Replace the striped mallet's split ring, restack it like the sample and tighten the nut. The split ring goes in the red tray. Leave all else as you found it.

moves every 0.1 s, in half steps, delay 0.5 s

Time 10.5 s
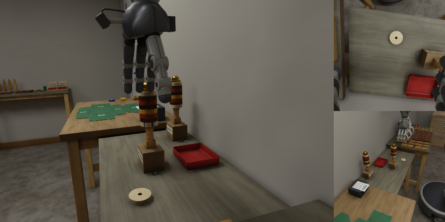C512 R489512370500600500463500593152t500408676i530590678m500590678r470590678e408404330

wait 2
B502500500
B503500500
B505500500
B506500500
B507500500
B508500500
B509500500
B510500500
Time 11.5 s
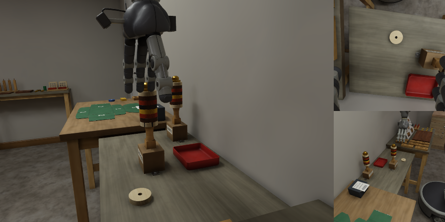C512 R490512370500600500463500593152t500408676i530590678m500590678r470590678e409404330

B510500500
B510500500
B510500500
B510500500
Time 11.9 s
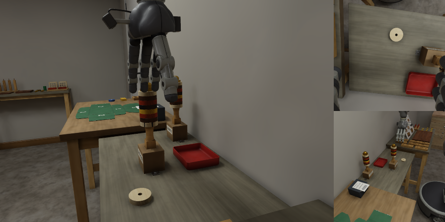C512 R492512372500600500463500593152t500408676i530590678m500590678r470590678e411404331

B509500500
B508500500
B507500500
B506500500
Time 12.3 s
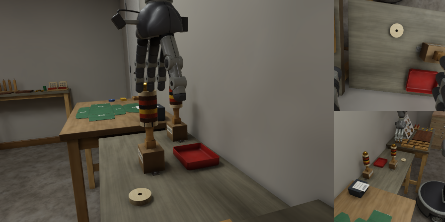C512 R496512373500600500463500593152t500408676i530590678m500590678r470590678e415404333

B504500500
B502500500
hold
hold
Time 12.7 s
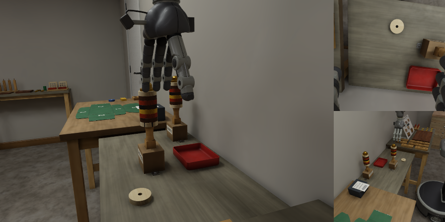C512 R500512375500600500463500593152t500408676i530590678m500590678r470590678e419404334

hold
hold
hold
hold
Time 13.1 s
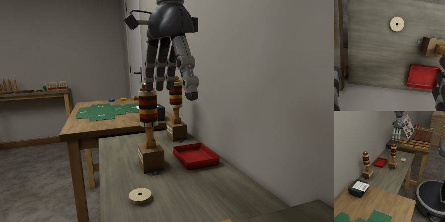C512 R502512375500600500463500593152t500408676i530590678m500590678r470590678e421404335

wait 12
Ri500505498r500505498
Ri500516492r500516492
Ri500522488r500522488
Ri500522486r500522486
Ri500516489r500516489
Ri500512491r500512491
Ri500508494r500508494
Ri500505496r500505496
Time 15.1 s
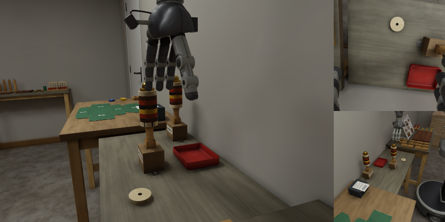C512 R502512375500600500463500593152t500408676i530596676m500590678r470596676e421404335

R500500500500502500500t500503500m500497500
R501498502500512500500t500512500m500489500
R501496504500526500500m500489500
R502494509500550500500t500510499m500490499
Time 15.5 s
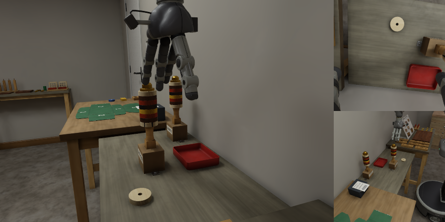C512 R502512375500600500463500593152t500407676i530618662m500590678r470618662e421404335

R504492514500574500500t500508499m500490499
R506490516500588500500t500507500m500489500
R506490516500594500500t500507500m500488500
R503490518500596500500t500507500m500488500
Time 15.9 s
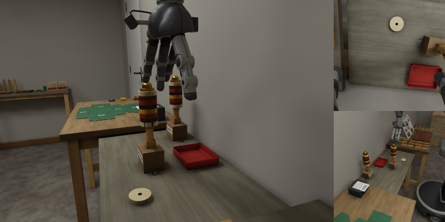C512 R502512375500600500464500593152t500410676i530624657m500588679r470624657e421404335

R505488518500598500500t500507500m500488500
R505488518500598500500t500508500m500488500
R505490518500596500500t500508499m500488500
R506488516500596500500t500509500m500488496
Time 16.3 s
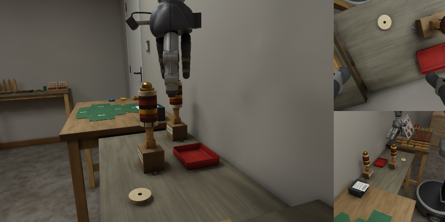C512 R503511378500600500517500599123t500424676i530624657m500571678r470624657e421404338

R505488518500598500500t500509500m500488490
R505490518501598498500t500510500m500487483
R503490518500596500500t500510500m500488487
R503488518500596500500t500510500m500496493
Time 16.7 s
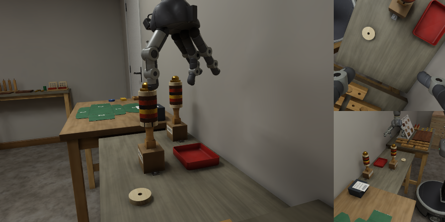C512 R504508382500600500574500567104t500431676i530624657m500558678r470624657e420405343

R505488518500596500500t500511493m500497498
R505490518500596500500t500512488
R505490518500598500500t500511484
R505490518500598500500t500511489m500497499
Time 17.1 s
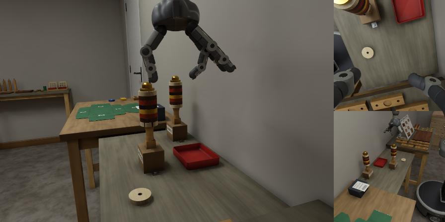C512 R505506386500600500599500489073t500442676i530624657m500538668r470624657e419406348

R505488518500596500500t500509499i500496503m500489496r500496503
R505490518500596500500t500498502i500500499m500501500r500500499
R505490518500596500500t500499497i500501499m500503501r500501499
R506490516498592499500t500499496r500503498
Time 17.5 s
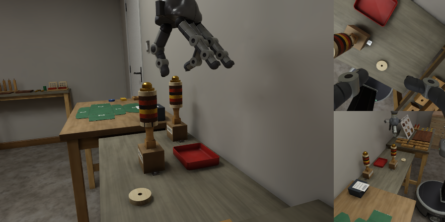C512 R506503390500600500566500425053t500456671i530624657m500532660r470624657e418408354

R504490516498586499500t500500499m500499500
R502492513501564498500t500504500i500495504m500490496r500495505
R502496507501540498500t500499500i500500501m500499499r500499501
R501498502500520500500t500501499i500501499m500504501
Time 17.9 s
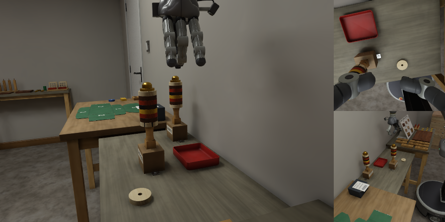C512 R507501394500600500506500400036t500466661i530622659m500526658r470622659e417411360

Rr500502498
R500500500
hold
R498500499r500503498
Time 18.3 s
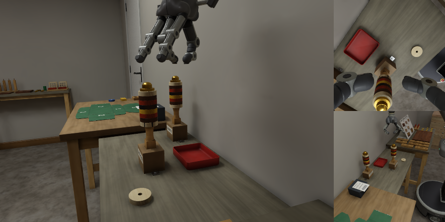C512 R508499398500600500439500421039t500465659i530623658m500527659r470624658e416413366

R492502506500502500500
R483504516500506500500r500502498
R465508529500514500500
R449512541500520500500
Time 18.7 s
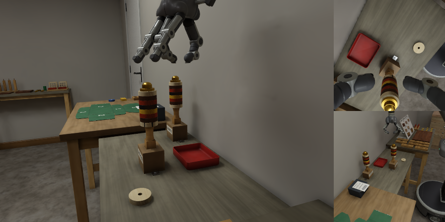C512 R508498398500600500432500427041t500466658i530624657m500531660r470623659e416414366

R435514552500524500500
R429516559500526500500e450496523
R432516555500524500500
R440514549500522500500
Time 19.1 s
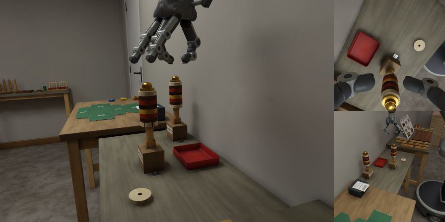C512 R506499401500600500429500429041t500466658i530624657m500531660r470625656e415413367

R457510535500516500500
R473508523499510502500
R488504511
hold
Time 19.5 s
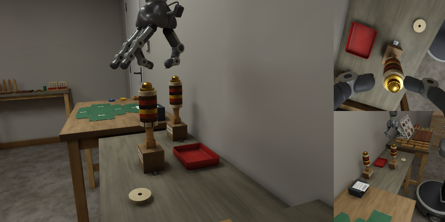C512 R491503412500600500418500443041t500466658i530624657m500531660r470625657e405412371

hold
hold
hold
R500510500500504500500
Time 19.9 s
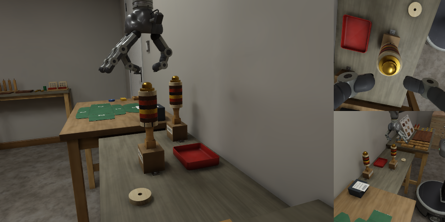C512 R483505419500600500412500453041t500466658i530624657m500531660r470625657e399412373

R501524498500510500500
R501538498500516500500
R501546498500520500500t500505500m500496500
R498540499501518498500t500506500m500495500
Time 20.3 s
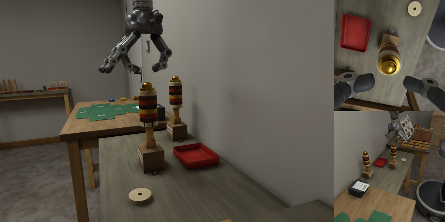C512 R483505420500600500412500453041t500466658i530624657m500531660r470625657e399412374

R498530499501514498500
R498514499500508500500t500504500m500495500
R500504500m500495500
Rt500497500m500495500
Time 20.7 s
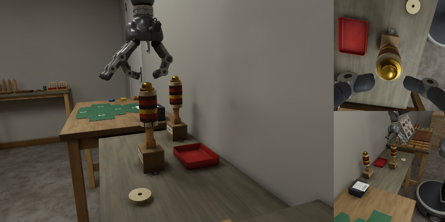C512 R483511419500600500408500461041t500466658i530624657m500531660r470625657e399413375

Rt500501498i500499501m500495498r500498501
Rt500509495i500495504m500485492r500494505
Rt500517492i500493506m500477486r500493506
R500500500500496500500t500518491i500492506m500475485r500492506
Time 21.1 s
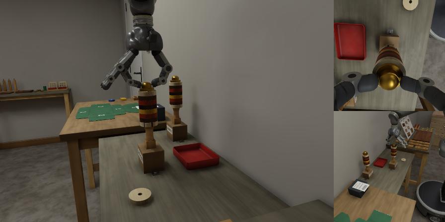C512 R483516419500600500405500469030t500472658i530624657m500525660r470625657e399415378

R501500498500480500500t500519491i500492506m500474485r500492506
R501500498500462500500i500492506m500473485r500492506
R501500498500454500500i500492505r500492505
R501500498500448500500t500518491i500492505r500492505
R501500498500428500500i500492505r500492505
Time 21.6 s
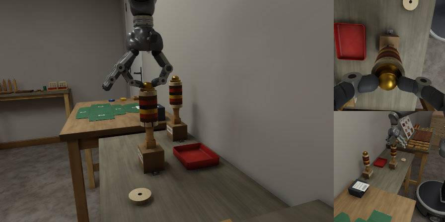C512 R483517419500600500405500469025t500473657i530620660m500521658r470620661e399415378

R501500498500408500500i500492505r500492505
R502500499499398502500i500492504r500492504
R502500499499396502500i500492504r500493503
R502500499500396500500
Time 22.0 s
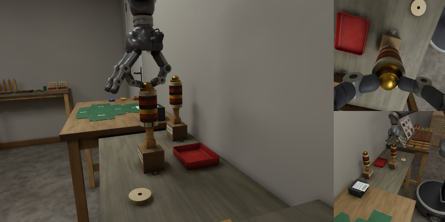C512 R483516419500600500413500451025t500474657i530612667m500522659r470612667e400414376

R502500499500394500500i500496502r500497502
R504500501500396500500
R504500501500396500500
R502500501500396500500
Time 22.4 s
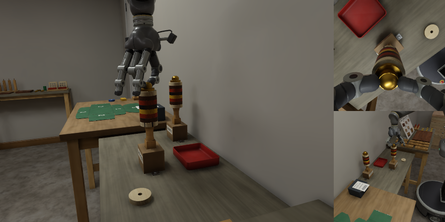C512 R483516419500600500456500410025t500474657i530602673m500522659r470602673e404412371

R502502501500396500500
R501502502500396500500
R501500502499396502500
R501500502499396502500
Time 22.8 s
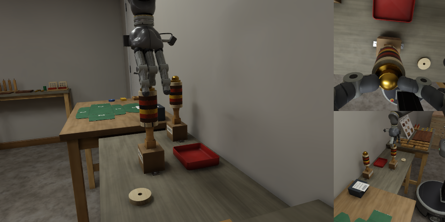C512 R483516419500600500543500410025t500474657i530595676m500522659r470596676e408410366

R499502502500396500500
R498502501500396500500
R499502502500396500500
R499502502500396500500
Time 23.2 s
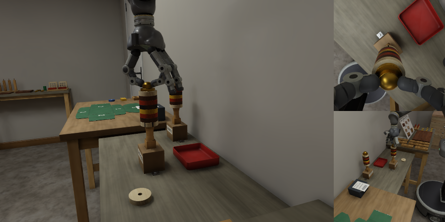C512 R484516419501600500595499468025t500474657i530595676m500522659r470595677e412410362

R498500501500396500500
R498502501500396500500
R498502499500396500500
R498500499500396500500
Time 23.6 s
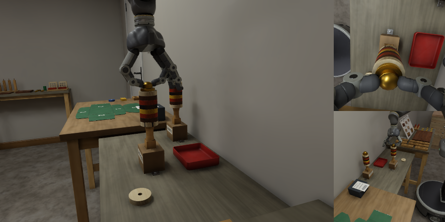C512 R484516420500600500593500537024t500474657i530595676m500522659r470595677e416409358

R498500499500396500500
R498502499500396500500
R498502499499396502500
R498500499499396502500
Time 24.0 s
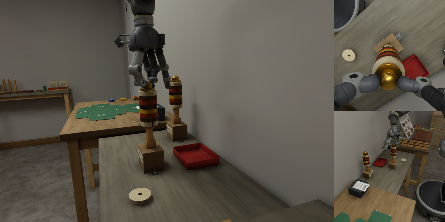C512 R483516420500600500529500596024t500474657i530595676m500522659r470595677e419409355

R499500498500402500500t500514494m500478489
R499502498500440500500t500505498m500492497
R500502500500480500500t500499500m500501500
Rt500498500m500502500
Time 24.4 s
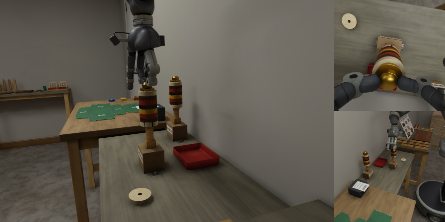C512 R483516420501600500451500587024t500474657i530595676m500522659r470595677e422409351

R500502500500508500500t500497500m500502500
R500500500500544500500t500496500m500503500
R502500501500582500500t500495500i500514492m500505500r500514492
R501500502500600500500i500517491r500517491
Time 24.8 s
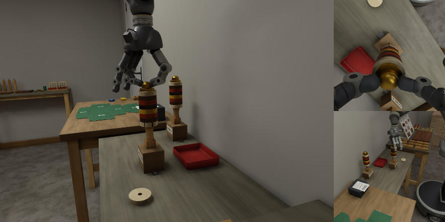C512 R482516420500600500408500539025t500474657i530595676m500522659r470595677e425410348

R502500501500604500500t500499500i500517490r500516490
R502500499500604500500t500501501i500514490r500514490
R502500499500602500500i500513490r500511491
R502500501500602500500r500513489
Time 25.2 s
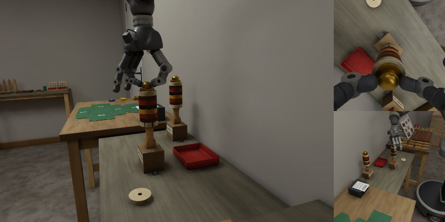C512 R483516420500600500414500551031t500471657i530595676m500525660r470595677e425410348

R500500500500602500500i500506495r500508493
R500500500500602500500r500505496
R501500498500602500500r500504496
R501500498500602500500r500503497
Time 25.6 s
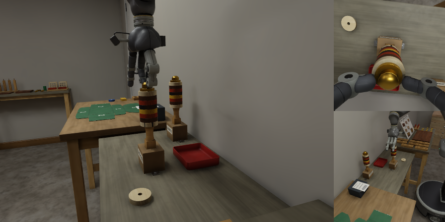C512 R483516420500600500474500597038t500468657i530614665m500529660r470612667e422410352

R501500498501602498500r500501499
R501500498501602498500
R500500500500602500500e479500521
R500500500500604500500
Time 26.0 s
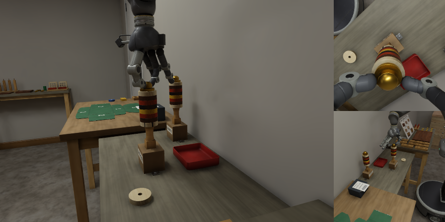C512 R483516420500600500542500591037t500469658i530624658m500529660r470621660e419409355

R500500500500602500500
R499500498500602500500
R501500498500602500500
R498500499500602500500
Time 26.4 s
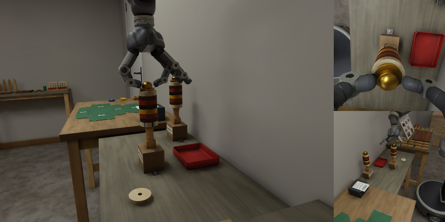C512 R483516420500600500597500525037t500469658i530624657m500529660r470625657e415409359

R498500499500604500500
R499500498500606500500
R500500500500608500500
R500500500500608500500
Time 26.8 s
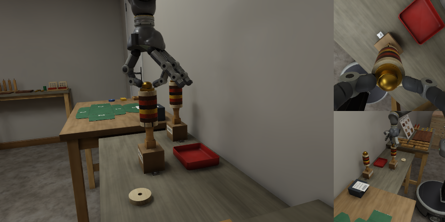C512 R483516419500600500586500448037t500469658i530624657m500529660r470625657e411410363

R498500499498606499500
R498500499498606499500t500505500m500495501
R499500502500608500500
R499500502500598500500m500495500
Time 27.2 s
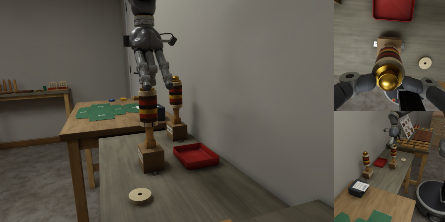C512 R483516419500600500522500402037t500469658i530624657m500529660r470625657e408410367

R500500500500556500500t500500499m500496500
R498500499500518500500t500502498i500498502m500493496r500498502
Rt500507496i500495504m500485493r500493506
Rt500512494i500493506m500481489
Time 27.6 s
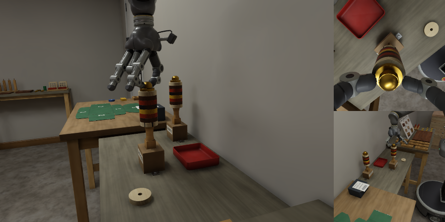C512 R483516419500600500443500418035t500470658i530624657m500528660r470625657e403412373

R500500500500488500500t500510495i500492506m500485492r500492506
R501498498500448500500t500511496i500492506m500484493r500492506
R501498498500410500500t500510497i500492506m500485494r500492506
R502498499500394500500i500492505r500492505
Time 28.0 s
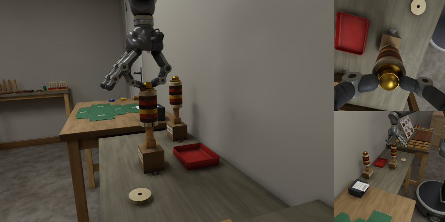C512 R483516419500600500412500453028t500472658i530624657m500524660r470624657e400414376

R502498499500392500500i500492505m500485493r500492505
R502500499500392500500t500509496i500492505m500485493r500492505
R502500499500392500500i500492505r500492505
R502500501500392500500i500492504m500486493
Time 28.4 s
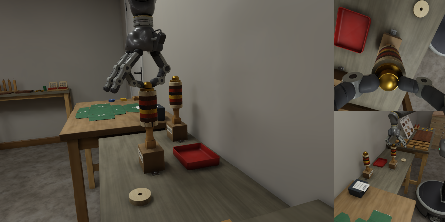C512 R483517419500600500421500438025t500473657i530615664m500522659r470615665e401413375

R502500501500392500500t500508497i500492504
R500500500500392500500i500494503
R500500500500392500500
R502500501499396502500
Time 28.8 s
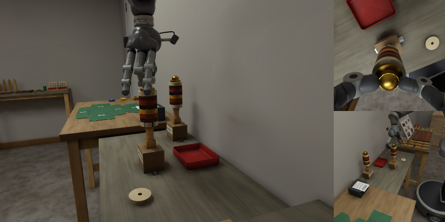C512 R483516419500600500491500400025t500474657i530606671m500523660r470605671e406411369

R502500501499398502500
R502500501502398501500
R500500500502398501500
R500500500500396500500
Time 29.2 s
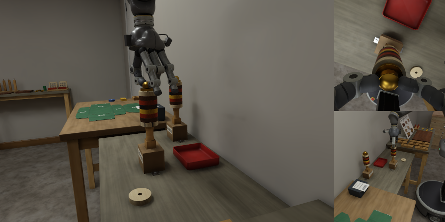C512 R483516419501600500568499427025t500474657i530596676m500523660r470600675e410410364

R499500502500396500500
R499500502500398500500
R500500500500398500500
R499500502500398500500
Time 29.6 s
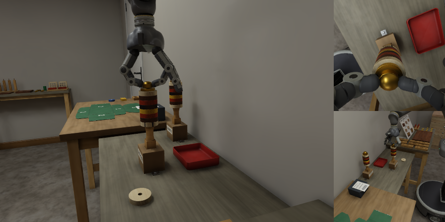C512 R484516419500600500600500497025t500474657i530595676m500522660r470599675e414409360

R499500502500398500500
R500500500500398500500
R498500499500398500500
R498500499500398500500
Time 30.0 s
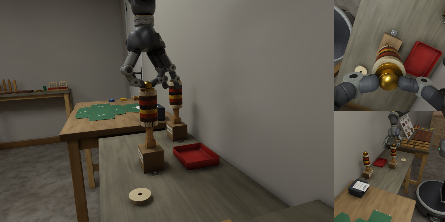C512 R483516420500600500572500569025t500474657i530595676m500522660r470599675e418409356

R498500499500398500500
R500500500500398500500
R500500500500398500500
R498500499500412500500t500505498m500491497
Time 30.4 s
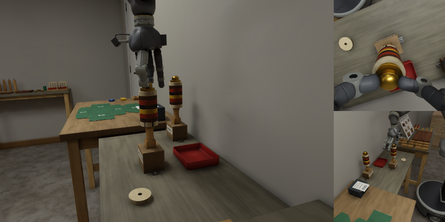C512 R483516420500600500511500599025t500474657i530595676m500522660r470599675e421409353

R498500499500454500500t500501500m500498500
R500500500500486500500t500499500m500501500
Rt500498500m500502500
R500500500500516500500t500496499m500503499
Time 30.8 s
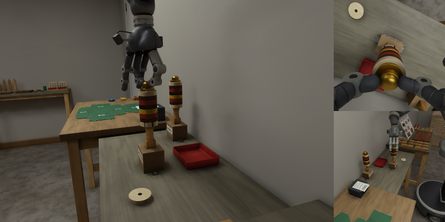C512 R483516420500600500438500578025t500474657i530595676m500522660r470599675e424410349

R500500500500558500500t500496500m500503500
R500500500500592500500m500503500
R499500502500602500500t500499500i500515492m500503500r500512492
R502500501500602500500i500520489m500502500r500515491
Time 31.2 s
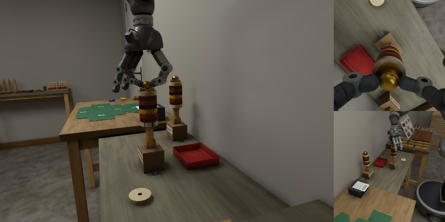C512 R483516420500600500407500537028t500473658i530595676m500524660r470599675e426410348

R502500501500602500500i500522486r500516490
R502500499500602500500t500500501i500515489r500513490
R501500498500604500500i500510492r500507494
R500500500500604500500i500506495e479498521
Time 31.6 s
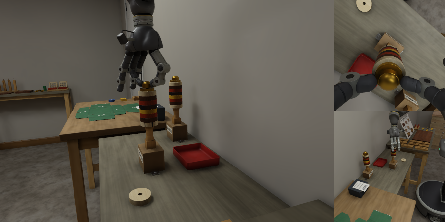C512 R483516420500600500422500563034t500469657i530595676m500527660r470599675e424410349

R500500500500602500500r500505496
R500500500500602500500i500502498
R501500498500602500500r500505496
R502500499500602500500r500504496
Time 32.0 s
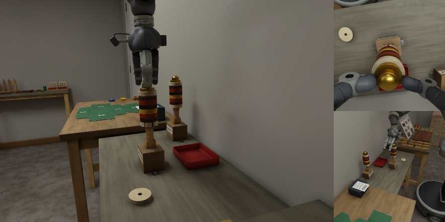C512 R483516420500600500489500599037t500469657i530616664m500529660r470616664e421409353

R501500498500602500500
R501500498500602500500r500504496
R499500498501602498500
R498500499501602498500
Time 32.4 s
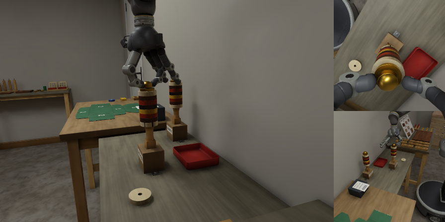C512 R483516420500600500571500570037t500469658i530624658m500529660r470620661e417409357

R498500499500602500500
R501500498500602500500
R501500498500604500500r500505496
R498500499500606500500
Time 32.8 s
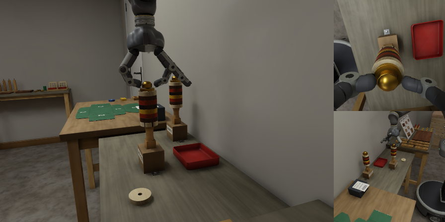C512 R484516419500600500600500499037t500469658i530625657m500529660r470621661e414409361

R498500499500606500500r500502498
R498500499500606500500
R498500499500608500500
R500500500500608500500
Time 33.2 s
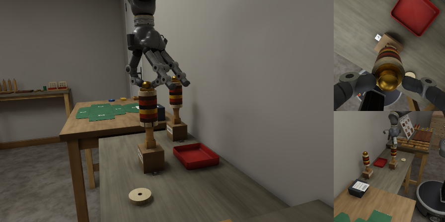C512 R484516419500600500570500428037t500469658i530625657m500529660r470622660e410410364

R499502502500608500500t500505500m500495500
R499500502498608499500
R498500499498586499500t500505500m500495500
R500500500500542500500t500500499m500495500
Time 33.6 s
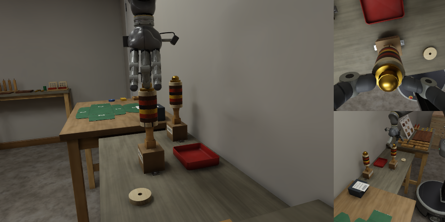C512 R483516419500600500496500400037t500469658i530625657m500529660r470625657e406411369

Rt500501499i500498502m500496498r500498501
Rt500504497i500493506m500491495r500493506
Rt500508496i500493506m500487493r500493506
R500500500500478500500i500492506m500488494r500492506
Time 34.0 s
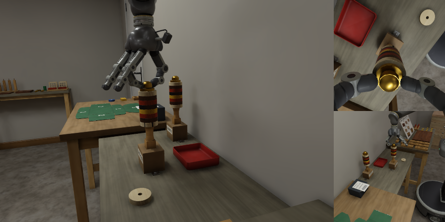C512 R483517419500600500423500437031t500472658i530625657m500526660r470625657e402413375

R500498500500436500500t500509497i500492506m500487495r500492506
R501498498500404500500i500492506r500492506
R502498499500394500500i500492505r500492505
R502498499500392500500i500492505m500486494r500492505
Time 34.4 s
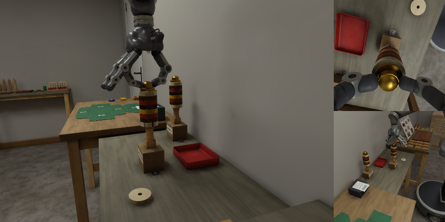C512 R483517419500600500412500452028t500472658i530624658m500523660r470623658e401414376

R502498501500392500500i500492505r500492505
R502498501502392501500i500492505r500492505
R502498501502392501500i500493504r500493504
R500500500500392500500
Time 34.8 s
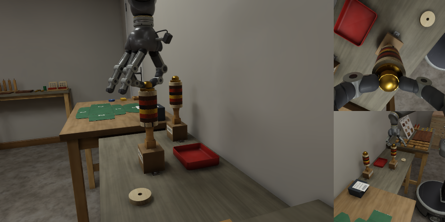C512 R483517419500600500440500420025t500474657i530613667m500522659r470612667e403412373

R500500500500392500500
R500498500500394500500
R502498501500396500500i500498501r500498500
R500500500500396500500
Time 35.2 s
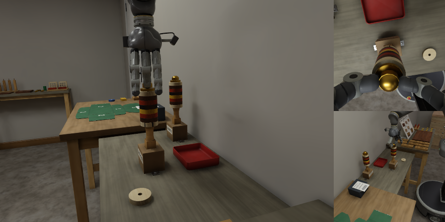C512 R483517419500600500519500402025t500474657i530603673m500522660r470602673e408410367

R500500500500398500500r500498501
R499498502499398502500
R499498502499398502500
R500500500500398500500
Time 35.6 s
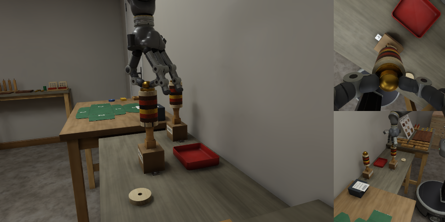C512 R483516419500600500585500447025t500474657i530599675m500522660r470598675e412409363

R500500500500396500500
R500498500500398500500
R500500500500398500500
R498500499500398500500
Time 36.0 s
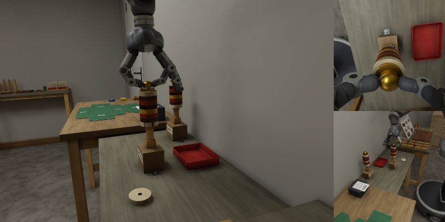C512 R483516419501600500599499513025t500474657i530597676m500522660r470596676e415409359

R498498499500398500500
R498498499500398500500
R500500500500398500500
R500500500500396500500
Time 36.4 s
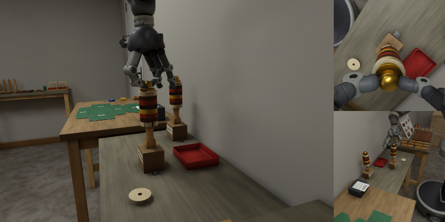C512 R483516420500600500560500580025t500474657i530597676m500522660r470596676e419409355

R498498499500396500500
R499498498498398499500m500487494r500499500
R501500498498426499500t500504498m500493497
R500500500500466500500t500499500m500499500r500501500
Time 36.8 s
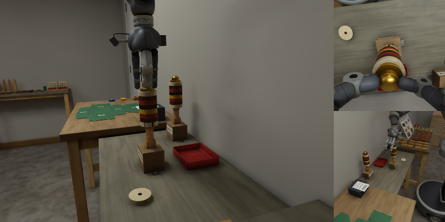C512 R483516420500600500486500599025t500474657i530597676m500522660r470596676e422409351

Rt500498500m500501500r500501500
Rt500497500m500502500
R500500500500528500500t500496500m500504500
R500500500500570500500t500496500m500504500
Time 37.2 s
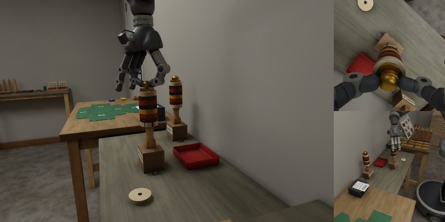C512 R483516420500600500414500551025t500474657i530597676m500522660r470595676e425410348

R500500500500596500500t500498500i500503498r500503498
R499500502500602500500i500515491m500502500r500515491
R502500501500602500500i500520488r500520487
R502500501500604500500i500516489r500516490
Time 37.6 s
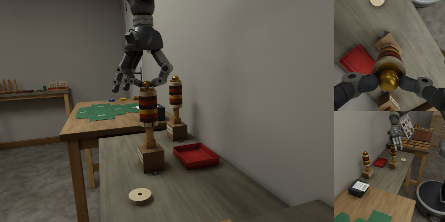C512 R483516420500600500407500538029t500472658i530597676m500524660r470596676e426410347

R502500501500604500500i500512490r500513491e479498521
R502500501500602500500i500505496r500509493
R500498500500602500500i500510491r500507494
R501500498500602500500i500509492r500505496
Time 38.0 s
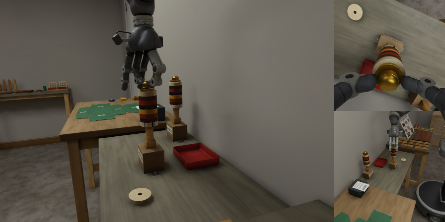C512 R483516420500600500449500586036t500469657i530602673m500528660r470600674e423410350

R501500498500602500500i500505496
R501500498500602500500i500505496
R501500498500602500500i500502498
R501500498500602500500
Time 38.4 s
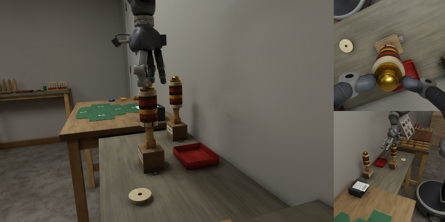C512 R483516420500600500516500599037t500469657i530616664m500529660r470618662e420409355

R501500498500602500500i500501499
R501500498500602500500i500503497
R498500499500602500500
R498500499500602500500
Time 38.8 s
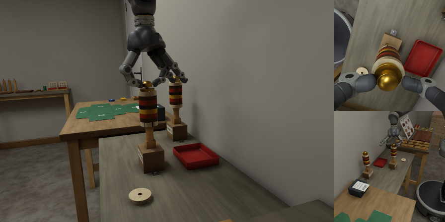C512 R483516420500600500586500550037t500469657i530624658m500529660r470625657e416409358

R498502499500602500500
R499500498498604499500
R500500500498606499500
R499500502501608498500
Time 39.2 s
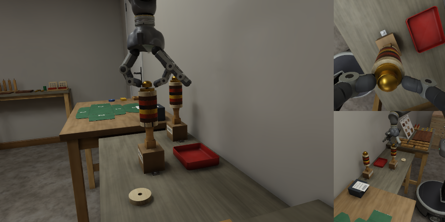C512 R484516419500600500597500474037t500469657i530623659m500529660r470625657e413409361

R498500499501608498500
R499500498500608500500
R498500499500606500500t500502501i500502498m500498500
R499500502500606500500t500505501m500495500
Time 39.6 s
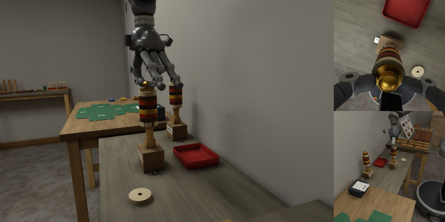C512 R483517419499600500558500418037t500469657i530623659m500529660r470625657e409410365

R498500501500606500500t500505500m500495500
R500500500500576500500t500504500m500495500
R500500500498530499500t500499500m500499500
Rt500502498i500501499m500494497r500498502
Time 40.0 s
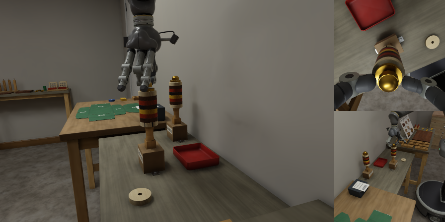C512 R483516419500600500479500402037t500469657i530623659m500529660r470625657e405411370

Rt500505496i500497502m500489494r500494505
Rt500508496i500494505m500486493r500491508
R501500498500468500500i500493505r500492506
R502498499500422500500t500509497i500495504m500487495r500492506
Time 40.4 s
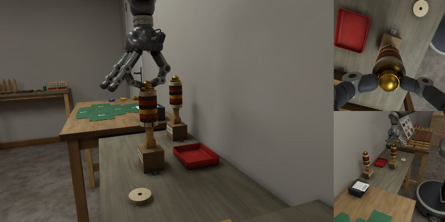C512 R483516420500600500413500450029t500472658i530622660m500524660r470625657e401414375

R502498499500398500500i500496503m500487495r500492506
R502498499502392501500i500499501r500492505
R501498498500392500500m500486494r500492505
R501498498500392500500
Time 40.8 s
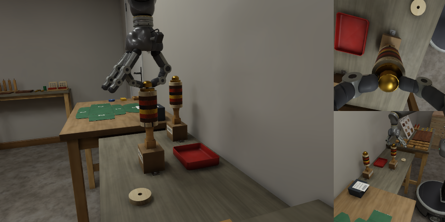C512 R483517419500600500412500452026t500473657i530616665m500522659r470619662e401414376

R500500500499392502500i500499500r500494503
R502500501499392502500
R502498501500392500500i500498501r500495503
R502498501502394501500i500495503r500495502
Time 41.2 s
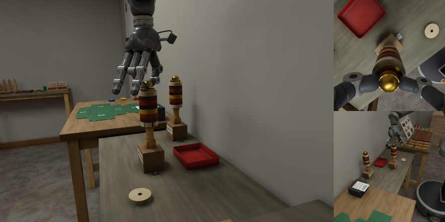C512 R483517419500600500463500407025t500474657i530609670m500522659r470609669e405411371

R500500500502394501500i500494503
R502500501500396500500
R500498500500398500500i500496502r500498501
R500500500500398500500i500495502r500498501
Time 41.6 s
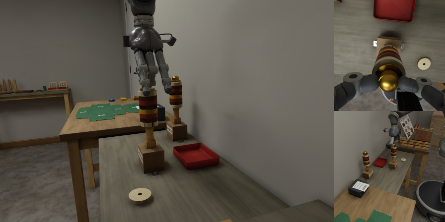C512 R483517419500600499544500410025t500474657i530607670m500522659r470602673e409410366

R500500500500398500500
R499498502500396500500
R499498502499396502500i500497501
R500500500500398500500
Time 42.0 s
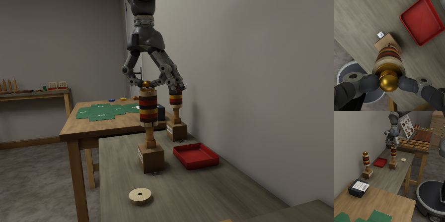C512 R483516419500600500596500470025t500474657i530601673m500522660r470596675e413409361

R500500500500398500500
R500498500500398500500
R500500500500398500500
R500500500500398500500
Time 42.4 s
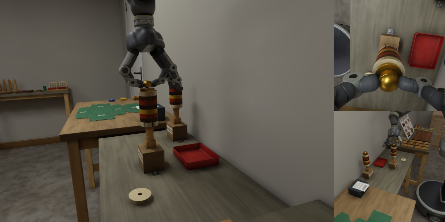C512 R483516419500600500592500538025t500474657i530597675m500522660r470595676e416409357

R498498499500398500500
R500500500500398500500
R500500500498396499500
R500498500498398499500
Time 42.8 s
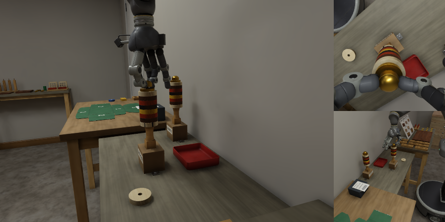C512 R483516420500600500529500596025t500474657i530594676m500522660r470595676e420409354

R498498499500404500500t500507497m500489495
R499500498500436500500t500503499m500495498
R501500498500476500500t500499500m500501500
Rt500498500m500502500
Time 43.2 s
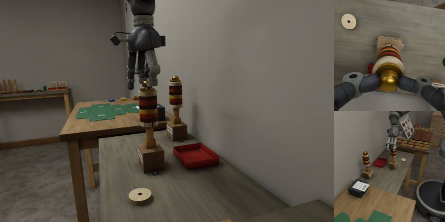C512 R483516420500600500452500588025t500474657i530594676m500522660r470595676e423410350

R500500500500506500500t500497500m500502500
R500500500500540500500t500496500m500503500
R499500502500580500500t500496500m500503500
R499500502500598500500t500498500
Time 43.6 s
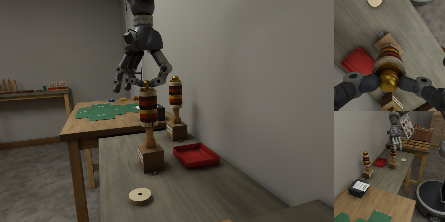C512 R483516419500600500408500540026t500474658i530594676m500523660r470595676e426410347

R500498500500602500500i500511494m500502500r500511494
R502498499500604500500i500520489r500519489
R502500501500604500500i500520489r500520488
R500502500500602500500i500514491r500518488
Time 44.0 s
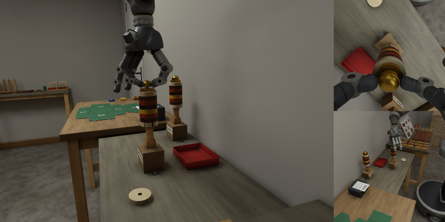C512 R483516420500600500413500549032t500471658i530594676m500526660r470595676e426410348

R500500500500602500500i500511491r500511492
R501500498500602500500i500508493r500507494e480498519
R501500498500602500500i500506495
R500500500500602500500r500504496
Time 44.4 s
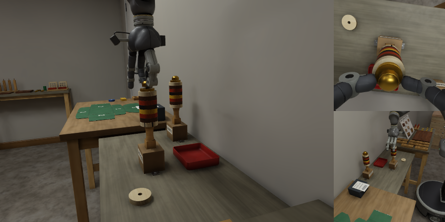C512 R483516420500600500473500596037t500469657i530604671m500528660r470604671e422410351

R502498499500602500500
R501500498500602500500
R499500498501602498500
R499500498501602498500
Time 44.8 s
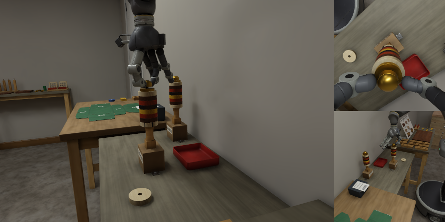C512 R483516420500600500540500591037t500469657i530620661m500529660r470622660e419409355

R501500498500602500500
R500500500500602500500
R500500500500602500500
R498500499500604500500
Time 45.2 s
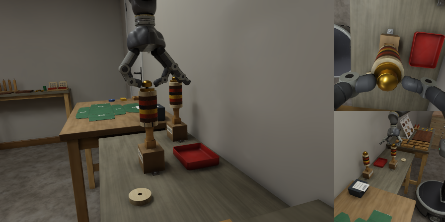C512 R484516420500600500596500527037t500469657i530624657m500529660r470621661e416409359

R500500500500604500500
R498500499500606500500
R498500499500608500500
R498500499500608500500
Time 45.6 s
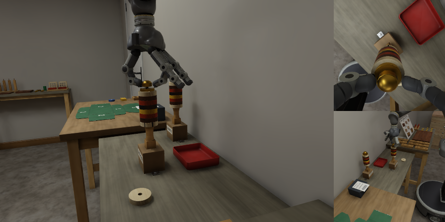C512 R484516419500600500591500459037t500469657i530624657m500529660r470621661e412409362

R500500500500606500500i500501500
R500500500498606499500t500504500m500496500r500504496
R498500499498608499500t500505500m500495500
R498500501500600500500m500495500
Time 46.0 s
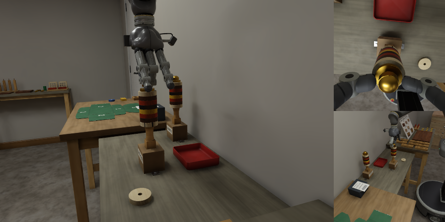C512 R483516419500600500534500406037t500469657i530624657m500529660r470621661e408410367

R500500500500562500500t500503500m500495500
Rt500499500m500497499r500504496
Rt500503498i500498502m500492496r500501499
R500500500t500506496i500494505m500487493r500498502
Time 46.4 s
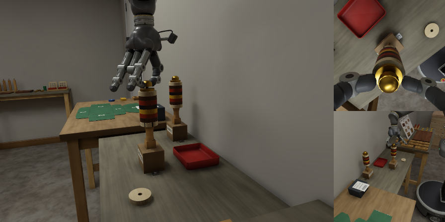C512 R483516419500600500445500417035t500469657i530625656m500528660r470621661e404412372

Rt500508496i500490508m500487493r500495504
Rt500509497m500486494r500493505
R501498498500484500500i500492506r500493505
R501496498500442500500i500492505r500493504
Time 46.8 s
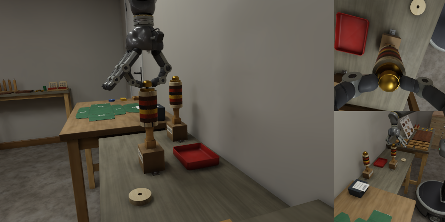C512 R483516419500600500412500452029t500472658i530624658m500524661r470620661e401414375

R501496498500406500500i500492505r500493504
R502496499500392500500i500493505r500493504
R502496499500392500500i500492504r500492504
R502496501502394501500i500496502r500493504
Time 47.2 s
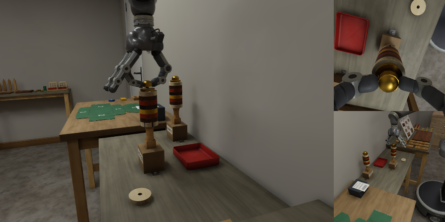C512 R483516419500600500412500452026t500473657i530616664m500522659r470615665e401414375

R500496500502392501500i500499500r500494503
R500496500500392500500i500497501r500495502
R502494501500392500500
R502496501500392500500i500495502r500497501
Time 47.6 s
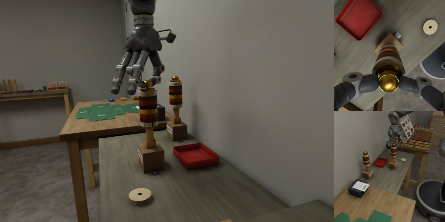C512 R483516419500600499456499410026t500473657i530607671m500522660r470605671e405412371

R501496498500394500500i500495502
R500496500500396500500
R500496500502398501500
R500496500499398502500
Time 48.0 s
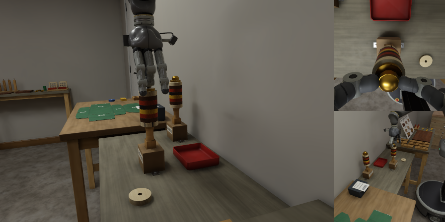C512 R483516419500600500526500404026t500473657i530602673m500522660r470598675e409410366

R500496500500398500500
R499496502500398500500
R500496500500398500500
R500496500500398500500
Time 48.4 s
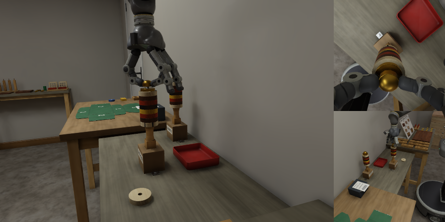C512 R484516419501600500593499463026t500473658i530595676m500522660r470595676e412409362

R500496500500398500500
R498496499500396500500
R498496499500398500500
R498498499499398502500
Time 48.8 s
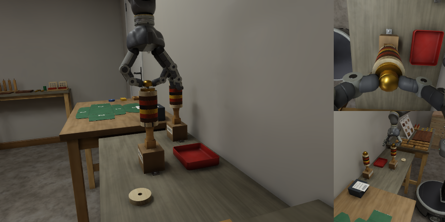C512 R484516420500600500592500539026t500473658i530594676m500522660r470594676e416409358

R498500499499398502500
R498500499500398500500
R498500499500398500500
R498498499500398500500
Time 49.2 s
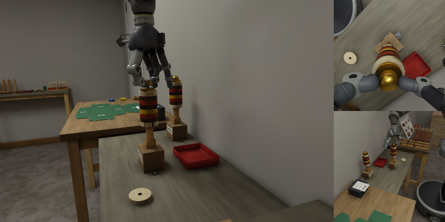C512 R484516420501600500537500593026t500473657i530594676m500522660r470594676e419409354

R500498500500398500500
R499496498500398500500
R499496498500398500500
R501496498500418500500
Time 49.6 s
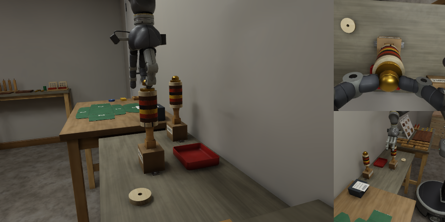C512 R483515420500600500470500595026t500473657i530594676m500522660r470594676e423409351

R500498500500458500500
R499498502
hold
hold
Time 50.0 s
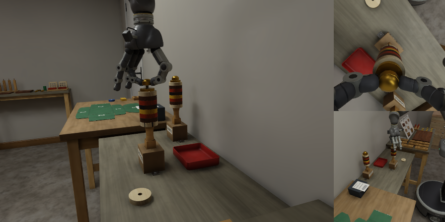C512 R483515420500600500407500537026t500473657i530594676m500522660r470594676e426410347

R501486498500502500500
R498472501500504500500
R492468512500514500500
R484474527500526500500
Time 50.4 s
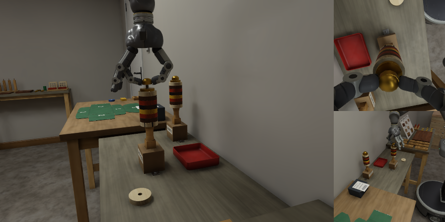C512 R483514420500600500400500499026t500473657i530594676m500522660r470594676e428410345

R474486549500546500500
R465498565500564500500
R460504576500574500500
R457508577500578500500
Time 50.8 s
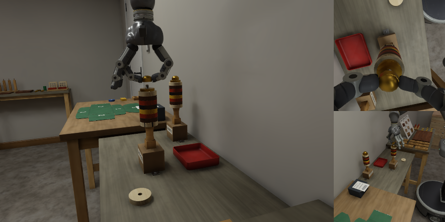C512 R483512420500600500400500500026t500473657i530594676m500522660r470594676e427410345

R459520571500580500500
R462532568502580499500
R465546563504580499500
R468558555506580500500e482520547
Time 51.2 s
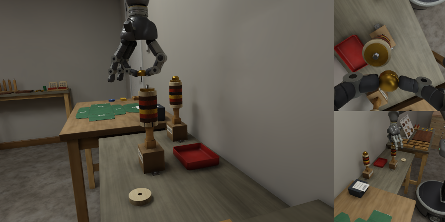C512 R477508429500600500406500534026t500473657i530594676m500522660r470594676e424411351

R471572550509580498500
R472584546509580498500
R475590543509580498500
R476592541509580498500
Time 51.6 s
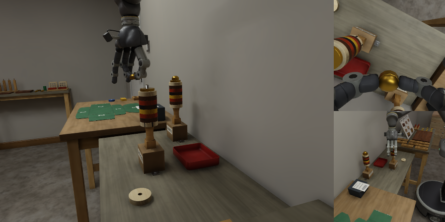C512 R469513446500600500442500581026t500473657i530594676m500522660r470594676e422415363

R475592543509580496500
R476594541509578496500
R479596536509570498500
R484600529507558498500
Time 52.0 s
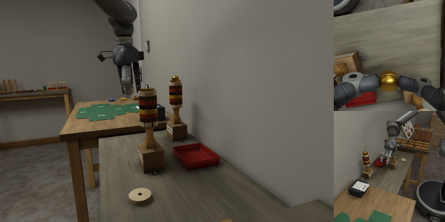C512 R462528458502600504500496600026t500473657i530594676m500522660r470594676e419421374

R491604518505536497500
R495602509504516499500
R500586500
R503564497
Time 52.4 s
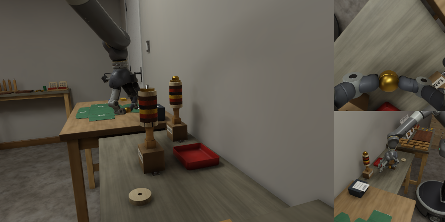C512 R457546466507600506551491586026t500473657i530594676m500522660r470594676e414430386

R501540498
R501526498
R501518498
R501514498
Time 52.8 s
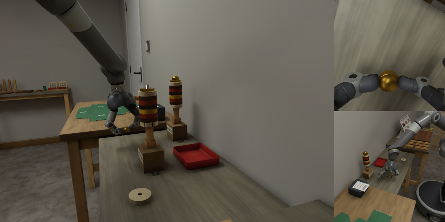C512 R454571472510599507579488560026t500473657i530594676m500522660r470594676e412443397

R500508500500502500500
hold
hold
hold
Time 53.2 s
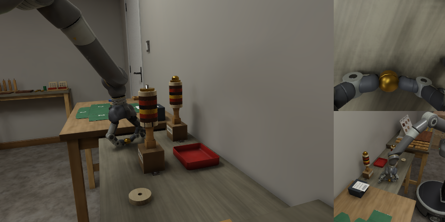C512 R454581472510599507579488560026t500473657i530594676m500522660r470594676e413449399

R500500500500500500500
hold
hold
hold
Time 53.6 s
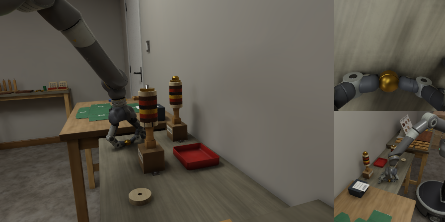C512 R454583472510599508579487560025t500474657i530594676m500522660r470595676e413450400

R500500500500500500500
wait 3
R501502498t500506498m500490496
R501506498499500502500t500502499m500497499
Rt500499500m500501500
R501504498t500497500m500502499
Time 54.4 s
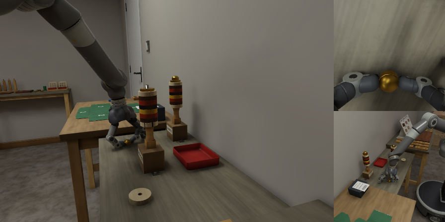C512 R454583472511599508579486560026t500474657i530594676m500522660r470595676e413449400

R501494498497500503500t500496500m500502499
R501478498495500505500t500494501i500502499m500504499r500502499
R502456499493500509500t500493501i500515492m500507500r500515492
R500440500492500512500t500495501i500517491r500517491
R501446502493500510500i500516490r500516490
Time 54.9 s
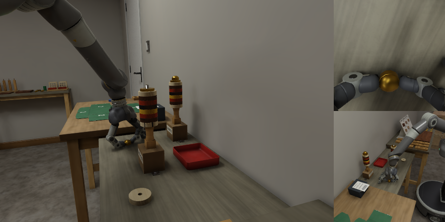C512 R454583472510599508579487560028t500473657i530594676m500524661r470595676e413450400

R502464501494500507500i500515490r500515489
R500484500i500512491r500513491
Ri500509493
Rr500505496
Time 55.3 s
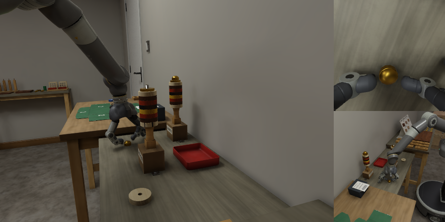C512 R454578472507600505580491560037t500468657i530599674m500529660r470599674e414448399

Ri500504496
Ri500502498r500501499
Rt500494507i500497502m500507506r500496503
Rt500479517i500491507m500525516r500485511
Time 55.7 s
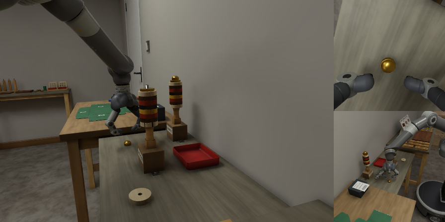C512 R454570472502600502580498560044t500465658i530621660m500532660r470620661e416446397

Rt500461520i500482513m500545518r500474517
Rt500455512i500476513m500547510r500472516
hold
Rt500481498m500514499
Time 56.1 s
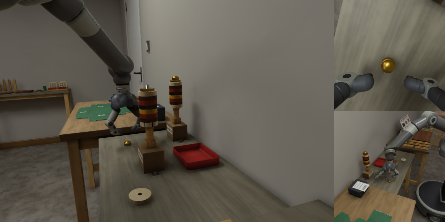C512 R454570472502600501580498560044t500465658i530622659m500532660r470624657e416447397

Rt500490497i500497501m500504499
Rr500499501
R501498498t500501499i500495501m500496500r500494501
R507490491500502500500t500511500i500487500m500488500r500487501
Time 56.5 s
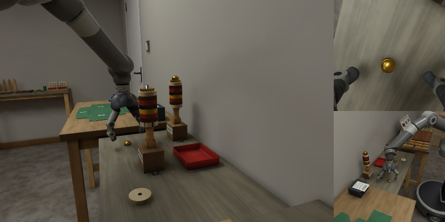C512 R454570472502600501580498560109t500437677i530606672m500569679r470605671e416447397

R516478482500506500500t500511500r500488500
R529458465500514500500t500509499i500491499m500490499r500490499
R541440451500520500500t500507499i500490499m500490499r500490499
R548430443500522500500t500506500i500489500m500489500r500489500
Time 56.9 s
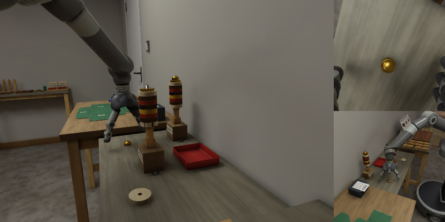C512 R454570472502600501580498560152t500410677i530591678m500590678r470591677e416447397

R549428439499522502500t500506500i500489500m500488500r500488500
R551426438498524501500t500507499i500488500m500488500r500488500
R552428436498524499500t500508499i500488500m500488500r500488500
R548440428500520500500t500508499i500488500m500489500r500489500
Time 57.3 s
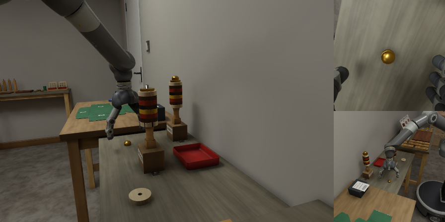C512 R457565468502600501583498556133t500420677i530577678m500577678r470577678e416442394

R544456419499514502500t500509500i500495500m500495500r500495500
R541474408498508501500t500510500i500496500m500496500r500496500
R533490406t500511500
R524498417t500501500
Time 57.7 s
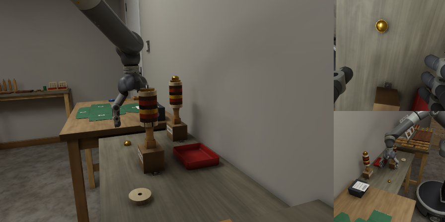C512 R467551456502600501590498543114t500427677i530565678m500564678r470564678e418430384

R515500432t500505500i500494500m500494500r500494500
R510500451t500505500i500493500m500493500r500493500
R504500464t500511500i500488500m500488500r500488500
R501500482t500512500i500488500m500488500r500488500
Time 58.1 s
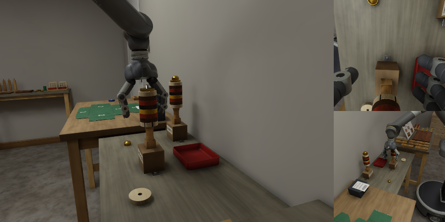C512 R478539437502600501595498530093t500437676i530554678m500553678r470553678e419420373

R502500494t500512500i500488500m500488500r500488500
Rt500512500i500488500m500501500r500488500
Rt500512500i500488500r500488500
Rt500512500i500488500r500488500
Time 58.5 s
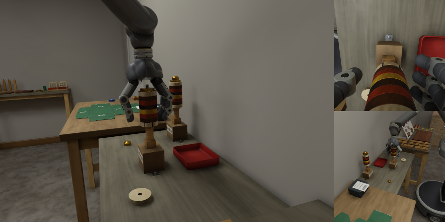C512 R482539422502600501596498530083t500443676i530550678m500549678r470549678e419415366

Rt500512500i500488500r500489500
Rt500503499i500499499m500495499r500499499
Rt500510497i500497498m500492499r500496498
Rt500518494i500493496m500489498r500492496
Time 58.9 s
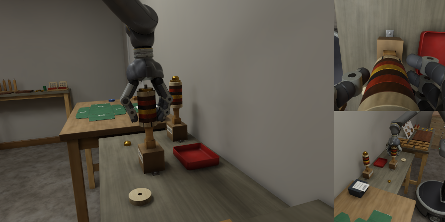C512 R482539419502600501595498530058t500457676i530534678m500538678r470533678e419415365

Rt500519494i500492497
R500498500t500520494i500490497m500487498r500490497
R500486500
R500470500
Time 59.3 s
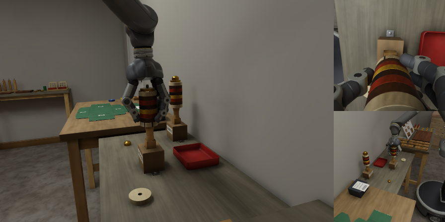C512 R482539419502600500595498530055t500464677i530525679m500542678r470525679e419415365

R500442500
R500418500
R500400500
R498392499500502500500
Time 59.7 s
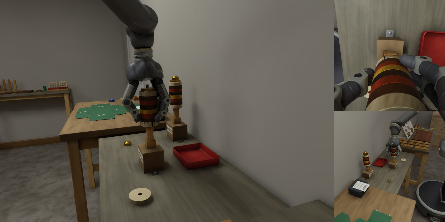C512 R482539419502600500595498530052t500465676i530525678m500541678r470525678e419415365

R499396502
R496408505
R493432519
R486454535
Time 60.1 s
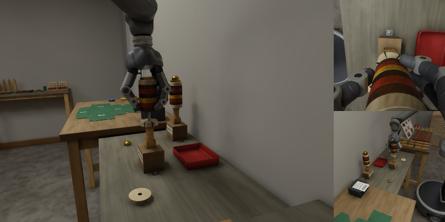C512 R482530419502600501596498530052t500465676i530525678m500541678r470525678e416411361

R477478560
R470494577
R469514580500498500500
R471530573
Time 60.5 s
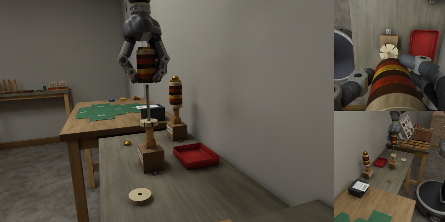C512 R482506420502600501596498529052t500465676i530525678m500541678r470525678e411406356

R478554556
R484574541
R490592528
R492602521
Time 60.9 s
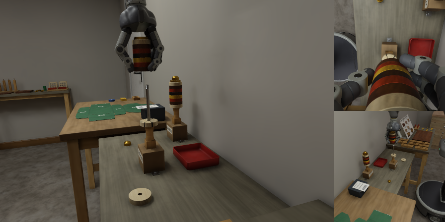C512 R478500429502600501596498529052t500465676i530525678m500541678r470525678e410408361

R491608516
R494608515
R494606513
R497606510
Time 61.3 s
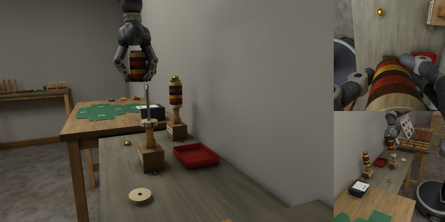C512 R472511445502600500596498530052t500465676i530525678m500541678r470525678e412414370

R499608504
R500608500
R501600498
R501590498
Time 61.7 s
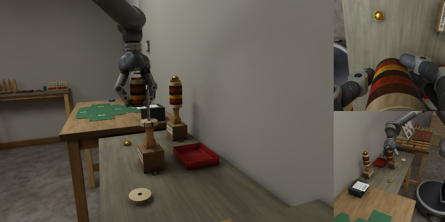C512 R470535449502600500595499530052t500465676i530525678m500541678r470525678e416423378

R501568498
R501544498
R501526498
R501520498
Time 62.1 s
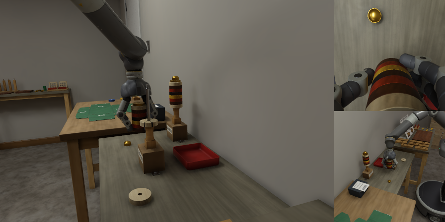C512 R470559451501600500595499530052t500465676i530525678m500541678r470525678e421434385

R501514498
R500510500
R500504500
hold
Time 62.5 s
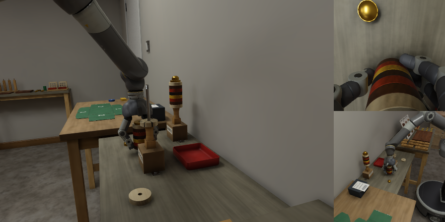C512 R470575451502600500596498530052t500465676i530525678m500541678r470525678e424442390

hold
R500498500
hold
hold
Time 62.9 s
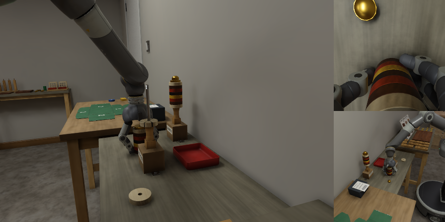C512 R470579451502600501596498530052t500465676i530525678m500541678r470525678e425444390

hold
R500504500t500512497i500495499m500492499r500494498
R498506499t500502500i500499500m500499500r500499500
Rt500499500i500501500m500501500r500501500
Rt500497500i500502500m500502500r500502500
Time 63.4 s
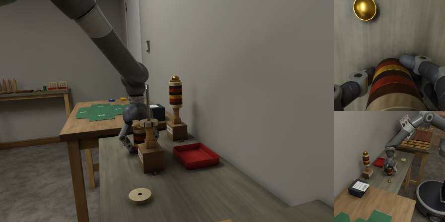C512 R470579451501600501595499530052t500465676i530525678m500541678r470525678e425444390

Rt500496500i500503500m500503500r500503500
Rt500492501i500508500m500505500r500508500
Rt500482501i500520500m500514500r500520500
R499502498t500477500i500522499m500512500r500524499
R499492498t500478500i500514500m500506500r500515500
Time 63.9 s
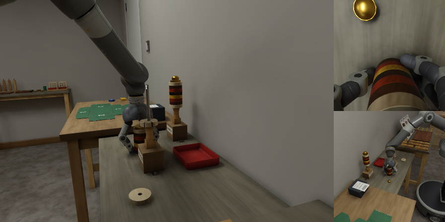C512 R470579451501600501595498530054t500465676i530526678m500543678r470526678e425444390

R501474498t500483499m500498500r500505500
R503444497t500499500i500501500m500495500
R505418495t500506500m500494500
R507404491496500499500t500508501
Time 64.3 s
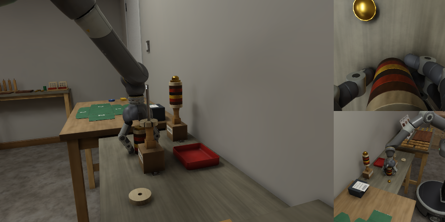C512 R470579451502600501595498530061t500463675i530532678m500547678r470532678e425444390

R508404488492500498500
R509420482487500496500t500503500
R516438473478500496500t500502500
R518458466471500494500
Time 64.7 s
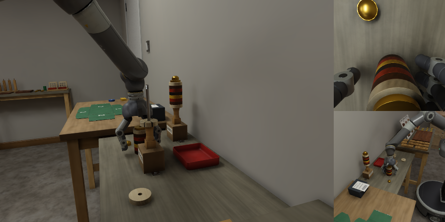C512 R470573451502600501595498530091t500440675i530550678m500554678r470550678e423440389

R521468462467500491500
R520474460465500490500
R520476458467500491500
R519484456475500493500
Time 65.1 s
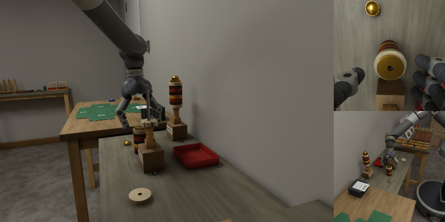C512 R472554448504600498595497530080t500447676i530550678m500550678r470550678e419430384

R519494449483500495500
R520502443
R518506445496500499500t500504500i500496500m500496500r500496500
R513504454t500512500i500488500m500488500r500488500
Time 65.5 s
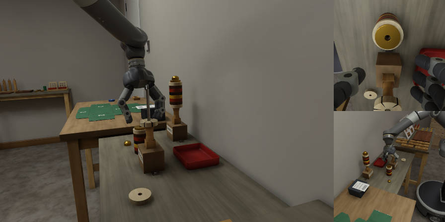C512 R477544439510596474595498530079t500448676i530550678m500550678r470550678e415432388

R509504469t500512500i500488500m500488500r500488500
R505502483t500512500i500488500m500488500r500488500
Rt500502500i500499500m500499500r500499500
Rt500505499i500498499m500497499r500498499
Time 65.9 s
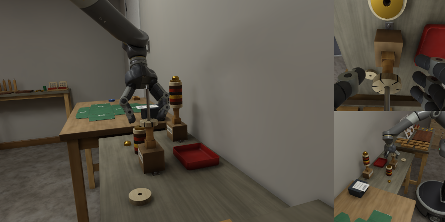C512 R481542428514592462595498530078t500448676i530550678m500550678r470550678e414432388

Rt500510498i500496499m500494499r500496499
R502498501t500514496i500493498m500492498r500493498
R502486501i500495499r500495499
R502468501t500514497i500494499m500488498r500494499
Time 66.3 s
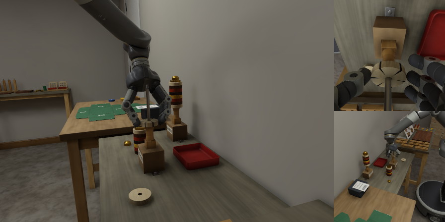C512 R483543421514591462595498530058t500458676i530539678m500539679r470539678e414430386

R502436501i500496500
R502412501m500487498
R502396501t500513497i500498500m500486497r500498500
R502392501t500513497i500498500m500485497r500498500
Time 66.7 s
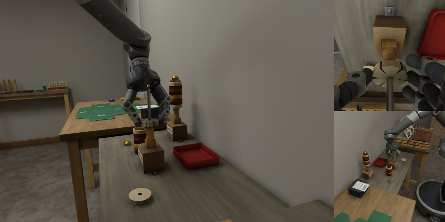C512 R483543420514591462595498530053t500462676i530534677m500538678r470534678e414430386

R502392501m500484497
R502398501500498500500t500513497i500498500
R510422503501488502500
R519450506503476503500
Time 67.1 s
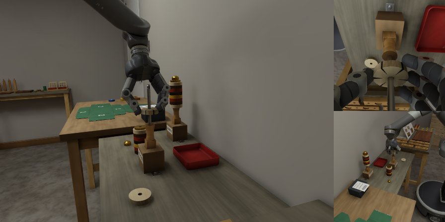C512 R483531420514591462595498530052t500464675i530528676m500539679r470528676e412424382

R537478509509458507500
R549502510512440510500
R556530508513432512500
R559554511513432514500
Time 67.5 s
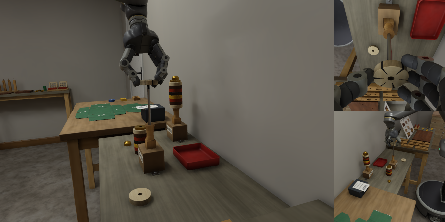C512 R483510420514592462595498531051t500464675i530528677m500539679r470526676e409418377

R557576512510434515500
R554590513506438516500
R552594513506440516500t500511498
R551596512506442516500
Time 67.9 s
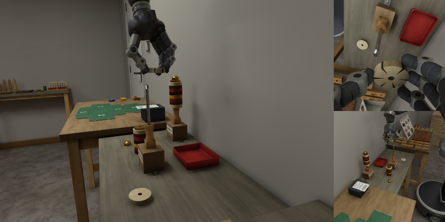C512 R489501422519594471585499553051t500465675i530528677m500539679r470526676e411414371

R551596510506442514500
R553594511506442514500
R551592512506444516500m500485497r500501500
R545584511506448514500
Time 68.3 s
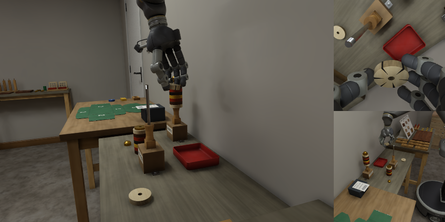C512 R503517425517598489543503590051t500465675i530528677m500539679r470526676e423419369

R533564507505462510500
R522538504505478505500
R510516503501490502500
hold
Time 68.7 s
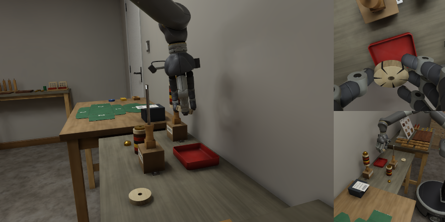C512 R513535428510599497505503600051t500464676i530527677m500539679r470526676e439434368

R500500500
R498500499502500499500
hold
R500498500500500500500
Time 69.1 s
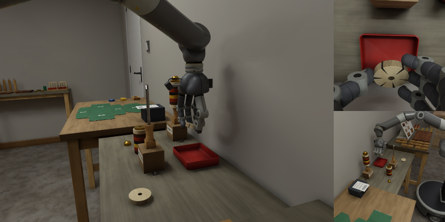C512 R521551430500600501472499596051t500464676i530527677m500539679r470527676e451450369

R500500500
hold
R500502500
R500514500
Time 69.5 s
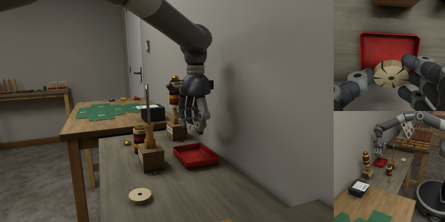C512 R522552430499600502469498595051t500464676i530527677m500539679r470527676e451451368

R500534500
R500564500
R498586499
R499582502
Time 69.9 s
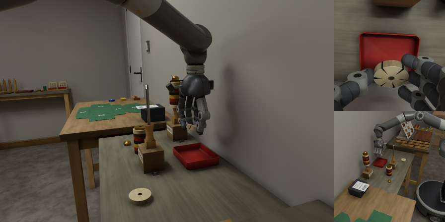C512 R522552430499600502469498595051t500464676i530527677m500539679r470527676e451451368

R499562502
R500542500
R499528498
R500518500
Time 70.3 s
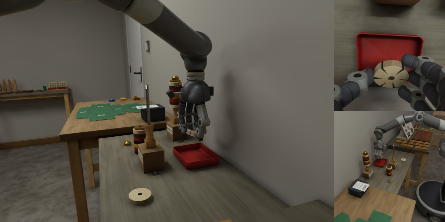C512 R522560430499600502469498595051t500464676i530527677m500539679r470527676e452455369

R500514500t500508498m500488498
R500510500t500502500i500500499m500496500
Rt500499500i500502500m500501500r500501500
Rt500497500i500503500m500502500r500502500
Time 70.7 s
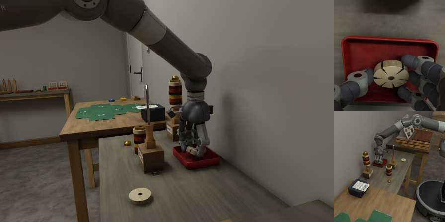C512 R522575430499600502469498595051t500464676i530527677m500539679r470527676e454464371

Rt500496500i500504501m500503500r500504500
Rt500494500i500505500m500504499r500505500
Rt500488500i500513501m500509499r500513501
Rt500487501i500512501r500512501
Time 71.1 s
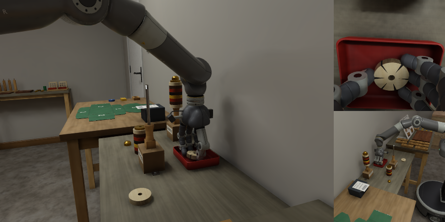C512 R522578430500600502469498595052t500465675i530527677m500540679r470527676e455465371

Rt500487501i500510501m500502500r500509501
R501500498t500490501m500497500
R501490498r500502500
R501474498m500496500
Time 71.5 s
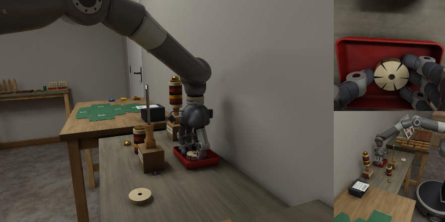C512 R522578431500600502469498595057t500463675i530531677m500543679r470531676e455465371

R499448498500502500500t500503500m500498500r500501500
R496432493500504500500t500499500i500506500m500504500r500506500
R492438477500514500500t500500499
R487456459500526500500t500499500
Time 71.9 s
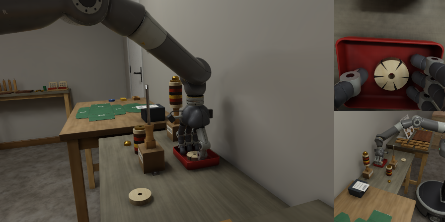C512 R522578431500600502469498595073t500451676i530543678m500548678r470542678e455465371

R479476436500540500500
R472492417499554502500
R464498407499562502500
R458500407499562502500
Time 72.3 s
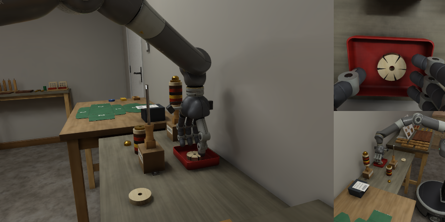C512 R521568430500600502471498596073t500449676i530545678m500545678r470545678e453458370

R451500411499564502500
R443500417499564502500
R432500426500564500500
R424502432498562499500
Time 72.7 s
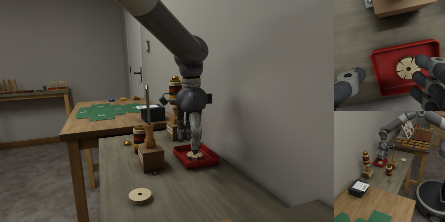C512 R517562416501600502500498600078t500448676i530549678m500549678r470549678e450442363

R421504436498560501500
R422508438499556502500
R432522441499544502500
R443532446499528502500
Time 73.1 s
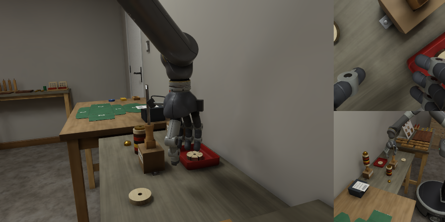C512 R506562397501600502547497588078t500448676i530549678m500549678r470549678e442428356

R463532462499514502500
R480524476
R491512489
hold
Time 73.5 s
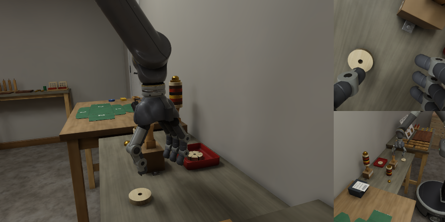C512 R491563384502600502579497562078t500448676i530549678m500549678r470549678e432417354

hold
hold
R498512501
R496526501
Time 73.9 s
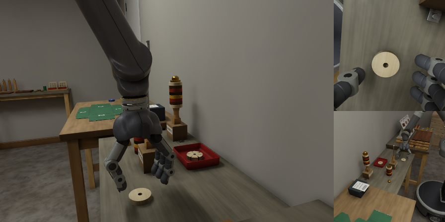C512 R480569373502600502589497545078t500448676i530549678m500549678r470549678e431416352

R495534503
R493536502t500504500i500496500m500496500r500496500
R494530500t500512500i500488500m500488500r500488500
R495522496t500512500i500488500m500488500
R497510497t500512500i500488500m500488500r500488500
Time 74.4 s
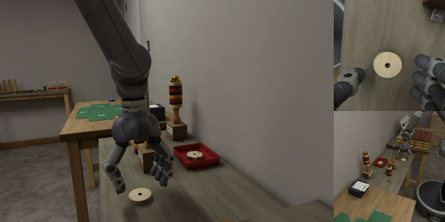C512 R480571373502600501589498546078t500448676i530549678m500549678r470549678e432416353

Rt500512500i500488500m500488500r500489500
Rt500512500i500488500m500488500r500489500
R504504501501500498500t500500499i500488500m500501500r500489501
Ri500488500r500489500
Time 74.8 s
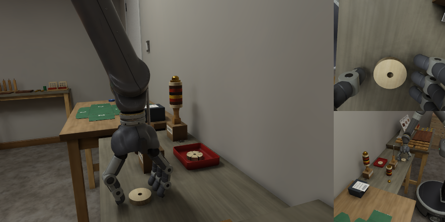C512 R478578374502600501589498546070t500452676i530545678m500545678r470545678e436421355

Rt500505499i500500499m500495499r500501500
Rt500513498i500500499m500491499r500501499
Rt500520496i500498498m500488498r500498498
Rt500520495i500496498m500487497r500495498
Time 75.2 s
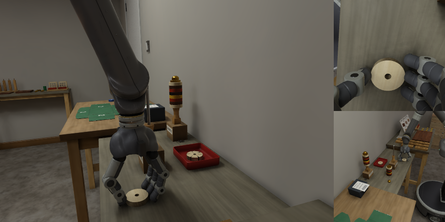C512 R478579373501600501589499546052t500459677i530530678m500534679r470530678e436421355

Rt500519496i500496499m500486497
R500502500i500496499m500483496
R500490500r500497499
R502472501
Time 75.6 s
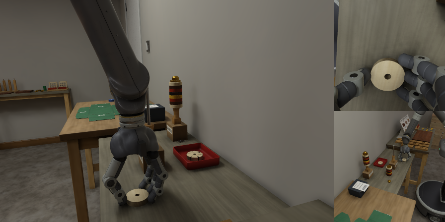C512 R478579373501600501589499546052t500459676i530523677m500534679r470525678e436421355

R501440502500502500500
R502416509
R503402520500502500500
R505400526500504500500
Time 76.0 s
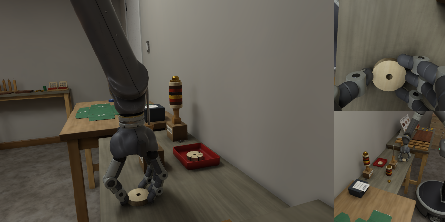C512 R478579373502600501589498546050t500462675i530521676m500536679r470523677e436421355

R507402535500504500500
R507404541498506501500
R508406546498506501500
R507408548499506502500
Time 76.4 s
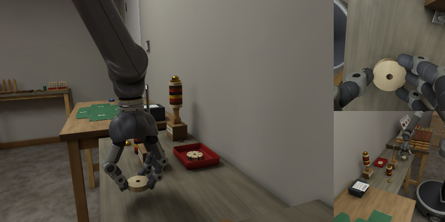C512 R478567374502600501589498545050t500463675i530521676m500536679r470523677e429414352

R507406548500506500500
R508406546500508500500
R507408548499506502500
R509408548499506502500
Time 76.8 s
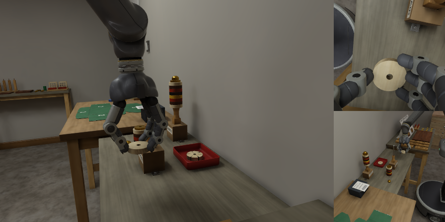C512 R479545381502600501591497542050t500463675i530521676m500536679r470523677e416405349

R510410553500506500500
R508416559500506500500
R510430567500506500500
R511444570500506500500e508516538
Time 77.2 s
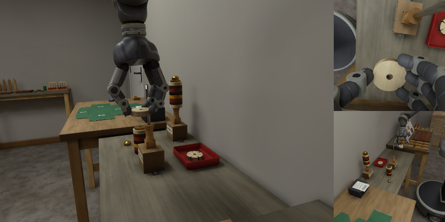C512 R481524392502600501593497537050t500463675i530521676m500536679r470523677e409401347

R509464555
R506482537500502500500
R504494516
hold
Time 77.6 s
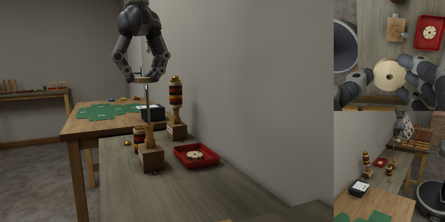C512 R482504403502600501594498533050t500463675i530521676m500536679r470523677e407401348

hold
hold
hold
R499510504
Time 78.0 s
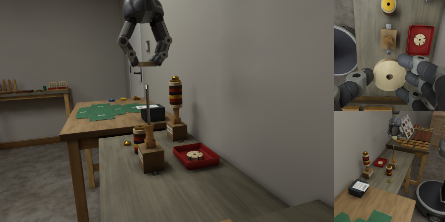C512 R484495415502600500595498530050t500463675i530521676m500536679r470523677e408404354

R495522509
R492536514
R491544516
R495542511
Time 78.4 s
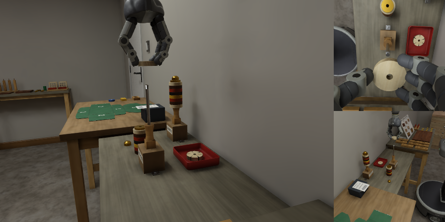C512 R485495416502600500596498530050t500463675i530521676m500536679r470523677e409404355

R496534505
R498528501
R500522500
R500518500
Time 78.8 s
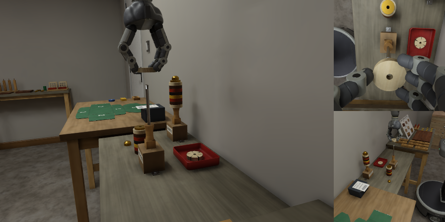C512 R484500418502600500596498530050t500463675i530521676m500536679r470523677e409405356

R500514500
hold
hold
hold
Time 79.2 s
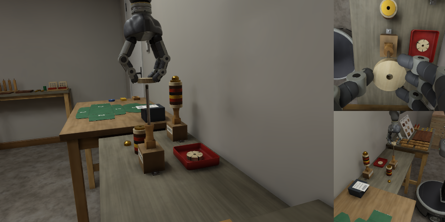C512 R483508420502600500596498530050t500463675i530521676m500536679r470523677e410407358

R500508500
R500520500
R500538500
R501554498
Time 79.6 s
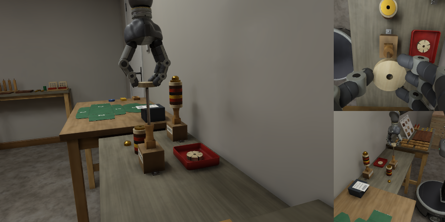C512 R483511420502600500596498530050t500463675i530521676m500536679r470523677e411407359

R499566498
R500570500t500516497m500481496r500496499
R500570500
R500566500
R500554500
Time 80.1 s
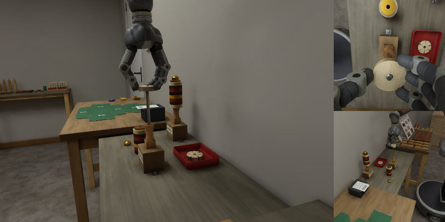C512 R483515420502600501595498530050t500463675i530521676m500536679r470523677e412408360

R498540499
R500528500
R500518500t500512497i500498499m500486497r500497499
R500508500t500504499i500499500m500495499r500499500
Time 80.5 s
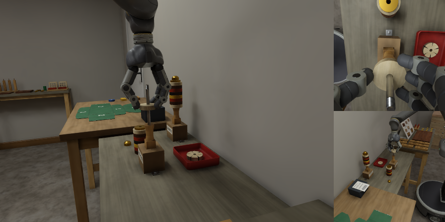C512 R483531420502600500596498529050t500463676i530521676m500536679r470523677e416412364

Rt500499500i500501500m500501500r500501500
Rt500498500i500502500m500502500r500502500
Rt500497500i500504500m500503500r500504500
Rt500496500i500505500m500504500r500505500
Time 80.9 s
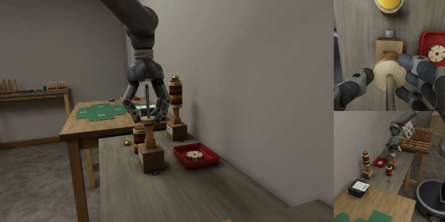C512 R483540420502600500596498530050t500463676i530521676m500536679r470523677e419416367

Rt500488500i500522501m500510500r500520501
Rt500486500i500524501m500512499r500523501
Rt500491500i500519501m500507499
Rt500497500
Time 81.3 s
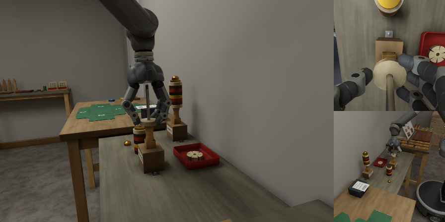C512 R483541420502600501596498530054t500461676i530522677m500538679r470524677e419416367

Ri500504500
Rt500499500i500503500m500501500r500502500
R497500512
R495498526
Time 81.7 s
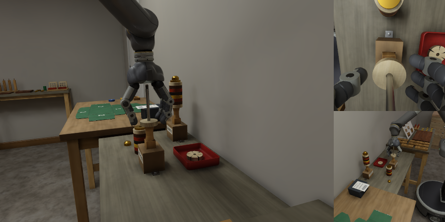C512 R483541420502600501596498530076t500449676i530543678m500549679r470544678e419416367

R490496551
R482496570
R475506580
R469518585
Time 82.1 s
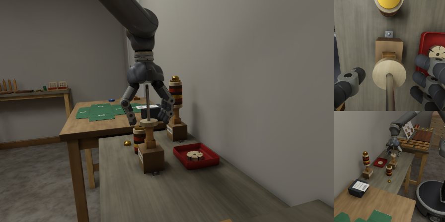C512 R483541420502600501596498529079t500448676i530549678m500550678r470549678e419416367

R467528578
R469532566
R477524545
R485514529
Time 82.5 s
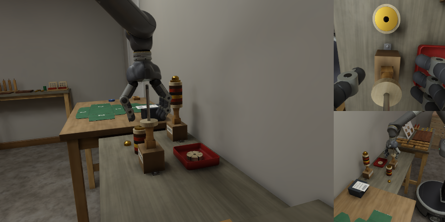C512 R480541430502600500596498529079t500447676i530550678m500550678r470550678e418419372

R494506513
hold
hold
hold
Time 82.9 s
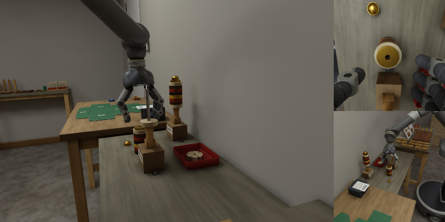C512 R473547448502600500595498530079t500447676i530550678m500550678r470550678e417427382

hold
hold
R500512500
R500530500
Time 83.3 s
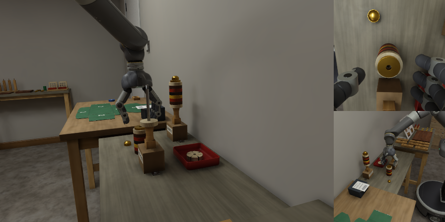C512 R471548451502600500596498530079t500447676i530550678m500550678r470550678e417429384

R500556500
R500578500
R498590499
R498590501
R498574499
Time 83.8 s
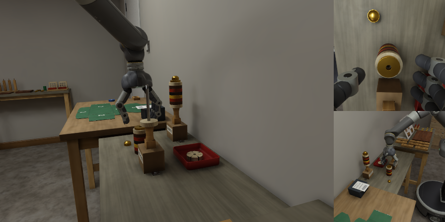C512 R471549451502600501595498530079t500447676i530550678m500550678r470550678e417429384

R498554499
R496534499
R494522498
R497512497
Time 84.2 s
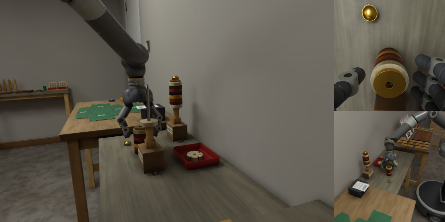C512 R471565451502600500595498530079t500447676i530550678m500550678r470550678e420437389

hold
hold
Rt500508500i500492500m500492500r500492500
Rt500512500i500488500m500488500r500488500
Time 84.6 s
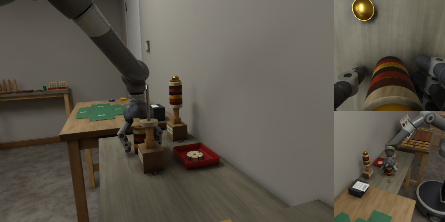C512 R471578451502600500595498530079t500447676i530550678m500550678r470550678e422444392

R501504498501502498500t500512500i500488500m500488500r500488500
Rt500512500i500488500m500499500r500488500
Rt500512500i500488500m500503500r500488500
Rt500512500i500488500r500488500
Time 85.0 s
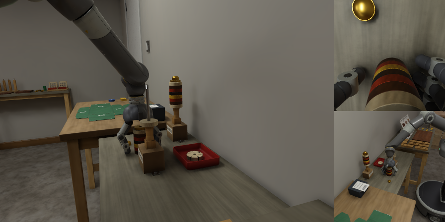C512 R470579451501600501596498530079t500448676i530550678m500550678r470550678e423445392

R504504499t500513500i500488500r500488500
Rt500513500i500489500r500489500
Rt500500499i500495500r500499500
Rt500506498i500499499m500497500r500498499
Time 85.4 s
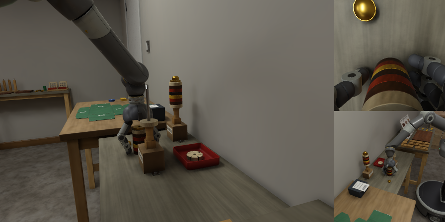C512 R470579451501600501596499529062t500455676i530537678m500541678r470537678e423445392

Rt500514496i500496498m500493499r500494497
Rt500522494i500493497m500490498r500491497
R502502499t500522494i500492497m500491499r500490497
R504492499i500491497m500492499r500489497
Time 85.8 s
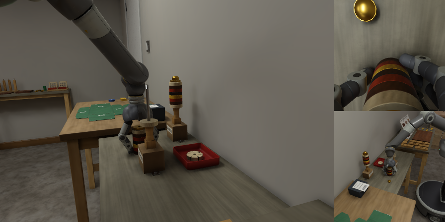C512 R470578451501600501596499529058t500463677i530525678m500544678r470525679e423445392

R504476499t500521494
R502444499
R501416496
R503398490
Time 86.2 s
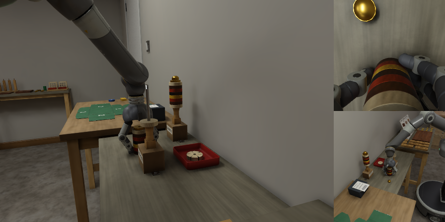C512 R470579451501600501596499529054t500463676i530523678m500540678r470524678e422445392

R505392483
R509390477
R510392474
R513392470
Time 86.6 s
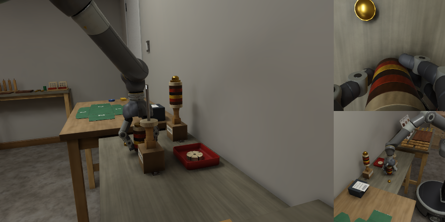C512 R470573451502600501596498529053t500465676i530523678m500541678r470525678e421441391

R513392470
R511392470
R511394470
R514394466498498501500
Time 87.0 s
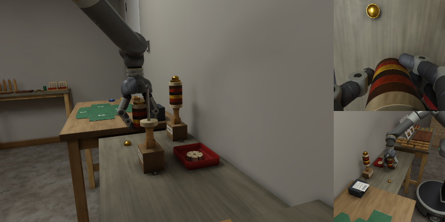C512 R471553448503600501596497529053t500465676i530523678m500541678r470525678e417428383

R515398461
R521406448
R525418434
R527438427
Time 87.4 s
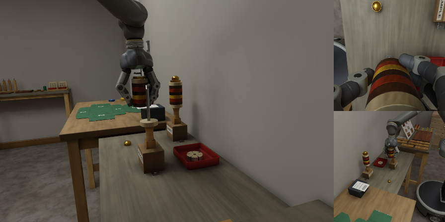C512 R474527441502600501596497529053t500465676i530523678m500541678r470525678e413417373

R527460429
R519476447
R511486468
R506494485
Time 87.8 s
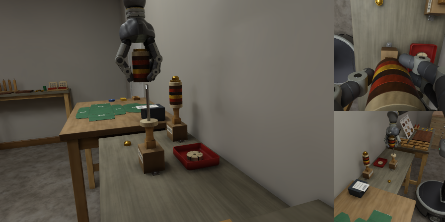C512 R477505432502600501596498530053t500465676i530523678m500541678r470525678e410409363

hold
hold
hold
hold
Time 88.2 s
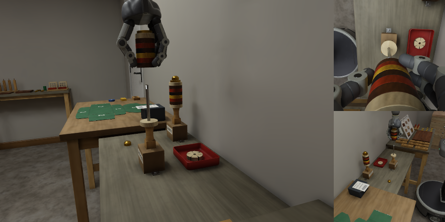C512 R483496418502600501596498529052t500465676i530523678m500541678r470525678e408404355

R497508503
R495522509501500498500
R494534515
R491542516
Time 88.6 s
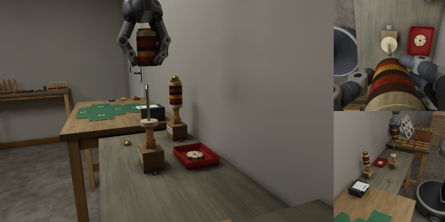C512 R483495416502600500596498529052t500465676i530523678m500541678r470525678e408404354

R492540512501500498500
R496532505t500520495m500491498r500488496
R498524501
R500520500
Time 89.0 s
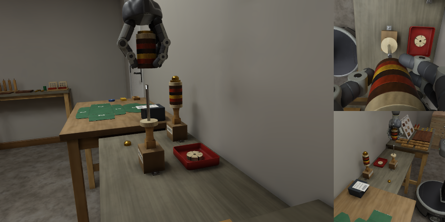C512 R483497417502600500596498529052t500465676i530523678m500541678r470525678e408404355

R501516498
R501512498
R499510498
hold
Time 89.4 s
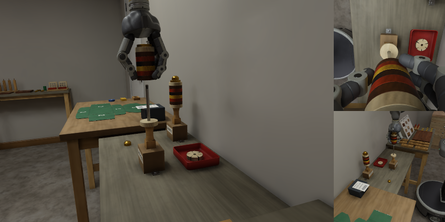C512 R482505419503600500596497529052t500465676i530523678m500541678r470525678e409406357

hold
R501502498
R501496498
R501492498
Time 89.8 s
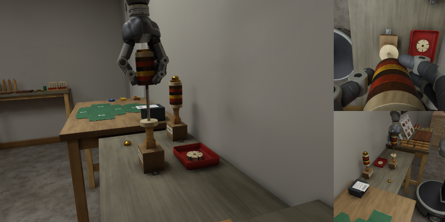C512 R482509420504600501596496529052t500465676i530523678m500540678r470524678e410406358

R501488498
R501496498
R501508498
R501512498
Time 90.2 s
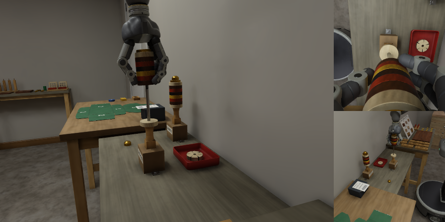C512 R482509420504600501596496529052t500465676i530523678m500540678r470524678e410406358

R500508500
R498504499
hold
hold
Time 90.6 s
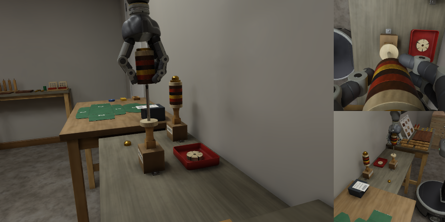C512 R482509419503600501596497529052t500465676i530523678m500540678r470524678e410406357

R500496500
hold
hold
R501508498
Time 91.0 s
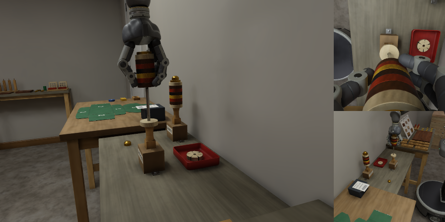C512 R482511419503600501596497529052t500465676i530523678m500540678r470524678e410406358

R501518498
R500534500e502508513
R500544500
R500552500
R500552500
R500550500
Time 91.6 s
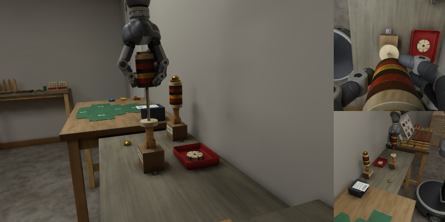C512 R482511419503600501596497529052t500465676i530523678m500540678r470524678e410406358

R498548499
R498538499
R500526500
R500518500
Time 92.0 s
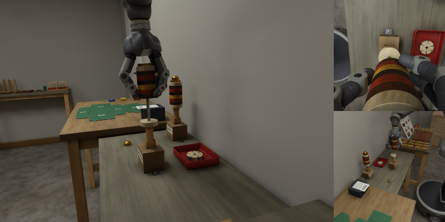C512 R482521419503600500596497529052t500465676i530523678m500540678r470524678e412409361

R501516498
R499516498
R499516498
R500514500
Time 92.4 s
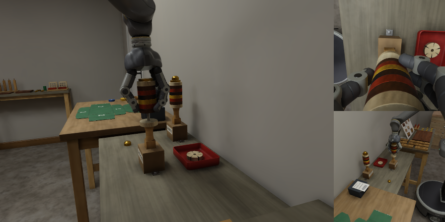C512 R482532419503600500596497529052t500465676i530523678m500540678r470524678e415412364

R500510500
R500504500
hold
hold
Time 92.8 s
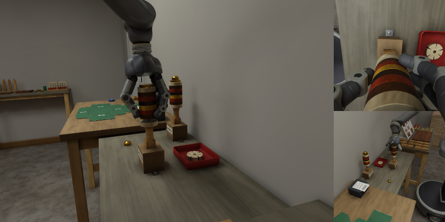C512 R482536419503600501596497529052t500465676i530523678m500540678r470524678e416413365

R500502500t500517495i500494498r500494498
Rt500508501i500506503m500499502r500503501
Rt500485507i500544505m500515505r500536506
Rt500457505i500575495m500534503r500570497
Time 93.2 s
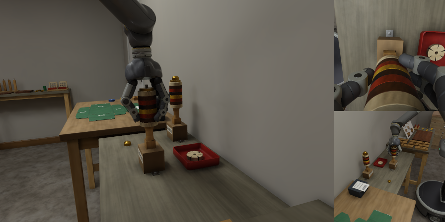C512 R482538419503600501596497529052t500465676i530523678m500541678r470524678e417414366

Rt500445498i500584478m500538499r500581482
Rt500456494i500558475m500527497r500556479
Rt500478494m500518496r500528485
Rt500490497i500511491m500510498r500513491
Rt500494497r500510492
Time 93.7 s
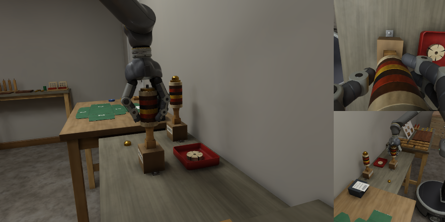C512 R482538419503600501596497529054t500466677i530528680m500544679r470528679e417414366

R499498502t500501498m500496499
R496498513t500511499m500489500
R494500529m500489500
R486502556t500510500m500489500
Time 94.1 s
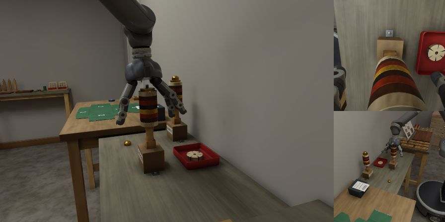C512 R482539419503600501596497529149t500412678i530621661m500584680r470614665e417414366

R479502581t500508500m500489500
R467508593t500507500m500490500
R455514591t500506499m500489499
R446520587t500507499m500489499
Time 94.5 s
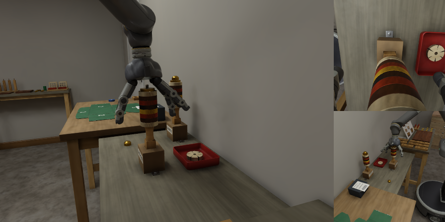C512 R482538420503600501596496529147t500413676i530624657m500583679r470624658e417414367

R441526583502496501500t500507500m500489500
R442538579502486501500t500508500m500487500
R448548573500476500500t500509500m500487500
R456564566499460502500t500509500m500488495
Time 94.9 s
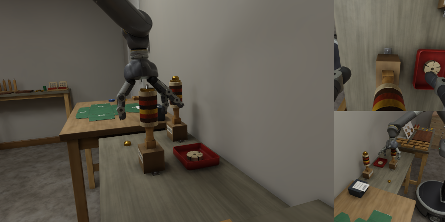C512 R477539436503600500596497529122t500424676i530624657m500569679r470624657e416420375

R463576558499446502500t500509500m500488489
R474582547499436502500t500509500m500487484
R481578538501436502500t500510500m500490488
R488560526501450502500t500510499m500497493
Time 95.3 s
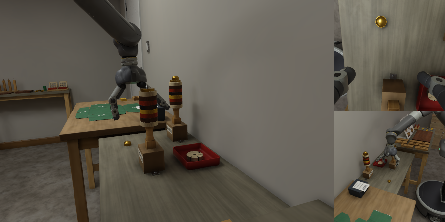C512 R465545455503600501594497534100t500432676i530624657m500555678r470624657e412427385

R494538515502468501500t500511493m500499498
R496516507502486501500t500512487
Rt500512484
Rt500510491m500497499
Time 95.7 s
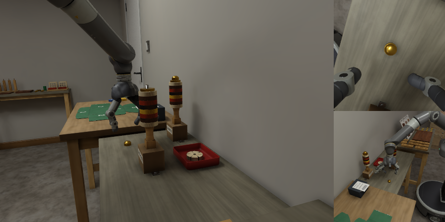C512 R456561468501600499574499567072t500442676i530624657m500537667r470624657e415441394

Rt500505502i500496504m500491497r500496503
Rt500498502i500501500m500500499r500501500
Rt500499497m500503501
R500506500t500500496i500501499m500502501
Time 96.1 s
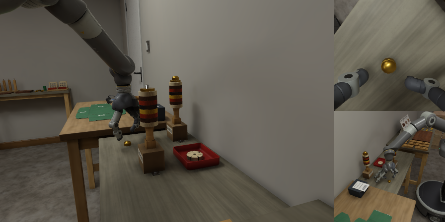C512 R454571472500600500554500584054t500456670i530624657m500533660r470624657e418449397

R500516500t500502499i500498502m500494498r500496504
R500532500t500500499i500501499m500501500r500500501
R500546500t500501498m500503501
R498546499t500500498
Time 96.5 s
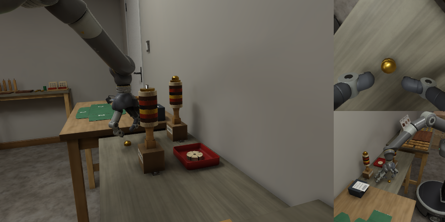C512 R454571472500600500554500584040t500465663i530623658m500528659r470622659e418448397

R498536499t500504499m500499501
R500526500t500512500m500490500
R501520498t500503499i500501499m500497499
R501512498t500499500i500502498m500499500
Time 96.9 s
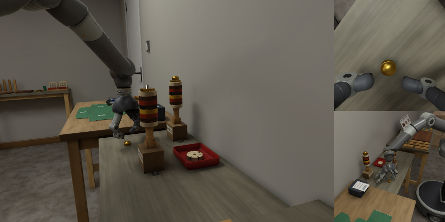C512 R454573472500600500554500584040t500465660i530623659m500528658r470623658e418451398

Rt500497500m500496500
Rm500496501
hold
Rt500501500m500500501
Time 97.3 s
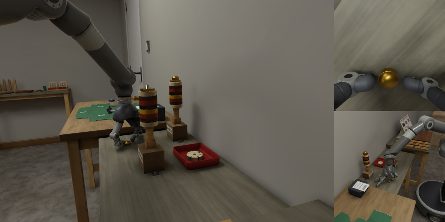C512 R454583472500600500554500584037t500469658i530623659m500529660r470623659e419456400

Rt500504499i500500499m500495498r500499500
Rt500507498i500496503m500490496r500495504
R499494498t500508498i500493506m500488495r500492506
R499478498i500492506r500492506
R502450494498496501500t500509497i500493505m500488495r500493505
R505422491498490501500i500495504r500497502
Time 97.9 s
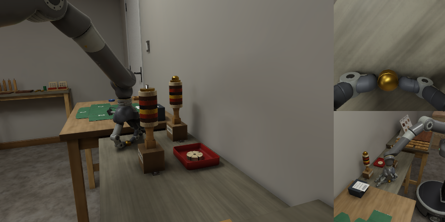C512 R454584472500600500554500584030t500470657i530622659m500524659r470623659e419457400

R509402482500478500500t500508497i500493504
R514398473500464500500t500508497i500494504m500487495
R521402462498450499500i500495503r500503498
R526406453498438501500i500495503
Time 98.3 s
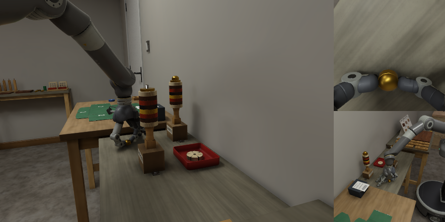C512 R454582472500600501555499584027t500472657i530614666m500522659r470612667e419455399

R529408448498434501500i500497501r500503498
R531410444498432499500
R531412444498430499500i500498501
R530410446498430501500i500495502
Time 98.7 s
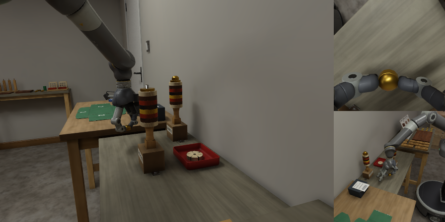C512 R456563468500600501540499592026t500473657i530606671m500522659r470605672e419441392

R530410446498430501500
R530410446499430502500
R530412446499430502500i500497501
R532414445498430499500
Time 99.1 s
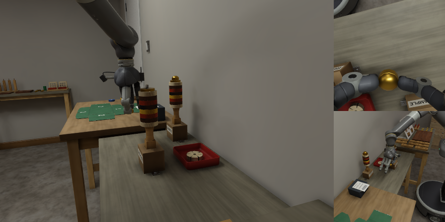C512 R461545459500600501498499600026t500473658i530602673m500522660r470605672e422427379

R536428440498430499500
R538450434498430501500
R539482430498436501500
R539512428500442500500
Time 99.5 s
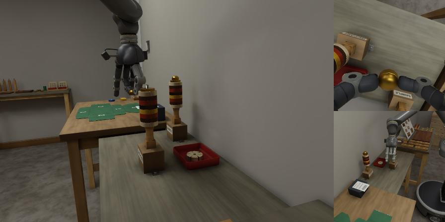C512 R467525447500600501447500585026t500473658i530597675m500522660r470605672e423417365

R533522443500456500500
R522520460498474499500
R509514482498488499500
R502506494
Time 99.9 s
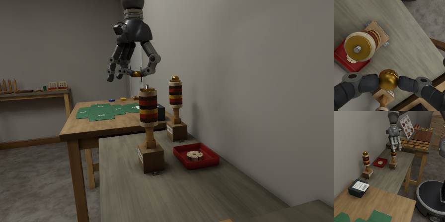C512 R474509434500600501411500546026t500473658i530595676m500522660r470605672e423411353

R501500498500500500500
hold
hold
R501502502
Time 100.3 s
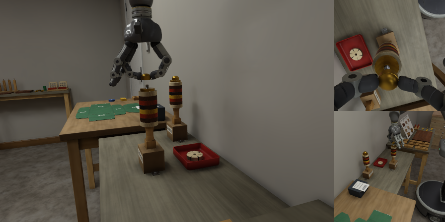C512 R482511420500600500400500507026t500473658i530595676m500522660r470605672e425409346

R501506502
R502510501
R500514500
R500514500
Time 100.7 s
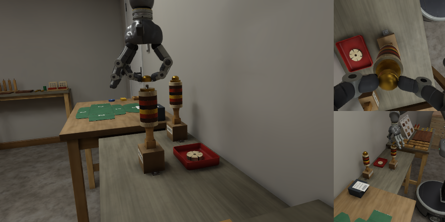C512 R483512419500600500400500505026t500473658i530595676m500522660r470605672e426409346

R500510500
R500506500
hold
hold
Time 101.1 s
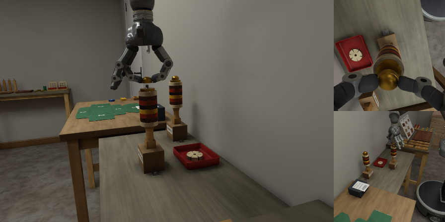C512 R483513420500600500400500505026t500473658i530595676m500522660r470605672e426410346

R500502500500542500500
R500500500500586500500t500509496
R500500500500602500500
R502500501500602500500m500486494
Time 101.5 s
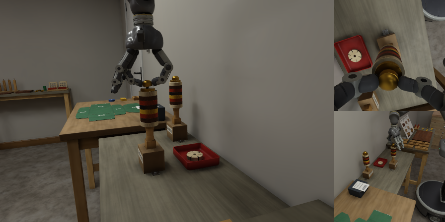C512 R483516420500600500400500505026t500473657i530595676m500522660r470605672e427410346

R502500501500602500500
R502500499500602500500e482496520
R502500499500602500500
R501500498500602500500
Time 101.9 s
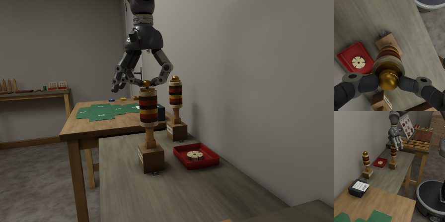C512 R483516420500600500407500536026t500473657i530595676m500522660r470605672e426410348

R501500498500602500500
R501500498500600500500
R502500499500600500500
R501500498500602500500
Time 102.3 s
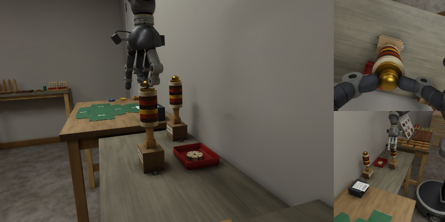C512 R483516420500600500460500592026t500473657i530595676m500522660r470605672e422409352

R501500498500602500500
R501500498500602500500
R501502498500602500500
R499502498500602500500
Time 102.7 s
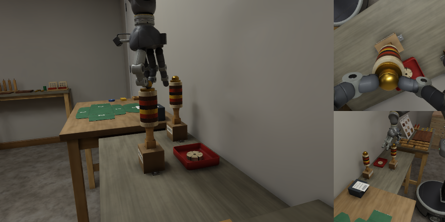C512 R484516419500600500536500593026t500473657i530595676m500522660r470605672e419409355

R499500498500604500500
R499500498500606500500
R499500498500608500500
R498500499500608500500
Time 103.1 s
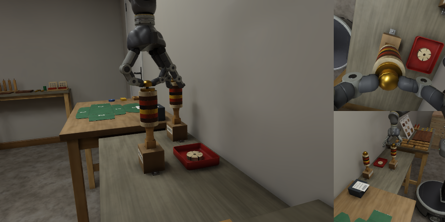C512 R484516419500600500591500541026t500473657i530595676m500522660r470605672e416409358

R498502499500606500500
R498502499500606500500
R498500499498606499500
R498500499498606499500
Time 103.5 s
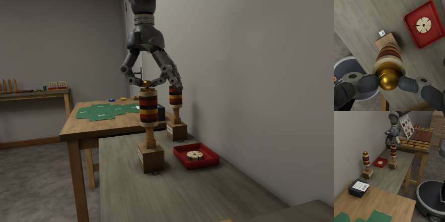C512 R483516419500600500593500463026t500473657i530595676m500522660r470605672e412409362

R499502502500606500500e477510529
R499502502500608500500
R499500502500608500500
R499500502500606500500
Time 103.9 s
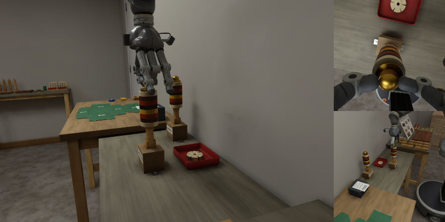C512 R483516419500600501536500407026t500473657i530595676m500522660r470605672e408410366

R500502500500590500500t500505498m500491497r500502499
R500502500500548500500t500501500m500498500r500501500
R500502500500514500500t500499500m500501500
Rt500498500m500502500
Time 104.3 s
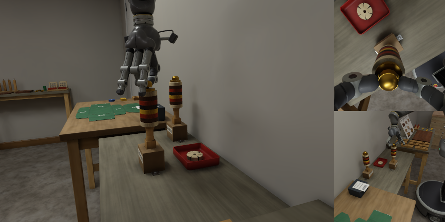C512 R483516419500600500456500410026t500473657i530595676m500522660r470605672e403412372

R500502500500482500500t500496500m500503500
R501500498500440500500t500496500m500503500
R503498497500404500500
R503498497500392500500t500499500i500512494m500503500r500508494
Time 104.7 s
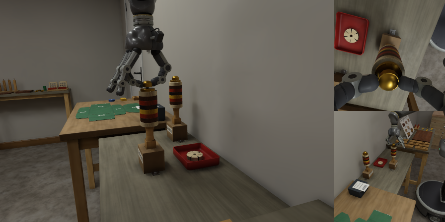C512 R483516419500600500412500453027t500472657i530595676m500523660r470606671e400414377

R502500499500392500500i500517491r500507495
R500500500500392500500i500517490r500513490
R500498500500392500500t500501501i500516489r500511492
R502498501500392500500i500513490
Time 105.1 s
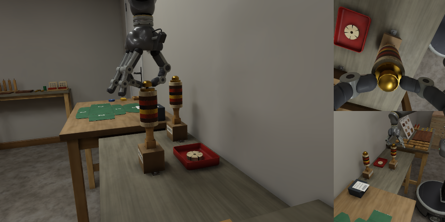C512 R483516419500600500422500437033t500469657i530595676m500526660r470605672e401413375

R502500501502392501500i500510492r500513489
R502500501502392501500r500510492
R501500498500394500500r500508493
R500500500500396500500
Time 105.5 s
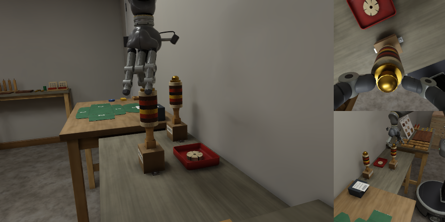C512 R483516419500600500494500400037t500468657i530610668m500529660r470609670e406411369

R499500502500398500500
R501500502500398500500
R500500500500398500500
R500500500500398500500
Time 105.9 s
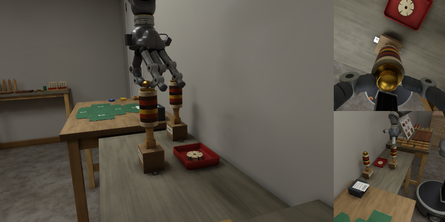C512 R484516419500600500570500429037t500469658i530623658m500529660r470621661e410409364

R500498500499398502500
R499498502499398502500
R499500502500398500500
R498502499500398500500
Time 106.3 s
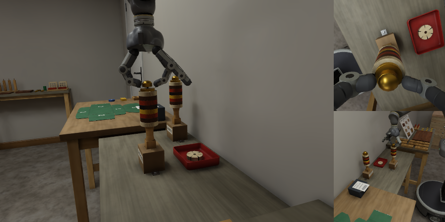C512 R484516419500600500600500501037t500469658i530624657m500529660r470625657e414409360

R498500499500398500500
R500500500500398500500
R500500500500398500500
R498500499500398500500
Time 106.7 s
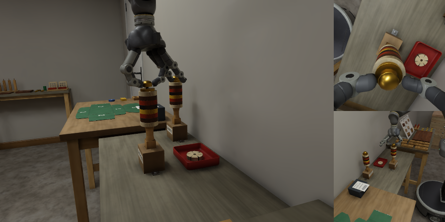C512 R484516419500600500577500564037t500469658i530624657m500529660r470625657e417409357

R498500499500398500500t500501500m500499500
R499500498500398500500t500505500m500495500
R501500498500398500500
R500500500500420500500t500504500m500495500
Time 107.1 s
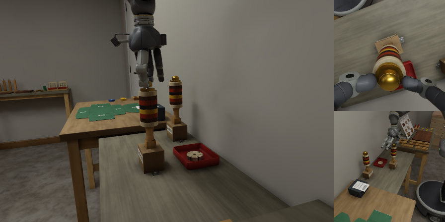C512 R483516420500600500509500600037t500469658i530624657m500529660r470625657e421409353

R500500500500462500500t500498500m500499500
Rt500501498i500498502m500494497r500498502
Rt500505497i500493505m500489495r500494505
Rt500508496i500493506m500486493r500493506
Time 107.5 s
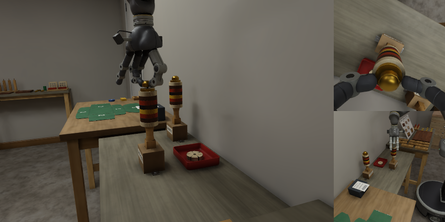C512 R483516419500600500428500570034t500470658i530624657m500527660r470625657e424409349

R500498500500524500500i500492506m500488494r500492506
R500498500500566500500t500509497i500492506m500487495r500492506
R499498502500594500500i500492505r500492506
R499498502500602500500t500509497i500492505r500492505
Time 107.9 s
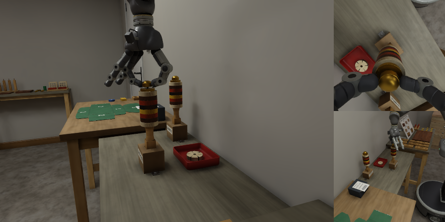C512 R483516419500600500408500539030t500472658i530624657m500525661r470625657e426410348

R502500501500604500500i500492505m500486494r500492505
R502500501500604500500t500509496i500492505r500492505
R502500501500602500500i500492505r500492505
R502500501500602500500i500491504r500493504
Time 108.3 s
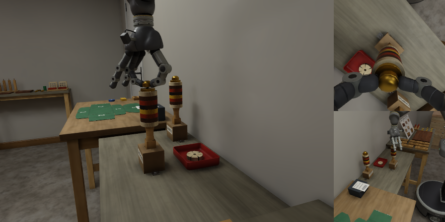C512 R483516419500600500420500559026t500473657i530614665m500522659r470615665e425410349

R502500499500602500500
R501500498500602500500i500495502
R501500498500602500500e479500521
R501500498500604500500r500498501
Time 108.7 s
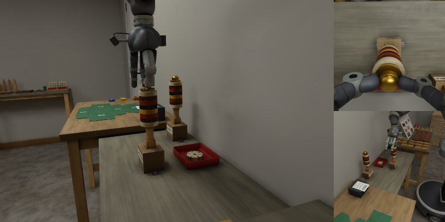C512 R483516420500600500486500599025t500474658i530604671m500522660r470606671e421409352

R502498501500604500500
R502500499500602500500
R501500498500602500500
R499500498500602500500
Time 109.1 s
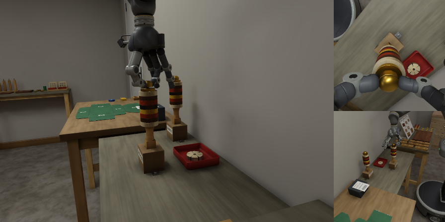C512 R483516420500600500560500580025t500474657i530596675m500522660r470599675e418409356

R499500498500602500500
R501500498500604500500
R501500498500606500500
R499500498500608500500
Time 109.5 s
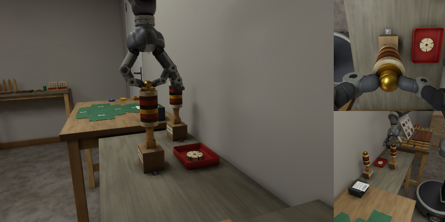C512 R484516420500600500599500514025t500474657i530594676m500522660r470598676e414409360

R499500498500608500500
R499500498500608500500
R498500499500608500500
R498500499500608500500
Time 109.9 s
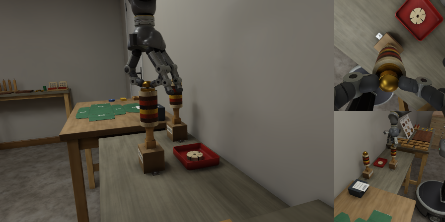C512 R484516419500600500579500439025t500474657i530594676m500522660r470597676e411410364

R498500499500608500500
R498500499500606500500
R498500501498606499500t500508497m500487494
R499500502498576499500t500503499m500494498
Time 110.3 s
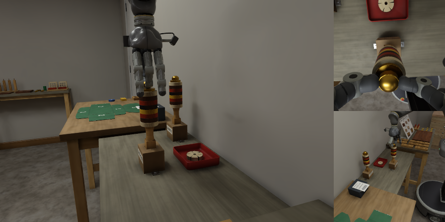C512 R483516419500600500519500402025t500474657i530594676m500522660r470597676e407411368

R500500500500532500500t500499500m500500501
Rt500498500m500501500
R501500498500498500500t500497500m500503500
R500500500500466500500t500496500m500504499
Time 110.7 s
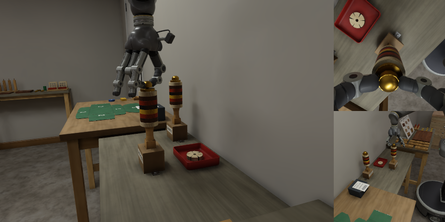C512 R483517419500600501433500426025t500474657i530594676m500522660r470597676e402413373

R502500501500422500500t500496500i500511494m500505499r500510494
R502500499500398500500t500498500i500520489m500504500r500516490
R502498499500392500500m500502500r500520487
R500498500500392500500i500514491r500516489
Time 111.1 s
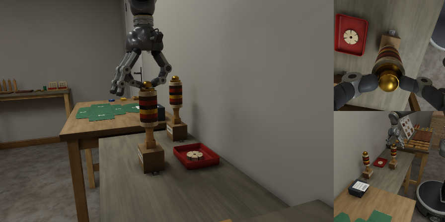C512 R483516419500600500411500454028t500472658i530594676m500524661r470597676e400414376

R500500500500392500500i500512491r500511491
R502500501502392501500t500501500i500510492r500506495
R502500501502392501500r500504497
R502500499500392500500
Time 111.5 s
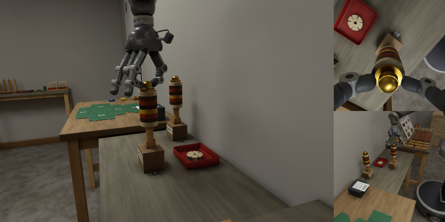C512 R483517419500600500444500417037t500468658i530604671m500528660r470606671e403412373

R500498500500392500500
R499498502500396500500r500501499
R500500500500398500500r500502498
R502500501500398500500
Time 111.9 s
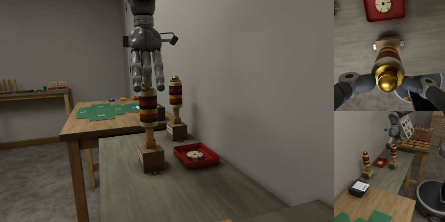C512 R483516419500600500513500401037t500468658i530620661m500529660r470621660e408410367

R502500501500398500500
R500500500499398502500r500503497
R498500499499398502500
R499500502500396500500
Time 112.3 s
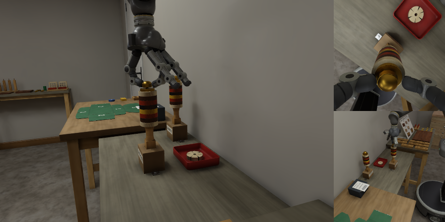C512 R483516419500600500587500451037t500469657i530624657m500529660r470623659e412409363

R499500502500398500500
R500500500500398500500
R500500500500398500500
R498500499500398500500
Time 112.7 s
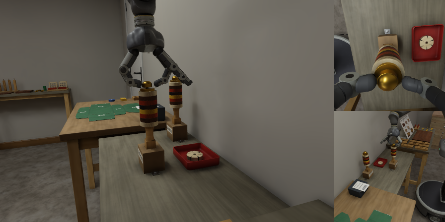C512 R484516419500600500596500527037t500469657i530624657m500529660r470623659e415409359

R498500499500398500500
R498500499500398500500
R501500498500398500500
R500500500500398500500t500504500m500496500r500502498
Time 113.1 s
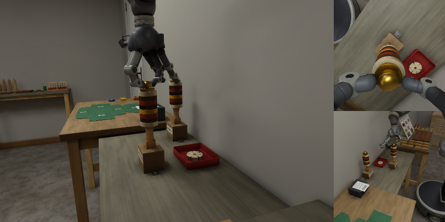C512 R483516420500600500548500588037t500469657i530624657m500529660r470623659e419409355

R498500499500398500500t500505500m500495500
R498500499500402500500m500495500
R501500498500436500500t500503500m500495500
Rt500499500m500498499
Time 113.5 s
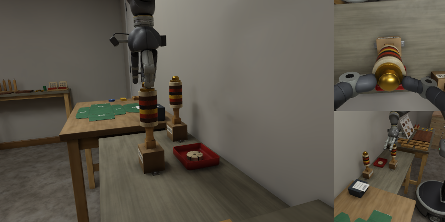C512 R483516420500600500481500598037t500469657i530624657m500529660r470623659e422409352

R500500500t500502498i500495504m500493496r500499500
Rt500506497i500493506m500488494r500496503
R500498500500506500500t500507496i500492506m500488494r500493505
R500498500500540500500t500509497i500492506m500487495r500495504
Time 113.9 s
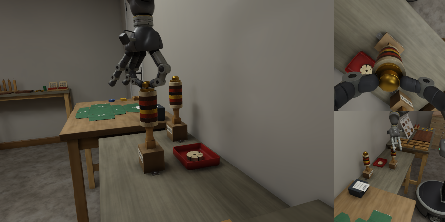C512 R483516419500600500417500556030t500472658i530624657m500526660r470622660e425410348

R500498500500580500500i500492506r500497502
R499498502500598500500i500492505r500499501
R502498501500602500500i500492505r500498501
R502498501500604500500i500492505m500486494r500497502
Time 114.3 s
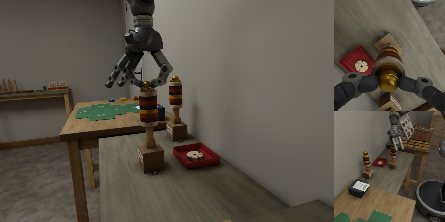C512 R483517420500600500408500540026t500473657i530620661m500523659r470617664e426410348

R502498501500602500500i500492505
R502498501500602500500i500492504r500497502
R500498500500602500500i500493503r500498501e479498521
R501498498500602500500i500494503
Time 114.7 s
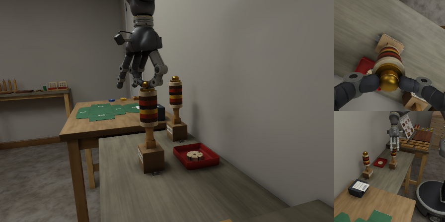C512 R483517420500600500439500579025t500474657i530610668m500522659r470610669e424410350

R501498498500602500500
R502498499500602500500r500498501
R502498499500602500500
R501500498500602500500r500497502
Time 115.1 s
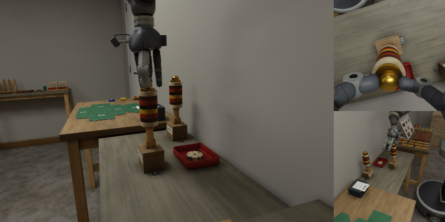C512 R483517420500600500513500599025t500474657i530601674m500522660r470607671e421409354

R499498498500604500500
R499498498500602500500
R501498498500602500500
R501498498500604500500r500501499
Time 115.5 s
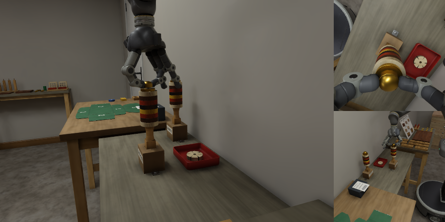C512 R484517420500600500579500561025t500474657i530595676m500522660r470605672e417409358

R499498498500606500500
R499498498500606500500
R498498499500606500500r500498501
R498498499498608499500
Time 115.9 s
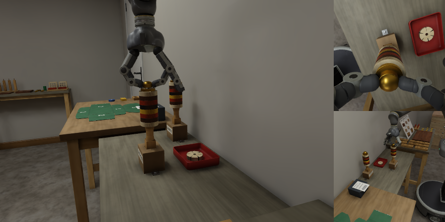C512 R484517419500600500600500496025t500474658i530595676m500522660r470602674e413409361

R498498499498608499500
R498498499501608498500
R498498499501608498500r500498501
R498498499500608500500
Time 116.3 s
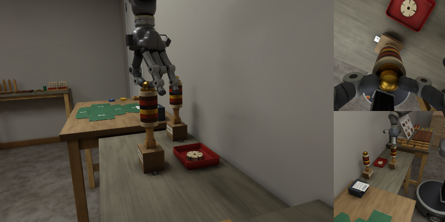C512 R484517419500600500559500419025t500474658i530595676m500522660r470603673e410410365

R500498500500606500500
R500498500500596500500t500506497m500490496
R498498499500558500500t500502499m500497499r500501500
R500498500500520500500t500499500m500501500
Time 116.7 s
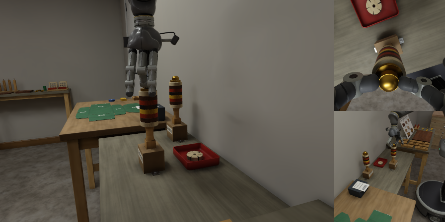C512 R483517419500600500480500402025t500474658i530595676m500522660r470601674e405411370

Rt500498500m500502500
R500500500500490500500t500496500m500503500
R500500500500448500500t500495500i500502499m500504499r500501499
R501500498500410500500t500496500i500516492m500504499r500509494
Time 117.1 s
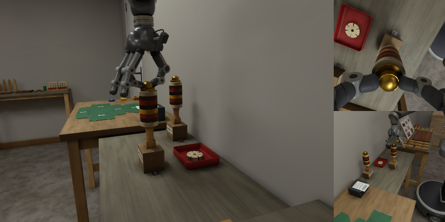C512 R483517419500600500416500446025t500474658i530595676m500522660r470599675e401414375

R503498497500394500500t500499500i500520488r500512493
R501498498500392500500i500520487m500501500r500514491
R500500500500392500500i500511491r500512491
R502500501500392500500i500510492r500509493
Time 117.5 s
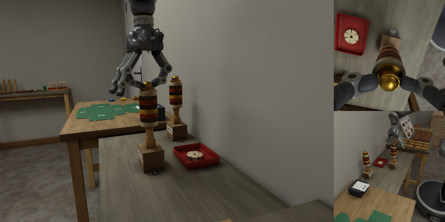C512 R483516419500600500413500451030t500471658i530595676m500525661r470601675e401414376

R502500501500392500500i500509492
R500500500500392500500r500505496
R500500500500392500500r500505495
R502498501499392502500i500504496r500504496
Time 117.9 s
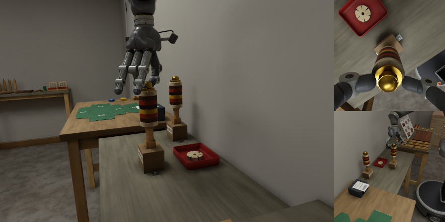C512 R483516419500600500470500405037t500469658i530612667m500529660r470612667e405411370

R502498501499396502500r500504496
R500500500502398501500i500505496r500503497
R498500499502398501500
R500500500500398500500i500503497
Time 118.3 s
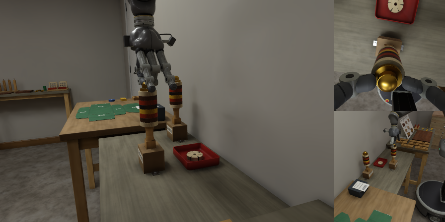C512 R483517419500600500550499413037t500469658i530621660m500529660r470621661e409410365

R501500502500398500500r500503497
R499500502500398500500r500503497
R500500500500398500500r500503497
R500500500500396500500r500503497
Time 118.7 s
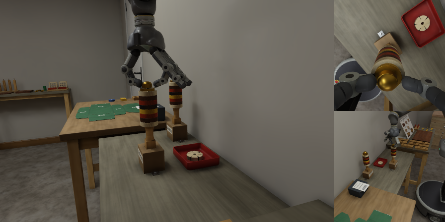C512 R484516419500600500597500477037t500469658i530622659m500529660r470620661e413409361

R499500502500398500500r500503497
R498500499500398500500
R498500499500398500500r500505496
R498500499500398500500r500506495
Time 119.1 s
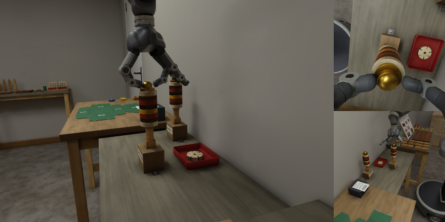C512 R484516420500600500585500553037t500469658i530625656m500529660r470618663e417409357

R498500499498398499500r500506495
R498500499498398499500r500505496
R500500500500398500500t500505500m500495500r500506495
R501500498500398500500
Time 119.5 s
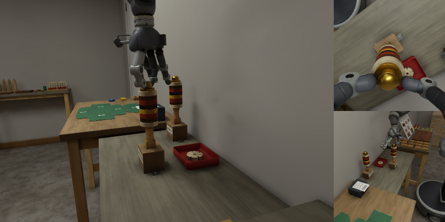C512 R483516420500600500532500595037t500469658i530625656m500529660r470616665e420409354

R501500498500414500500m500495500
R500498500500454500500t500503500m500495500
Rt500499500i500499501m500499500
Rt500502498i500495504m500493497r500499501
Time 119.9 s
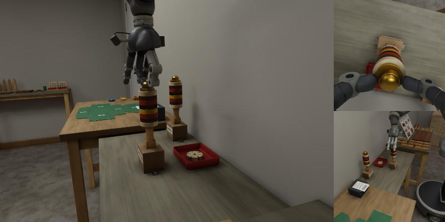C512 R483516420500600500446500584037t500469658i530625656m500529660r470620661e423410350

Rt500506496i500493506m500488494r500495504
R500500500499516502500t500508496i500493506m500486493r500491507
R500500500500556500500t500509497i500492506m500486494r500492506
R500498500500590500500t500509497i500492506r500492506
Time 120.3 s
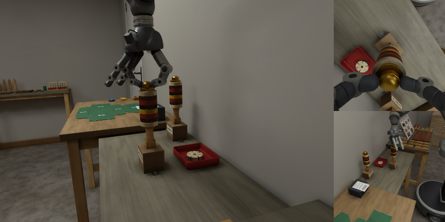C512 R483517419500600500409500541029t500473658i530625656m500525660r470623658e426410347

R500498500500602500500i500492506r500492505
R502500501500604500500i500492505r500492505e479496521
R502498501500604500500i500492505r500492505
R500498500500602500500i500492505r500492505
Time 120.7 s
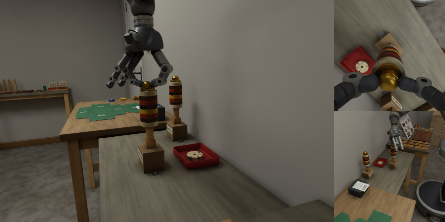C512 R483517420500600500410500544026t500473657i530619662m500522659r470618663e426410348

R502500501500602500500i500492505r500492504
R502500501500602500500
R500500500500602500500
R501498498500602500500i500499500r500496502
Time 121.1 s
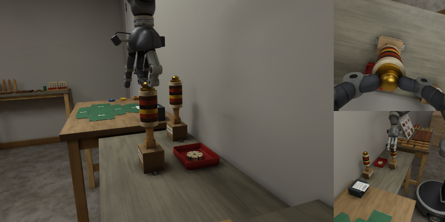C512 R483517420500600500463500593025t500474657i530609669m500523660r470608669e422409352

R501498498500602500500
R501500498501602498500
R501500498501602498500i500498501m500486493
R501498498500604500500
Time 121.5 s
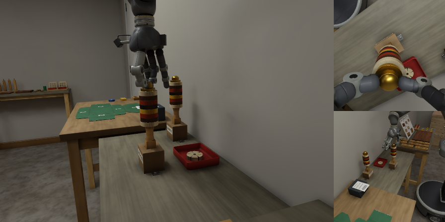C512 R484517420500600500539500592025t500474657i530600675m500522660r470599675e419409355

R501498498500604500500
R500498500500602500500
R500498500500602500500
R501500498500606500500
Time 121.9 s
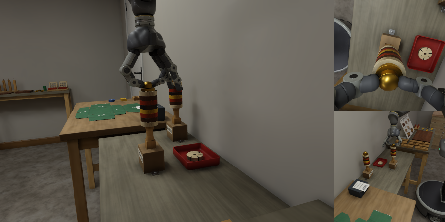C512 R484517420500600500589500546025t500474657i530599675m500523660r470595676e416409359

R499498498501608498500
R499498498501608498500
R498498499500608500500
R500498500500608500500
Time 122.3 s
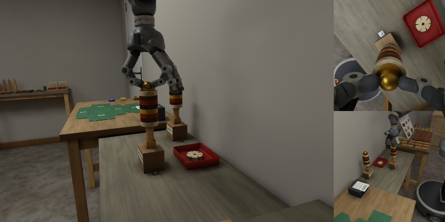C512 R484517419500600500591500460025t500474657i530597676m500523660r470595677e412410362

R500498500500606500500
R498498499500606500500
R498498499498608499500
R498498499498608499500
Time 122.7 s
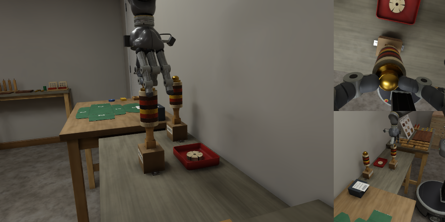C512 R483517419500600500533500406025t500474657i530597676m500522660r470595677e408410366

R498498499500584500500t500504498m500493497
R500498500500540500500t500500499m500499500
R501498498500510500500t500498500m500501500
Rt500497500m500502500
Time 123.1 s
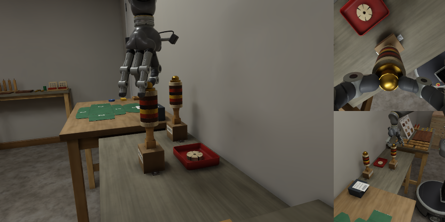C512 R483517419500600500462500407025t500474658i530597676m500523660r470595677e404412371

R500500500500474500500t500496500m500503499
R500500500500430500500t500496500m500504499
R501500498500402500500t500498500
R501500498500392500500i500507497r500507497
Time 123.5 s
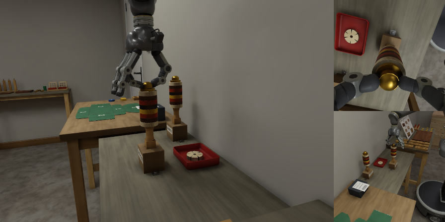C512 R483517419500600500412500453027t500473658i530597676m500523660r470595677e401414376

R501500498500392500500i500516491r500517491
R502500501500392500500i500520487r500521487
R502498501500392500500i500516489r500518487
R500500500499392502500i500511492r500512491
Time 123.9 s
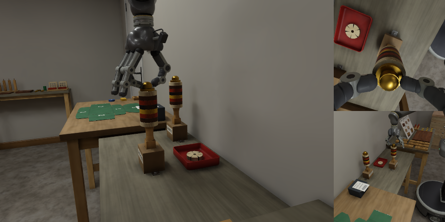C512 R483516419500600500425500433034t500470657i530597676m500527660r470595677e402413374

R501500498499394502500i500508493r500509493
R502500501500396500500
R502498501500398500500i500504496r500502498
R500498500500398500500i500505496
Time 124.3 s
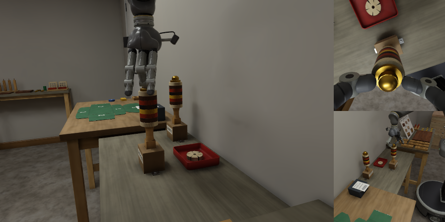C512 R483517419500600500499500400036t500469657i530611668m500529660r470610669e407411368

R500500500502398501500i500503497r500501499
R500500500500398500500i500503497r500503497
R499500502500398500500
R499500502499398502500
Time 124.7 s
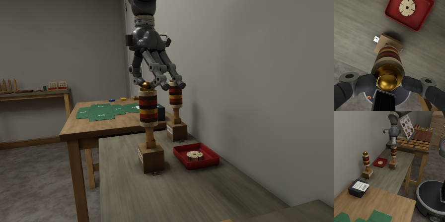C512 R484517419500600500572500431037t500469657i530621661m500529660r470624658e411410364

R500500500500398500500r500504496
R500500500500398500500
R500500500500398500500
R500500500500398500500
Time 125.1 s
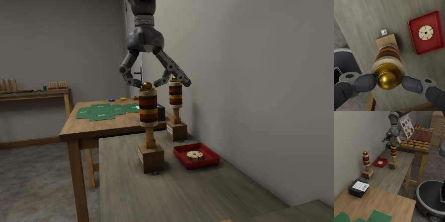C512 R484516419500600500600500492037t500469657i530623658m500529660r470622660e414409360

R500500500500396500500
R498500499500398500500
R498500499500398500500
R498500499500398500500
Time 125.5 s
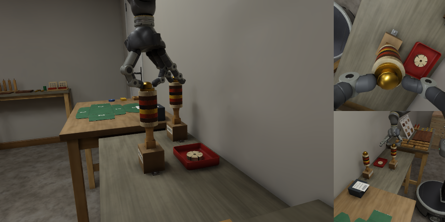C512 R483516420500600500569500573037t500469657i530624657m500529660r470622659e418409356

R498500499498398499500t500502500m500499500r500503497
R500500500498398499500t500505500m500495500
R500500500499398502500
R501500498499426502500t500504500m500495500r500503497
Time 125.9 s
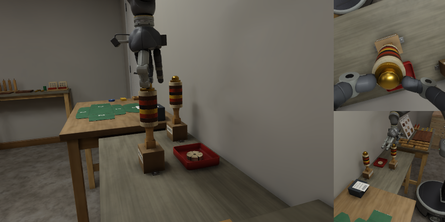C512 R483516420500600500497500600037t500469657i530624657m500529660r470622659e421409352

R501498498500468500500t500500501m500499500
Rt500501499i500498502m500495498r500502498
Rt500504497i500493506m500489495r500499501
Rt500507496i500493506m500486493r500495504
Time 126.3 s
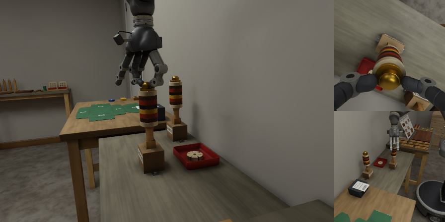C512 R483516420501600500433500575035t500470657i530624657m500528660r470622660e425410349

R500500500500528500500t500512494i500492506m500480489r500494505
R502500501500570500500t500513493i500492506m500479488r500493505e485496516
R502498501500596500500t500514493i500492506m500477487r500493505
R502498501500604500500t500516492i500492505m500475485r500494504
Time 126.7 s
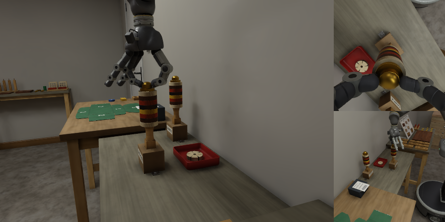C512 R483516419500600500408500539029t500472658i530624657m500525660r470620661e426410347

R502498499500604500500i500492505r500494504
R502498499500604500500t500518492i500492505m500472484r500495503
R500498500501604498500i500492505r500496503
R500498500501602498500
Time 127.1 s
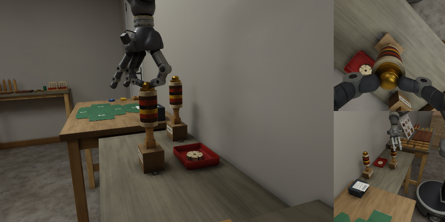C512 R483517419500600500421500561025t500474656i530615665m500522659r470614666e425410349

R501500498500602500500
R501500498500604500500m500471483r500502498
R501500498500604500500
R501500498500604500500
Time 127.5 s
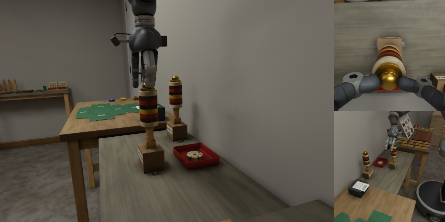C512 R484517419500600500478500598025t500474656i530606671m500522659r470607670e422409353

R501500498500602500500
R501500498501602498500
R499500498501604498500
R499500498500604500500
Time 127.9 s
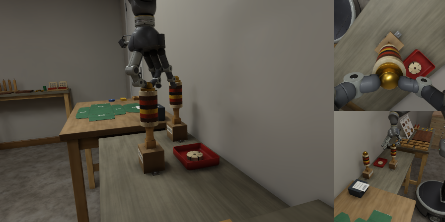C512 R484516419500600500563500578024t500475657i530599675m500522660r470605672e418409356

R499500498500602500500
R500500500500602500500
R498500499500588500500
R500500500500562500500
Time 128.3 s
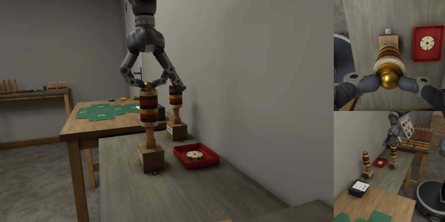C512 R484517419500600500599500510024t500475657i530599675m500522660r470602674e415409360

R500498500501544498500
R501498498499540498500
R500500500500540500500
R500500500500542500500
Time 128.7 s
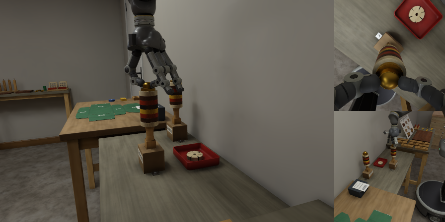C512 R483517419500600500583500444024t500475657i530599675m500522660r470602674e411409363

R501500498500542500500
R498500499500540500500
R500500500500540500500
R500500500500540500500
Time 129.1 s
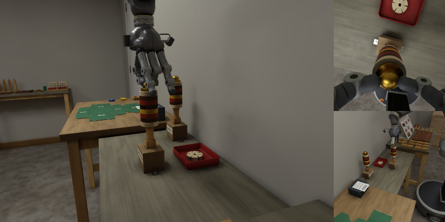C512 R483516419500600500545500411024t500475657i530599675m500522660r470602674e409410365

R500500500500542500500
R498500499500542500500
R500500500499540502500
R501502498499540502500
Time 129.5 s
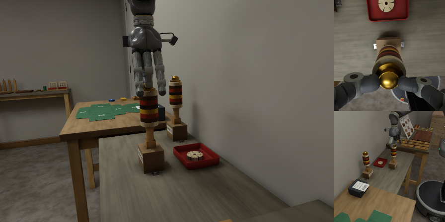C512 R483516419500600500515500401024t500475657i530599675m500522660r470602674e407410367

R500502500498542499500
R500502500498542499500
R500502500500542500500
R502502499500542500500
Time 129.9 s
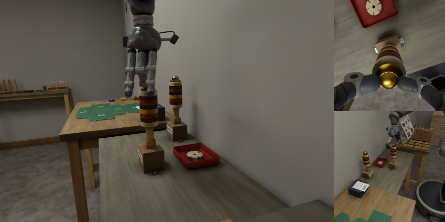C512 R483516419500600501484501401023t500475657i530599675m500521660r470602674e406410369

R502502499500534500500
R500502500500524500500
R501502498498518499500
R502500501500492500500
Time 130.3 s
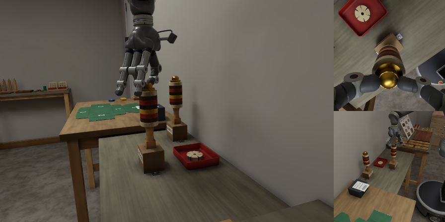C512 R483516419500600500455500411023t500475657i530599675m500521660r470602674e404411371

hold
hold
hold
hold
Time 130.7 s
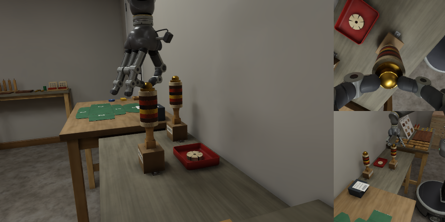C512 R483516419500600501435501424023t500475657i530599675m500521660r470602674e403412373

R499502498498516501500
R499504498498530501500
R498504499500534500500
R501504498500534500500
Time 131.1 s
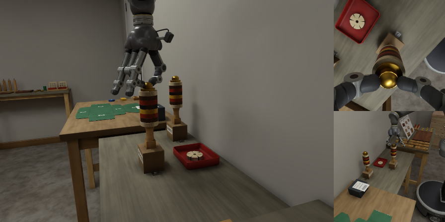C512 R483516419500600501437501422023t500475657i530599675m500521660r470602674e403412372

R501504498499536502500
R500506500499534502500
R501506498498522499500
hold
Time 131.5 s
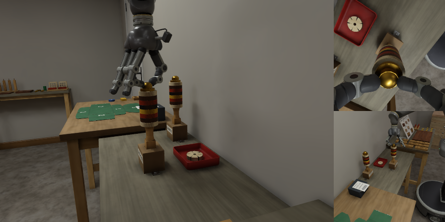C512 R483516419500600500429500429023t500475657i530599675m500521660r470602674e402412373

hold
R500500500500500500500
hold
hold
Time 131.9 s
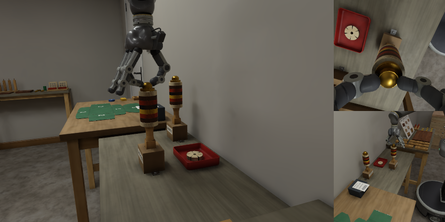C512 R482516420500600500414500448024t500474658i530599675m500521660r470602674e401413375

hold
R503504497500504500500t500516491m500476486r500506497
R501506496499504502500t500507497m500489495r500502499
R501506496t500499500m500500501r500499500
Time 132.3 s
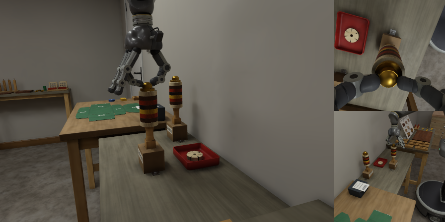C512 R482516420501600500413500451024t500474658i530599675m500521660r470602674e400413375

Rt500498500m500502500
Rt500496500m500503500r500498501
R501506498500502500500t500495500m500504500r500497502
Rt500490500i500510494m500511500r500507496
R500498500t500490500i500515491m500511500r500515490
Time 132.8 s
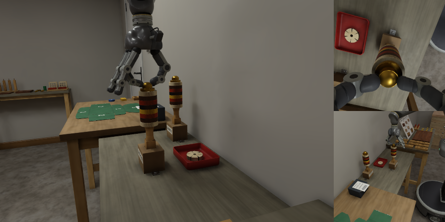C512 R482516420500600500413500451024t500474658i530599675m500521660r470605672e400413376

R500486500t500495500i500515490m500507500r500516489
R500470500t500499500i500512491m500502500r500509493
R500448500r500507494
R501432496t500499504m500505507r500508493
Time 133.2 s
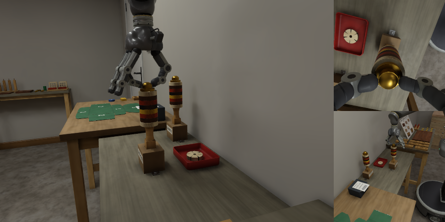C512 R483517419500600499412500452031t500471658i530599675m500525660r470601674e401414376

R508434486t500494513i500506495m500509517
R516446471t500481517m500520516
R529462448t500476513m500524509r500502498
R539472428t500473507i500505496m500526503
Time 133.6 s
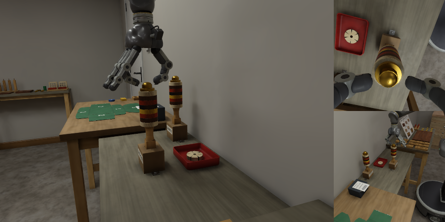C512 R483514419500600499412500452048t500463657i530614666m500534660r470616664e400413375

R545474417t500470502i500505496m500527501
R547474416500502500500t500470500i500505496m500527500
R544476419t500481500i500505496m500519499
R539478428t500491500
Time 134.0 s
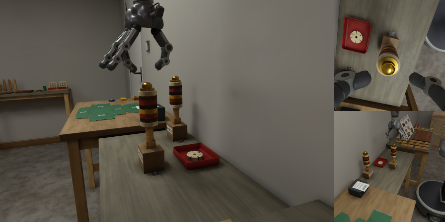C512 R484500416500600500412500452067t500456669i530617664m500546675r470623658e399409370

R530484446t500496500
R518492468t500496499
R508496486
hold
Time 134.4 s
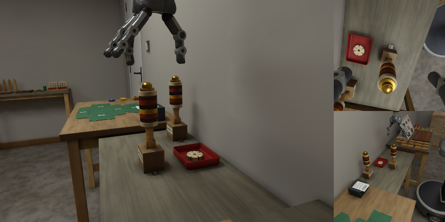C512 R494494399500600500412500453139t500419677i530621660m500581679r470624657e403407364

R500500500
hold
hold
hold
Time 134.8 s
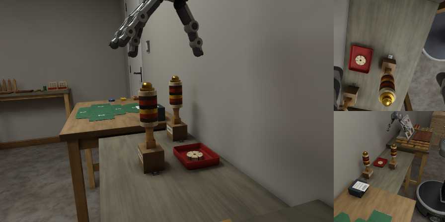C512 R500490387500600500412500453152t500410677i530624657m500591678r470624657e406406360

hold
hold
hold
hold
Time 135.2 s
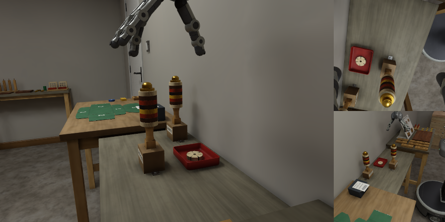C512 R501490386500600500412500453152t500407676i530625657m500591678r470624657e407406360

hold
hold
hold
hold
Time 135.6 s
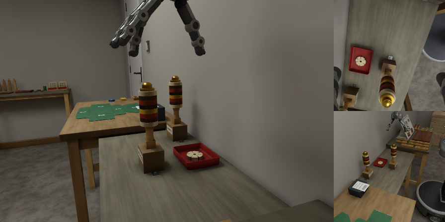C512 R501490386500600500412500453152t500407676i530625657m500591678r470624657e407406360

hold
hold
hold
hold
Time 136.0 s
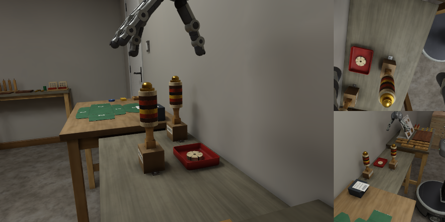C512 R501490386500600500412500453152t500407676i530625657m500591678r470624657e407406360

done
